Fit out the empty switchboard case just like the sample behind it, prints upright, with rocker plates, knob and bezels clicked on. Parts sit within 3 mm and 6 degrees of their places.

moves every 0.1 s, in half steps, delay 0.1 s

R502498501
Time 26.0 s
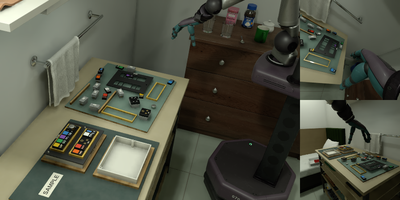C536 R562687638500600500415500553096t515488623i521606624m504606625r487607622l472604602e663590627

B501502501
B503509504
B506518507
B509528511
B512536515
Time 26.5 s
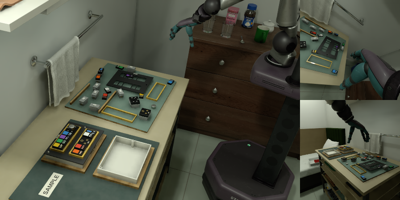C536 R558687633500600500415500552096t515488623i521606624m504606625r487607622l472604602e660590625

R501500498 B514543518
B516550520
B518556522
B519560525
B520563527
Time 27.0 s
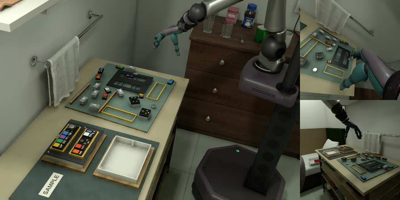C536 R537687605500600500411500546096t515488623i521606624m504606625r487607622l472604602e641590605

B520566527
B521567527
B521567527
B521565527
B519563526
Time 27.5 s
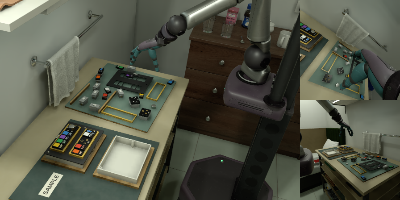C536 R512687563500600500407500537096t515488623i521606624m504606625r487607622l472604602e616590575

B518559524
B517553522
B516547520
B513540517
B510532513
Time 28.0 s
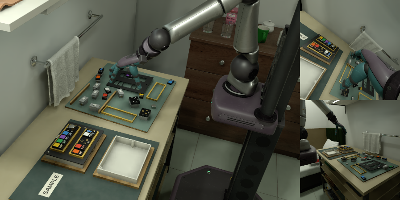C536 R495687528500600500404500529096t515488623i521606624m504606625r487607622l472604602e597590547

B508523510
B505514506
B502506502
hold
hold
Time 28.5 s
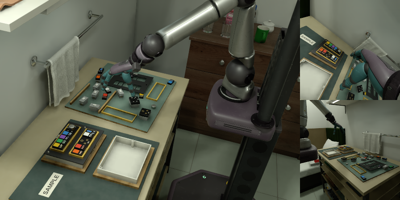C536 R490687516500600500403500526096t515488623i521606624m504606625r487607622l472604602e591590536

hold
hold
R502500501
R504506502e500508500
R503520503e500522500
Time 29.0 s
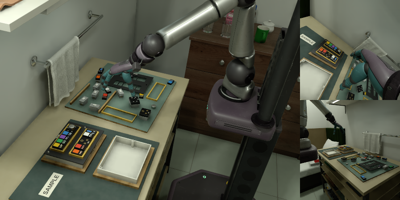C536 R490687517500600500403500526096t515488623i521606624m504606625r487607622l472604602e590590536

R504536502e500538500
R502552501e497550497
R502562501e495554496
R502560501e495554496
R504554502e498552499
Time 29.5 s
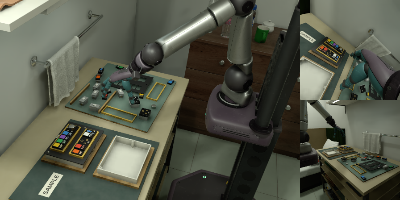C536 R490697517500600500404500526096t515488623i521606624m504606625r487607622l472604602e590598536

R504548502e500552500
R504550502e500552500
R502550501e500552500
R502550501e500552500
R502550501e500552500
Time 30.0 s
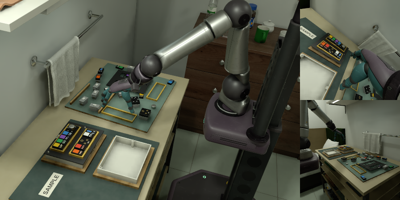C536 R490709517500600500403500526096t515488623i521606624m504606625r487607622l472604602e590609536

R501544503e504552502
R501530503e505544504
hold
hold
hold
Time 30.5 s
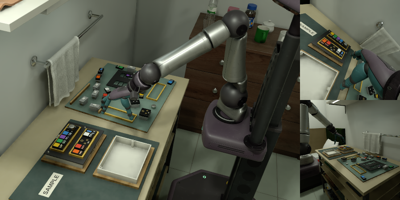C536 R490716517500600500403500526096t515488623i521606624m504606625r487607622l472604602e590619536

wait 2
Ri499500500m500496500
Ri497500500m500476497r500484501l500495502
Ri496500500m501450480r500456492l502471507
Ri495500500m502446456r502438465l506442491
Rm502467457r503454448l507442463
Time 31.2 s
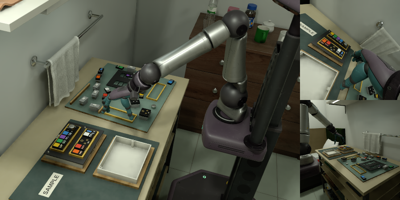C536 R490716517500600500403500526088t515488623i518605624m504578620r487586622l472594606e590619536

Rm501488475r502480458l505469455
Rr501497481l501493468
Rm500499495l500502488
Rr500500498l500500496
Rr500500498l500500498
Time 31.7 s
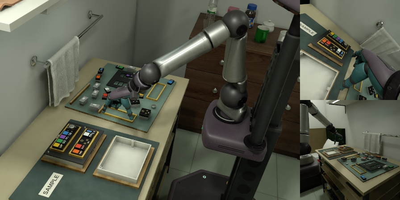C536 R490716517500600500403500526071t515488623i515605624m506544578r490539570l479539562e590619536

Rr500500498
Rr500500498
hold
Rr500501499
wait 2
R504502520497508501500t500510501i500484501
R507506543497516503500t500512501i500483498
R511512586492532503500t500513501i500486495
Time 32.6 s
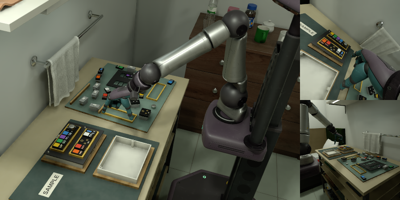C536 R490716517500600500404500527067t515490624i515601625m506544575r490540566l478539560e590619536

R514518623490546507500t500510496i501487483
R518526653488558508500t500511490
R520534663487564509500t501512483i500497492
R520538668488566512500t501512490i500498499
R519542669490566513500t500517499i502485494m500500497r500500498l500501498
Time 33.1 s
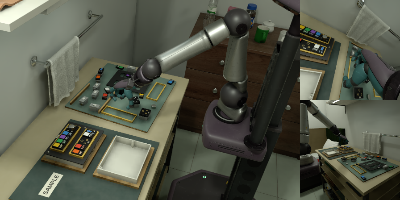C536 R493721542495600493418499557034t516511615i516579609m506544575r490540566l478539560e592618539

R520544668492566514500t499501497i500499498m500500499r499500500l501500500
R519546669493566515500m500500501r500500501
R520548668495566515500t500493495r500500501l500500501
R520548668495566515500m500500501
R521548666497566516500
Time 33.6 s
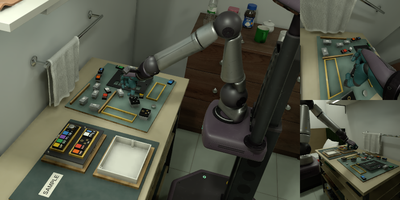C536 R496730578481598492455498589028t516517607i516577607m506544574r490540566l479539560e583621536

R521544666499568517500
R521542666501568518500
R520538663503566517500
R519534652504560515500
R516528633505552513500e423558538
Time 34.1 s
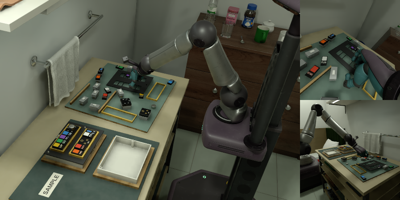C536 R500740614468595504503497600030t516516607i516578607m506544575r490540566l478539560e561632536

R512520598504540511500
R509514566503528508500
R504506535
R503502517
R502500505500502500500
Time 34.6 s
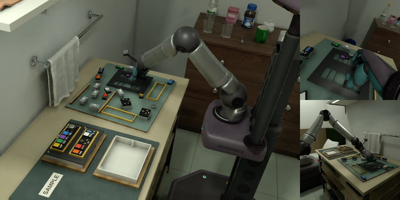C536 R502745634464592516531496595030t516516607i516578607m506544575r490540566l478539560e550641543

hold
hold
R502498501
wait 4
R504498502
hold
hold
R502516501
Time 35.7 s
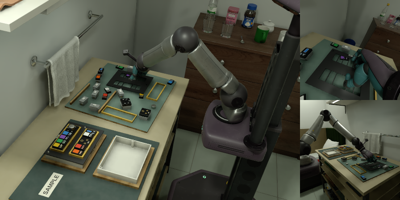C536 R502744635464592516532496595030t516516607i516578607m506544575r490540566l478539560e550641543

R501532498
R501544498
R500544500
R502536501
R502526501
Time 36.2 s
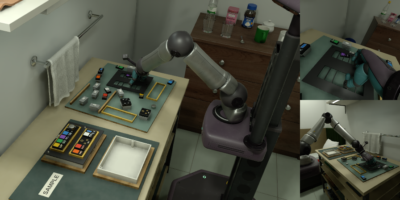C536 R502751635464592516532496595030t516516607i516578607m506544575r490540566l478539560e546646542

hold
R503506499
hold
Rt500505500i500494501
R502500501t501512500i501488501
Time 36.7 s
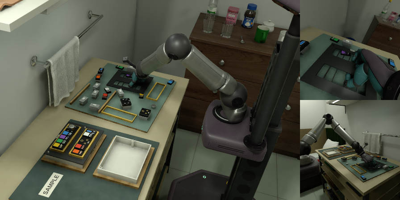C536 R502754635464592516532496595029t516516607i516578607m506544575r490540566l478539560e543649542

Ri501488500
R502502501t500506500i500499499
Rt499502498i501496497m500500499r500500499l501500499
Rt500506497i502492496m500500497r500500497l501500497
Rt500509496i502488495
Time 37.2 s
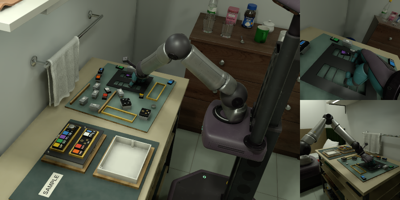C536 R502754635464592516532496595022t517521607i517572608m506544574r490540566l479539559e543649542

R502500501t500509497i501490496m500500497r500500497l501500497
Rt500511497i502488496m500500497r500500497l501500497
R502496501m500500497r500500497
R502490501501500503500m500500497r500500497l500500498
R502482501501500507500m500500497r500500497l500500498
R502474501500500513500t500508497i501491497m500500497l500500498
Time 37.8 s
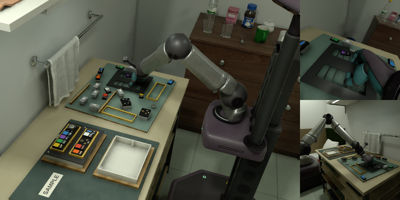C536 R502754635464592516532496595022t517521607i517571608m506544568r490540561l479539554e544649542

R502466501500500515500t500505498i500494498m500500497r500501497l500501498
R502462501498500514500m500500497
R502464501499500511500t501506498i501493498
R502472501498500508500t500508497i501492497m500501498r499501499l500501499
R502482501500500504500t501509497i502491497
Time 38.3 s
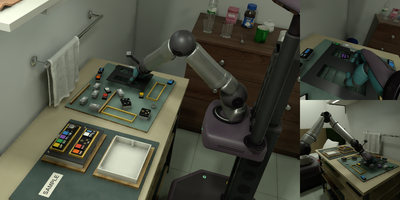C536 R502747635455588516532499595022t517521607i517571608m506544564r490541557l479540552e547644541

R504488502t501510496i502490496r500502499l500501499
Rt501511496i502489496
Ri502488495
hold
hold
R501498483500494500500
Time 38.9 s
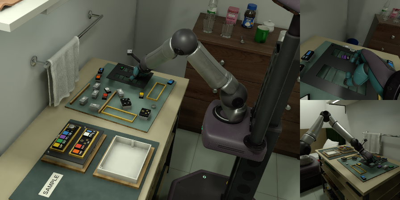C536 R502745635454587516532500595022t517521607i517571608m506545563r490543556l478542551e549643541

R503496460500486500500
R504492420500474500500
R504488385500462500500
R505486359498454499500
R506484349498450499500
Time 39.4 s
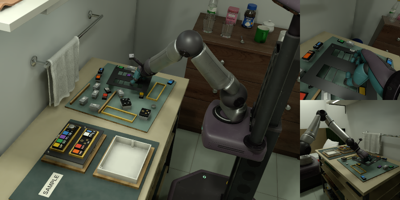C536 R502744620452588508516500599022t517521607i517571608m506545563r490543556l478542551e553640533

R505484344498448499500
R505484344498446499500e578474426
R504486341498446499500e581476434
R504488341498446499500e583478443
R504490341498448499500
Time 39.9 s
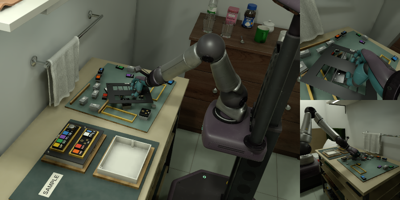C536 R502741586454588489478500597022t517521607i517571608m506545563r490543556l478542551e569634516

R504492343500448500500
R504494343500448500500
R504496343500446500500
R504498343498446499500
R502498342498446499500e551490490
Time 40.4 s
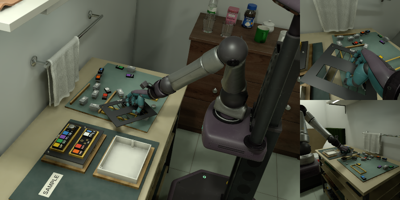C536 R503740551462588473442500582022t517521607i517571608m506545563r490543556l478542551e585631507

R503498341498446499500e544492491
R503500341501448498500e536494494
R503502341501448498500e525496498
R501504344500448500500e512500497
R500508355498450499500e501504494
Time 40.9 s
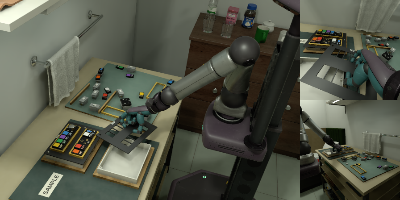C536 R503740517476589461416501554022t517521607i517571608m506545563r490543556l478542551e595629505

R502510371498456499500
R502510404498468499500
R502508437500478500500
R502504468
R500502485
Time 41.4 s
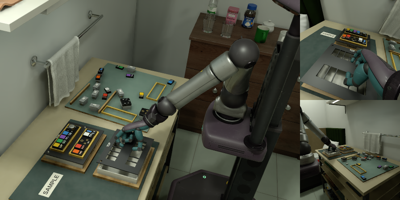C536 R503742494488589456404502530022t517521607i517571608m506545563r490543556l478542551e594631503

hold
hold
R501498503498500499500t502512496i501488496
hold
hold
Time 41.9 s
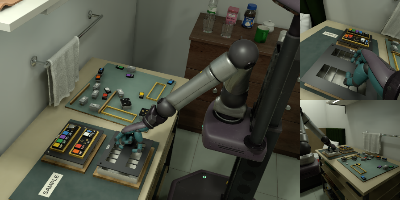C536 R503743492488589456404502528022t517521607i517571608m506545563r490543556l478542551e593631503

hold
R502504501500498500500
R501510503502496501500
R499514502
R499512502
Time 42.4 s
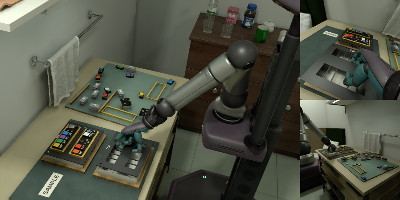C536 R503744492489589456404502527022t518521607i517571608m506545563r490543556l478542551e593631503

R502512501
R502514501
R504514502
R502512501
hold
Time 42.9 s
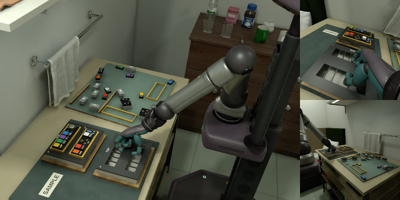C536 R503747492489589456404501527022t517521607i517571608m506545563r490543556l478542551e591634499

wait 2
Rt500506498i501494498
R501500503t499500500i500499500
R501498503t500498500i500502500
R501494503t498496500i499504500
R502484501t498493502i499507500m500499503r500499502l500499501
R502472505500502500500t499495501m500499507r500497504l501498505e510478527
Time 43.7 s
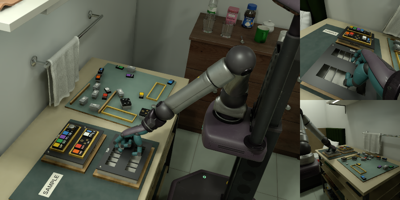C536 R503747492489589456404501527027t516518607i516574608m506545563r490543556l478542551e591635498

R500470520500510500500t500499500m500498507r500498506l500499504e513476528
R498476543503520499500t501504498i501496499m500500508r500499508l501499507e513480524
R493486583505540498500e511488514
R486492621509558495500t500504499e503494508
R483496648510570493500t500505499i500495500
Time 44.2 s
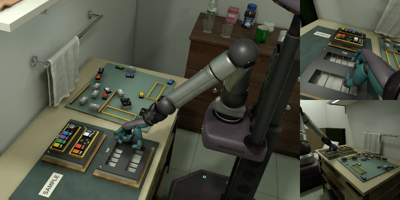C536 R502742501484590460409502541026t517518607i517575607m506544573r490540565l479539559e593631503

R480496663510574493500m500500501
R479498666510572492500t500503500
R477498670510570492500t500499500i500499500
R477500670509566489500t500501500i500497499m500500499r500500499
R477500670509564489500i500500501m501500500r499500500
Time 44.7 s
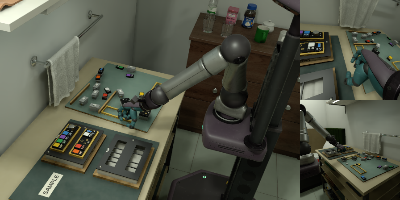C536 R497742536472594478442502581020t516521606i517570607m506544574r490540566l479539559e588629508

R478500668508560488500t500503499i500497499m500500499r500500499
R475500669505558489500t501501500i500501500m500500501r500500501
R475500669505554489500t500500501e415518565
R475500671503550488500e414522573
R476500672503546488500
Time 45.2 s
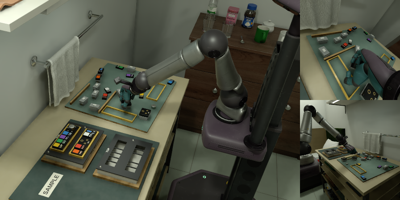C536 R491743573475597494482501598018t517524606i517570607m506544575r490540566l479539559e571632519

R476500672501544487500
R476500672501540487500
R476500672500536487500
R476500672500532487500
R476502672499530488500
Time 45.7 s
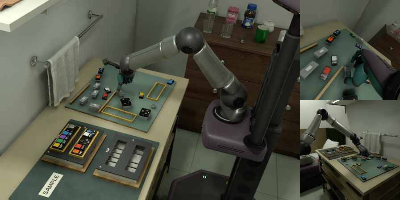C536 R486743610484599501512501599018t517523607i517570607m506544575r490540566l479539559e553639537

R476502672499526488500
R476502674499524488500
R476500674499520488500
R475500671498516490500
R477500657498512490500
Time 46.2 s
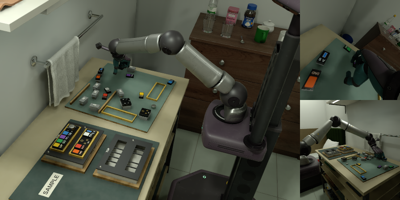C536 R481744647494600502531500595018t517523607i517570607m506544575r490540566l479539559e540655561

R481500638497508492500
R486498603498504495500
R491496568499502497500
R495496535
R497496516
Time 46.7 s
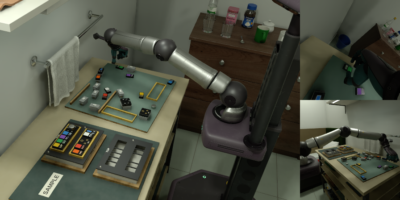C536 R478744671500600500535500593018t517523607i517570607m506544575r490540566l479539559e537676586

hold
hold
hold
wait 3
R502498496
hold
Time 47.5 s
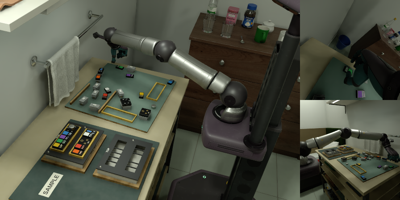C536 R478744673500600500535500594018t517523607i517570607m506544575r490540566l479539559e537679588

hold
hold
hold
R513502501500502500500
R522510501
R522528501
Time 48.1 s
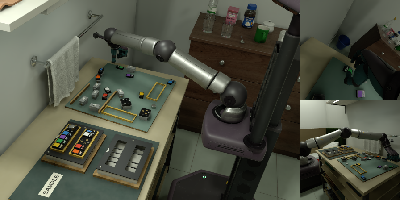C536 R478744672500600500536500593018t517523607i517570607m506544575r490540566l479539559e537678588

R513544500500502500500
R505552498
R503548499
R501536498
R503526499t501506500i501495501
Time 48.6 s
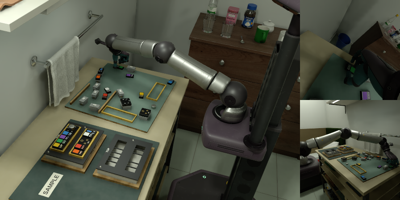C536 R480753673500600500537500593018t517523607i517570607m506544575r490540566l479539559e536680587

R501516498t501507500i500498500m500500499
Rt500504499i500497499m500500498r500500499l500500499
R501502498t500507500i500495500m500500499r500500499l500500501
Rm500500501r499500500
Rt500499500i500500501m500500501l500500501
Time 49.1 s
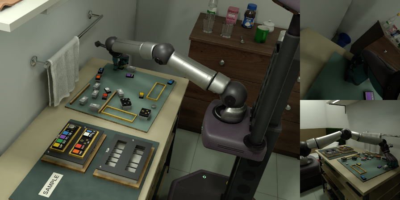C536 R480756673500600500537500593009t517531607i517566608m506544573r490540566l479539559e536681587

R503500499t500498498i500498498m500500499r500500499l500500499
Rt500502497i501495497m500500497r501500497l500500497
Rt501505497i501493497m500500497l501500497
Ri501495498m500500497r500500497
R503496499t501507498i501493498m500500497r500500497l501501498
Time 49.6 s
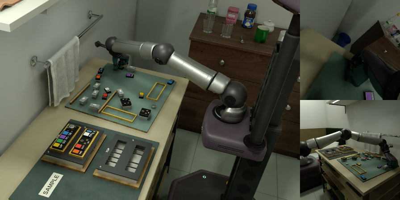C536 R480756672500600500537500593009t517530606i518564607m506544571r490540563l479539557e536681587

R500486496500498500500m500500497l501500498
R497472488500492500500i501492498m500500497r500500497l500500498
R489454466500474500500t500508497i501492497m500500497l500500498
R480444438500454500500t501508497m500500497r500500497l500500498
R469444409500432500500e525382432
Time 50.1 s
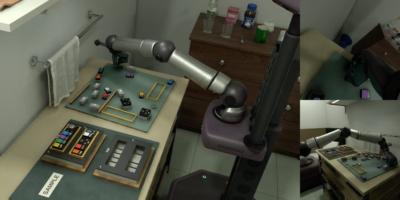C536 R479752670500600500529500596009t517530606i518564608m506544566r491540559l479540554e536677585

R461454388500418500500m500501497r500501498l500501498
R457470377500408500500
R455486372500406500500
R455494372500404500500r499501499l500501499
R455498374500406500500
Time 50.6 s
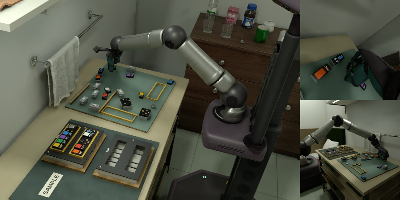C536 R470744646500600500468500595009t518530606i518564608m506545563r491541557l479541552e543654572

R455498374499406502500
R455498376499406502500r500502499
R458496386499412502500
R464496400499424502500
R474496427499442502500
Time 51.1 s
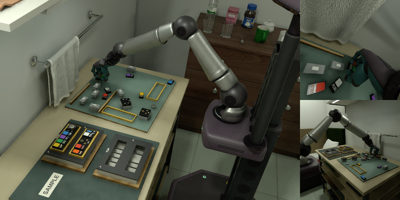C536 R460744619500600500415500553009t518530607i518564608m506545563r490543556l478542551e553644577

R482498452499462502500
R491500476498480499500
R496500489498490499500
hold
hold
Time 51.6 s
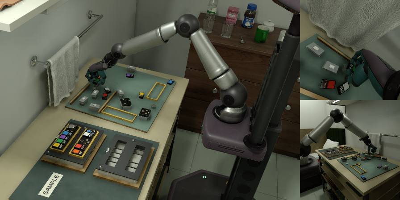C536 R457744611500600500405500532009t518530607i518564608m506545563r490543556l478542551e556645585

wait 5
R504498502
hold
hold
hold
R503510499502502501500
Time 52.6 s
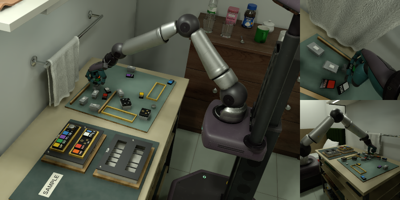C536 R457744611500600500405500532009t518530607i518564608m506545563r490543556l478542551e557646586

R503518499
R503522499
R503518499500502500500t500506498i501494497
R502512501t500502499i500498499
R502506501t500499500i500501500
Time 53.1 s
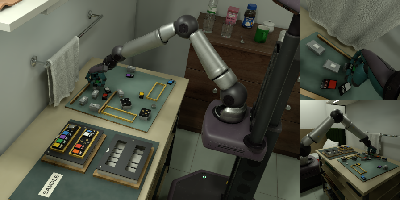C536 R457747611500600501405500532009t518530607i518564608m506545563r490543556l478542551e555646585

R502502501t500496500i500503500
Rt499494501i499505500
Rt499494500i499507500m500499505r500498504l500499501
Rt499497500i499504500m500498507r500499504l501498505
Rm500498507r500498507l500499504
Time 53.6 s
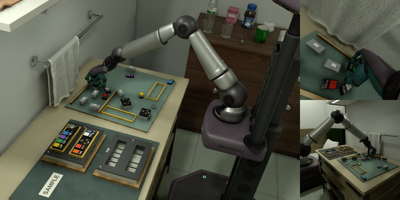C536 R457749611500600501406500533018t517524607i517569608m506544564r490542557l478541551e555647585

R502496501m500500506r500500504l500499503
R505486509m500501504r500500503l500500502
R508474517499498502500m500501503r500500502
R509474515r500500502l500500502
R507482510r500500502
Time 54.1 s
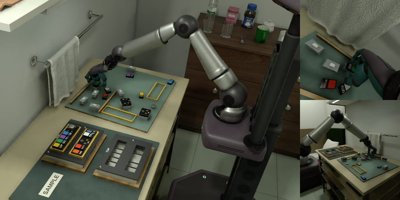C536 R457747612500600501406500533019t517523607i517571608m506543573r490541563l478540557e556646586

R504492502l500500502
Rr500499501
R502496501r500499501l501500501
Rt501506500i501495500l501499501
Rt501510500
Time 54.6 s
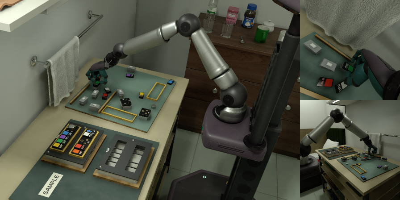C536 R458745613499600500405499532019t517523607i517571608m506544574r490540566l479540559e557646587

Ri501495500
R501500498t500501500i500495500
Ri500495500
Rt500499500
Rt500502500
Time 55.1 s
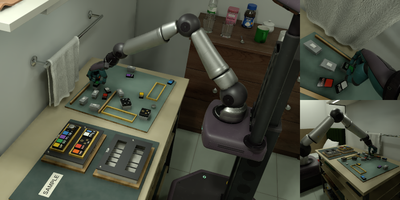C536 R458745613499600500405499532008t518530607i518562608m506544574r490540566l479539560e557646587

Rt500500499i500498499
Rt500503498i501496498m500500499r500500499l500501499
R502500501t500501499i500499499m499500500r499500500l500501500
R502504501t500504499i500497499m500500499r500500499l500500499
R502514501t500500501i500501501m500500501r500500501l500500501
R502522501t500500501i500502501
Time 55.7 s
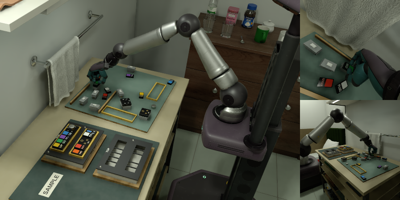C536 R458745613499600500405499532002t518534605i518559607m506543573r490540566l479539559e557646587

R503528499
R503530499
R503536499
R504542500i499501502
Rt500500502r500500499
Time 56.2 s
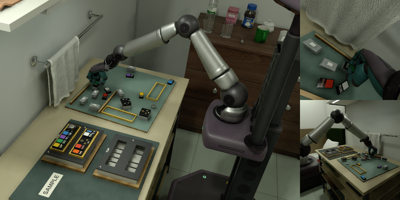C536 R457747613498600501405498532001t517535603i519559605m506543574r490540567l479539560e556647587

Rt501502502i500500502m500500498r500500497l500500498
Rt501504501i500497501m500500497l501500497
Rt501504501m500500497r500500497
Ri500497501m500500497r500500497l501501497
Rm500500497r500500497
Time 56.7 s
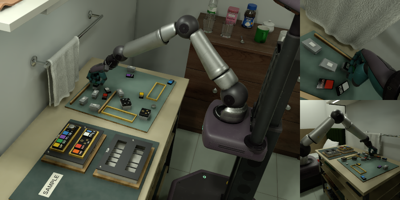C536 R457748614497600501405497532000t517538601i519557603m506543571r490540563l479540557e556648587

R508526497m500500497r500500497l500500498
R508512497m500500497r500500497l500500498
R508500497t501499503i500500503r500500499
R508488497t500493504i499505504m500500502r500500502l500500502
R508484497t500488504i498512504m500500505l500500502
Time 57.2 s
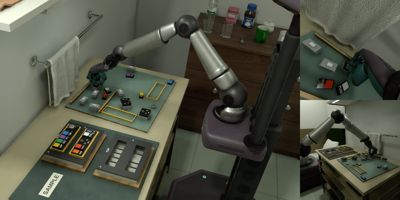C536 R457747613499600500405499532000t518540603i519557604m506544567r490540560l479540554e556647587

R507484499t499486503i497513503m500500506r500501505l501498503
Rt499488503i498510501m500500505l501498503
R502494501t500494501i500504501
Ri500501500r500500502
R500500500t500500499l500501501
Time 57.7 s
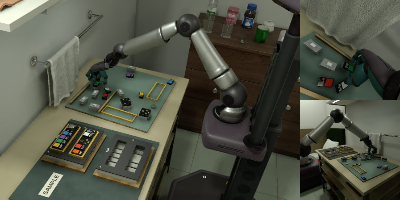C536 R458745613499600500405499532019t517523607i517571608m506543574r490541565l479538558e557646587

R503506499
R503516499
R503520499t500511500i501488500
R502516501t500502500i500498500m500500499
Rt501502500i501497500
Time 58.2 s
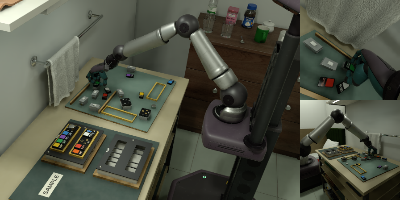C536 R458748613500600500405500532011t517528607i517565608m506543575r490540566l479539559e556647587

Rt500497499i500498499
Rt500502498i501493498m500500498r500500498l500500499
Rt500505498i501491497m500500497r500500497l500500497
Rt500500501i500500501m500500501r499500500l500500501
Rt500502500i500498500m500500501l500500501
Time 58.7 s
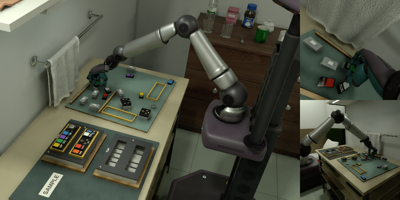C536 R458749613499600500405499532010t517528606i518562607m507543572r491540564l479539557e556647587

Rt501505498i501495497m500500498r500500498l500501499
Rt501507497i502493496l501500497
R501498498m500500497l501501497
R501494498t500508497i502490496m500500497r500500497l501501498
R501488498i501490496m500500497l500500498
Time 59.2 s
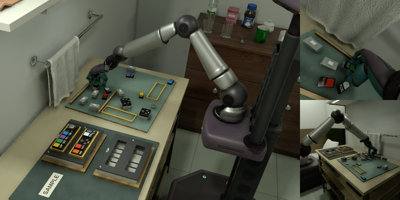C536 R458749613499600500405499532009t518529606i519563608m507543570r490540562l479540556e556647587

R502478501m500500497r500500497l500500498
R502466501e515492507
R502456501m500500497r500501497l500501498e517488506
R502454501e516486503
R503456499
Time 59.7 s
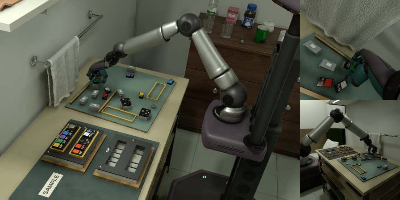C536 R458743613499600500405499532009t518530607i518563608m507543565r490541558l479541553e558645587

R503468499m500501498r499501498l500501498
R503480499
R500488500
hold
hold
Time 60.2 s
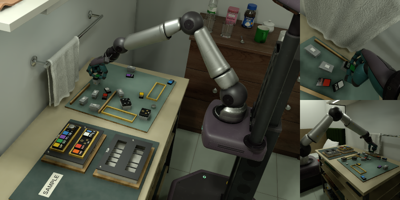C536 R458738613499600500405499532009t518530607i518563608m507544563r490542556l478542551e560643587

hold
hold
R507498481500492500500
R513498457500484500500
R524496419500470500500
R532496383500458500500
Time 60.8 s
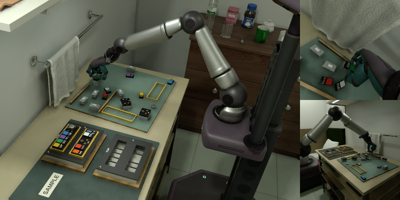C536 R459737609500600500404499527009t518530607i518563608m507544563r490542556l478542551e561642587

R540496355500448500500
R541494343500444500500
R544492337500442500500
R542492337500440500500
R543492335498440499500
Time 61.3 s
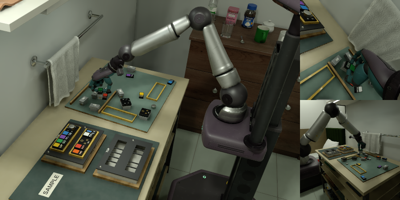C536 R466736578499600501401499489009t518530607i518563608m507544563r490542556l478542551e568637587

R544492337498440499500
R545490336498440499500
R545490336500440500500
R545492336500440500500
R544492337500442500500
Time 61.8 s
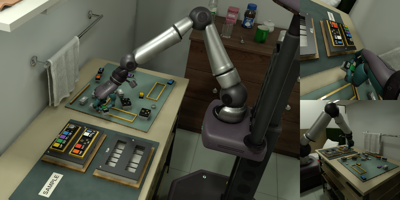C536 R474735546499600501413500451009t518530607i518563608m507544563r490542556l478542551e568637588

R544492337498442499500
R544492337498442499500e446534484
R544492337500440500500e438540476
R542492341500442500500
R540492351499446502500
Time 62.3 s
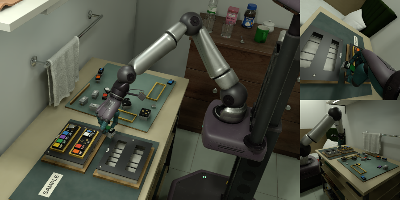C536 R484733508499600501446500416009t518530607i518563608m507544563r490542556l478542551e559643584

R536494369497452501500
R529496403498464499500
R520496437500476500500
R511496467500488500500
R505496485
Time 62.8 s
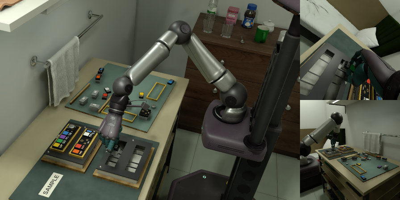C536 R489733485499600501472500404009t518530607i518563608m507544563r490542556l478542551e548650576

hold
Rt499507497i502489494m500501500r500501500
hold
hold
hold
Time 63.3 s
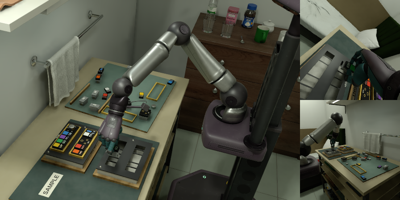C536 R490733483499600500473500404009t517530607i518563608m507545563r490543556l478542551e547650575

R504498502
R504506502500498500500
R502520501
R501530503498498499500
R501532503
R501528503
R502522501
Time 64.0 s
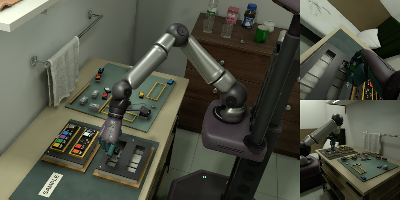C536 R490737483500600500474500403009t517530607i518563608m507545563r490543556l478542551e545653575

R502520501
R504522502
R504522502
R504520502
R502512501
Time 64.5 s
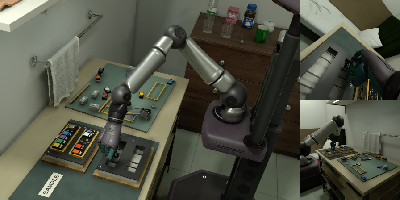C536 R490742483500600500474499403009t517530607i518563608m507545563r490543556l478542551e543655575

R502506501
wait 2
Rt500504499i501495498
R502500501t500500501i500499500
R502498501t500498500i500502500
R502494501t499495500i499504500
R502482505499502502500t499493500i499508500m500499503r500499502l500499501
R500470515499508502500m500499506r500497503l501498505
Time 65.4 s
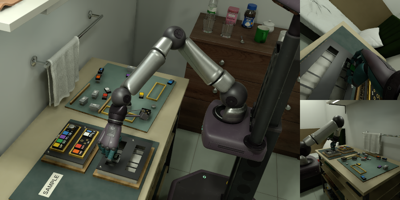C536 R490744483500600500474500403012t517528607i518564608m507545563r490543556l478542551e543656575

R495460544500528500500t500498500i499503500r500498506l500499504
R491460577500548500500t500496499i499505499m500500506r500499504l501498504
R489470616500572500500t499493500i499507499m500500505l501499504
R490484638500588500500m500499505r500500502l501499504
R492496652500598500500r500500502
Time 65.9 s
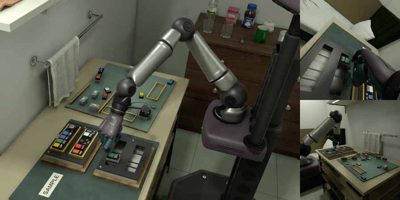C536 R488737494499600500452499412026t516519606i516575607m507544571r490540562l479539556e553644577

R497500655500600500500t500499500r500500502
R503502657500600500500r500500502
R508502655502600501500r500500502e572440390
R513504649502598501500e557458385
R518504643502596501500e541474387
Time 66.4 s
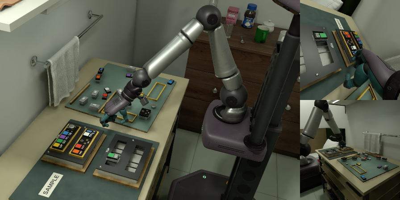C536 R488738527500600500406500467030t516515607i516578607m507543574r490540565l479539559e573626562

R525506643500596500500e526486391
R530506646502598501500e512498393
R535508648502600501500e499508401
R543510647503600499500
R549512648503600499500
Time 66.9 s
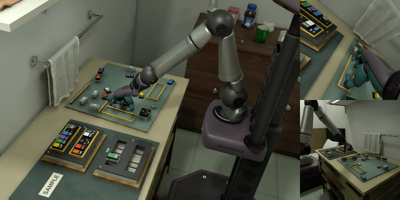C536 R493740557500600499407500537030t516516607i516578607m507543574r490540566l479539559e578622541

R556512647503602499500
R561514645503602499500
R567512643503602497500
R569512633503594497500
R567510619503584497500
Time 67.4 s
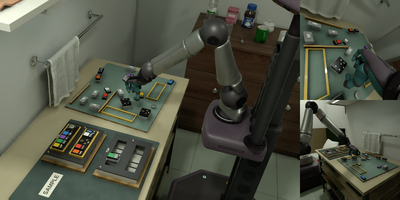C536 R505742588499600499458501591030t516516607i516578607m507543574r490540566l479539559e572627532

R554506589503564499500
R540504562501546498500
R524502535500526500500
hold
R506500507500504500500
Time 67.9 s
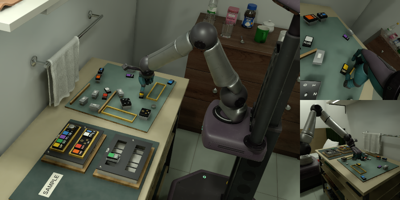C536 R515743606500600500501500600030t516516607i516578607m507543574r490540566l479539559e564632533

hold
hold
hold
R503526499
R501550498
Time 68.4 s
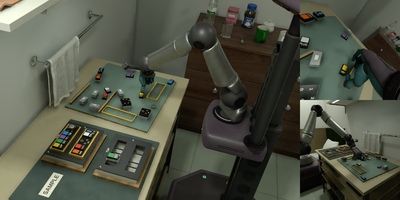C536 R515744607500600500504500600030t516516607i516578607m507543574r490540566l479539559e563632534

R503564499
R502558501e459532499
R504542502
R502528501500498500500t501504499i501495500
R502516501t501505499
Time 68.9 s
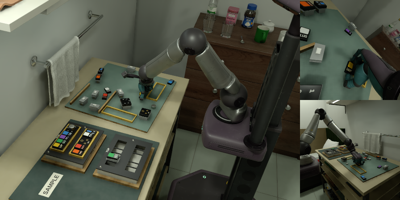C536 R515755607500600500504500600030t516516607i516578607m507543574r490540566l479539559e555638533

Ri501495500
Rt500504500i500495501
Rt500501500i500498500
Rt500504499i500496499m500500498r500501498l500501498
Rt500507498i501493498m500500497r500500497l501500497
Rm500500497r500500497l501500497
Rt501507499i501492499m500500497r500500497l501500498
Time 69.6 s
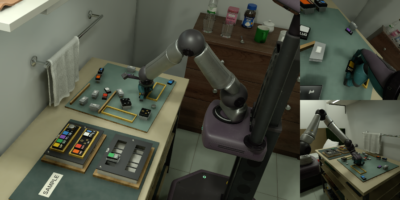C536 R515756607500600500504500600023t516520606i517574607m507543572r490540564l479539558e554639533

R502496501m500500497r500500497l500500498
R500484504500496500500m500500497r500500497l500500498
R495466524500484500500m500500497r500500497l500500498
R487446553500466500500
R480442583500448500500m500500497r500501498l500501498
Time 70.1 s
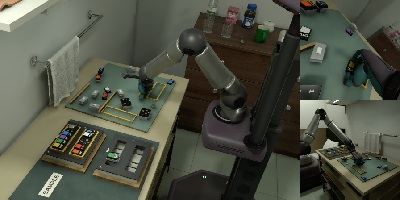C536 R515754608500600500501500600023t517520606i516573607m507543568r490540559l479539554e555638534

R472450599500436500500
R471462606500430500500e538470629
R472476599499434502500m500501498r500501499l500501499e540480635
R476486590501440503500e543490636
R478494582501446503500e552500641
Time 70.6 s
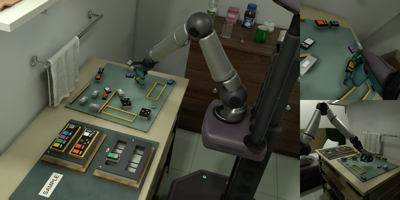C536 R510745627501600500458501591023t517520606i516573607m507544564r490541557l479540552e563630556

R479496580501448503500m500501499r499501499l500501499e563508646
R479498579499448502500e571520651
R479498579499448502500
R479498579499448502500
R474498585499444502500e584568648
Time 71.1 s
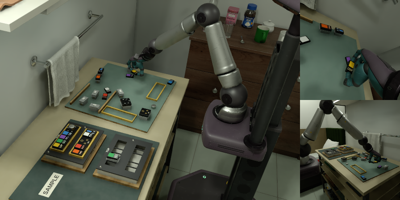C536 R505745645501600500426501568024t517520606i516573607m507545563r490542556l478542551e576632587

R473496593499438502500
R476496586501444503500
R484496568500456504500
R492498541501474503500
R498498519499486502500
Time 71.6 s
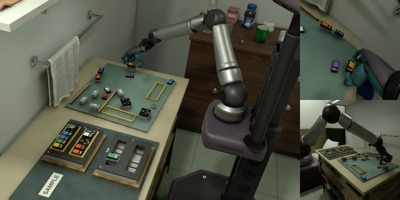C536 R499744663500600501406500534024t517520606i516573607m507545563r490542556l478542551e591649615

R499500506
hold
hold
hold
hold
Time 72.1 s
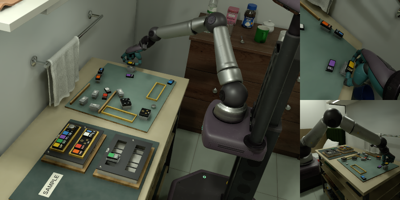C536 R499745666500600500404500528024t517520606i516573607m507545563r490542556l478542551e593653618

hold
hold
R500498496
hold
R500496496
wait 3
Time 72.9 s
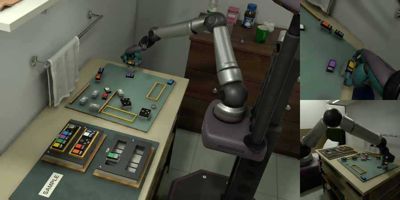C536 R499744665500600500404500528024t517520606i516573607m507545563r490542556l478542551e593653618

R503510497
R503520497502502501500
R503524497
R501518498t500505499i501494498r500501500
R501510498t500502500i500498500r500501500
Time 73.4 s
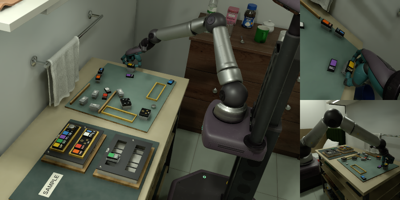C536 R499747665499600501404499529024t517520606i516573607m507545563r490542556l478542551e593653619

Rt500499500i500501500r500499500
R501502498t499497500i500503500r500499500
Rt498496501i500504500
hold
Rt500498500m500499503r500499502l500499502
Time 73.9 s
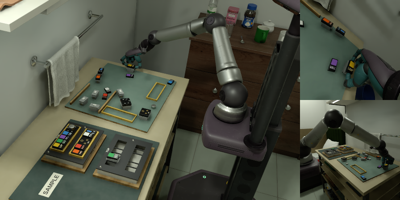C536 R499749665499600501404499529029t515516607i516577608m507545563r490542556l478542551e592654619

Rm500498507r500499504l500499503
R503494499m500498507l501498506
R503484499m500499507r500499506l501499504
R501474498498498499500m500500505l500500503
R501474498r500500504l500500502
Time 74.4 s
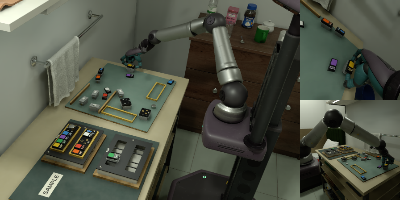C536 R499748665499600501404499529030t516515607i516578608m507543571r490540562l478540556e592654619

R501482498r500500502
Rr500500502l500500501
Rt501505499i500495500m500500501l501499502
Rt501510499
Rt501505500i501495500
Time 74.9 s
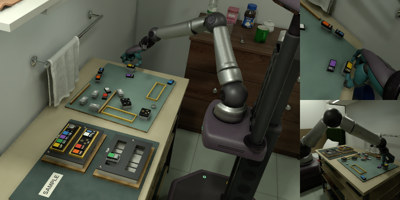C536 R499745665500600500404500528026t516518607i516575608m507543574r490540566l479539559e593653618

R502500496t501503500i501495500
R502502496i500495500
Rt500501500i500497500
R501504498t500502500
R501512498t499500499i500498499
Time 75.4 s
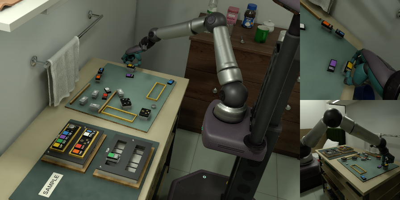C536 R499745665500600500404500528018t517523607i517569608m507543574r490540566l479539560e593653618

R501520498t500503499i501495499m500500498r500501498l500500498
R503526499t500501500i500499500m500501500r500501500l500501500
R503534499t500504500i500498500m500500499r500500499l500500499
R503540497t501506500i500497500m500500497r500500497l500500497
R503544497t501504501i500498501l501500497
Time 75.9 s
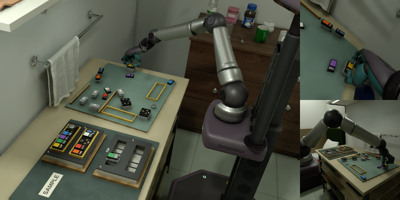C536 R498747665499600501404499528012t516527604i518565605m507543573r490540565l479539559e592654619

Rt501501502i500500502m500500497r500500497
R506540496i499501503m500500497r500500497l501501498
Rt501497504i499502504m500500497
Ri499503504r500501498l500501499
R506540496r500501500
Rt501496504m500500501l500500501
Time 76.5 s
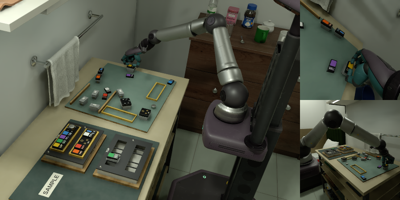C536 R498748665498600501404498528008t516530602i518564603m507543567r490541560l479541554e592655619

Rm500500502r500500502l500499502
Ri499504504m500500503
Rr500499502
Rm500500502l500500501
R506534496
R506520496r500500501l500500501
R506506496t501495505
R506494496t500492505i498508504m500500501r500500501l501500501
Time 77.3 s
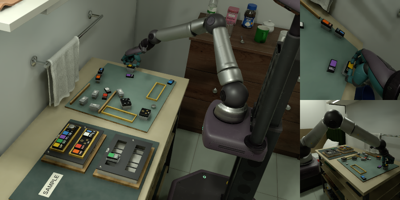C536 R498748665498600501404498528008t516530602i518564603m507543571r490540563l478540557e592655619

R506488496t500487505i498512504m500500503r500500502l500500502
R503488497t498487504i498513503
R503490499t498490501i499510501r500500502
Rt499495500
Rt501499500i500501500
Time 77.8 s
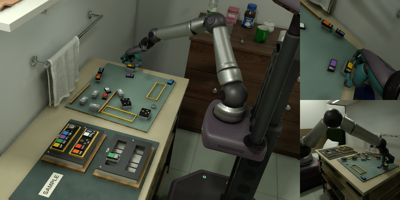C536 R499746665500600500404500528029t515517608i516578608m507543574r490540566l478539559e592653618

Rt501500500i500499500
R501504498
R501514498
R502522496t501505499i501495500
hold
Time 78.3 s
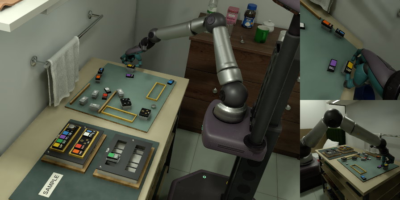C536 R499747665500600500404500528030t516515607i516578608m507543574r490540566l478540559e592653618

R503508499i501495500
R503502499t501502500i499500500
Rt500502500i500497499r500500499
Rt500505499i501494498m500500497r500500497l501500498
Rt500507498i501491497
R501500498m500500497r500500497l501501497
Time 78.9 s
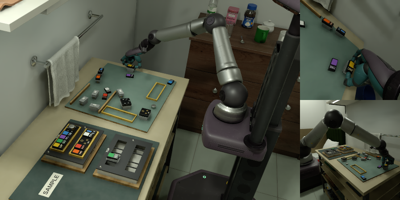C536 R499749665500600500404500528023t516520606i517574607m507543573r490540565l478540559e592654619

R501498498t500508498i501491498m500500497r500500497
R501496498m500500497l500500498
R501490498m500500497r500500497l500500498
R501480498t501508498m500500497l500500498
R501468498m500500497r499500497l500501498
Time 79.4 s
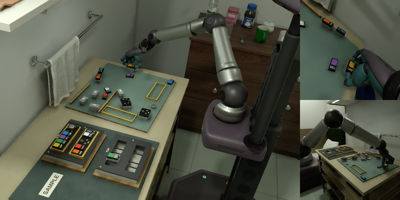C536 R499748665500600500404500528023t516520606i516573607m507543568r491540560l479540555e592654619

R501458498
R501452498m500500497r500501498l500501498
R501456498
R501464498
R501476498m500501499r500501499l500500499
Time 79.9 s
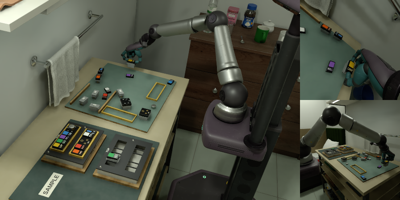C536 R499740665500600500404500528023t516520606i516573607m507543564r490541557l478542552e593651617

R501486498
hold
Rm500501500r499501499
hold
hold
R498496481
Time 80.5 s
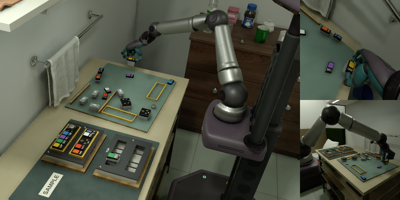C536 R499738665500600500404500528024t516520606i516573607m507545563r490542556l478542551e594649616

R491496458
R477494417
R466494381503500499500
R461492355
R462490342
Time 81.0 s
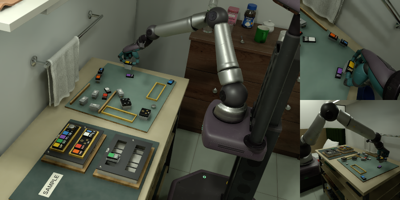C536 R494737651500600500404500528024t516520606i516573607m507545563r490542556l478542551e591644610

R465490337501500498500
R468488334501500498500
R469488332
R473488334
R475486333501500498500
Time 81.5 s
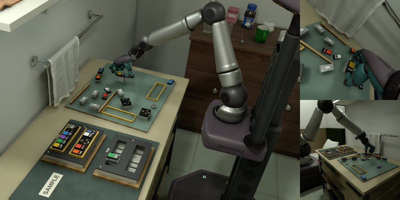C536 R486735616501600502404500528024t516520606i516573607m507545563r490542556l478542551e581631589

R479486334
R483486331503500499500
R486486333
R490486330e494484383
R492486329e500490390
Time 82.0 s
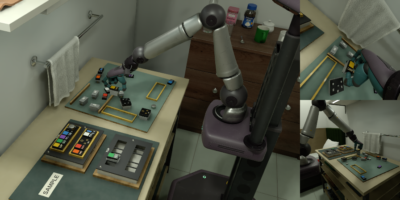C536 R482733580502600503404501528024t516520606i516573607m507545563r490542556l478542551e575625563

R497488329501500498500e505496397
R499488330e508500400
R501490329e509504408
R505490331503500499500e511506415
R509494331
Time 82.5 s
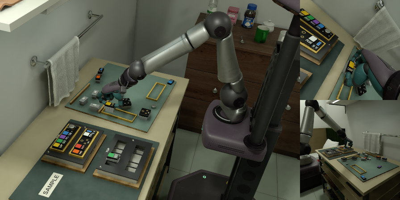C536 R481730544502600503404501528024t516520606i516573607m507545563r490542556l478542551e576623540

R513494332
R518496332
R520498331
R524498333
R527498336501500498500
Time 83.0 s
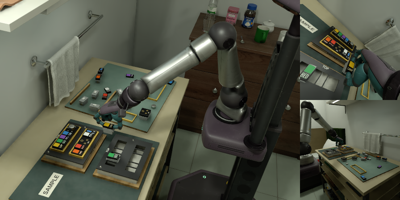C536 R483730512503600505404501528024t516520606i516573607m507545563r490542556l478542551e578626524

R527500350
R528504367
R521512402
R517516435
R509514467
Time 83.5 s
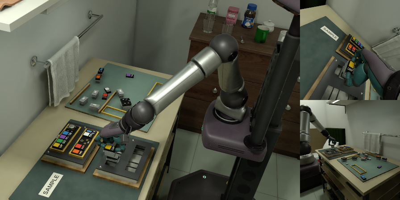C536 R488731479504600505404502528024t516520606i516573607m507545563r490542556l478542551e578631511

R505506485
hold
hold
hold
R504498502502500501500
hold
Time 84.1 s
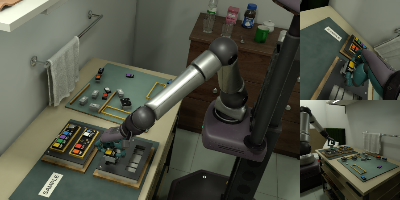C536 R488733476504600505404502528024t516520606i516573607m507545563r490542556l478542551e578633509

Rt499508498r500501500
hold
hold
hold
R501498503
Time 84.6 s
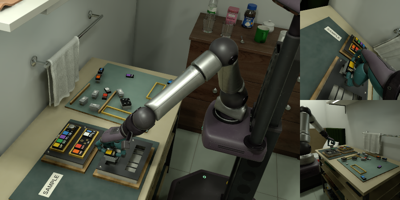C536 R488732476503600506404502528024t515520606i516573608m507545563r490543556l478542551e578633508

R502498505
hold
hold
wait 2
R501514503499502502500
R502528505498504504500
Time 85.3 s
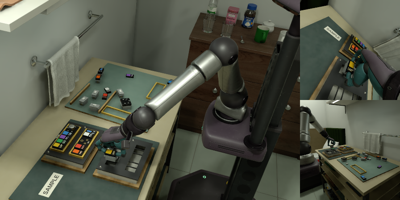C536 R488733477503600506404502528024t515520606i516573608m507545563r490543556l478542551e578633509

R502534505
R503528503
R503524503
R503522503
R503522503496500500500
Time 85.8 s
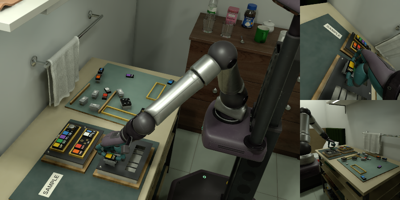C536 R488739477502600505405500530024t515520606i516573608m507545563r490543556l478542551e577635506

R503522503492500503500
R505520504489500504500
R505516504489500504500
hold
hold
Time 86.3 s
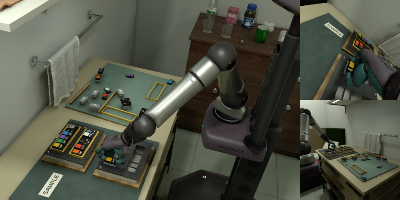C536 R489743478500600500405500530024t515520606i516573608m507545563r490543556l478542551e577636505

Rt502508498
hold
hold
Rt501504499i501496499
R501498503t499500500i500499500
Rt498498500i499502500
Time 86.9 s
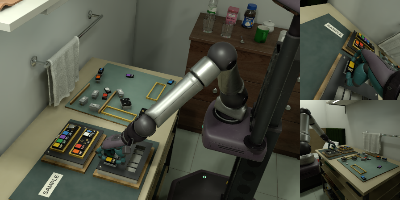C536 R489744478500600499405500530024t516520606i517574608m507545563r490543556l478542551e577636505

R501494503t498496501i499504500
R502484501t499496501
R500472504i500503500m500500501
R491462516t501499500m500499505r500500503l500499501
R477462536m500498507r500499504l501498505
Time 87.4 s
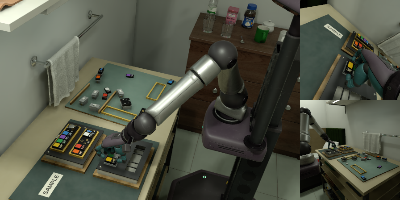C536 R488741478500600499405500530031t514515607i516578608m507545564r490543556l478541551e577635506

R453472569500498500500m500499507r500496505l501499504
R432486601500496500500t501500500m500500506r500498506l500499503
R418494627500494500500r500500504l501498503
R415498642500494500500r500501503l501499503
R418498650499494502500m500500501r500500502
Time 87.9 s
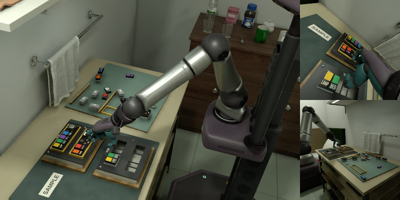C536 R476737496500600499404501528030t516515607i516579608m507544573r490541564l479538557e572633515

R426500653499494502500
R433500656499494502500l500500501
R441502662500494500500r500500501l500500501
R451502665500494500500
R461502667500492500500
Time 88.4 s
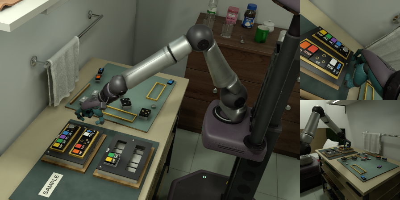C536 R461738529501600499403501523030t516515607i516579608m507544574r490540566l479539559e561634533

R473504670499492502500
R483504672501492503500e487514635
R495506674501494503500
R507506672502494501500
R518508671500494500500
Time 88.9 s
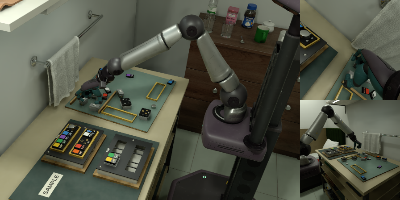C536 R456739565500600500402500518030t516515607i516579608m507544574r490541566l479539559e556636560

R530508670500492500500
R542508669499492502500
R552508665499494502500
R565508662500494500500
R573508657500494500500
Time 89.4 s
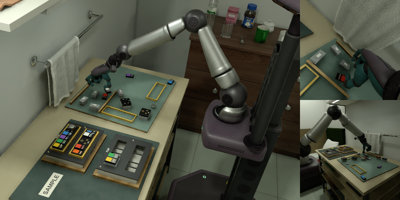C536 R463741601500600500401500513030t516515607i516579608m507544574r490541566l479539559e564641588

R582508652500494500500
R588506648500494500500
R595506643500494500500
R600506638500494500500e600544583
R597504624500494500500
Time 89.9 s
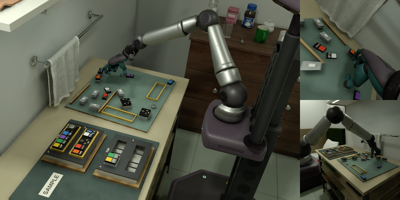C536 R482743633500600500400500508030t516515607i516579608m507544574r490541566l479539559e582648610

R590504607502494501500
R568502577
R548502548
R526500525
hold
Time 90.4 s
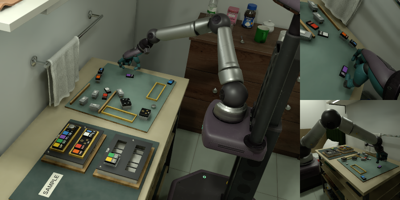C536 R497744651500600500400500505030t516515607i516579608m507544574r490541566l479539559e598655621

hold
R503498499
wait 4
R500498496
hold
hold
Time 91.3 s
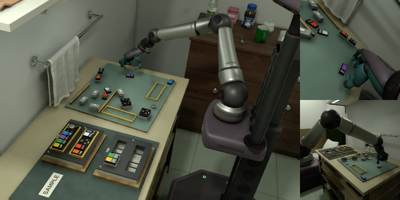C536 R498744652500600500400500505030t516515607i516579608m507544574r490541566l479539559e599655621

hold
R502526496
R502550495
R502564495
R502554496
R503540499
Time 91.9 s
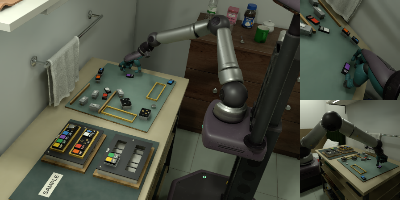C536 R498750652500600500400500505030t516515607i516579608m507544574r490541566l479539559e598658623

R503526499t500504499i500495500
Rt501504499
R501506498t501504499i501495500
Rt501504500i501495500
Rt500501500i500498500
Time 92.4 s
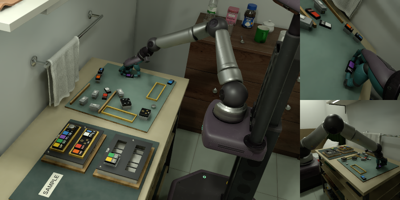C536 R498756652500600500400500505026t516518606i516575608m507544574r490541566l479539559e597661624

Rt500504499i501495499m500500498r500500498l500501499
Rt500507498i501493498m500500497r500500497l501500497
Ri501492498m500500497l501501497
Rt500507499m500500497r500500497
R502494496498498499500m500500497r500500497l501501498
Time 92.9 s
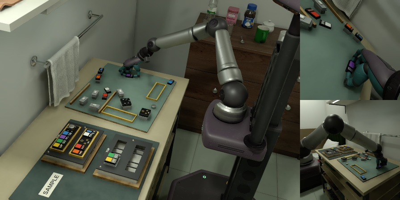C536 R498756652500600500400500505023t516520606i516574607m507544571r490541563l479539556e597661624

R499482493m500500497l500500498
R487464476500490500500m500500497r500500497l500500498
R469444453500478500500
R447440423500464500500t501507498m500500497r500501497l500501498
R428446399500452500500
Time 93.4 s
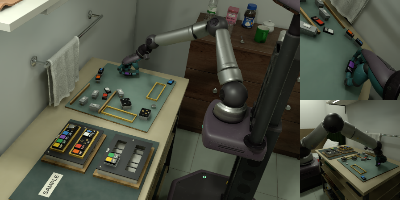C536 R495750647500600500400500497023t516520607i516574607m507544566r490541559l479540554e597659623

R417460383500446500500
R413478377500442500500m500501498r500501498l500501499
R412490374500442500500
R412496374499442502500e411552492
R412498374499442502500e406556484
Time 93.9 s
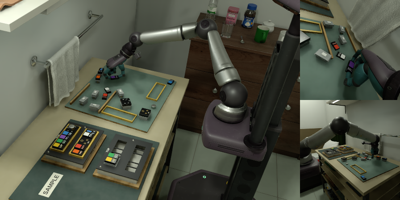C536 R477744623500600500409500458024t516520607i516574607m507545563r490542557l478542551e584663622

R414500375499442502500e396558472
R412500374499442502500e386560456
R412498374501442503500e379560442
R416498380502444501500e379562427
R425498391502448501500
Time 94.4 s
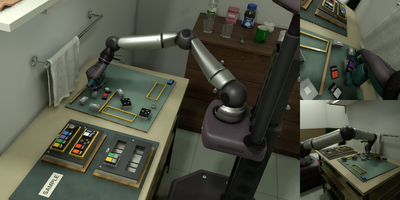C536 R457744596499600500435499424024t516520607i516574607m507545563r490542556l478542551e562675615

R440500411500458500500
R458498437499470502500
R475498462499482502500
R489498482
hold
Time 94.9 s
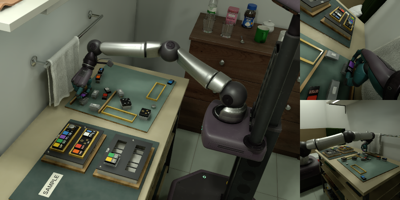C536 R446744581499600500457499410024t516520607i516574607m507545563r490542556l478542551e544685601

hold
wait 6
R504498502
hold
hold
hold
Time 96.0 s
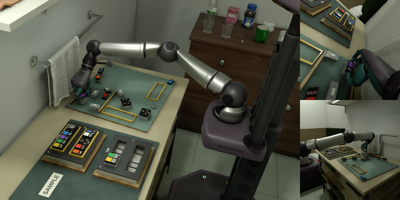C536 R446744580499600500457499410024t516520607i516574607m507545563r490542556l478542551e543685600

R504508502
R503518503
R505524504
R503520503t501505499i501494499r500501499
R502512501t500502500i500498500r500501500
Rt500499500i500501500r500499500
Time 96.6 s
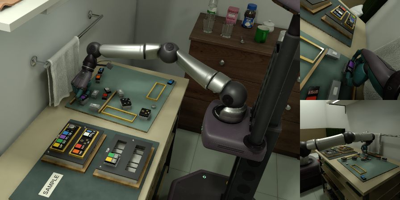C536 R446748581499600500457499410024t516520607i516574607m507545563r490542556l478542551e543687601

Rt498497500i500503500r500499500
Rt498496501i500504500
hold
Rt501498500m500499503r500499502l500499501
Rm500499507r500499504l501497503
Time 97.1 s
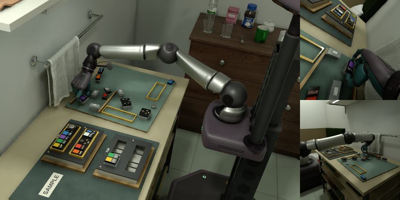C536 R446749581499600500457499410030t515516607i516578608m507545563r490542556l478542551e543687600

R503496499m500498507l501498505
R503486499501500498500m500500506r500499506
R503476499m500500505
R503476499r499500504l500500502
R502482501
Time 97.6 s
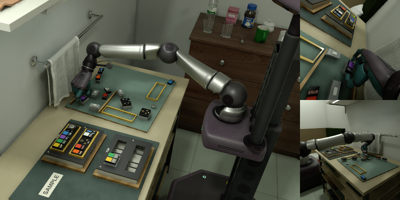C536 R446747581499600500457500410030t516515607i516578608m507543572r491540563l479539556e542686600

Rr500500502l500500502
Rt500504499i500495500l500500502
R503500499t500505499r500500501
Ri500495500
R503502499t501504500i501495500
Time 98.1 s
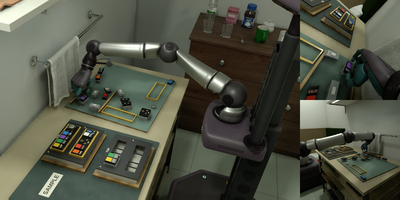C536 R446745581500600500457500410025t516518606i516574608m507543574r490540566l478539559e542686599

Ri501495500
R502502501
R502504501t500502500
R502512501t500502500
R503520499i500497499r500500499
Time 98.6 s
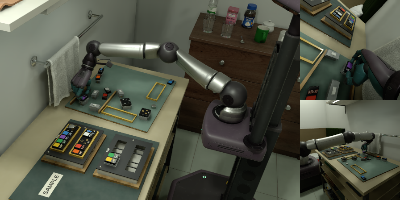C536 R446746581500600500457500410018t517523606i517568608m507543574r490540566l478539560e542686600

R503526499t500502500i499500500r500500499
R504534500t500502500i500498500
R504540502t501504500i501497500m500500497r500500497l501500497
R504544502t501505500i501495500
R502542501i500496501m500500497r500500497
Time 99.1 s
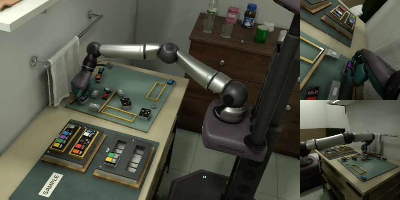C536 R446747581499600500457499410013t516527604i518566605m507543573r490540565l479539559e542687600

Rt501503501m500500497r500500497l501501498
Rt501501502i500499502m500500497l501501498
R502540496502498496500t500499503i499501503m500500497r500500497l500500498
R504538500t501497504i499504504m500500497r500501497l500500498
Rt501496505i499505505m500501498r500501499
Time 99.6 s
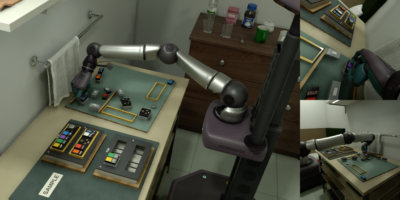C536 R446748581498600499457499410006t517531601i519562602m507543568r490540560l479540555e542688599

Rm500501500l500501500
R504530500t501495505m500500502r500501502l500500501
R504514500m500500503r500500502l500500502
R504502500t500494505i498506506
R504492500t500490505i498510505m500500503r500500502l500500502
R504486500t498487505i498515504m499500505r500499504
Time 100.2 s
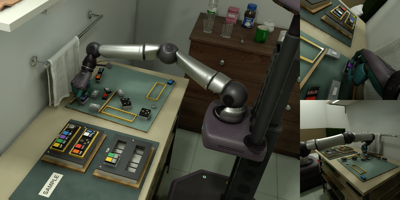C536 R446747581500600500458500409008t517530603i518563604m507544569r490541561l478540555e542687599

R504488502t499487503i498514502r500499505l500500502
R502490501t499490501i499510501r500500502
Rt500496500i499504500m500500501r500500501l501499503
R503496499i500501500
R503500499i500499500
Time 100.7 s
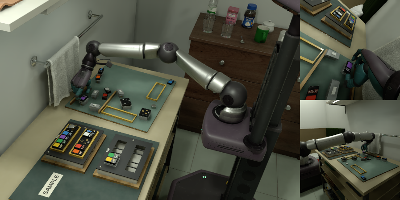C536 R446746581500600500458500409031t515515607i516579607m506544574r490540566l479539559e542686599

R503506499
R502516501
R503520499t501505499i501495500
R503516499
Ri500495500
Rt500499500i500498500
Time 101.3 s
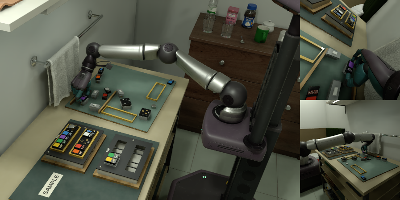C536 R446748581500600500458500409026t516519606i517575607m506544574r490540566l479539560e542687599

R502500501t500502499i500497499l500500499
Rt500506499i501494498m500500497r500500498l500500497
Rt500509498i501492497r500500497
Rt501508499m500500497l501500497
R503498499t501508499i501492498m500500497r500500497l501501497
R503494499m500500497r500500497
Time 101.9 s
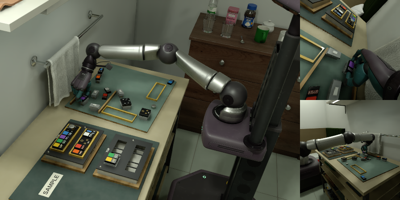C536 R446749581500600500458500409023t516520606i517573607m506544571r491540563l479539556e542687599

R503488499m500500497l500500498
R503478499m500500497r500500497l500500498
R502468501
R502456501m500500497r499501497l500501498
R502454501
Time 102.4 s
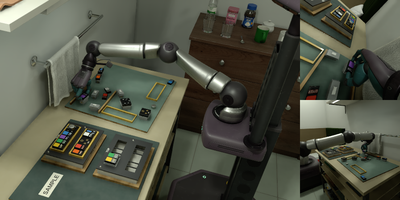C536 R446745581500600500458500409023t516520607i517573607m506544566r491540559l479540553e542686599

R503456499m501501497
R503466499
R503478499r500502499l500501499
hold
hold
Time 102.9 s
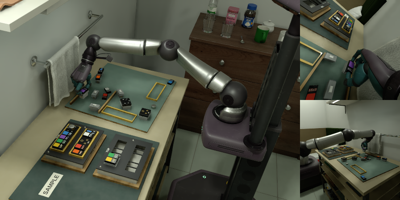C536 R446738581500600500458500409024t516520607i517573607m507545563r490541557l478541551e542682598

hold
R502496481500506500500
R504492458498516499500e517478512
R508486416498530499500e528452515
R514484379499544497500e536430508
R524482351499556497500e536402488
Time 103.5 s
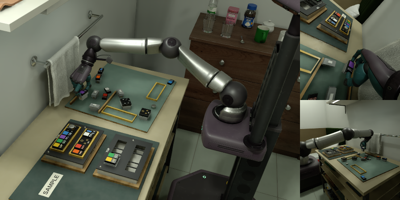C536 R446737575501600500450500413024t516520607i517573607m507545563r490542556l478542551e545678600

R534480340498562499500
R547480339496566498500
R558482340496566498500
R567486344496566498500
R575490350496566498500
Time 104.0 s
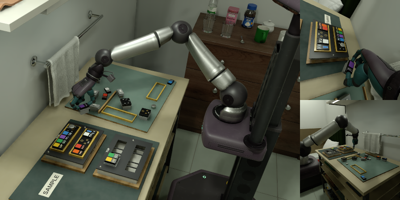C536 R453733542502600498418501443024t516520607i517573607m507545563r490542556l478542551e552653590

R582492364496564500500
R584492378496562500500e561414319
R588494389496558500500e565438343
R594496396496556500500e568456362
R596498401497556501500e569466373
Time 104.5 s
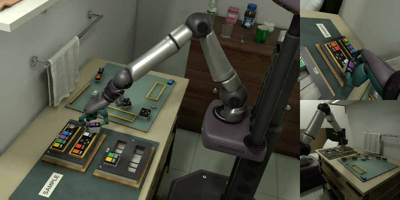C536 R470732512502600495401501485024t516520607i517573607m507545563r490542556l478542551e563631552

R599498409497554501500
R592500419497548501500
R573500441497536501500
R551500462497522501500
R526500481500512500500
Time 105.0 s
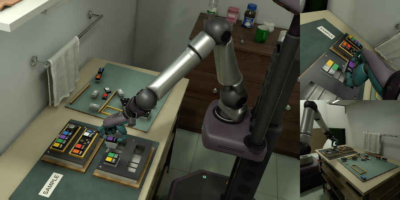C536 R489732493499600493402500521024t516520607i517573607m507545563r490542556l478542551e576625531

R515500491
hold
hold
R502498501
hold
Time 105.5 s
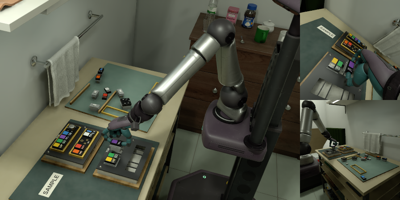C536 R492733491499600493403500526024t516520607i517573607m507545563r490542556l478542551e577625529

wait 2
R502512501
R501526498
R501534498500502500500
R501532498t500509498r500501499
R501524498
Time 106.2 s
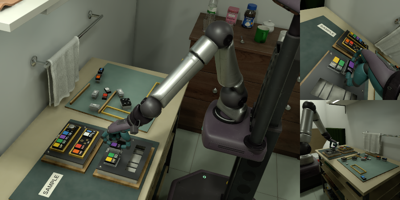C536 R492737490499600493404501526024t516520607i517573607m507545563r490542556l478542551e576626527

R502520501
R501520498503500499500
R501522498507500499500
R502520496510500498500
R501516498510500498500
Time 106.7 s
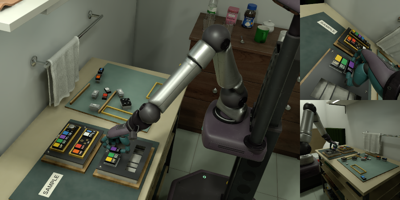C536 R492742490499600495404501527024t516520607i517573607m507545563r490543556l478542551e573629523

R500508500
R502504501
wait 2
R502500501t500506498i501494498
R502498501t500502500i500498500
Rt500499500i500501500
R502494501t499497500i500503500
R502486501t498496501i499504500
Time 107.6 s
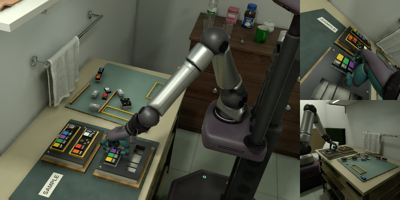C536 R492744490500600499404501527025t516519607i516575607m507545563r490543556l478542551e572630521

R504474502
R504456502t501498500i500502500m500499503r500499502l500499501
R504442502500500500500m500499506r500498506l501497503
R502442501r500499504l500498505
R502452501m499500506r500497504
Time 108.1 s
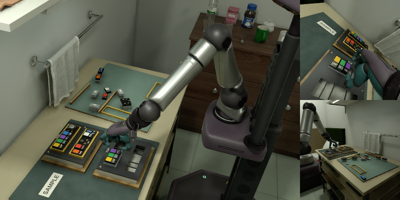C536 R492738490500600499404500527030t516516607i516578607m507544566r490542558l478540552e574628524

R502470501m499500506r500499505l500500502
R502484501l501500502
Rr500501503
Rr500500502l500500502
Rl500500502
hold
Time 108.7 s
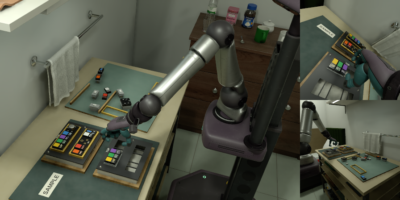C536 R492731490500600499404501527030t516516607i516578607m506544574r490540566l479539558e577626527

Rt500499501i500501502m500500501
Rt501496508i500507510m500501512
Rt501487515i502517516m499511533
Rt500479514i505521513m499539546
Rt499478507i506517506m501559536l500500501
Rt501485502i506507502m501549517
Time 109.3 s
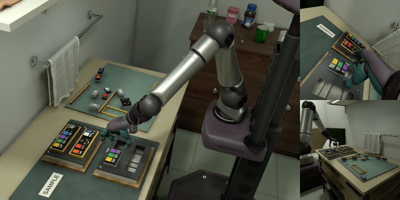C536 R492731490500600499404501527058t517502622i518597623m505556609r490540566l479539559e577626527

Rt499493500i503503500m501527502
hold
hold
R498498519t499512501i500489501m500488500
R492500542500498500500t499516501i500488501
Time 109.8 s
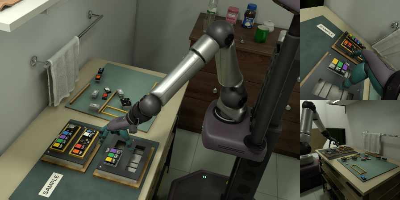C536 R492731490500600499404501527096t516488623i523606624m506606625r490540566l478539560e577626527

R481500584500496500500t500514501i500488500m500488500
R473502617500494500500t500512500i500490500m500488500
R466504645500494500500t500513500i500488500m500488500
R463504657499494502500t500513500i500489500m500488500
R461506662499494502500t500511500i500489500m500488500
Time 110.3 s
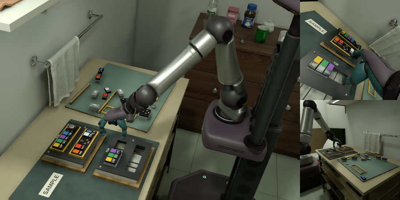C536 R487732507501600499403501524061t515510625i523586626m506585625r490540566l478539560e577624534

R462506665502494501500t500509500i500489500m500489500
R462506665502494501500t500502500i500498500m500498500
R463508663500494500500t500501500i500496500m500496500
R463508663499494502500t500501499m500498499e473518611
R462510665499494502500t500508499i500494499m500494499r500501498l500500498
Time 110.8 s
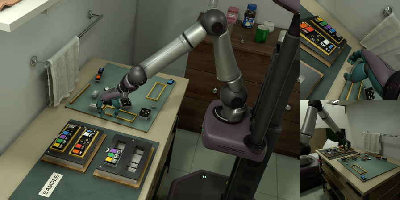C536 R479734542501600500402501519038t515520625i523574626m506574625r490540566l478539560e573624549

R462508665501494503500t500503500i500498500m500499500r500501500l501500500
R462508665500494500500t500507499i500496499m500497499r500500499l501500499
R462508665500494500500t500498500i500501500m500501500r500500501l500500501
R463510668500494500500
R463508668501492503500t500496501
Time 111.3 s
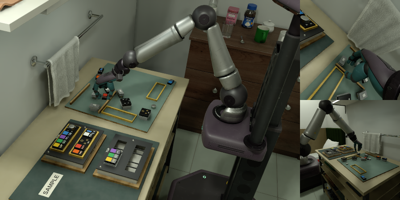C536 R470736576501600499401501515026t515527624i523568625m506569624r490540565l479539559e569632577

R462508665501492503500
R463506663
R463506661500494500500
R467506650500494500500m500500501e496598591
R470506632
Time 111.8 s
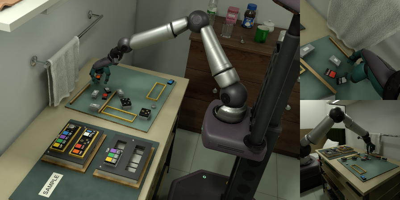C536 R462738612500600500400500510032t515523624i523570625m506570625r490540566l478539560e569648602

R479504598501496503500
R486502564
R494500532
R497498516
hold
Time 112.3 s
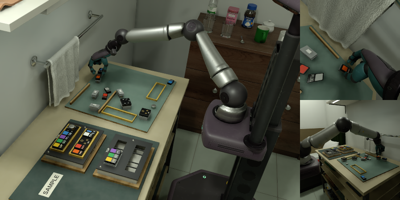C536 R457739632500600500400500507032t515523625i523570625m506570626r490540566l478539560e568662613

hold
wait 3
R502498496
hold
hold
R501498498
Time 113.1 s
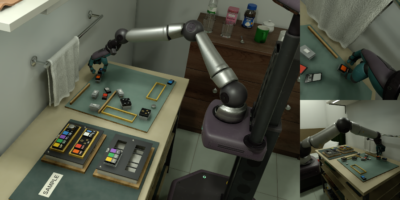C536 R457739633500600500400500507032t515523625i523570625m506570626r490540566l478539560e568663613

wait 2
R501516498
R501532498
R503540499
R503534499t500507500i500495501m500493500
R503522499t500512500i500489501m500489500
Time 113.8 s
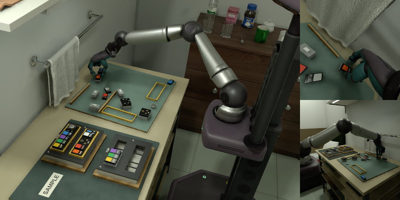C536 R457743633500600500400500507032t515523625i523570625m506570626r490540566l478539560e567664613

Rt500503499i500499499m500498499
R501502498t500507498i500498498m500497498r500500499l500500499
Rt501514496i499496498m500495497r500500497l501500497
R501500498t501516495i499493498m500492497
Rt501514496r500500497l501501497
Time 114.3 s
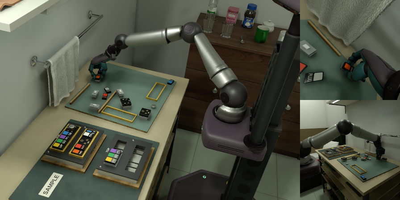C536 R457746633500600500400500507020t515530624i523565625m506565625r490540565l479539558e566666614

Ri499493498r500500497l501500498
Rl500500498
R502494496t501514496r500500497l500500498
R502484492
R503466470r499500497l500501498
R503446435500502500500
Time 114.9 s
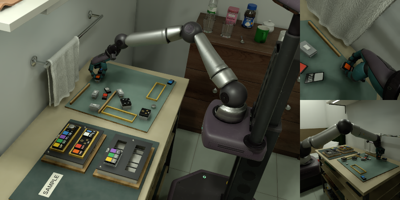C536 R457745632500600500400500507019t515530624i523565625m506564625r491540559l479540554e566665614

R506434395500506500500
R510428362501510498500r500501498l500501498
R517436343501514498500e503394398
R521448334500518500500e501400382
R524466333500522500500r500502499e496410369
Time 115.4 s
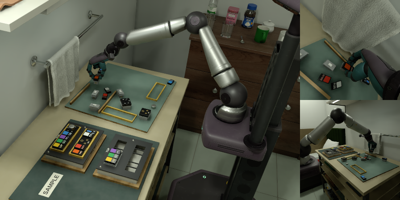C536 R459732607500600500401500513019t515530624i523565625m506564625r490541556l478541551e567648600

R528480333500526500500e492422353
R530490333500530500500
R536496334500534500500
R540496336500538500500
R545496336498544499500
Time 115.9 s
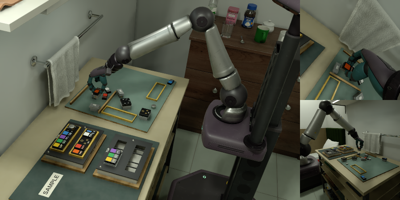C536 R464729571500600500406500533019t515530624i523565625m506564625r490543556l478542551e566631569

R548496337499548502500e512484378
R553498337499550502500
R556498339500554500500
R560498340500558500500
R564498342500562500500
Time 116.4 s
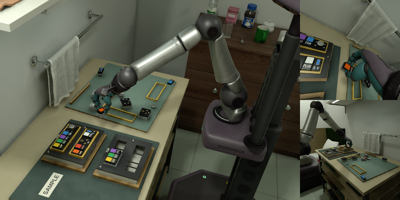C536 R475729536500600500424500564019t515530624i523565625m506564625r490543556l478542551e569627543

R570498343500566500500
R573500344500570500500
R577500346498574499500
R583500349498578499500
R586500350499580497500
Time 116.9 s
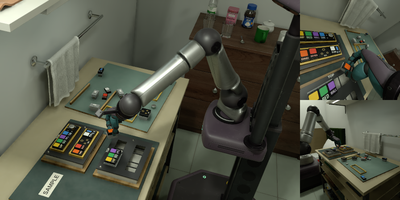C536 R489729503499600500464499593019t515530624i523565625m506564625r490543556l478542551e566633524

R586502359499580497500
R581504372499576497500e475566425
R566504398499564497500e478558442
R548506429499546497500e481546460
R531508457498528499500
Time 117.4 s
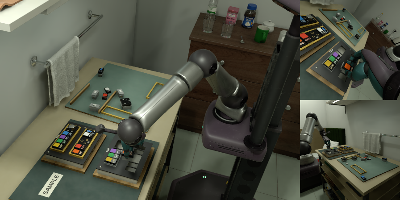C536 R505729476499600501517499598019t515530624i523565625m506564625r490543556l478542551e562645506

R516506479498514499500
R508502493498506499500
hold
R502500501
hold
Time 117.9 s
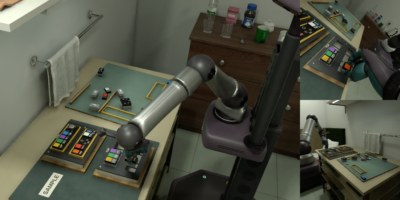C536 R508730472500600501527499596019t515530624i523565625m506564625r490543556l478542551e561648503

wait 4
R503498503
hold
hold
Ri500493498m499493498
hold
hold
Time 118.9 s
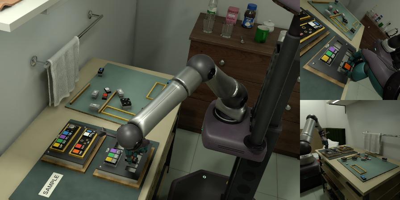C536 R508730472500600501526499596019t515530624i523565625m506564625r490543556l478542551e561648503

R501512503500498500500
R501526503501494498500
R501534503
R502530501
R502524501
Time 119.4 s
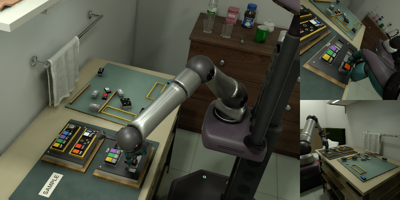C536 R507733472501600501525499597019t515530624i524565625m506564625r490543556l478542551e560650503

R504520502
R504520502
R502522501
R502522501
R502516501
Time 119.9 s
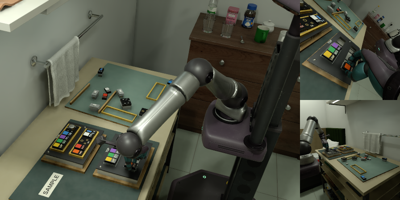C536 R507739472501600501524499597019t515530624i524565625m505564625r490543556l478542551e559651502

hold
hold
R502500501
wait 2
Rt501507498i499496499m500497499
R504498502t500499500i500499500m500499500
R504496502t500498500i500502500m500502500
R502492501t500496500i500504500m500504500
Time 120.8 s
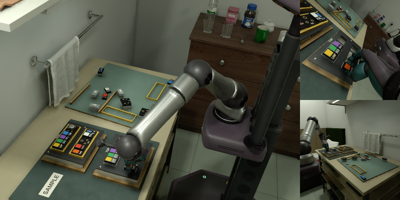C536 R507741472501600501524499597020t515529624i524565625m506565625r490543556l478542551e559652501

R502482501i500504500m500504500
R502468505t500497500m500504500r500500501l500500501
R506458520t500498500r500500503l500499504
R509458542499498502500t500498500i500501500r500497505l500499503
R517470578m501501500r500498506l501498505
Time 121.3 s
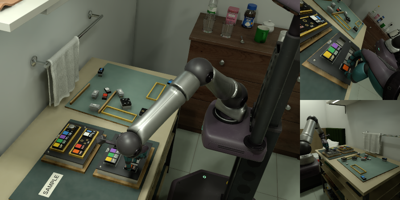C536 R508737473501600501524499597030t515525624i524569625m506570625r490543557l478541552e560650502

R524484615500496500500r500499503l500500503
R530494641500496500500r500500502l500500503e533426577
R532500656500494500500i500501501r500500502l500500502e538430581
R535502659500494500500r500499503e540436580
R534504661502494501500r500500502e543444575
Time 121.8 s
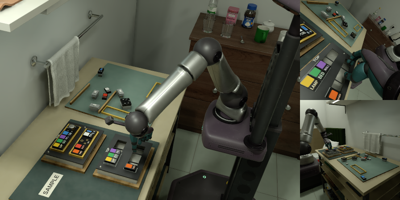C536 R512734496500600500521500598032t515523624i524570625m507571625r490540563l478540558e567635516

R535506659500494500500r500500502l501500501
R535508659
R535510659500496500500
R535510659502496501500l500499501
R535510659502494501500
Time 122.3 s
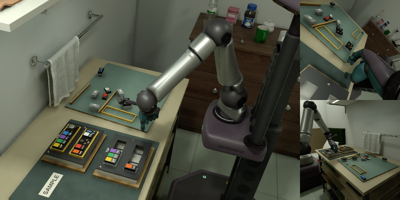C536 R519735530500600500517500599032t515523624i524571626m507571625r490540566l479540559e576625531

R535510659500494500500
R534510661500494500500
R533508658
R532508647502496501500
R529506628502496501500
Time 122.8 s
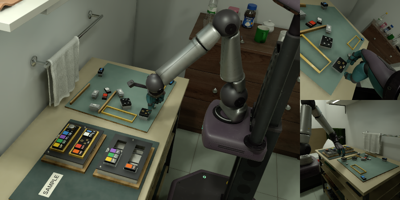C536 R526738564500600500513500599032t515523624i524571626m507571625r490540566l479539560e584620541

R522504596500496500500
R515502564
R508500535
R505500518
hold
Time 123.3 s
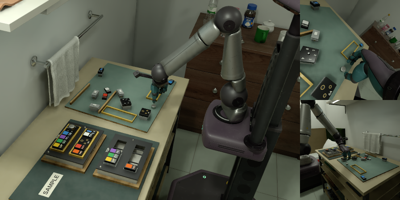C536 R530739584500600499511501599032t515523624i524571626m507571625r490540566l479539560e586619545

hold
hold
R502524501
R503550499
R503562499
R502556501
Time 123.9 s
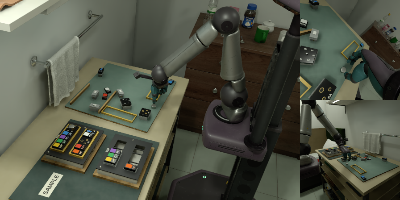C536 R531742584500600500511500599032t515523624i524571626m507571625r490540566l479539560e582620545

R502538501
R502524501t500505501i500492500m500494500
R502514501t500511501i500487500m500488500
Rt500511500i500493499m500489500
Rt500506499i500494499
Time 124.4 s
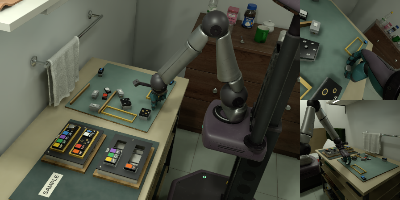C536 R531751584500600500511500599026t515526625i524567626m507568626r490540566l479539560e574624543

Rt501506498i499496499m500498499
Rt501512496i499493498m499496497r500501498l500501498
Rt502518494i498491497m499493496r500500497l501500497
Rl501500497
R502500501r500500497l501501497
Rr500500497l501500497
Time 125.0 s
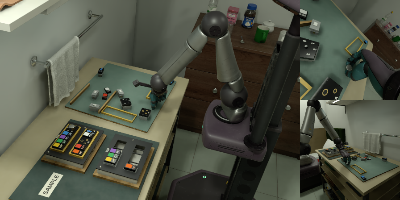C536 R531751584500600500511500599016t515531624i524561626m506562625r490540563l479539557e574624543

Rr500500497l500500498
Rt501516495r500500497l500500498
R502502501
Rr500501497l500501498
hold
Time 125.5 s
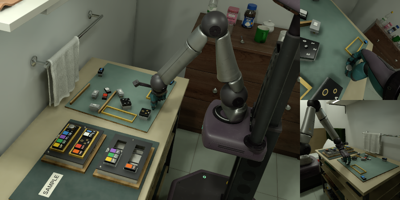C536 R531751584500600500511500599016t515531624i524561626m506562625r491540559l479540553e574624543

hold
R496488500m500492497r499501499l500501499
R483472499500502500500
R440448497502506501500
R395432494500510500500r500502499l500501499
R356428489500514500500e458522509
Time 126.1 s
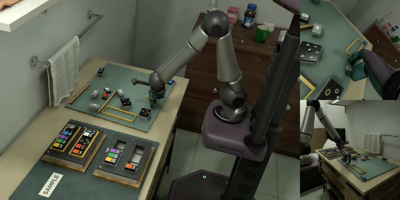C536 R529749584500600500512500599016t515531624i524561626m506562625r490542557l478541552e575623544

R345436488498514499500
R373466490500512500500
R411494492499508502500
R453508496499506502500
R478508499
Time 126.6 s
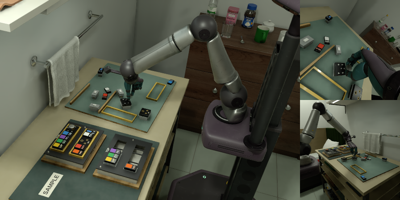C536 R499737582501600500521500598016t515531624i524561626m506562625r490543556l478542551e564630545

R495502502
hold
hold
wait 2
R502510501501500498500t502518494i498490497m500491496
R500520500502502496500
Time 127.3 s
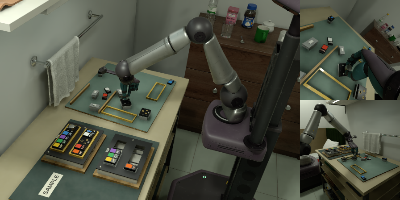C536 R496738582500600500522500597016t515531624i524561626m506562625r490543556l478542551e561632545

R500524500
R499518502t501514496i499492498m500493498
R502512501t500505499i500498499m500498499
Rt500499500i500501500m500501500
Rt500497500i499504500m500503500
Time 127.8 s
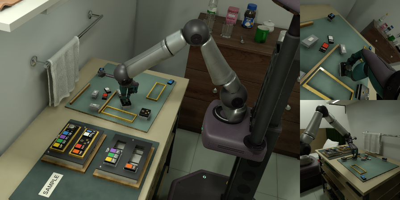C536 R496742582502600501523499597016t514530624i525561626m507563625r490543556l478542551e558634544

Rt500495500i499505500m500505500
Rt501492500i499510500m500509500r500498504l500498503
Rt501495500i500507500m500506500r500499503l501497505
Rm500502500r500498507l500499503
Rr500499504l501499505
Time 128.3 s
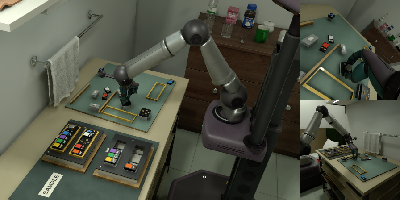C536 R496743582502600501523499597033t515523625i524571626m507571625r490542559l478540553e558634544

Rr500500504
Rr500500502l501499504
Rr500500502l500500502
R501494503
R504482502499498502500r500499501
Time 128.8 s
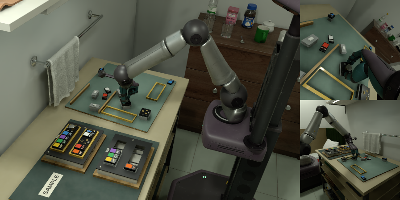C536 R496743582502600501523499597033t515522624i524571626m507571625r490541565l479539559e558634544

R504472500498496504500r500499501
R504472486
R499482473
R494494469
R496504476
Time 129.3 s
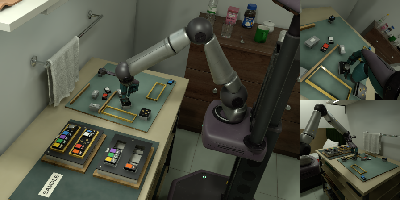C536 R496738579500600500522500598033t515522624i524571626m507571625r490540566l479539559e561632544

R500514487
R502522495
R503532499i500499500
R501540498
R502542496i500499500
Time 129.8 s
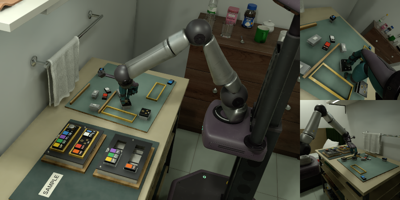C536 R495740577500600502522498598032t515522624i524570625m506570624r490540566l479539559e560633542

Rm500502501
R501522494i500501501m500503502
R501504494m500504503
R502494496i501502502m500504503
R505488504m500504502
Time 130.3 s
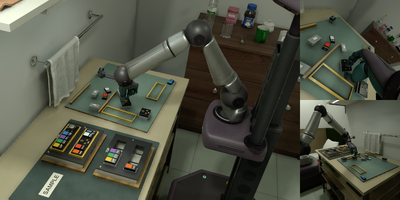C536 R495740577500600502522498598033t515522624i523571625m506570625r490540566l479539559e560633541

R507490523
R511496538497500501500i500499500
R509514533m500498499
R507528519
R502526505
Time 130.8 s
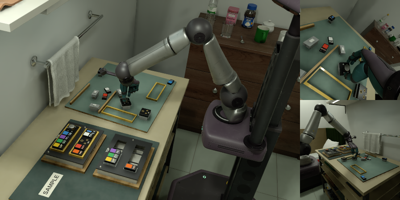C536 R496740581500600500522500598034t515522624i524571626m506572626r490540566l479539559e561632543

R502514501
hold
Rt500506500i500492499m500494500
Rt500512500i500487499m500488500
R502500501t500512500i500493500m500489500
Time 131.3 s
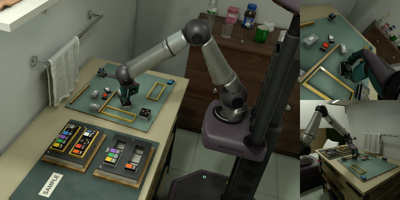C536 R496743581500600500522500598027t515525625i524567626m506568625r490540566l479539559e559633543

Rt500505500i499495500m500494500
Rt500503499i499497499m500498499
R502502501t501510496i499493498m500495497r500501498l500500498
Rt502518494i498491497m500492496r500500497l501500497
Rt502519494i498490497r500500497
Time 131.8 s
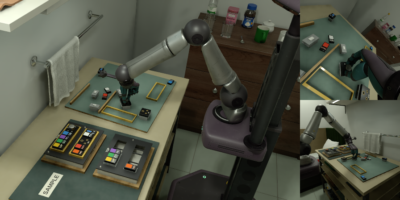C536 R496743581500600500522500598017t515530624i524562626m506562626r490540565l479539558e559633543

Rt502519494i498489496m499491496r500500497l501501497
R502498501r500500497
R502492501r500500497l500500498
R502484501i498490497r500500497l500500498e507492508
R504472502
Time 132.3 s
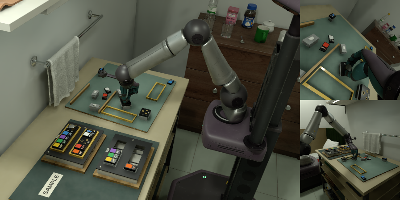C536 R496743581500600500522500598016t515530624i524561625m506561625r490540560l479540554e559633543

R503462503r500501498l500501498
R502454501
R502454501
R502460501t501519494r499501498l500501499
R502472501
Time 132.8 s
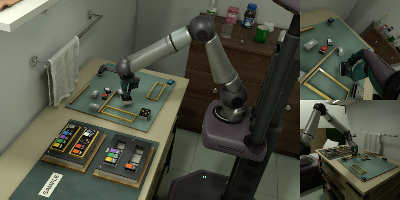C536 R496735581500600500522500598016t515531624i524561626m506561625r491541558l479541552e563630544

hold
R502494501r500502499
hold
hold
R489498491500490500500
R472496479500476500500
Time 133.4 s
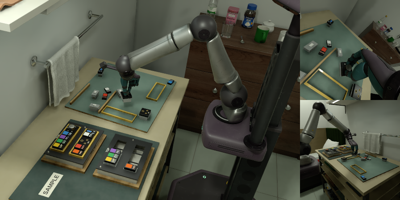C536 R496732581500600500522500598016t514531624i524561626m506562625r490543556l478542551e565629545

R447496454500454500500
R428496432500434500500
R418494414499418502500
R420494406499412502500
R431492405499408502500
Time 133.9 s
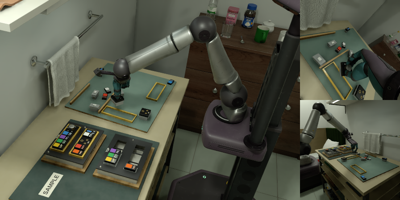C536 R485731571501600500487500599016t514531624i524561626m506562625r490543556l478542551e564630543

R443492404500408500500
R459492402500406500500
R472490403498406499500e517488525
R485490403497406501500e520486533
R498490404497408501500
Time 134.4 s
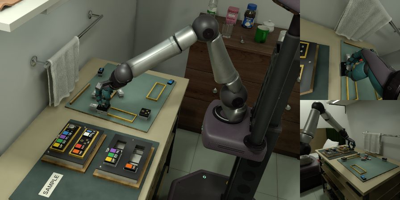C536 R472730550501600500427501569016t514531624i524561626m506562625r490543556l478542551e567628544

R513490405499408502500
R526488404499406502500
R541490406500406500500
R552490405498406499500
R567492406498408499500
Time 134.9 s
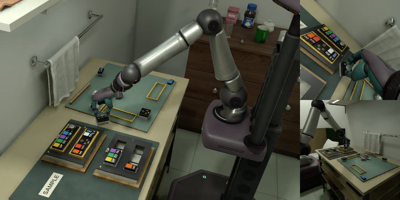C536 R474729531501600501401501513016t514531624i524561626m506562625r490543556l478542551e571626553

R578492406498408499500
R586492412498414499500e496524599
R583490424498424499500e491530592
R568492443498444499500e489528572
R550494463498462499500e489522548
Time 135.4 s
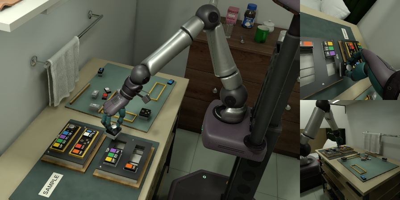C536 R488728511501600502414502449016t514531624i524561626m506562625r490543556l478542551e571628571

R529498480498480499500
R515500491498490499500
R508500497
R504498500
hold
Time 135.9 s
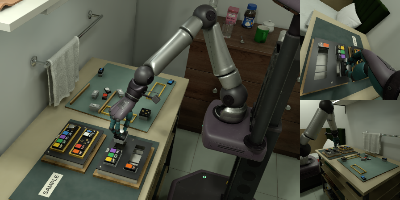C536 R496727505500600502428501431016t514531624i524561626m506562625r490543556l478542551e570631577

hold
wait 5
R502512501
R502526501499502497500
R502532501
R502530501
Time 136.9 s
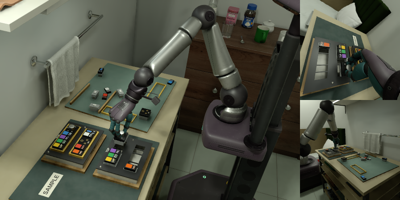C536 R496730505501600501427502431016t514531624i524561626m506562625r490543556l478542551e569631577

R502524501
R504520502
R504520502
R503522503
R502522501
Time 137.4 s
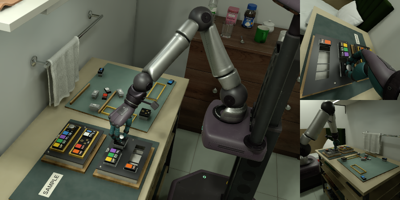C536 R496735504502600501427502432016t514531624i524561626m506562625r490543556l478542551e566633575

R502518501
hold
hold
hold
Rt501514496i499492497m500494498
Rt500505499i500497499m500498499
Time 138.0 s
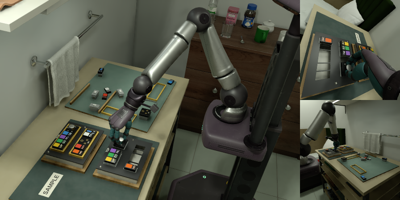C536 R496738504502600501427502432016t514530624i524561626m506562625r490543556l478542551e565634575

R504496502t500499500i500501500m500501500
R504492502t500497500i500504500m500503500
R502480501t500495500i499505500m500505500
R500468504t501492500i499509500m500509500r500498504l500499502
R495458520500504500500t501495500i500507500m500506500l501498505
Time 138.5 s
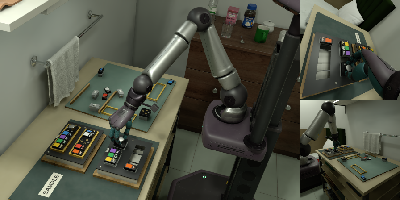C536 R496737505502600501427502432023t514527625i524565625m506565625r490543556l478542551e565633575

R492456542500508500500t501499500i500503500r500498507l500499504
R480468581500516500500r500500504
R470482618500522500500t500501500r500500504l500500502
R462494645499526502500r500500502
R460498660499528502500r500500502l500500502
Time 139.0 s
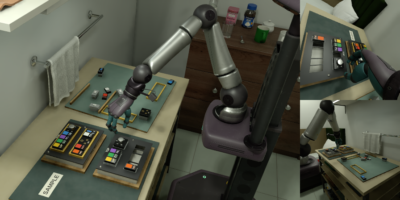C536 R493730516502600501422502437032t515523625i523570625m506571625r490541563l478540556e572632581

R460502664499530502500r500500502
R459504666500530500500l500500501e527524561
R460508664500530500500r500499501e520528557
R458508663502530501500e514530555
R460512664502530501500l501499501e511530549
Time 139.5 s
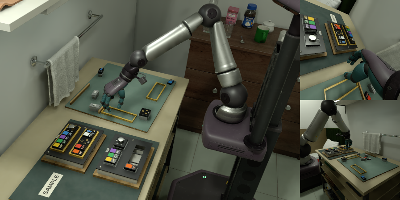C536 R484731550502600500410501456032t515523625i523570625m506571625r490541566l478540558e579636594

R457512665502530501500
R457514665499530502500
R458514663499530502500
R460516664501530503500
R460516664502530501500
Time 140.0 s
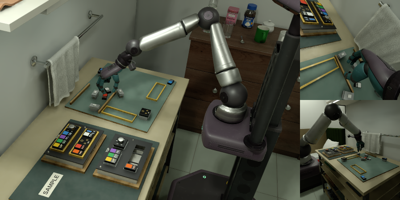C536 R475733586501600499403501476032t515523625i523570625m506571625r490540566l479539559e580644605

R458514663502530501500
R458514663502530501500e473558536
R458512663502530501500e469564534
R460512660502530501500e463570529
R463510648502528501500
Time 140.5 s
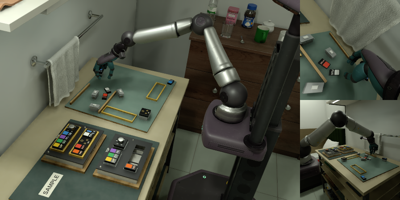C536 R466737621501600499400501498032t515523625i523570625m506571625r490540566l479539559e575655612

R467510630501526503500
R476504597501518503500
R484504563502512501500
R491500533502506501500
R496500514
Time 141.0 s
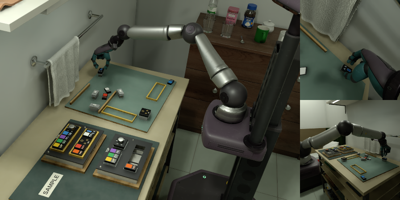C536 R459739647500600499401500515032t515523625i523570625m506571625r490540566l479539559e568668616

hold
R502498501500502500500
hold
hold
hold
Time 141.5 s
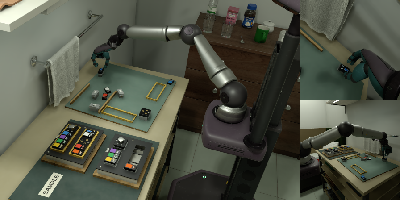C536 R458739649500600500401500517032t515523625i523570625m506571625r490540566l479539559e567669616

hold
hold
R502498496
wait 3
R501514498
R501532498
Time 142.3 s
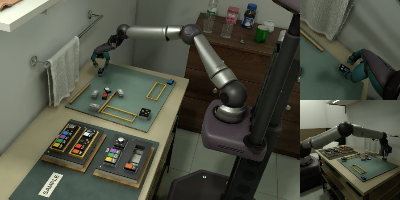C536 R458739649500600500401500517032t515523625i523570625m506571625r490540566l479539559e567668616

R503540497
R503534497t500507500i500494500m501494500
R503520499t500503500i500498500m501499500
Rt500508498i500496499m500497499r500500499l500500499
R501502498t500505500i500495500m500495500r500501500l500500501
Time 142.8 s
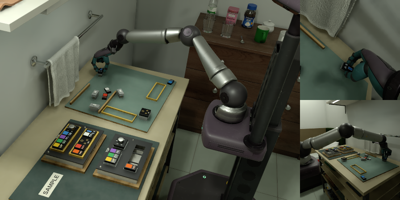C536 R459746649500600500401500517025t515527625i523567625m507568625r490540566l479539559e566671616

R501500498m500495500r500501500l500500501
Rt500499500i500501500m500501500
Rt501507498i500499499m500499499r500500499l500500499
Rt501513496i499496498m500496498r500500497l501500497
Rt501515495i499493498m500494497
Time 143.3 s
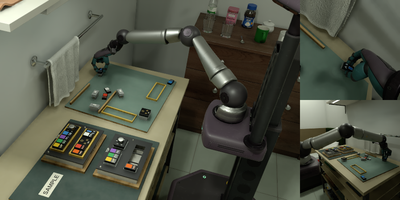C536 R458746649500600500401500517022t515529624i524566625m506567625r490541566l479539560e566671617

R502492496500498500500t501513496r500500497l501501497
R503484493t502514496i499492498m499492498r500500497
R512468473500492500500m499492498l500500498
R525452441500484500500r500500497l500500498
R541438402500472500500
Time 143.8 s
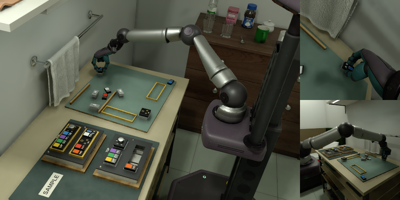C536 R459743646500600500401500514019t515531624i523565625m506566625r490541561l479540555e567670616

R553432370500462500500t501514496r500500497l500501498e566426495
R561438352500456500500
R565452343500454500500r500501498l500501498
R565468338500454500500
R566482337498454499500
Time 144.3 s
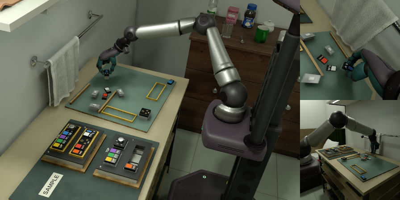C536 R470731618500600500401500486019t515531624i523565625m506565625r491541557l479541552e580654615

R565492338498454499500r499501499l500501499
R565498338498454499500e530482496
R565498338498454499500
R565500338498454499500
R565498338500452500500
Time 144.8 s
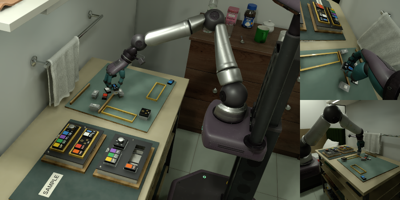C536 R484730584500600500411500454019t515531624i523565625m506565625r490542556l478542551e588647612

R564498340500452500500
R566498341498454499500
R566498341498454499500
R566500341498454499500
R564500340498454499500e456502482
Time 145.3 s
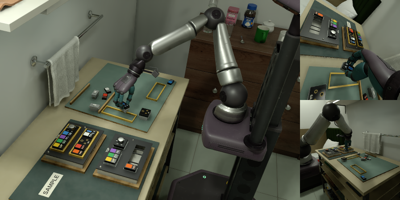C536 R497730550500600500432500427019t515531624i523565625m506565625r490542556l478542551e587644609

R566500341498454499500
R566498341498454499500
R563498348500456500500
R557498361500460500500
R546498389500468500500
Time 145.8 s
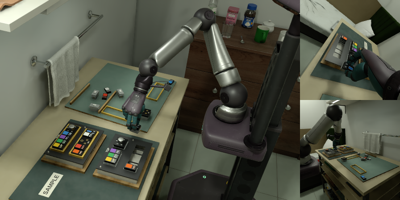C536 R510730516501600500460501408019t515531624i523565625m506565625r490542556l478542551e576644602

R534498421498478499500
R521498455497486501500
R512498479
R506498492
hold
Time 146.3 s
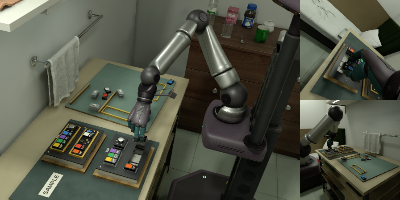C536 R516730502500600500473500404019t515531624i523565625m506565625r490542556l478542551e567644596

hold
hold
Rt500514496r500501499
hold
hold
hold
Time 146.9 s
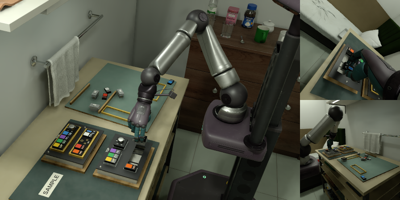C536 R516730502500600500473500404019t515531624i523565625m506565625r490543556l478542551e567644596

hold
R503500503
hold
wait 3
R503514503500504500500
R503528503499508502500
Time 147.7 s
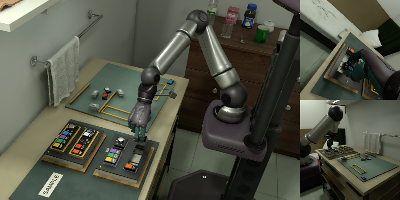C536 R516730502500600500473500404019t515531624i523565625m506565625r490543556l478542551e567644596

R503534503
R504530502
R504526502500502500500
R504522502
R502522501
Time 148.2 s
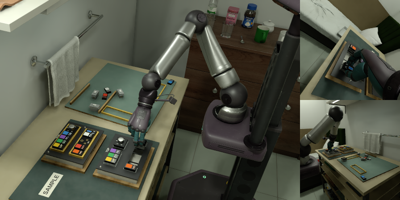C536 R516737503500600499469499405019t515531624i523565625m506565625r490543556l478542551e566644595

R502524501
R502522501
R504516502
R504510502
hold
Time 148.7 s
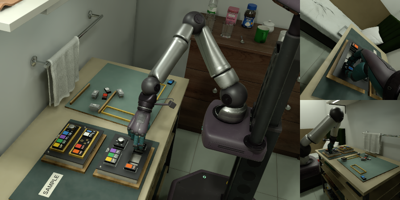C536 R516741503500600499469499405019t515531624i523565625m506565625r490543556l478542551e564645594

R502500501
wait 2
Rt501507498i500496499m500497499
R502498501t500501500i500500501m500499500
Rt500498500i500502500m500502500
R502494501t500496500i500504500m500504500
R501484503i500504500m500504500
R502470505t500496500r500500501
R503462521i500501500m500501500r500499502l500500503
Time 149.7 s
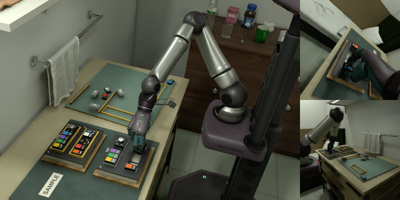C536 R516740503500600499469499405028t514526624i524569626m506570625r490543556l478542551e564645594

R505462542t500494500i500505500m500504500r500498506l501498505
R506474584500498500500t501487500i500512500m500512500r500499504l501498506e555522571
R509486621t501488500r500497504l500499503e571538594
R510498652500496500500r500498503l500500502e588552606
R513504664i500503500r500499503l500500502e597558600
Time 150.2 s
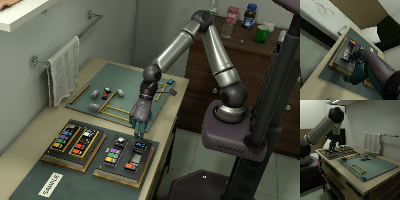C536 R517734514500600499470499405050t515515624i524580626m506580625r490541561l478540557e573647604

R513510669503496499500e600562590
R512514666503496499500r500500502e596560575
R510518656r500501502l500499501
R509518638
R508516603501498498500l501499501
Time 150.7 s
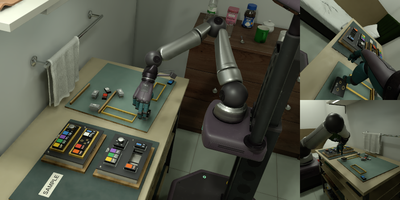C536 R519737553500600500472500404055t515512624i524582626m506582625r490540566l478540559e594660623

R506512569
R504506535
R502502514
hold
hold
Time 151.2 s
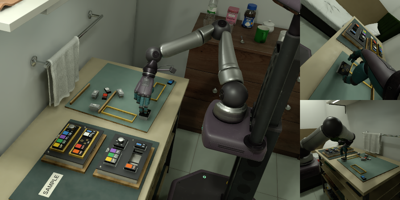C536 R520739564500600500473500404055t515512624i524582626m506582625r490540566l479539560e602664627

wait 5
R502516496
R502534496
R502540496
R501534498t500505501i500495500m500494500
R501520498i500489500m500489500
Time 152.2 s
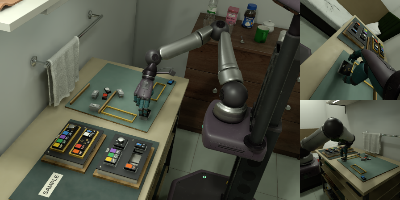C536 R520743564501600500473500404055t515512624i524582626m506582625r490540566l479539560e600666627

R503512499t500505500i500494500m500495500
Rt500499500m500501500
Rt500506499i500498499m500498499r500500499l500500499
Rt501512498i499494498m500494498r500500497l500500497
Rt501517497i499491498m500491498
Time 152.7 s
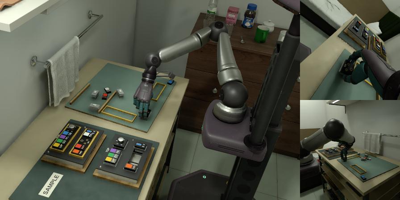C536 R520746564500600500473500404047t515514625i524577626m506577626r490540566l479539560e599667628

Rr500500497l501500497
Ri499491499r500500497l501501497
R502494496r500500497
R502488492r500500497l500500498
R497474472r500500497l500500498
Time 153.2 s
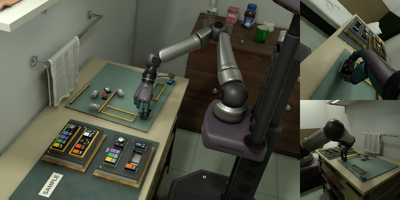C536 R520746564500600500473500404044t515516624i523576625m506576625r490540561l479540555e599667628

R494458440
R491446404
R488440372r500501498l500501498e441450460
R488444354e426446446
R488452345
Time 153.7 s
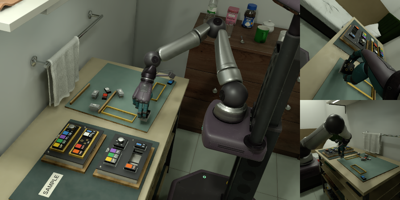C536 R518738550500600500473501404044t515516624i523576625m506576625r490540558l479540552e593660623

R487464342r499501499l500501499
R487474342
R486482344
R488488345r500502499
R489494352
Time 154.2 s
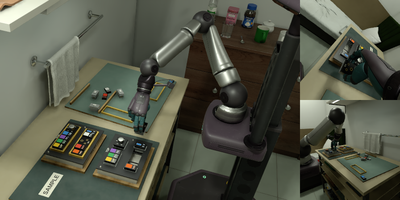C536 R515731520501600501473501404044t515516624i523576625m506576625r490541556l478542551e574648606

R488498363
R491500390
R494500422
R498500455
R499498478
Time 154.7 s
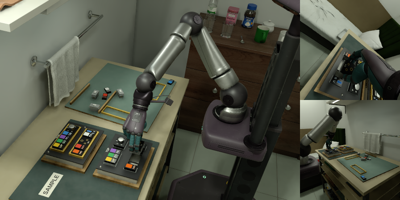C536 R512730491501600501473501404044t515516624i523576625m506576625r490543555l478542550e559643586

hold
hold
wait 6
R503498503
hold
hold
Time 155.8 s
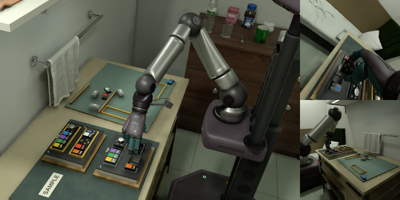C536 R512730487500600500473500404044t515516624i523576625m506576625r490543555l478542550e558643583

R504498502
hold
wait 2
R502512501498496499500
R501526503497496497500
R501534503497496497500
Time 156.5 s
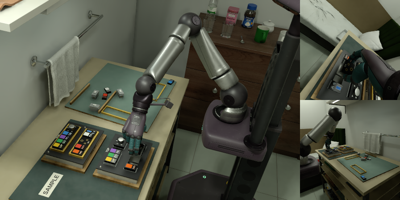C536 R512731487501600500474500403044t515516624i523576625m506576625r490543555l478542550e558643584

R502530501
R504524502
R504520502
R502520501
R502524501
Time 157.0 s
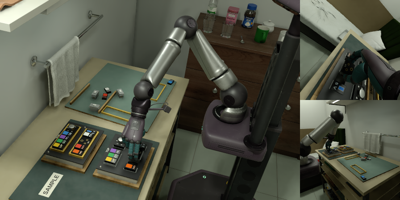C536 R512737487502600499475499403044t515516624i523576625m506576625r490543555l478542550e554647584

R502522501
R504516502
R504508502
R502504501
Re495508506
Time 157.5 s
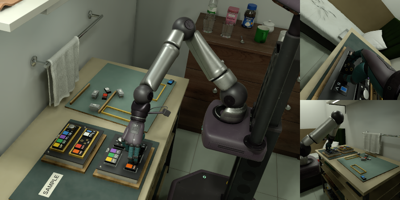C536 R512741487502600499475499403044t515516624i523576625m506576625r490543555l478542550e552649584

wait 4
R501498503t500508499i500496499m500496499
Rt501500500i500499500m500499500
R501496503t500498500i500502500m500502500
R502494501t500496500i500504500m500504500
R504486502t500496500i500505500m500505500
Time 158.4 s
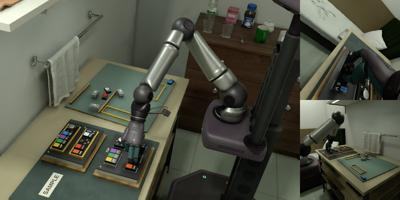C536 R512741487502600499475500403047t516515624i524577625m506577625r490543555l478542550e552649584

R504474502m500504500r500499501l500500501
R502456501t500499500r500498504l501497503
R502444501r500497505l500499504
R502444501t499500500r500499506l501498504
R502452501l500499505
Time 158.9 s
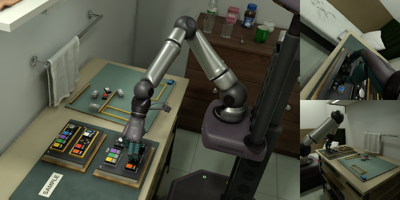C536 R512735487502600499475499403055t516511624i524582625m507582625r490541559l478540553e555647585

R502470501r500500502
Rr500500502l500501503
Rr500500502l501500502
Rr500500502
Rr500500502
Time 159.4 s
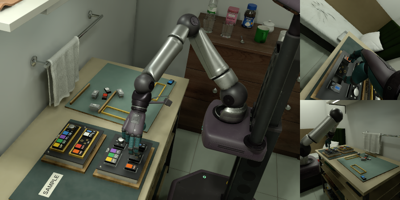C536 R512729487502600499475500403056t515511624i524582625m507582625r490540565l479539559e557645586

R504498502
Ri500502500
Rt500495501i498508501m499490497
R502498501t500486501i495516501m498470480
Rt500480499i493519499m499465461
Rt501483498i494514497m501475459
Rt500490498m501491471
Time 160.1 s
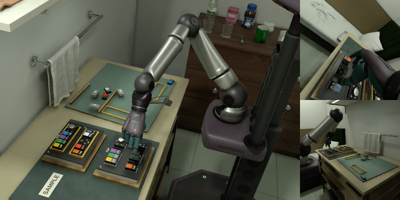C536 R512729487502600499475500403065t515494625i518601625m505547595r490540566l479539560e557645586

Rt500496499m501499488
Rm501500495
Rm500500498
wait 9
R502498505t500501501i499498501
R502500521500506500500t500512501i499483499
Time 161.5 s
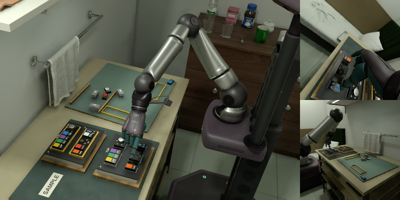C536 R512729487502600499475500403071t515488623i516605624m506544574r490540566l479539560e557645586

R502500545500514500500t500513501i500483498
R502502587499526502500t500513501i500487494
R502504624499538502500i501487484
R504508654500546500500t500503497i501489486
R509510667500550500500t500506493i501490491
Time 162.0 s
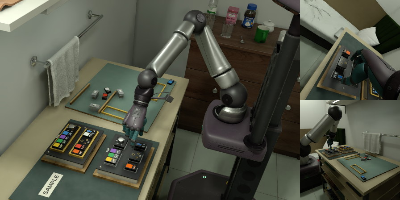C536 R512730499501600498463499407045t515503625i515583617m506544574r490540566l479539560e566642592

R514512671500552500500t501511485
R518514671502554501500t501511484i501495499
R523516671502554501500t501510489
R525516670503556499500t500507496i500499499
R532518671501556498500t499501500i500497500m500500499
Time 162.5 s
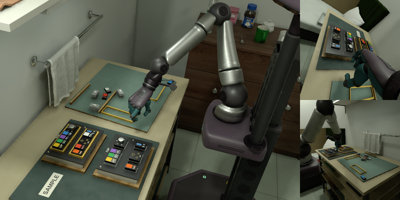C536 R514732535500600498431499428025t516517608i517571607m506544574r490540566l479539560e593635601

R534518670503554499500t500501499i500499500m501500500
R540518668502554501500t501503499e601498500
R545518666502554501500i500498499m500500499r500500499
R550518664502554501500i500501501m499500500r500499500
R555518664503554499500t500501500i500501501r500500501
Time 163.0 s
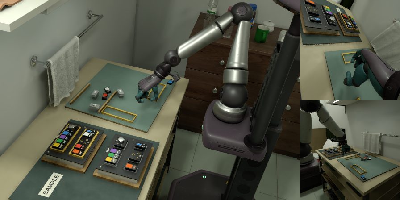C536 R521736568500600498409499458020t517522606i517570607m507543574r490540566l479539560e616634603

R558518661503554499500m500500501r500500501
R561518660503556499500
R565516660503556499500
R571516658501554498500
R574514655501554498500
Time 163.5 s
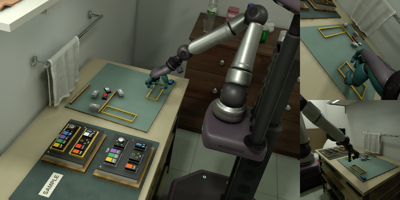C536 R534740606499600499400500501018t517523606i517570608m506543574r490540566l479539560e630634599

R577512650503552499500
R575510638503548499500
R569508619503542499500
R553506590502532501500
R535504558502522501500
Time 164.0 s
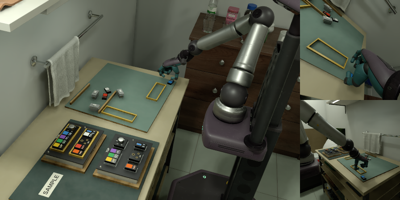C536 R550743637500600499407500538018t517523606i517570608m506543574r490540566l479539560e636634598

R519502531
R509500513501506498500
hold
hold
hold
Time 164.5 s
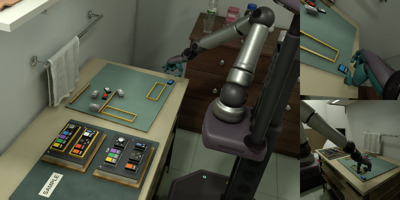C536 R555744645500600500412500547018t517523606i517570608m506544574r490540566l479539560e636634598

hold
hold
R499500497
R497500497
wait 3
R501526498
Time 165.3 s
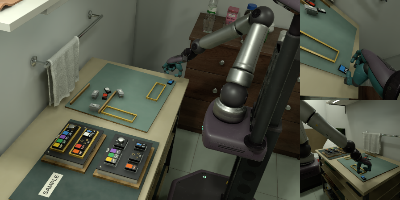C536 R555744645500600500412500547018t517523606i517570608m506543574r490540566l479539560e635634597

R501550498
R501564498
R501556498
R501540498
R501526498t501506500i501494500
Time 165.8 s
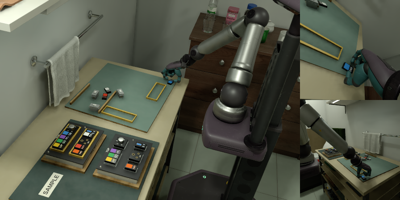C536 R555753645500600500412500547018t517523606i517570608m506544574r490540566l479539560e632637603

R501514498t500507500i500498499
Rt500503499i500497498m500500499r500500499l500501499
R501502498t500507500i500495500m500500499r500500499l500501500
Ri500496501m500500501
Rt500501501i500501501m500500501l500500501
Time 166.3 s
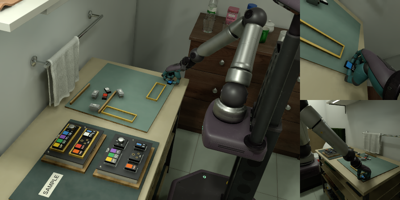C536 R555756645500600500412500547009t517530606i517565607m506543574r490540566l479539559e631639605

R501502498t500498499i500498499m500500499l500500499
Rt501501497i501495497m500500497r500500497l500500497
Rt501504497i501493497m500500497
R501496498m500500497r500500497l501501497
R501488498t500507498i501493498m500500497r500500497l501501498
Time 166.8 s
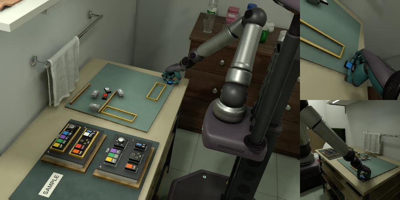C536 R555756645500600500412500547009t518530605i518564606m506543572r490540563l478540557e631639605

R492476494m500500497l501501498
R474464486500498500500i501492498m500500497r500500497l500500498
R443454470500496500500m500500497l500500498
R405450452500492500500m500500497r500501497l500500498
R373454435500490500500
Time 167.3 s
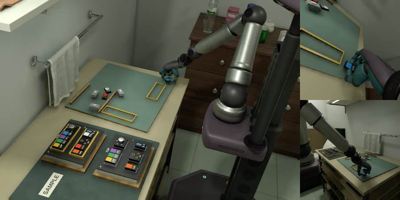C536 R549750642500600500411500546009t517530606i518564608m506544567r490540559l479541553e629636602

R354464424500488500500t501508497m500500497l500501498
R348474419500488500500m500501498r499501499
R346484418502488501500
R346492418501488503500
R344496418501488503500m500501499r500501499
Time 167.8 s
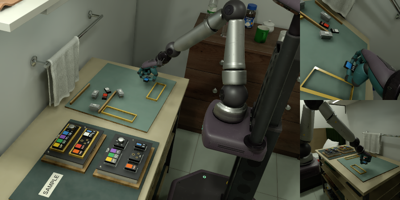C536 R518744627500600500408500538009t517530607i518564608m506544563r490542557l478542551e604629595

R344498418500488500500
R345498416500488500500
R347498417500488500500
R347498417502488501500e393538464
R353498422502488501500e401544470
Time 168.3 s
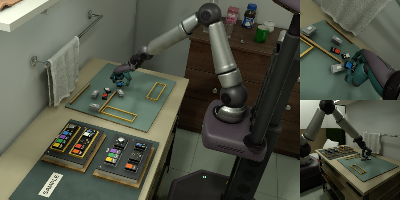C536 R484744610500600500405501530009t517530607i518564608m506545563r490542556l478542551e577632587

R366498428501490503500e411546473
R392498442499492502500e429540476
R424498459499494502500
R456498476
R478498490
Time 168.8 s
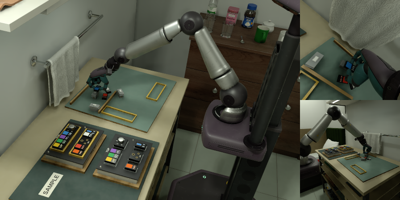C536 R460744597500600500403500524009t518530607i518564608m506545562r490542556l478542551e559641582

hold
hold
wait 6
R504498502
hold
hold
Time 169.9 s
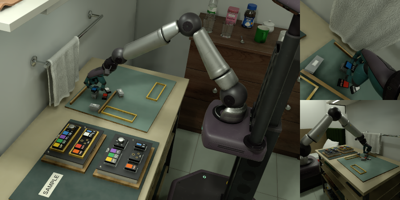C536 R458744596500600500403500523009t518530607i518564608m506545562r490542556l478542551e557642581

hold
R504510502501500503500
R505518502
R505524502
R502518501t500506498i501494497
R502512501t500502499i500498499
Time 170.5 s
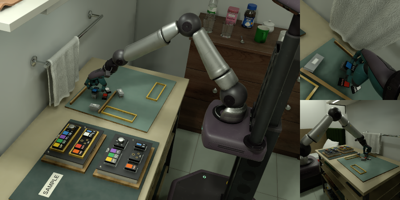C536 R458747597499600500403499523009t518530607i518564608m506545562r490542556l478542551e557643581

Rt500499500i500501500
Rt500496500i500503500
Rt499494501i499505500
Rt499493501i499506499m500499505r500500503l500500503
Rt499497500i499504500m500498507r500499504l500499503
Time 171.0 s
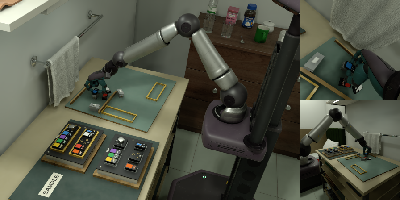C536 R458748597499600500403499523015t517526607i517567608m506545562r490542556l478542551e556644581

Rt500499499i500502500m500498507r500498507l501498506
R500496500m500500506
R501486498m500500505r500500503l500500503
R501478498501500498500r500500502l500500502
R503476499r500500502
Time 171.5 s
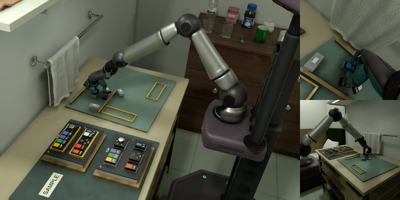C536 R458748597499600500403499523019t517523606i517571608m506543572r490540563l479540557e556643581

R503482499
Rr500500501l500499501
Rr500500501
hold
Rt501511500i501490500
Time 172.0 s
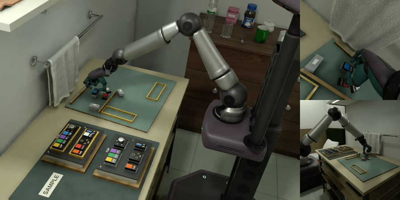C536 R458745597500600501403500523019t517523606i517571608m506543574r490540566l478539559e557642581

Rt500503499i500497499
Rt500503500i500496500
Ri500496500
Rt501501500
Rt501503500
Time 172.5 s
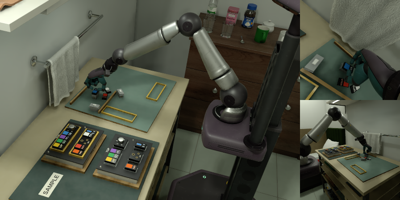C536 R458745596500600501403500523010t517528606i518563608m506543574r490540566l478539560e557642581

Rt500504500i500498500
Rt500504500
Rt500500499i500498499
Rt501503498i501495498m500500498r500500498l501501498
R502500501t500499500i500499500m500501500r499500500l501500500
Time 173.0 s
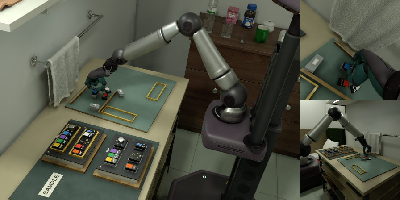C536 R458745596500600501403500523005t517532606i518561608m506543574r490540566l478539560e557642581

R502502501t500503499i500497499m500500499r500500499l500500499
R502510501t500500501i500503501m500500502r500500501l500500501
R502518501m500500501
R502524501
R503528499
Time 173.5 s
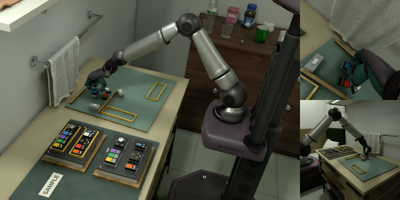C536 R458746597500600501403499523003t518533606i519560607m506543574r490540566l479539559e557643581

R503534499t500500501i499501501
R503540499499500497500i499501502
R504540500t500500502i499501502
Rt500503501i500498501m500500498r500500498l500500498
Rt501505500i501496500m500500497r500500497l501500497
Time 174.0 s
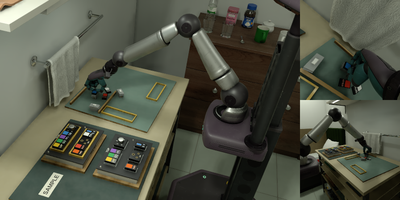C536 R458747597498600501403498523001t517535603i519559605m506543574r490540566l479539559e556644581

Rm500500497r500500497
Ri500497501m500500497r500500497l501501497
Rm500500497r500500497
R508532497m500500497r500500497l500500498
R510520498t501501503m500500497r500500497l500500498
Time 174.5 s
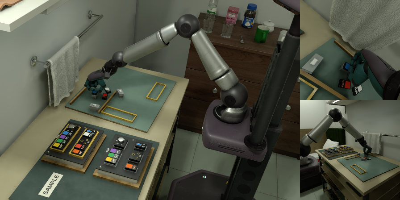C536 R457748597498600501403498524000t517539601i519557602m507544569r490540561l479540555e555644581

R510506498i500498503
R510494498t500497504i499502503m500500501r500501500l501500500
R508486497t500490504i498509504m500500505r500501503l500500503
R507484499t499485503i498514504r500499504l500499503
R504486500t499486503i498513503m500501504r500498504
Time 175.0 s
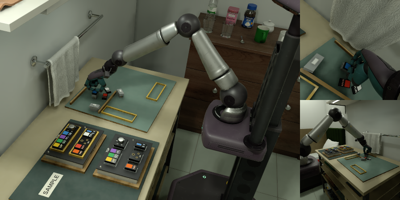C536 R458747597500600500403500523003t517534605i518562606m507543570r490541561l479540555e556643581

Ri499507501m500500503r500499503l500500502
Ri500502500l500500502
Rt500499500
R503500499r500501501l500500502
Rr500501501
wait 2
R502500501500488500500t500495500i499506500l501500500
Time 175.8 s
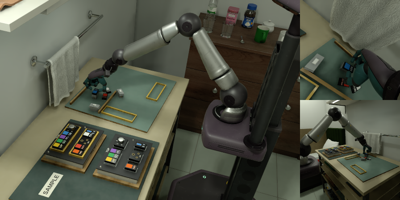C536 R458746596500600500403500523019t517523607i517571608m507543574r490540566l478539559e557642581

R500500500500474500500t499492501i499507500
R502500501500450500500
R500496500500428500500
R501492503497412501500t500499500
R500488504497404501500
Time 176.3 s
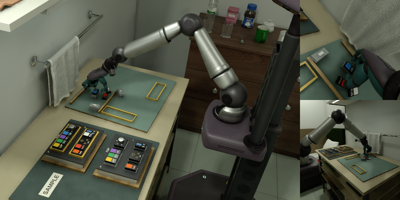C536 R458746596501600501400501492030t516516608i516578608m507543574r490540566l479539559e561648594

R500486504497400503500
R501488503499398502500
R502492501497398501500
R502494501497400501500
R501496498498408499500
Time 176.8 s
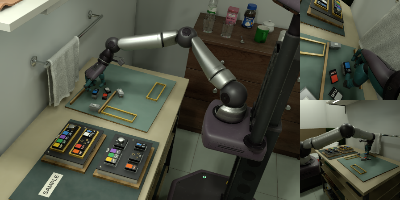C536 R458744597500600500431500427030t516516607i516578608m507543574r490540566l479539559e562672614

R502496496500418500500
R503496497500438500500
R503496497500458500500
R503496499500478500500
R503498499500488500500
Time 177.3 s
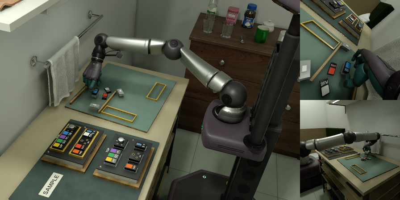C536 R458743597500600500474500403030t516516607i516578608m507543574r490540566l479539559e548685606

hold
hold
hold
R503512499501498498500
R505524498
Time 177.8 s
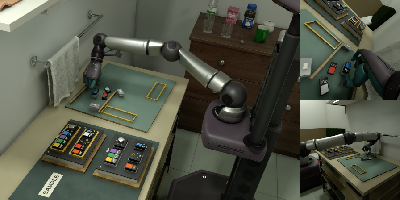C536 R458743597500600500477500403030t516516607i516578608m507543574r490540566l479539559e546686605

R505532498
R504526500500498500500
R502516501
hold
hold
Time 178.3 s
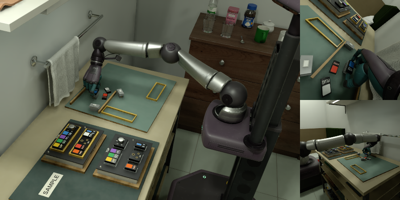C536 R458749596501600500479500402030t516516607i516578608m507543574r490540566l479539559e546689605

Rt500504499i500495500
Rt501509499
R503500499i501495500
Rt500499500i500499500
Rt500501499i501495498m500500499r500500499l500500499
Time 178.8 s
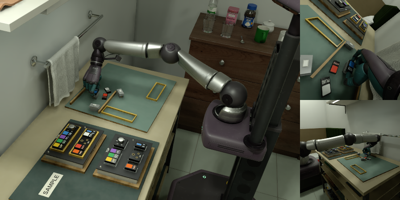C536 R458749596500600500479500402023t517520607i516575608m507543574r490540566l479539559e545689604

Rt500505498i501492497m500500497r500500497l500500497
Rt500508498i501491497
R503496499m500500497r500500497l501500497
R503492499t500509498m500500497r500500497
R502482501m500500497l501501498
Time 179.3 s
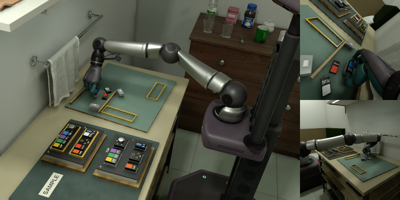C536 R458749596501600500479500402024t516519607i516574607m507544570r491540562l479539556e545689605

R503472499m500500497r500500497l500500498
R503462499
R503454499m500500497r499501497l500500498
R503454499
R501460498t501509498m500500497l500501498
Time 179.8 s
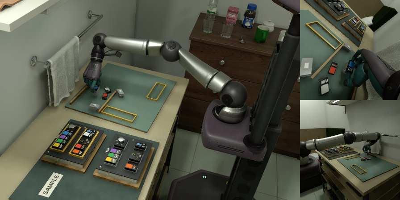C536 R458742596500600500479500402024t516519607i516574607m507544566r490540558l479540553e546686604

R503474499
R503484499m500501498r500501499l500501499
hold
hold
Rm500501500r500501499
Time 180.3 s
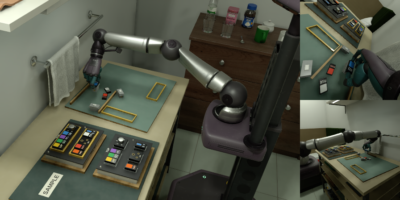C536 R458738596500600500479500402024t517519607i516574607m507545563r490542557l478541551e546684603

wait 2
R495496482502506501500e505500504
R485496460501514503500
R473492419501528503500
R465490385501542503500
R464488354501554503500
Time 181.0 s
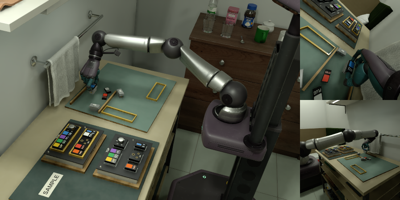C536 R455737588500600500469500405025t517519607i516574607m507545563r490542556l478541551e547682604

R469488336502562505500
R482486329502566505500
R496486327504570506500
R516486327504572506500
R533486332504572506500
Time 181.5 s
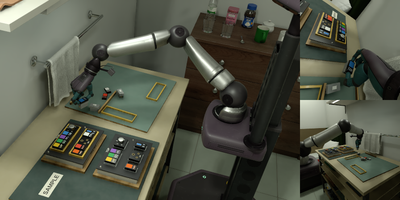C536 R449735554499600504430502429025t517519607i516574607m507545563r490542556l478541551e550664597

R550486347504570506500
R562486365503566503500
R570486380503562503500e551404312
R580486392503558503500e559428323
R589488398503558503500e568446333
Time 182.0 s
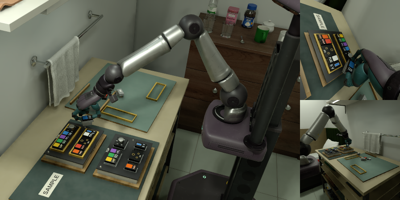C536 R460733523499600508405501470025t517519607i516574607m507545563r490542556l478541551e556637562

R602490402504558502500
R615492403504560502500
R620496412504556500500
R614500425504550500500
R590504447504538500500
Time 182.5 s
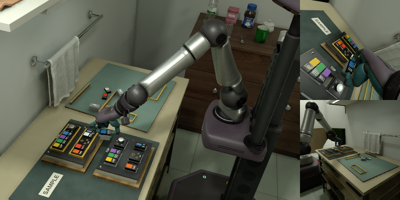C536 R483732502502599510401500511025t517519607i516574607m507545563r490542556l478541551e572627531

R564508466503526499500
R537506482
R519504491501508498500
hold
hold
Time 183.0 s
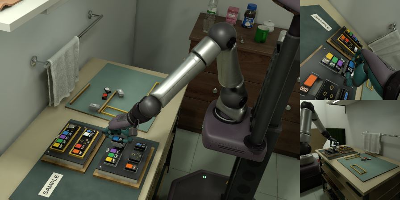C536 R493733496504599511404500527025t517519607i516574607m507545563r490542556l478541551e578626524

hold
R502498501
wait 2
R502512501
R502526501
R502532501
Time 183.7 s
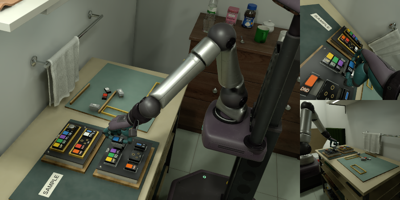C536 R493734496504599511404501527025t517519607i516574607m507545563r490542556l478541551e578627523

R502526501
R501516503
R501510503
R502506501497500503500
R502502496492500503500
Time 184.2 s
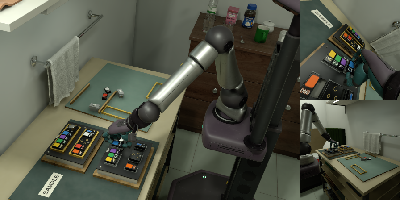C536 R493739496504599511404501527025t517519607i516574607m507545563r490542556l478541551e575628521

R503504499490500502500
R502508501490500502500
hold
hold
hold
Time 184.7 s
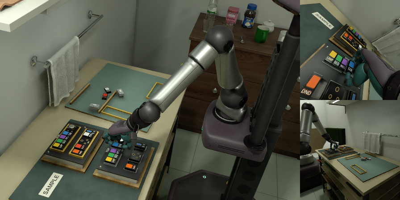C536 R493740495502600506404501527025t516519607i516574607m507545563r490542556l478541551e576628521

R504498502
hold
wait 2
R501508503496500500500
R502516505492500503500
R502522505490500502500
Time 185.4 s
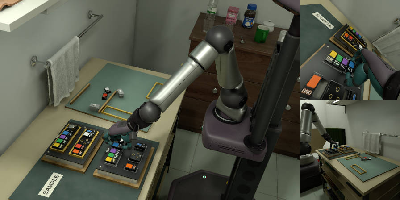C536 R493741495502600504404501527025t516519607i516574607m507545563r490542556l478541551e576628521

R503518503492500503500
R504510502495500502500
hold
hold
hold
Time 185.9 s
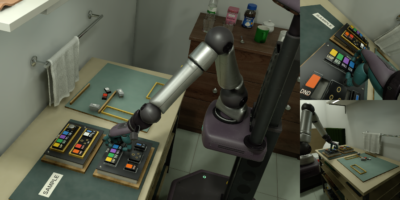C536 R493744496501600500404501527025t517519607i516574607m507545563r490543556l478541551e575629520

Rt500507498i501493498r500501500
R502498501t500502500i500498500r500501500
Rt499499500i500501500r500499500
R502494501t499497501i500503500r500499500
R501484503t499496502i500503500
R500472504t500497501
R492460518500496500500t500499500i499502500m500499504r500500503l500500502
R479454537500492500500t500503498i500495500m500498512r500498510l501498509
R458460573500486500500t500504498l501498508
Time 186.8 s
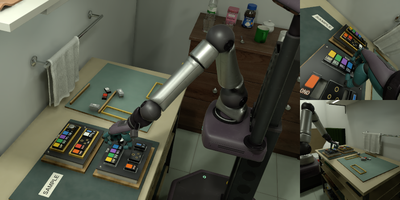C536 R493740496501600500404501527030t516515608i516577608m507545564r490542557l478541552e577627523

R440474607500480500500
R429488635500474500500t501505500i500497500
R429498650499470502500
R435504657499470502500i500499500
R443508659499470502500t500499500i500498500m500500499e459518633
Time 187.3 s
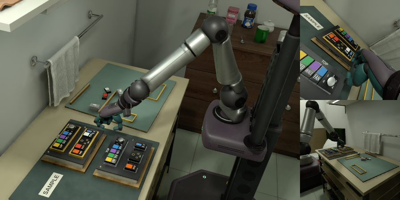C536 R481736518501600500401501512020t516522607i517571608m507543575r490540566l479539559e572626538

R449510664499470502500t500500499i500499500e465526644
R456512669499470502500t500501499i500498499e475534656
R465514673499468502500t500502500i500501500e485546671
R475514675500468500500m500500501e501562685
R485514676499468502500
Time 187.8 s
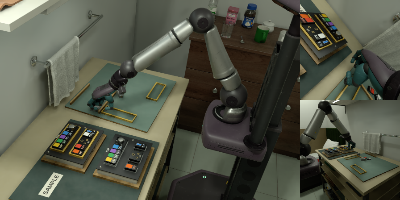C536 R471738549501600500400501492018t517523606i517569607m507543574r490540566l479539560e565631569

R494514677501468503500
R502514679501470503500
R508514675501470503500
R515514663499472502500
R520512643499474502500
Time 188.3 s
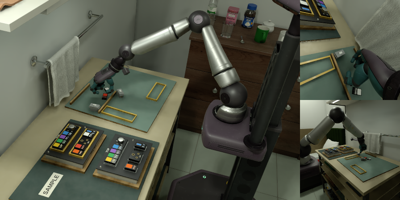C536 R468742589500600500406501467018t517524606i517570607m507543575r490540566l479539560e571649605

R519508608500482500500
R516506571500488500500
R509502537
hold
R502498505
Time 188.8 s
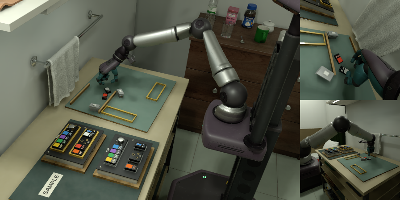C536 R472744611500600499411500455018t517524606i517570607m507543575r490540566l479539560e577661618

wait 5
R501498498
hold
hold
R501526498500498500500
R501550498
R501564498
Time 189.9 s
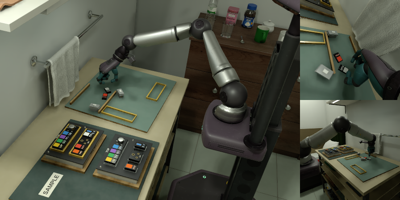C536 R471744612500600500411500455018t517524606i517570607m507543575r490540566l479539560e577662618

R503556499
R503540499
R503526499t501506500i501494500
R501514498t501507500i500498500
Rt500503499i500497499m500500498r500500499l500500499
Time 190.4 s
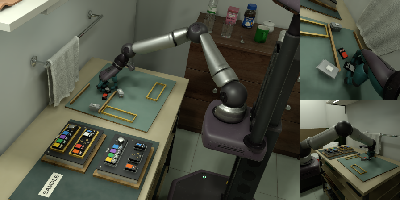C536 R472756612500600500411500454016t517525606i517569608m507543575r490540566l479539560e575668620

Rt500506500i500495501m499500500r500501500l500499500
Rt500506500i500496501
Rt500499501i500498501m500500501l500500501
Rt500498499i500498499m500500499r500500499l500501500
Rt501501497i501495497m500500497r500500497l500501498
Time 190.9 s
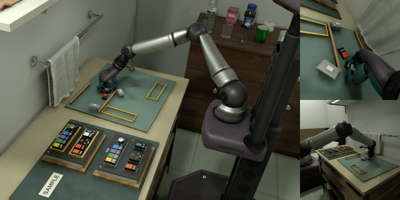C536 R471756612500600500411500454008t517531607i517565608m506543574r490541566l479538560e574668620

Rt501505497i501493497l501500497
R503492499i501495498m500500497r500500497l501500497
R503478499t500507498i501493498m500500497r500500497l501501497
R511456494m500500497l501500498
R526436486500504500500m500500497r500500497l500500498
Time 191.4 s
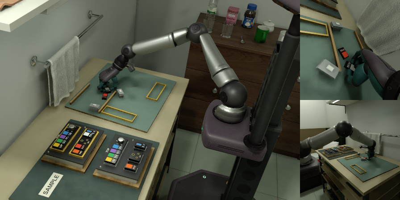C536 R472756612500600500411500454009t518530606i518564607m506543570r490541562l479539556e575668620

R550432472500506500500t501508497i502492497m500500497l500500498
R576444460500510500500m500500497r499500497l500500498
R582466456500510500500
R568486463m500501497r500501498l500501498
R545500474500504500500e532480497
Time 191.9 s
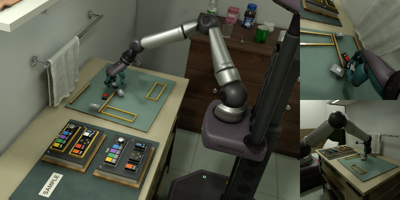C536 R482744606500600500409500458008t518530606i519564608m506543565r490540558l479540553e585654616

Re517494501
R511502494m500501499r499501499l500501499
hold
hold
Rr500501499
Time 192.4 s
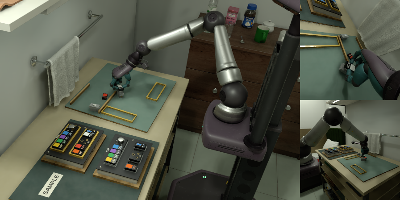C536 R488744603500600500408500460009t518530606i519564608m506545563r490542556l478541551e590651615

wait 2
R502510501500504500500
R504520502500508500500
R504524502500508500500
R503518499t500506498i500494498
R501512498t500502499i500498499
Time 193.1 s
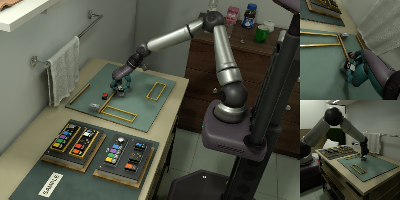C536 R488746603500600500407500463009t518530606i519564608m506545563r490543556l478541551e589651615

Rt500499500i500501500
Rt500496501i500503500
Rt500494501i500505500
Rt499494500i499506500m500499505r500500503l500500503
Rt499497499m500499506r500499504l500499503
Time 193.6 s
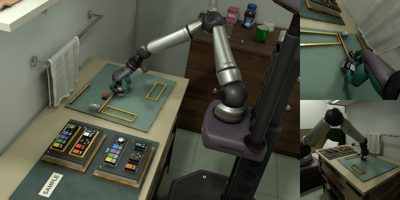C536 R488748603500600500407500464014t518526607i518567608m506545563r490543556l478541551e588651616

R503498499i499501499m500500506r500498507l501498506
R503496499i499500500m500500506r500499504l500499504
R503486499500496500500m500499505r500500504
R503476499500494500500m500499504r500500502l500500502
R503476499500494500500m500500502r500500502
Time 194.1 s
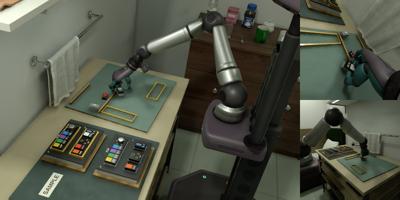C536 R488748603500600500407500463019t517523606i517571608m506544572r490541563l478540557e589651616

R501482498r500500502
Rl501500501
Rr500499501
hold
R503498499t501506500i501495500l500499501
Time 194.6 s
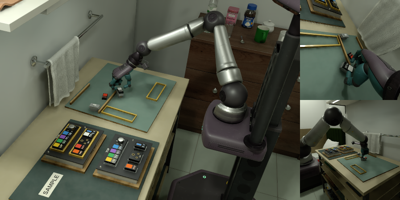C536 R488745603500600500408500461019t517523606i517571608m506544574r490541566l479540559e590651615

Rt501510500
R503500499i501495500
Rt500501500i500495500
Ri500495500
Rt500499500
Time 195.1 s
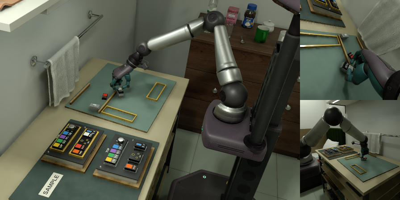C536 R488745603500600500408500461007t517531606i518564608m506544574r490540566l478539560e590651615

Rt500502500
Rt500500499i500498499
Rt500502499i501496498m500500499r500500499l501501499
Rt500501500i500499499m500500501r500501500
Rt500503499i500497499m500500499r500500499
R500500500t500501501i500501501m500500501r500500501l500500501
R500504500
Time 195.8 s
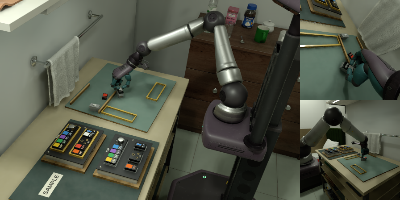C536 R488745603500600500408500461003t517533605i518559607m506543574r490540565l479540559e590651615

R503514499
R503522499
R503526499
R503532499
R503538499i499501502
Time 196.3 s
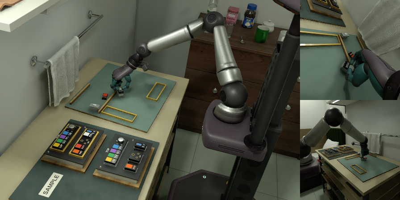C536 R488747603499600500408499461002t517534605i519560606m506543575r490540566l479539560e589652616

R504542500t501499502
Rt501502501i499499502m500500498r500500498l500500499
R504538500t501505500i500496501m500500497r500500497l500500497
Rt502506500i501495500m500500497r500500497l501500497
Rm500500497r500500497
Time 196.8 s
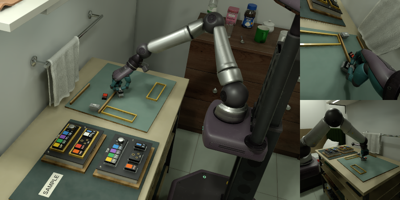C536 R488748603498600500408498461001t517536602i519560604m506543572r490540564l479539558e588653617

Ri500496502m500500497r500500497l501501498
Rt501502502m500500497r500500497l500500498
hold
R509526500m500500497r500500497l500500498
R511512501
R509498500t501499503i500499503
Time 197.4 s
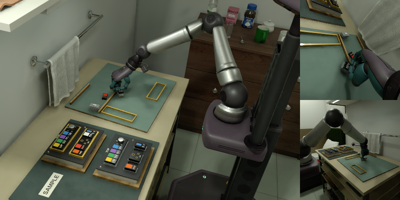C536 R487748603499600500408499461000t517540601i519557602m506544568r490540560l479540555e588653617

R508488502t500493506i498505505m500500502r500500502l500500502
R506484501t500487504i498512505m500500504r500500504l500499504
R504486500t499485503i498513503m500500504r500499504l500499503
R503488499t499488501i498510501m500500506r500500502
Rt499495500i499504500r500500502l500500502
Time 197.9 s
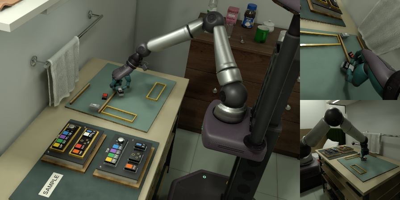C536 R488746603500600500408500461012t517528606i517567607m506543570r490540562l478539557e589651616

R503498499i500501500r500500502
hold
R501502498r500500502l501500501
hold
Rr500501501
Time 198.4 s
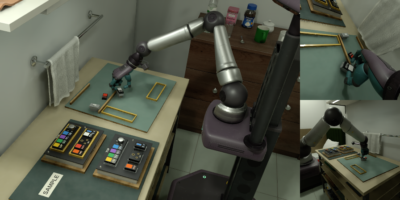C536 R488746603500600500408500461018t516523606i517571607m506543574r491539565l479539559e589651616

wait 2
R503498499500510500500t499492501i499507500
R503498499500524500500
R501498498500550500500i499506500
R502498496502570501500t500498500
R503496499502580501500
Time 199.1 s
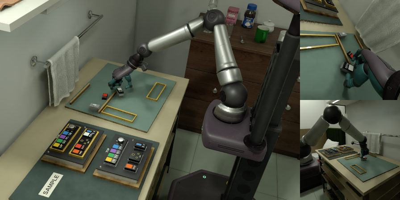C536 R488746603500600499404500473029t515516607i516578607m506543574r491540566l479539559e588647611

R503492499502582501500
R504490502502578501500e432434341
R502490501502572501500e434454342
R502490501502568501500e437472346
R502492501502568501500e437488346
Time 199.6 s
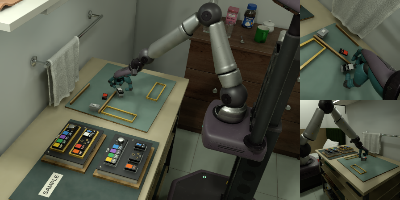C536 R489745603501600500403501525030t516516607i516578607m506543574r491540566l479539559e575630581

R502492501502570501500e441500350
R502492501502572501500e445512360
R502492501503574499500
R500492500503576499500
R502494501503564499500
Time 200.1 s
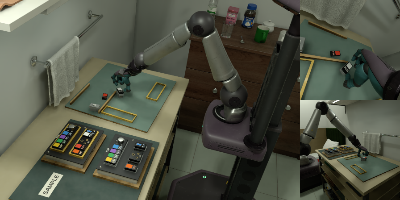C536 R489744603499600499432500573030t516516607i516578607m506543574r491540566l479539559e563630552

R500496500503548499500
R504498502501528498500
R503500499501516498500
hold
hold
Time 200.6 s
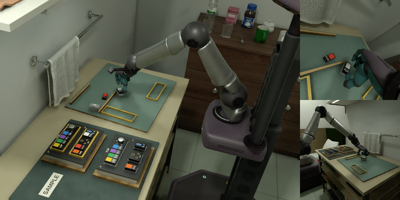C536 R488743603500600500459500591030t516516607i516578607m506543574r491540566l479539559e558634540

hold
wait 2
R503498503
R503500503
R503500503
hold
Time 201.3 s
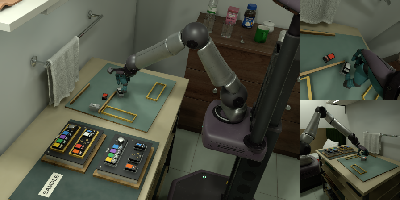C536 R489743603500600500461500592030t516516607i516578607m506543574r491540566l479539559e558635539

hold
R502500501
R501512503
R499524502
R499530502
R500526500
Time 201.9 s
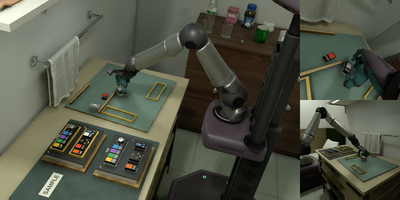C536 R489745603500600500461500592030t516516607i516578607m506543574r491540566l479539559e556636539

R502516501
hold
hold
Rt501504499i501495500
R502500501
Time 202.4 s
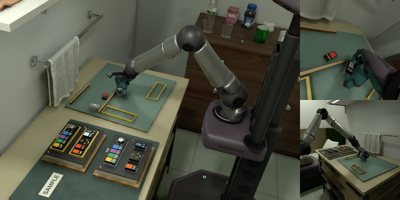C536 R488749603500600500461500592030t516516607i516578607m506543574r491540566l479539559e554638539

Rt501505499i501495500
Rt500502500i499500500
Rt500502500i500497499m500500499r499500499
Rt500506499i501494498m500500497r500500497l500500498
Rt500508498i501491497r500500497
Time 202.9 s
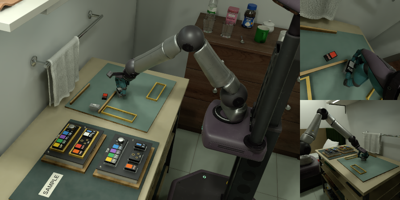C536 R488749603500600500461500592024t516519607i516574607m506543574r490540565l479539559e554638539

R502496501m500500497r500500497l501500497
R502492501t500509498i501491498m500500497r500500497
R502484501t501509498m500500497r500500497l501501498
R502474501m500500497r500500497l500500498
R502462501m500500497r500500497l500500498
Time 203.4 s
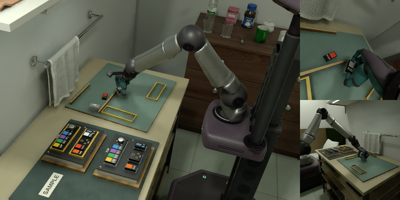C536 R488748603500600500461500592024t516519607i516573607m506544569r490540561l479539556e554637539

R502454501
R502454501m500500497r500501498l500501498
R502460501
R502474501
R502484501m500501498r499501499l500501499
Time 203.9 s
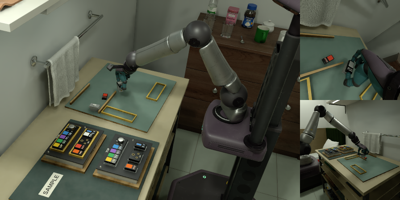C536 R488739603500600500461500592024t516519607i516573607m506544564r491541558l479540552e559633540

hold
hold
Rr500501499l500501499
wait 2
R507498485499496502500
R512496464499492502500
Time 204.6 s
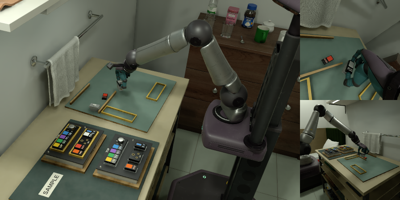C536 R488738603500600500461500592024t516519607i516573607m506545563r490542556l478542551e561632540

R522494424500482500500
R529492392500474500500
R537492367500466500500
R539490357498464499500
R541490354498464499500
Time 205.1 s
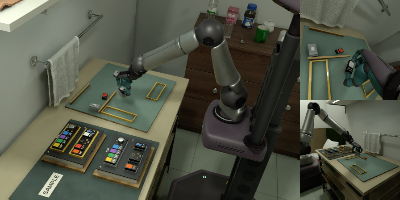C536 R493737584499600500446499584024t516519607i516573607m506545563r490542556l478542551e569628533

R540488351497464501500e580472475
R541488352499462502500e578476483
R540488351499462502500
R541490352500462500500
R541490352498464499500
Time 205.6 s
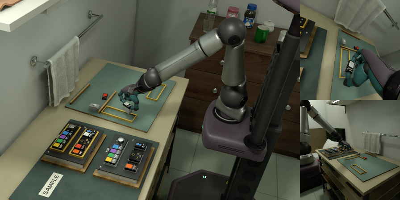C536 R501734551499600500425499566024t516519607i516573607m506545563r490542556l478542551e586622527

R541492352498464499500
R540492351498464499500
R540494351498462499500
R541496354498462499500
R538498364497466501500
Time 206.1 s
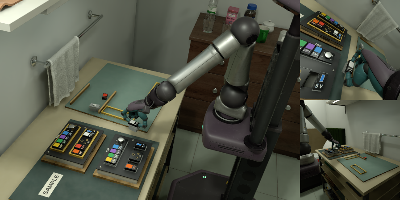C536 R509733519499600499410500544024t516519607i516573607m506545563r490542556l478542551e597620525

R533500379499470502500
R526500411500478500500
R518500442498486499500
R510498469498492499500
hold
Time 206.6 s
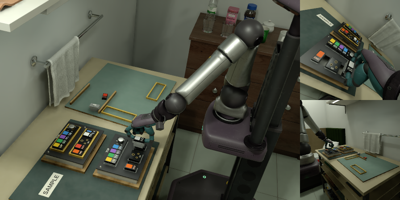C536 R514733498499600499404500527024t516519607i516573607m506545563r490542556l478542551e600620522

hold
hold
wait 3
R500514500
R500528500
R500534500
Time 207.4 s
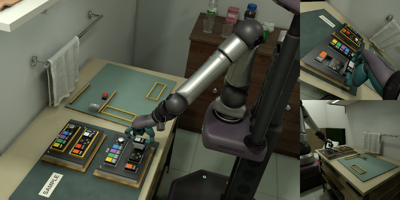C536 R514733497499600498403500526024t516519607i516573607m506545563r490542556l478542551e600621522

R502530501
R501524503497498501500
R501522503
R501522503
R502522501500500500500
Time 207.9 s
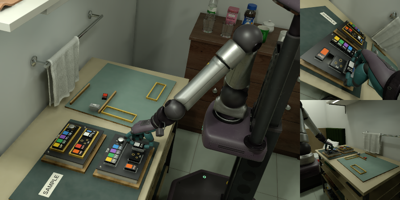C536 R514740497499600498403500525024t516519607i516573607m506545563r490542556l478542551e598623516

R502522501
R502516501
R502510501
hold
hold
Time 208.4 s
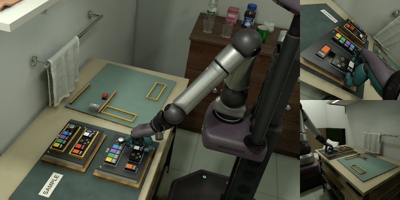C536 R514744496499600498403500525024t516519607i517573607m506545563r490542556l478542551e597625512

Rt501507498i501494499r500501500
R501500503t500502500i500498500
R501498503t499499500i500501500r500499500
R501496503t498497501i499503500r500499500
R501484503t499496502i499503500
R502472501
R502460501t501499500i500502500m500499504r500500503l500499503
R502458501t501500499i500502500m500498507r500499504
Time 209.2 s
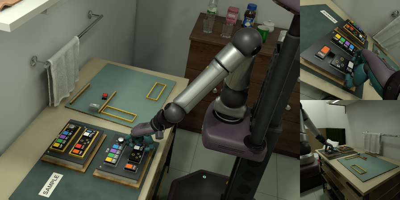C536 R514742497499600498403500525030t515515609i516577608m506545563r490542556l478542551e597624514

R502468501m500498507r500497504l501498506
Rt500500499m500500506r500499506l500499503
Rm500501505l500500503
Rl500500502
Rr500500502
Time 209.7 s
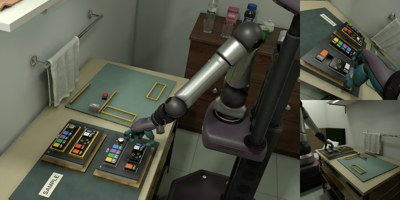C536 R514736496499600498403500525030t516515607i516578608m506543572r490540564l478540557e599622519

hold
Rl500500501 B497502500
B488510500
Rl501499501 B477521500
B467531500
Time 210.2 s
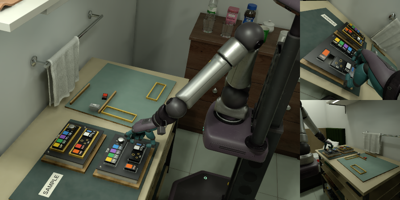C536 R516736494500600497403500525030t516515607i516578608m506543574r490540566l478540559e600622517

B461537500
B460538500
B464533500
B473525500
B484514500
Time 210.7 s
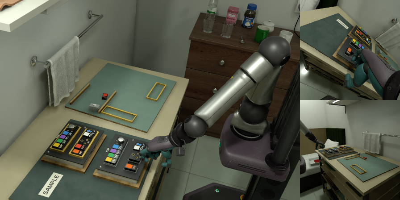C536 R530736471499600498403500525030t516515607i516578608m506543574r490540566l479539559e614622495

hold
hold
hold
hold
hold
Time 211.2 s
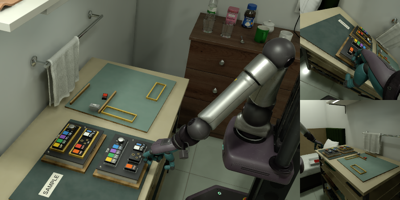C536 R532736468499600498403500525030t516515607i516578608m506543574r490540566l479539559e617622491

hold
hold
R493500519500504500500
R483500538500512500500
R465502576500522500500
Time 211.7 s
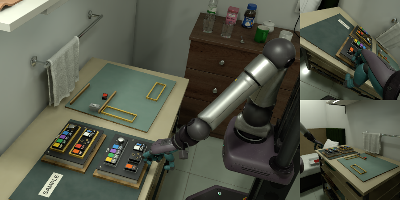C536 R532736469499600498403500526030t516515607i516578608m506543574r490540566l479539559e617622490

R449502606500532500500
R437504632500540500500
R432506643500544500500
R430506648502546501500
R429508650502544501500
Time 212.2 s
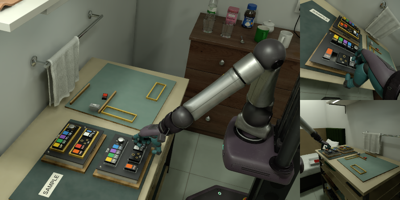C536 R520737493499600498413500550030t516515607i516578608m506543574r490540566l479539559e610623491

R429508650502544501500
R429508650500544500500
R430508648500546500500
R430508648500546500500
R430510648502546501500
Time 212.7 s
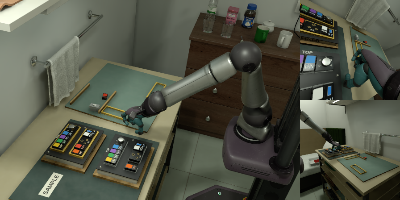C536 R505740525499600499435500576030t516515607i516578608m506543574r490540566l479539559e593628493

R430510648502544501500
R431510651502544501500
R431508651500544500500
R432508649500546500500
R430508648500546500500
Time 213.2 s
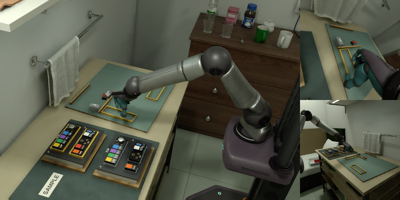C536 R489742557499600499463500593030t516515607i516578608m506543574r490540566l479539559e572639502

R430508648502546501500
R431506646502544501500
R436506636502540501500
R443504619500536500500
R459502589500526500500
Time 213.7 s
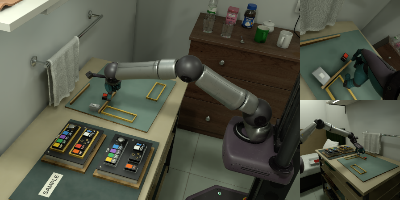C536 R475744588500600500495500600030t516515607i516578608m506543574r490540566l479539559e554659519

R473500560499518502500
R486498531
R493498515501504503500
hold
R501498503
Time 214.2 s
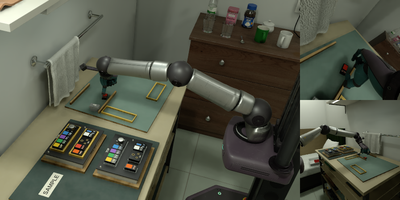C536 R470744598500600500506500600030t516515607i516578608m506543574r490540566l479539559e549672531

hold
hold
R502524501
R504548500
R504562500
R503554499
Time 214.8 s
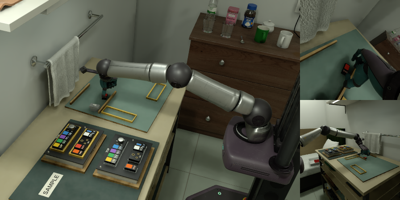C536 R470749598500600500506500600030t516515607i516578608m506543574r490540566l479539559e548674531

R502538501
R502524501t500504499i500495500
R502514501500500500500t500505499
Rt501505499i501495500
Rt500502500i500499500
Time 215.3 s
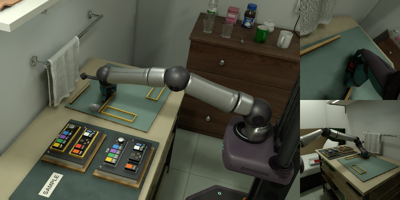C536 R470756598500600500506500600025t516519606i516575608m506543574r490540566l479539559e547678531

Ri500497499
Rt500505499i501494498m500500497r500500497l500500498
Rt500507499i501492498
Rm500500497r500500497l501500497
Rt501508498i501492498m500500497r500500497
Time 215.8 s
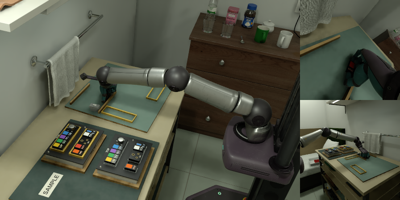C536 R470756598500600500506500600023t516520606i517573607m506544572r490540564l479539558e547678531

R503496499m500500497r500500497l501501498
R501486498500496500500m500500497r500500497l500500498
R499472488500482500500m500500497r500500497l500500498
R494454475500462500500
R491448458500440500500m500500497r500501498l500501498
R486446445500420500500
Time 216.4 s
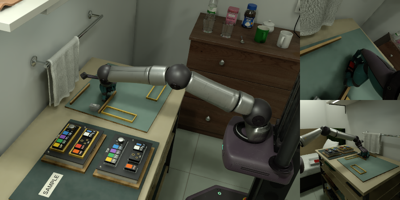C536 R469753597500600500497500600023t516520606i517573607m506544566r491540559l479539554e548673530

R483456437500408500500
R481468432500402500500m500501498r499501499l500501499e552416530
R481482432500400500500
R481492432499400502500
R482496434499404502500r500501499l500501499
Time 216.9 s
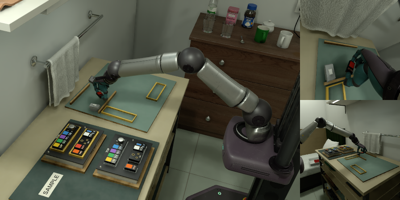C536 R465745585501600500443500582024t516520606i517573607m506544563r490541557l479541552e558655531

R482496439499412502500
R485496451499428502500
R491496467499448502500r500502499
R495498482499470502500
R499498493499484502500
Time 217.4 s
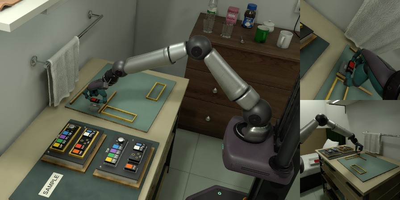C536 R461744572500600501405500531024t516520606i517573607m506545563r490542556l478542551e565651549

hold
hold
R503498499498500499500
hold
hold
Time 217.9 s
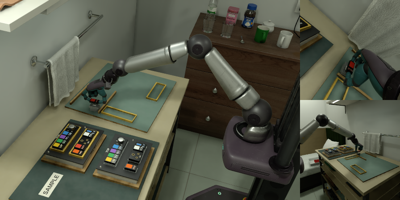C536 R461744570500600501402499521024t516520606i517573607m506545563r490543555l478542551e566652552

hold
hold
R500500500
R500498500
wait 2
R501508498
R501518498502502501500
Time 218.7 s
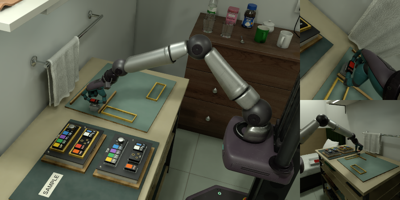C536 R460744570500600500402500521024t516520606i517573607m506545563r490543555l478542551e566652552

R501524498
R501520498t500506499i501494499
R502512501t500502500i500498500
Rt500499500i500501500
R502502501t499497500i499503500
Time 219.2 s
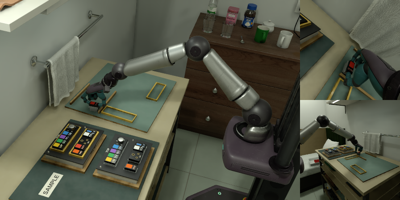C536 R460748570500600501402500522024t516520607i516574608m506545563r490543555l478542551e564654551

Rt499496500i500504499
Ri500503500
Rt500498500m500499503r500498502l500499502
Rm500499507r500499504
R503496499m500499508r500498507l501498506
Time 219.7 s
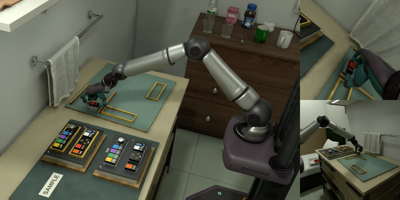C536 R460749570500600501402500522030t516516607i516578607m506544564r490542557l478541552e564654551

R502486501500498500500m500500506l500499503
R504476502498498499500m500500505r500500504
R503474503r500500502l501499503
R504480502r500500502
hold
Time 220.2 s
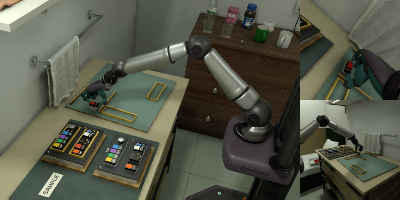C536 R460745570500600500402500521030t516516607i516578607m506543574r490541564l479539557e565653552

Rt501504499i500495500r500499502l500500502
Rt501505499l500500501
R500500500t501505500i501495500
R500502500t501504500i501495500
Rt500503500i500495500
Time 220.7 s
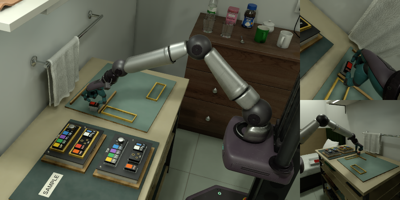C536 R460745570500600500402500521022t517521606i517573607m506543574r490540566l479539560e566653552

R502502501t500502500i500497500
R502504501
R503512499t500499500i500499500
R503520499t500502499i500496499m500500499r500500499l500500499
R503526499t500501500i500499500m499500500r499500500l500501500
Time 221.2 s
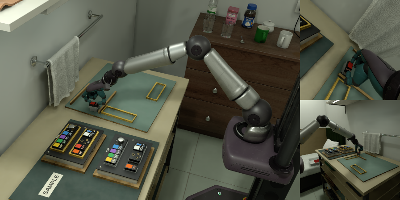C536 R460746570500600500402500521018t517523606i517569607m506543574r490540566l479539560e565653552

R504534500t500504499i500497499m500500499r500500499l500500499
R504538500t501506499i501495499m500500497r500500497l500500497
R504544500t501506500
R506542501i500498501m500500497r500500497l501501497
Rt501501503i499501503m500500497r500500497l501501498
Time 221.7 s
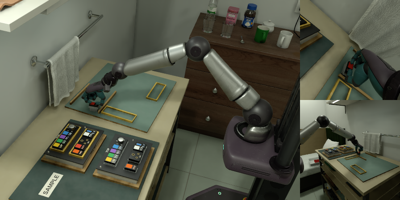C536 R459748570498600500402498521008t516530602i519563603m506543571r490540563l479539556e564655552

Rt501499504i499502504m500500497l501501498
Rt501497504i499503504m500500497r500500497l500500498
Rt501496504m500501498r500501498l500501498
Ri499504504r500502499l499500500
Rt501496504m500500501r500501501l500500501
Rm500500503r500500502l500499502
Rt501495504i499505504r500499503l501499502
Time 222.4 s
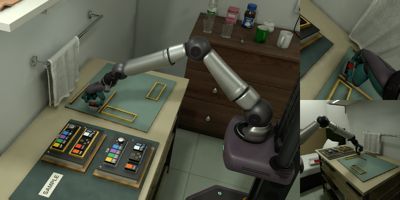C536 R459748570498600501402498521007t516531602i518563603m506544567r490541560l478540554e564655552

R510530498m500500503l501499502
R510516498r500500502l500500502
R510502498t501494505i499506504m500500502
R509492500t500490505i498509504m500500502r500500502l500500502
R507486499t498487505i498513504m500500503
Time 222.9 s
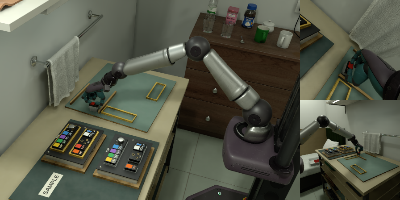C536 R460747570499600500402499521009t517530604i518565605m506544571r490541563l478540557e564654552

R506488501t499487503i498512502m500500503r500500502l500500502
R504490500t499490501i499509501r500500502
Rt500496500i499504500l500500501
Ri500501500
R502500501t500501500
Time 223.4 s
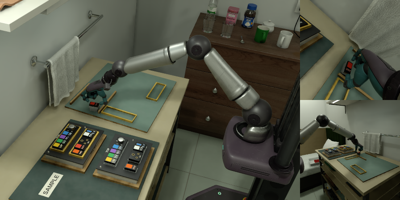C536 R460746570500600500402500521031t516515607i516579608m506544574r491541566l478539559e565653552

R502506501
R502516501
R502520501t501504499i500495500
Rt501509499
R502506501t501505499i501495500
Rt500501500i500499500
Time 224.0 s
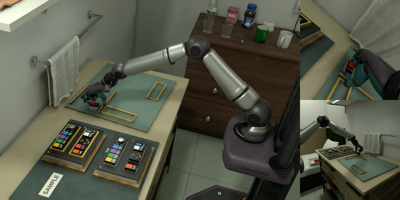C536 R460748570500600500402500521025t516519607i516575608m506544574r491541566l478539559e565654552

Rt500501499i501496499m500500499
Rt500505499i501493498m500500497r500500497l501500497
Rt500508498i501491497
Rm500500497
R503498499t501509498i501492498m500500497r499500497l500500498
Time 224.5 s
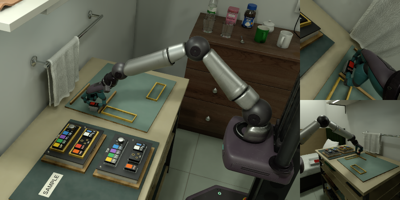C536 R460749570500600500402500521023t516520606i517574607m506544572r491541564l479539558e564654552

R503494499m500500497l500500498
R503488499m500500497r500500497l500501498
R502478501i501491497m500500497r500501497l501501498
R502466501
R502456501m500500497r500501497l500501498
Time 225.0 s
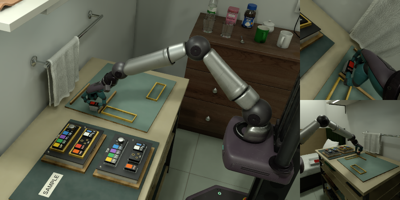C536 R460747570500600500402500521023t516521606i516574607m506544567r490541560l479540554e565654552

R502454501
R502458501
R502466501m500501498r500501499l500501499
R501478498
hold
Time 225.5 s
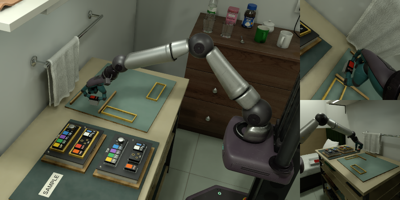C536 R460739570500600500402500521023t516520606i516574607m506544564r490542557l478542552e567650551

hold
R502496501
hold
hold
hold
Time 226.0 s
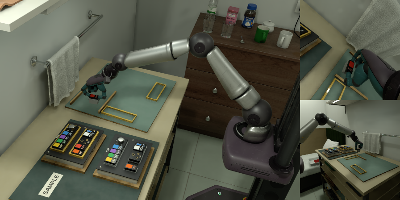C536 R460737570500600500402500521024t516520606i516574607m506545563r490542556l478542551e568650551

R512496483
R522492462
R541484424500502500500
R559478395
R573474370500504500500
R579472360
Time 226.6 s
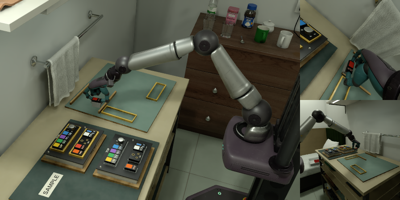C536 R466736560500600500402500522024t516520606i516574607m506545563r490542556l478542551e571643544

R582472355500504500500
R582472355500504500500
R582478355500504500500
R580484354500504500500
R582490355
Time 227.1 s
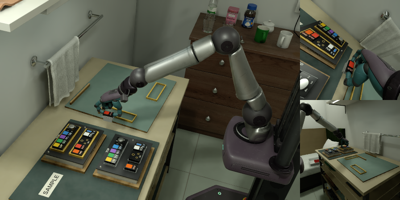C536 R482730529499600500403499524024t516520606i516574607m506545563r490542556l478542551e583629521

R581494352500504500500e561480414
R583498353e560484422
R582504355500504500500e556490427
R575510365e549498432
R568516381498504499500e539504439
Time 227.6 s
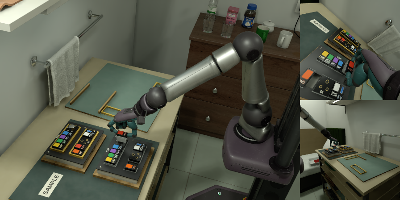C536 R499729497499600501404499527024t516520606i516574607m506545563r490542556l478542551e597624502

R550516411e525506454
R534514441
R519510469
R510506487501500498500
hold
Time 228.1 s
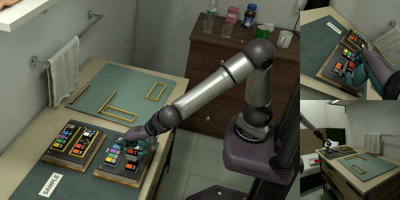C536 R509733479499600500404499529024t516520606i516574607m506545563r490542556l478542551e602625492

hold
hold
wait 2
R502512501
R504524502
R504532502
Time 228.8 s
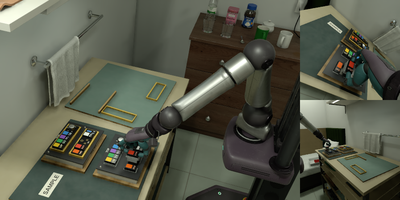C536 R509733478500600500404500529024t516520606i516574607m506545563r490542556l478542551e602625492

R504530502499500502500
R502526501
R502522501
R502520501
R502522501
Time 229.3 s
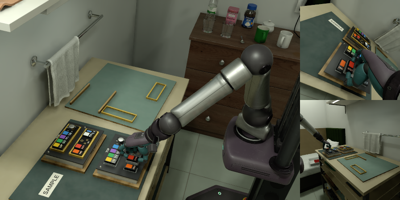C536 R509740478500600500404499528024t516520606i516574607m506545563r490542556l478542551e600628488

R502520501
R502518501
hold
hold
hold
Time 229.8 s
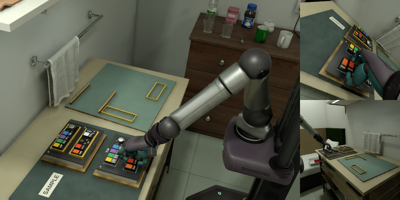C536 R509744478499600500404499528024t516520606i516574607m506545563r490542556l478542551e598629485

Rt500504499i501495499
R502500501t500500501i500499500
R502498501t500498500i500502500
R502494501t498496501i499504500
R504486502
R504474502t500497500m500500501
R503456503t501499500i500501500m500499505r500499504l500499501
R501444503m500498507l501497503
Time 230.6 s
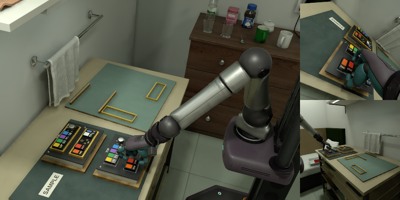C536 R509743478499600500404499528030t515516607i516577607m506545563r490542556l478542551e599629486

R502442501m500499507r500497504l501498506
R502452501m500500506r500499505
R502468501l500500503
Rm500500503r500501503l500500502
Rr500500502
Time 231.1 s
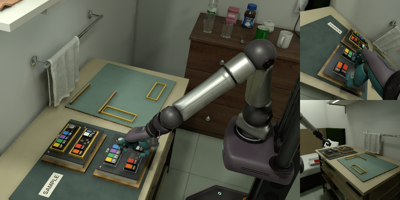C536 R509732478499600500404499529030t516516607i516578607m506543573r491540564l479540557e603624492

Rl500500501
Rl500499501
hold
Rt500499501i500501502m500500501
Rt501495508i500507510m499501512r499499505l500500501
Rt501487515i502517516m498511532r499502527l501498514
Rt500478515i503521514m498539546r497527550l499510538
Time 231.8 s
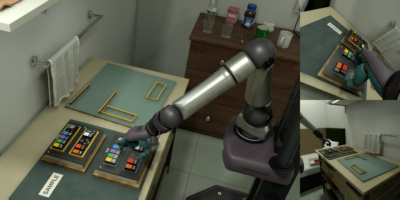C536 R509731478499600500404499529036t516512612i516584615m506543582r490539569l479538560e603624493

Rt500478507i505515506m498559536r497561548l494542546
Rt499486500m500544517r498560527l492564527
Rt499494499i502503499m500525502r500536505
Rm500511499r501516498l499523495
Rt499499500l500509495
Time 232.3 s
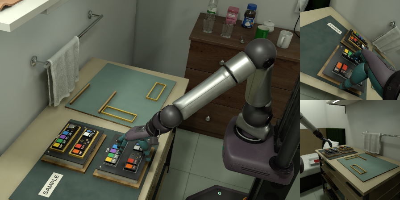C536 R509731478499600500404499528096t516488623i521601626m504602626r487601623l472598606e603624493

Rm500503500l500505497
hold
hold
R493500519t500512501i500490500m500488500r500488500l500489505
R485500542i500489500l500489505
R469502583t500514501i500489500m500488500r500489500l500495502
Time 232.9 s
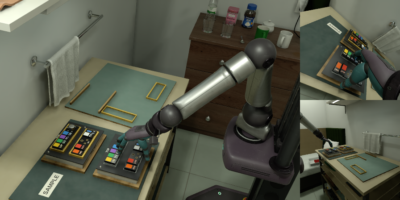C536 R509731479499600500404499528089t515494624i521597626m504600625r488600622l472595607e603624493

R457502619500502500500t500503501i500502500m500499500r500494500l500501500
R450504647t500509501i500498500m500497500r500494500l500501500
R452504663500502500500t500501500i501500500m500499500
R462506670t500507500i500496500m500497500
R469506673500502500500t500511500i500494500m500497500l500499500
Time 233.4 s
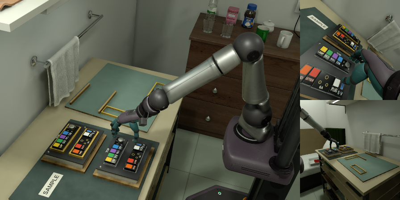C536 R499733506500600500404500529072t515505625i521591626m504592625r488589622l473591609e596624502

R481508676t500515499i500492500m500496500
R492508677t500497500i500501500m500499500
R504508678499504502500t500491500i500503500m500499500l499503499
R516508677t500490500m500499500
R527508675
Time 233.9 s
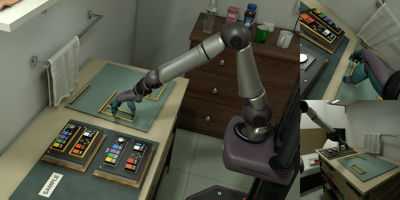C536 R496735543500600500405500531066t515508625i521588626m504589625r488589622l473587610e590625524

R541510675
R553510672500502500500
R567508667
R578508661500504500500
R587508656
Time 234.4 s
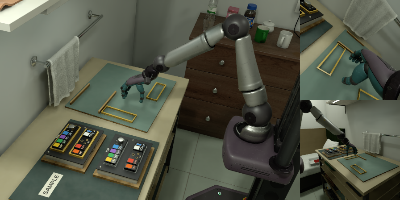C536 R506737579500600500405500532068t515506625i521589626m504588625r488589622l473588609e596628551

R596508652e593528604
R601506645e601532597
R601504630502502501500e599532581
R592504611
R574504578500502500500
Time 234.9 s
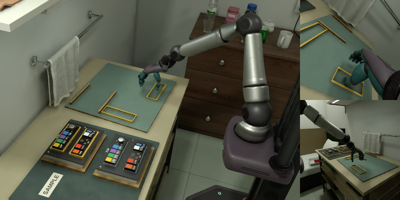C536 R526739610500600500406500533068t515506625i521589626m504588625r488589622l473588609e616634572

R549502551
R528500526
hold
R505498502
hold
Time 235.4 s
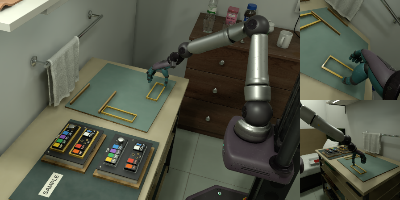C536 R535739619500600500406500534068t515506625i521589626m504588625r488589622l473588609e626637578

hold
R503524499
R501548498
R501562498
R501556498
R503540499
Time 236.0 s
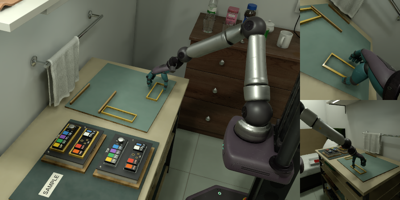C536 R535747619500600500406500534068t515506625i521589626m504588625r488589622l473588609e624640581

R503528499
hold
hold
R501500498
Rt500504500i500496500m500494500r500495500l500497500
Rt500510500i500490500m500489500r500489500l500491500
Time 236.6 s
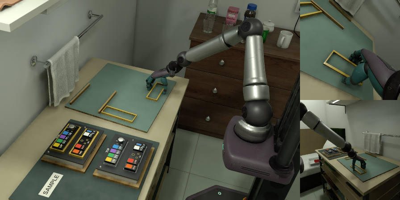C536 R535752619500600500406500534067t515506625i521589626m504588625r488589622l473588609e622643583

Ri500490500r499489500
R503502499t500509500i500496500m500495500r499495500
Rt500498500i500500499m500499500r500500499l499500499
Rt500503500i500498500r500499500l499499500
Rt500506499i500496499m500498499
Ri500496500r500499500
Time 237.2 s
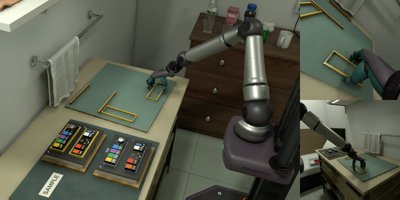C536 R535751619500600500406500534056t515509625i521581625m504580625r487580622l472579609e622643583

Rt500508500i500496500m500497500l500498500
Rt500509500i500495500m500496500l500498500
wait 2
R501488494
R497470483
R485442456499500497500
R474420422500498496500
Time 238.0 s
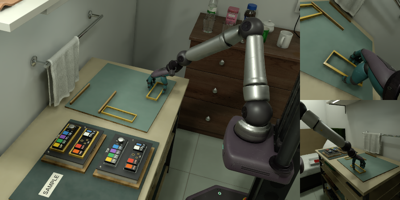C536 R534749618500600500406500534055t515510625i521580625m504580625r487580622l472576610e622642582

R460408385499498493500
R452406359498498490500
R448420344496498489500
R448440340496498489500
R446464339495496491500
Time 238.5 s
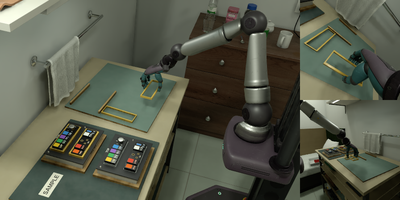C536 R525731592506600498406506532055t515510625i521580625m504580625r487580622l472576610e616627561

R445482341495496491500
R447494342496496489500e454490437
R447498342496498489500e452496443
R447498342498498490500e449502448
R445498341497498492500
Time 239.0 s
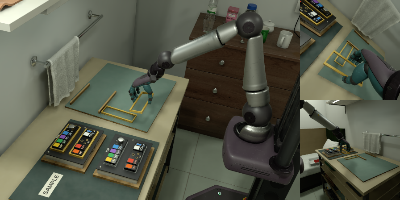C536 R513728558514599496406514530055t515510625i521580625m504580625r487580622l472576610e606622544

R445498341497496492500
R447500342495496491500t499508499r501499500
R447498342496496489500
R446500343496498489500
R446502343497498492500
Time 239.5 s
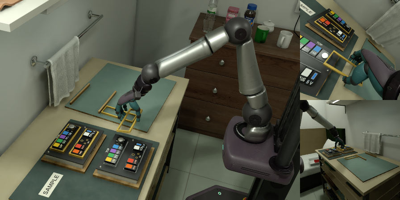C536 R501728524521598494406522527055t515510624i521580625m504580625r488580622l472576610e594625535

R449506351497498492500
R459518373499498493500e431540459
R468530402498498495500
R482534439
R491528467
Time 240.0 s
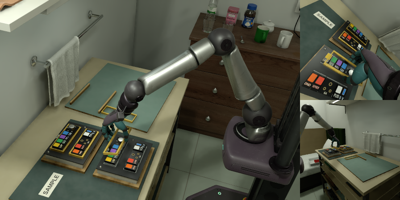C536 R491732496526596493407527526055t515510624i521580625m504580625r488580622l472576610e579632525

R499518488
R499508497
hold
R502500501498500499500
hold
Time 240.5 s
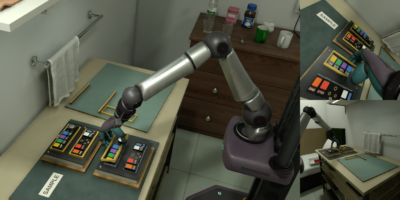C536 R490735493526596493407527525055t515510624i521580625m504580625r488580622l472576610e575635523

hold
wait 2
Rt501509500r499499500
hold
R503498503
hold
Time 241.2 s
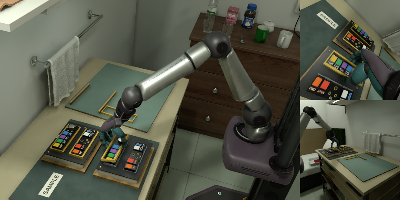C536 R491735493527596492407528525055t515510624i521580625m504580625r487580622l472576610e575635523

hold
hold
R501508503502498501500
R501516503502496501500
R502520501
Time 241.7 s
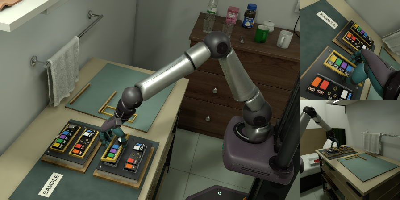C536 R491736493527596492407528525055t515510624i521580625m504580625r487580622l472576610e575635523

R504516500
R507508499
R509502500
R509498500499500502500
R509498500501500507500
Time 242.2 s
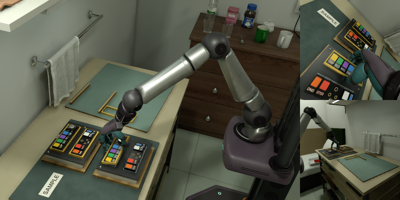C536 R491739493527596493407528524055t515510624i521580625m504580625r487580622l472576610e574636523

R509500500504500520500
R512504499509500533500
R513506500510500540500
R512506497510500540500t499508499m501496499r501499500
R507506499507498527500
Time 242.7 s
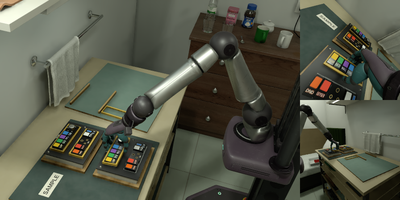C536 R492740493509600498403509525055t515510624i521580625m504580625r487580622l472576610e579632517

R503506499
R501504503500500504500
R501502503
hold
hold
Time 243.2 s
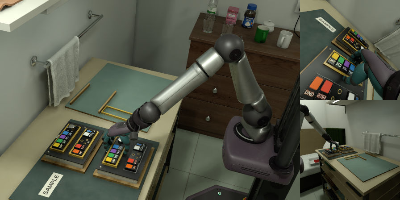C536 R492741493500600500403499524055t515509624i521580625m505580625r488580622l472576610e583630509

R502498501t500504500i500498500m500498500
R502496501t501500500i500499500m500499500r500499500
Rt500498500i500502500m500502500r500502500l500502500
R502494501t500497500i500504500m500504500r500504500l500504500
R504488500500502500500
R505482498500506500500t500499500i500503500m500503500r500504500l500505500
R505482498t500501500l501505500
R503486499t500502500l501504500
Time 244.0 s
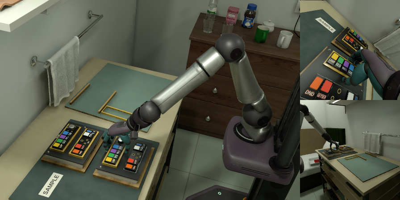C536 R492740493500600501403500526062t515506624i521584626m504584625r488584622l472581610e583630509

Rl500504500
hold
hold
Rt500506500i500495500m500495500r499495500l500496500
hold
Rt500506500i500495500m500495500r500495500
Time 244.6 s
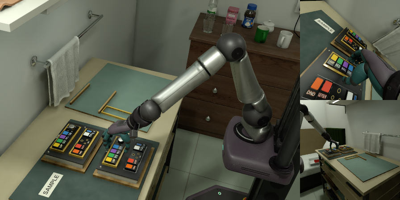C536 R492738493500600501404500527059t515509624i521584626m504583625r488584622l472586610e584629510

Rt500502500i500499500m499500500r500496500l500497499
Rt500508500i500496500m500498500
Rt500503500i500498500m500499500
Rt500510499i500494499m500496499
Rt500498500i500500499m500499500
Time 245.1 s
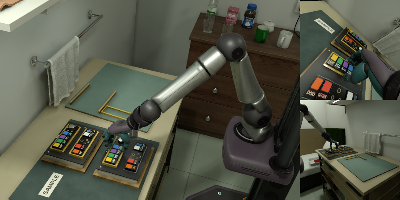C536 R492738493500600501404500527045t515518624i521577626m504579625r487578622l472580609e584629510

Ri500501500
R502506501t499496501
R504514502
R504522500
R504526502
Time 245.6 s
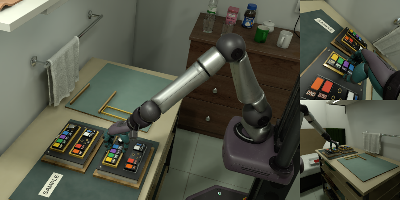C536 R492739493499600500404499527046t515516625i521577625m504577625r487578622l472580609e584629509

R504532502
R504536502t501501500
R504538502499500497500
R505534502t501502500m500501502
R506520501t501503500i500499500r500497500l500496500
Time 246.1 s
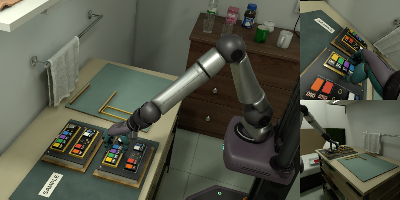C536 R492740493499600500404499527047t514515624i521577625m504577624r487578622l472580609e583630508

R506504501t501506500i500497500r500495500l500495500
R505494502t501503500i500501500m500502501r500499500l500499501
R504490502t501496500i500506500m500506501r500507500l500507501
R504490502t501491500i500509500m500508500r500512500l501511500
Rt500490500i500508500m500507500r500510500l501507500
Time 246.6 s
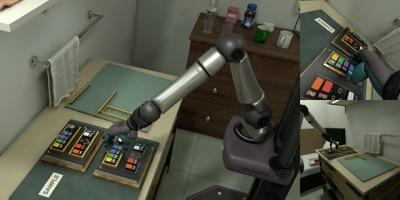C536 R492739493500600500404500527047t515517624i521578625m504580625r487577622l472580610e584630509

Rt500494500l501503500
Rl500502500
R502510501
R502520501
R502522501
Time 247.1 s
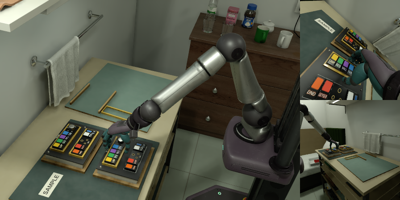C536 R492739492500600500404500527064t515507624i521586625m504586625r487586622l472589609e584629509

hold
hold
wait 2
Rt500506500i500495500m500495500r500495500l500491500
hold
Rt500506500i500495500m500495500r500495500l500496499
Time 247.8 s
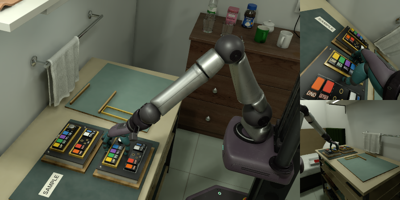C536 R492742492500600500404500527062t515508624i521585625m504586625r487585622l473586610e583630508

Rt499500500i500495500m500495500r500495500l500499499
Rt500505500i500498500m500499500r500499500
Rt501513499i500494500m500498500r500499500
Rt501522497i500491499m500497499r500498499
Ri500490499m500495499
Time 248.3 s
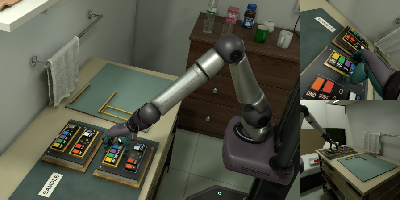C536 R492742492500600500404500527055t515512624i521581625m504582625r487582622l473579609e583630508

R502498501t501521497i499488499m500493499l500498500
R502494501
R501492503
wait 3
Rt501516498i500491499m500495499
R502492501t500506500i500497500m500498500r500499500
Rt500499500i500501500m500501500r500501500l500501500
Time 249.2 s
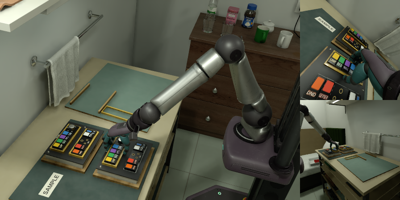C536 R492741493500600500404500527054t515512624i521581626m504582625r487582621l473578609e583630508

R502488501t500497500i500503500m500503500r500504500l500504500
R502484505500502500500t500495500i500505500m500505500r500506500l500506500
R502478514500508500500t500495500i500505500r500505500l500511500
R501466540500526500500t500497500
R501456571500546500500t500498500i500502500m501502500r500502500l501503500e516490514
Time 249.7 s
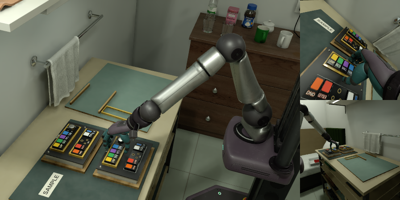C536 R492739493500600500404500528064t515507624i521586626m503586625r487587621l472585609e584629509

R497456607500568500500l500501500e508494512
R497466631500584500500e496502509
R496478643500594500500
R497490646500596500500
R496500648500596500500
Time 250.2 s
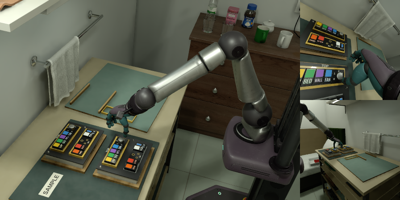C536 R492731515500600500429500570068t515505624i521588626m504588625r487589621l472590609e585628511

R497510650500596500500
R498518649503596499500
R497526646503596499500
R497530635502588501500
R498532620500578500500
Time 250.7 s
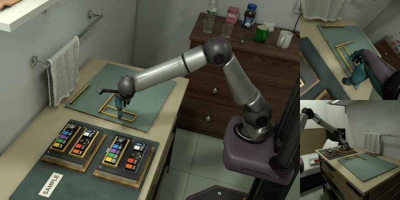C536 R491734546500600500492500600068t515505624i521588626m504588625r487589621l472590609e572637514

R500526590500558500500
R501518560500538500500e462542531
R501510531500520500500e479524521
R501504516500510500500
hold
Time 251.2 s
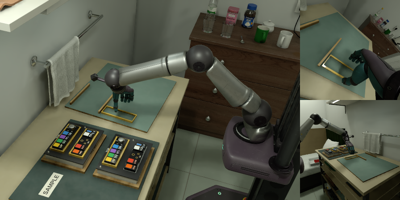C536 R490739564500600500533500594068t515505624i521588626m504588625r487589621l472590609e562648520

R501500503
hold
hold
hold
R502524501
R502548501
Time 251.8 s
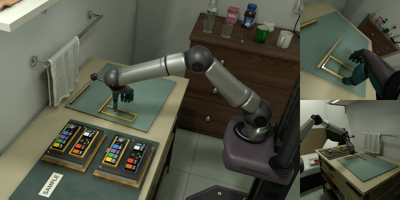C536 R490739565501600500535500594068t515505624i521588626m504588625r487589621l472590609e561649521

R502562501
R502556501
R502540501
R503526499
R502514501
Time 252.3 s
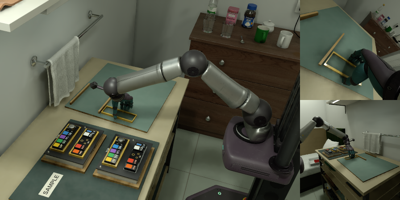C536 R490750565501600500535500594068t515505624i521588626m504588625r487589621l472590609e557654521

hold
hold
Rt500506500i500495500m500494500r500493500l500496500
Rt500512500i500489500m500489500r500489500l500489500
Rt500506500i500494500m500493500r500495500l500493500
Rt500505500i500499500m500499500r500497500
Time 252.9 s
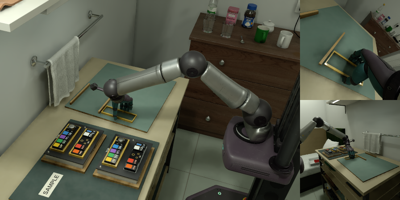C536 R490751565501600500535499594059t515509625i521583626m504583625r487582621l473584611e557655520

R502502501t500508500i500499500l500501499
Rr501499500
Rt500509499i500497499m500498499l500498500
hold
Rm500497499r500499500
Ri500496500m500497500l500499500
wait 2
R503486497502498501500
R508468488502492501500
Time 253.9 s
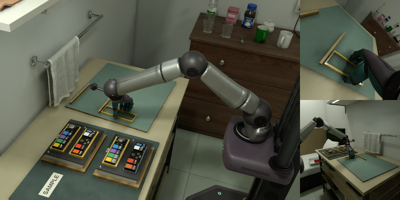C536 R490752565500600500535500594055t515511624i521582625m504582625r487581621l472579609e557655521

R514438460504476500500
R524416429507458499500
R534404392510436498500
R542404370513422500500e612398448
R548418357515414500500
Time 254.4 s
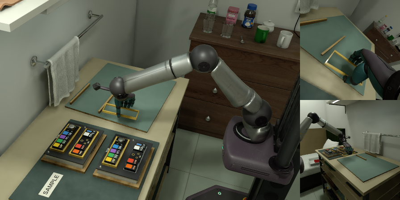C536 R493739555500600504514496599055t515511624i521582625m504582625r487581621l472579609e567643514

R547438354514412502500
R549464355514412504500
R550484353513412506500
R551496354514412508500
R551500356511412509500
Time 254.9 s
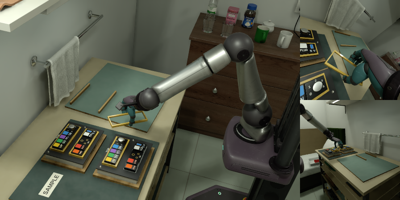C536 R502727524493599513452485586055t515511624i521582625m504582625r487581621l472579609e591626505

R549502360510412511500
R546508365508416510500
R542522385507430510500
R535534410503444508500
R522538442500464504500
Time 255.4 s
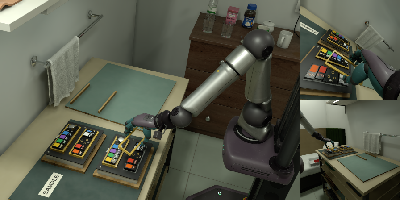C536 R511728495477597512413474541055t515511624i521582625m504582625r487581621l472579609e604621503

R514534469499480502500
R505522489499492502500
R503512499
hold
hold
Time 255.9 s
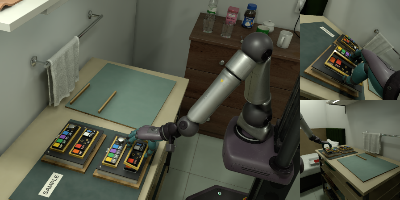C536 R513735486473596508408472525055t515511624i521582625m504582625r487581621l472579609e602623500

hold
hold
R502498501
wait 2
R502508501502500501500
R500516500504500500500
R500520500
R497516501
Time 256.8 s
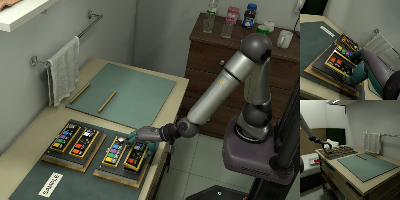C536 R513736487473596509408471525055t515511624i521582625m504582625r487581621l472579609e601623499

R497508503
R494502504
R494500504
R497500503498500495500
R496502505496500480500
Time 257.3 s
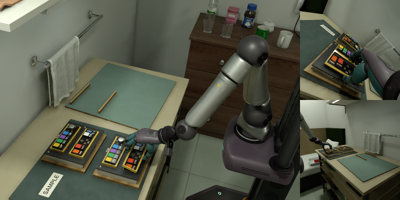C536 R512739487473596510408471525055t515511624i521582625m504582625r487581621l472579609e598624498

R493504506493500468500
R491506505490500460500
R490506502487498461500
R496506500490498473500
R500506500
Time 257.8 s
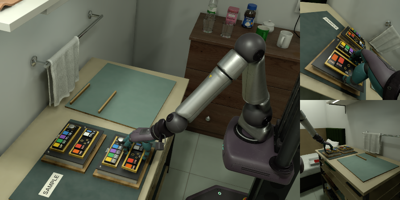C536 R511740487494600505404493526055t515511624i521581625m504582625r487581621l472579609e596624502

hold
R504502500
hold
hold
hold
Rt500507500i500498500m500498500
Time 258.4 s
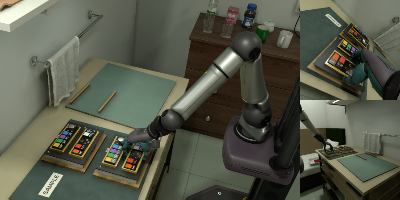C536 R511741487500600503403499526055t515511624i521581625m504581625r488581621l472579609e595625504

R501496503t500502500i500499500m500499500
Rt500499500i500501500m500501500r500501500l500501500
R501494503t500497500i500503500m500503500r500503500l500503500
R504488502496502498500
R504480502494502499500l500502500
R504480502r500502500l500506500
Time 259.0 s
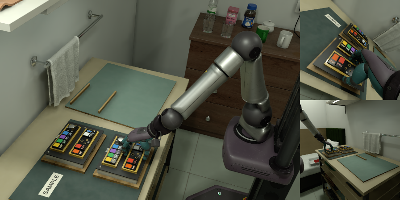C536 R511740487500600502404500526061t515508624i521584625m504584625r487584621l472581609e595624505

R504486502
hold
Rt500501500
hold
Rt500506500i500495500m500495500r500495500l500495500
hold
Rt500505500i500495500m500495500r500495500
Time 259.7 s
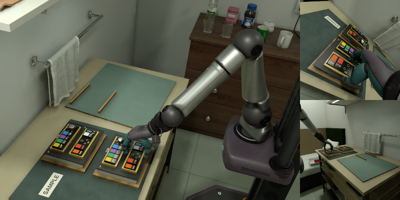C536 R512738487500600500404500527059t515510624i521584625m504583625r487584621l472586609e596623506

Rt500501500i500499500m500499500r500496500l500497500
Rt500506500i500497500m500498500
Rt500502500i500498500r500499500
Rt500507500i500496500m500497500
Rt500499500i500499500m500499500
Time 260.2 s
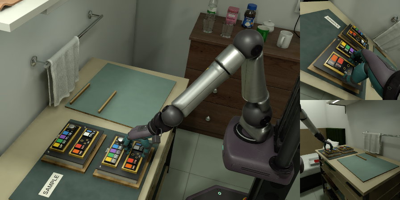C536 R512738487500600500404500527046t515517624i521578625m504578625r487578621l472580609e596623506

R502502501t500499500
R502510501i500501500
R502518501
R504524502
R504530502
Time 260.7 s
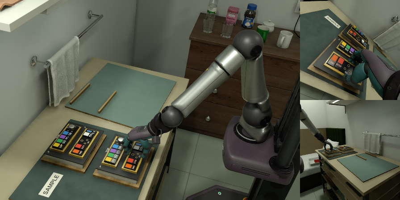C536 R511739487500600500404500527045t515517624i521577625m504576624r487578621l472580609e596624506

R505536502
R505538502m500502502
R505538502
R505528502i500501500m500503503
R505512502t501501501
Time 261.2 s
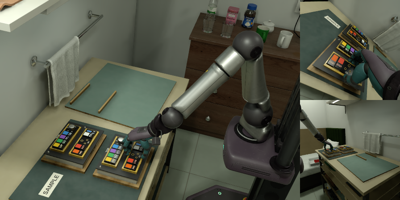C536 R511740487498600500404499527045t515516624i521577625m504576623r487578621l472580609e595624505

R505500502t501491501i500511500m499514504r500509500l501506500
R504492502t501488501i500513500m499516504
R504490502t501488500i500509500m499518503
R501492503t500497500i500501500m500512501l500503500
Ri500498500m501498499l499503500
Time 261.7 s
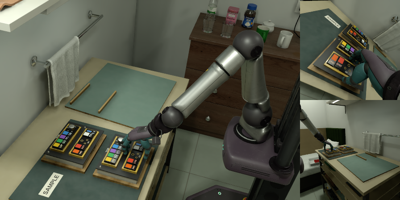C536 R512739487500600500404500527065t515507625i521588625m503587627r487586622l473586609e596624506

Rt499502500i500498500m501494499
R502504501m500494499
R502516501
R502522501
R502516501
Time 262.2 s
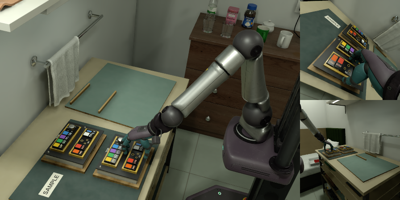C536 R511739487500600500404500527065t515506625i521587625m504587626r487587621l472589609e596624506

hold
hold
hold
Rt500504500i500495500m500495500r500495500l500497500
Rt500510500l500491500
Ri500495500m500495500r500495500
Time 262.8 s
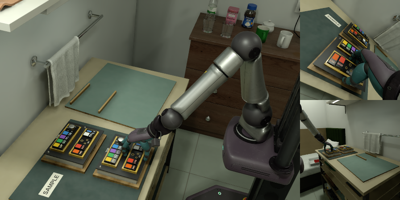C536 R511741487500600500404500526064t515507625i521586625m504586625r487587621l472589609e595624504

R504500502t500498500i500495500m500495500r500495500l500497499
Rt500502500i500498500m500499500r500495500l500499500
Rt501511499i500495500m500497499r500499500
Rt501520497i500492499m500496499r500499500
Rt501521497i500490499m500495499r500498500
Rt501521497i500488499m500492499l500497500
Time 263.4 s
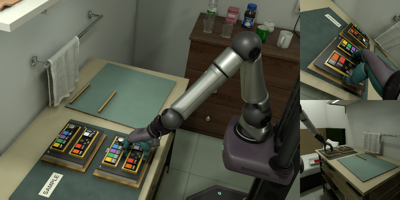C536 R511741487500600500404500526054t515512625i521582626m504582625r487582622l472580610e595624504

R501496503i500487499
R502494501
R502492501
hold
hold
hold
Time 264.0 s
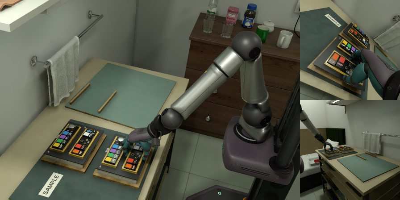C536 R511741487500600500404500526054t515513625i521581626m504582626r487582622l472577610e595624505

Rt501516498i499491499m500494499
R502494501t500505500i500497500m500498500r500499500
R502492501t500499500i500501500m500501500r500501500l500501500
R504490502t500497500i500503500m500503500r500504500l500504500
R504480502t500496500i500505500m500505500r500506500l500506500
R506472505t500494500i500505500m500505500l501508500
R515452511t500496500i500503500m500503500l501506500
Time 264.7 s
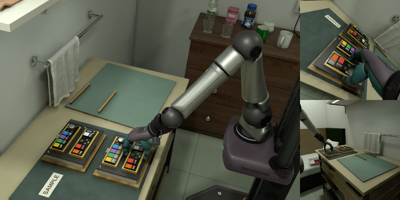C536 R512740487500600500404500526060t515509625i521585626m504585626r487585622l472581610e596624505

R527436519t500494500i500506500m500505500r500506500l500510498
R538420526t500489500i500511500m500511500r500511500l500512496
R545412532l500510496
R550410536m500506499
R551412537
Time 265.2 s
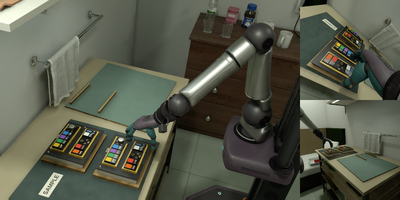C536 R517726491500600500404500527085t515496625i521597626m504597626r487597622l473597606e608619513

R549420533
R542428528r500501500
R532446521
R521462516
R511480509
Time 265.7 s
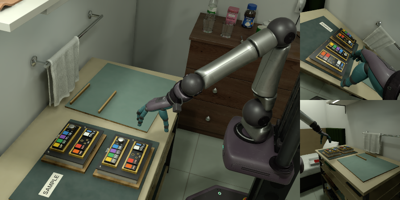C536 R526711497500600500404500527088t515495625i521598626m504598625r487599622l473598605e627616519

R506490505
hold
hold
R501498503
hold
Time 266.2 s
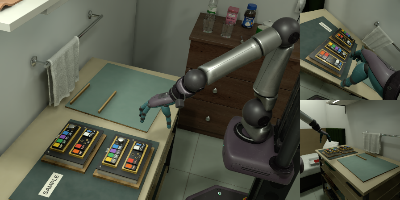C536 R528707498500600500404500527088t515495625i521598626m504598625r487599622l473598605e630615520

hold
hold
hold
hold
hold
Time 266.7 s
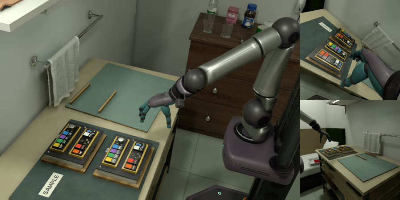C536 R528707498500600500404500527088t515495625i521598626m504598625r487599622l473598605e630615520

done
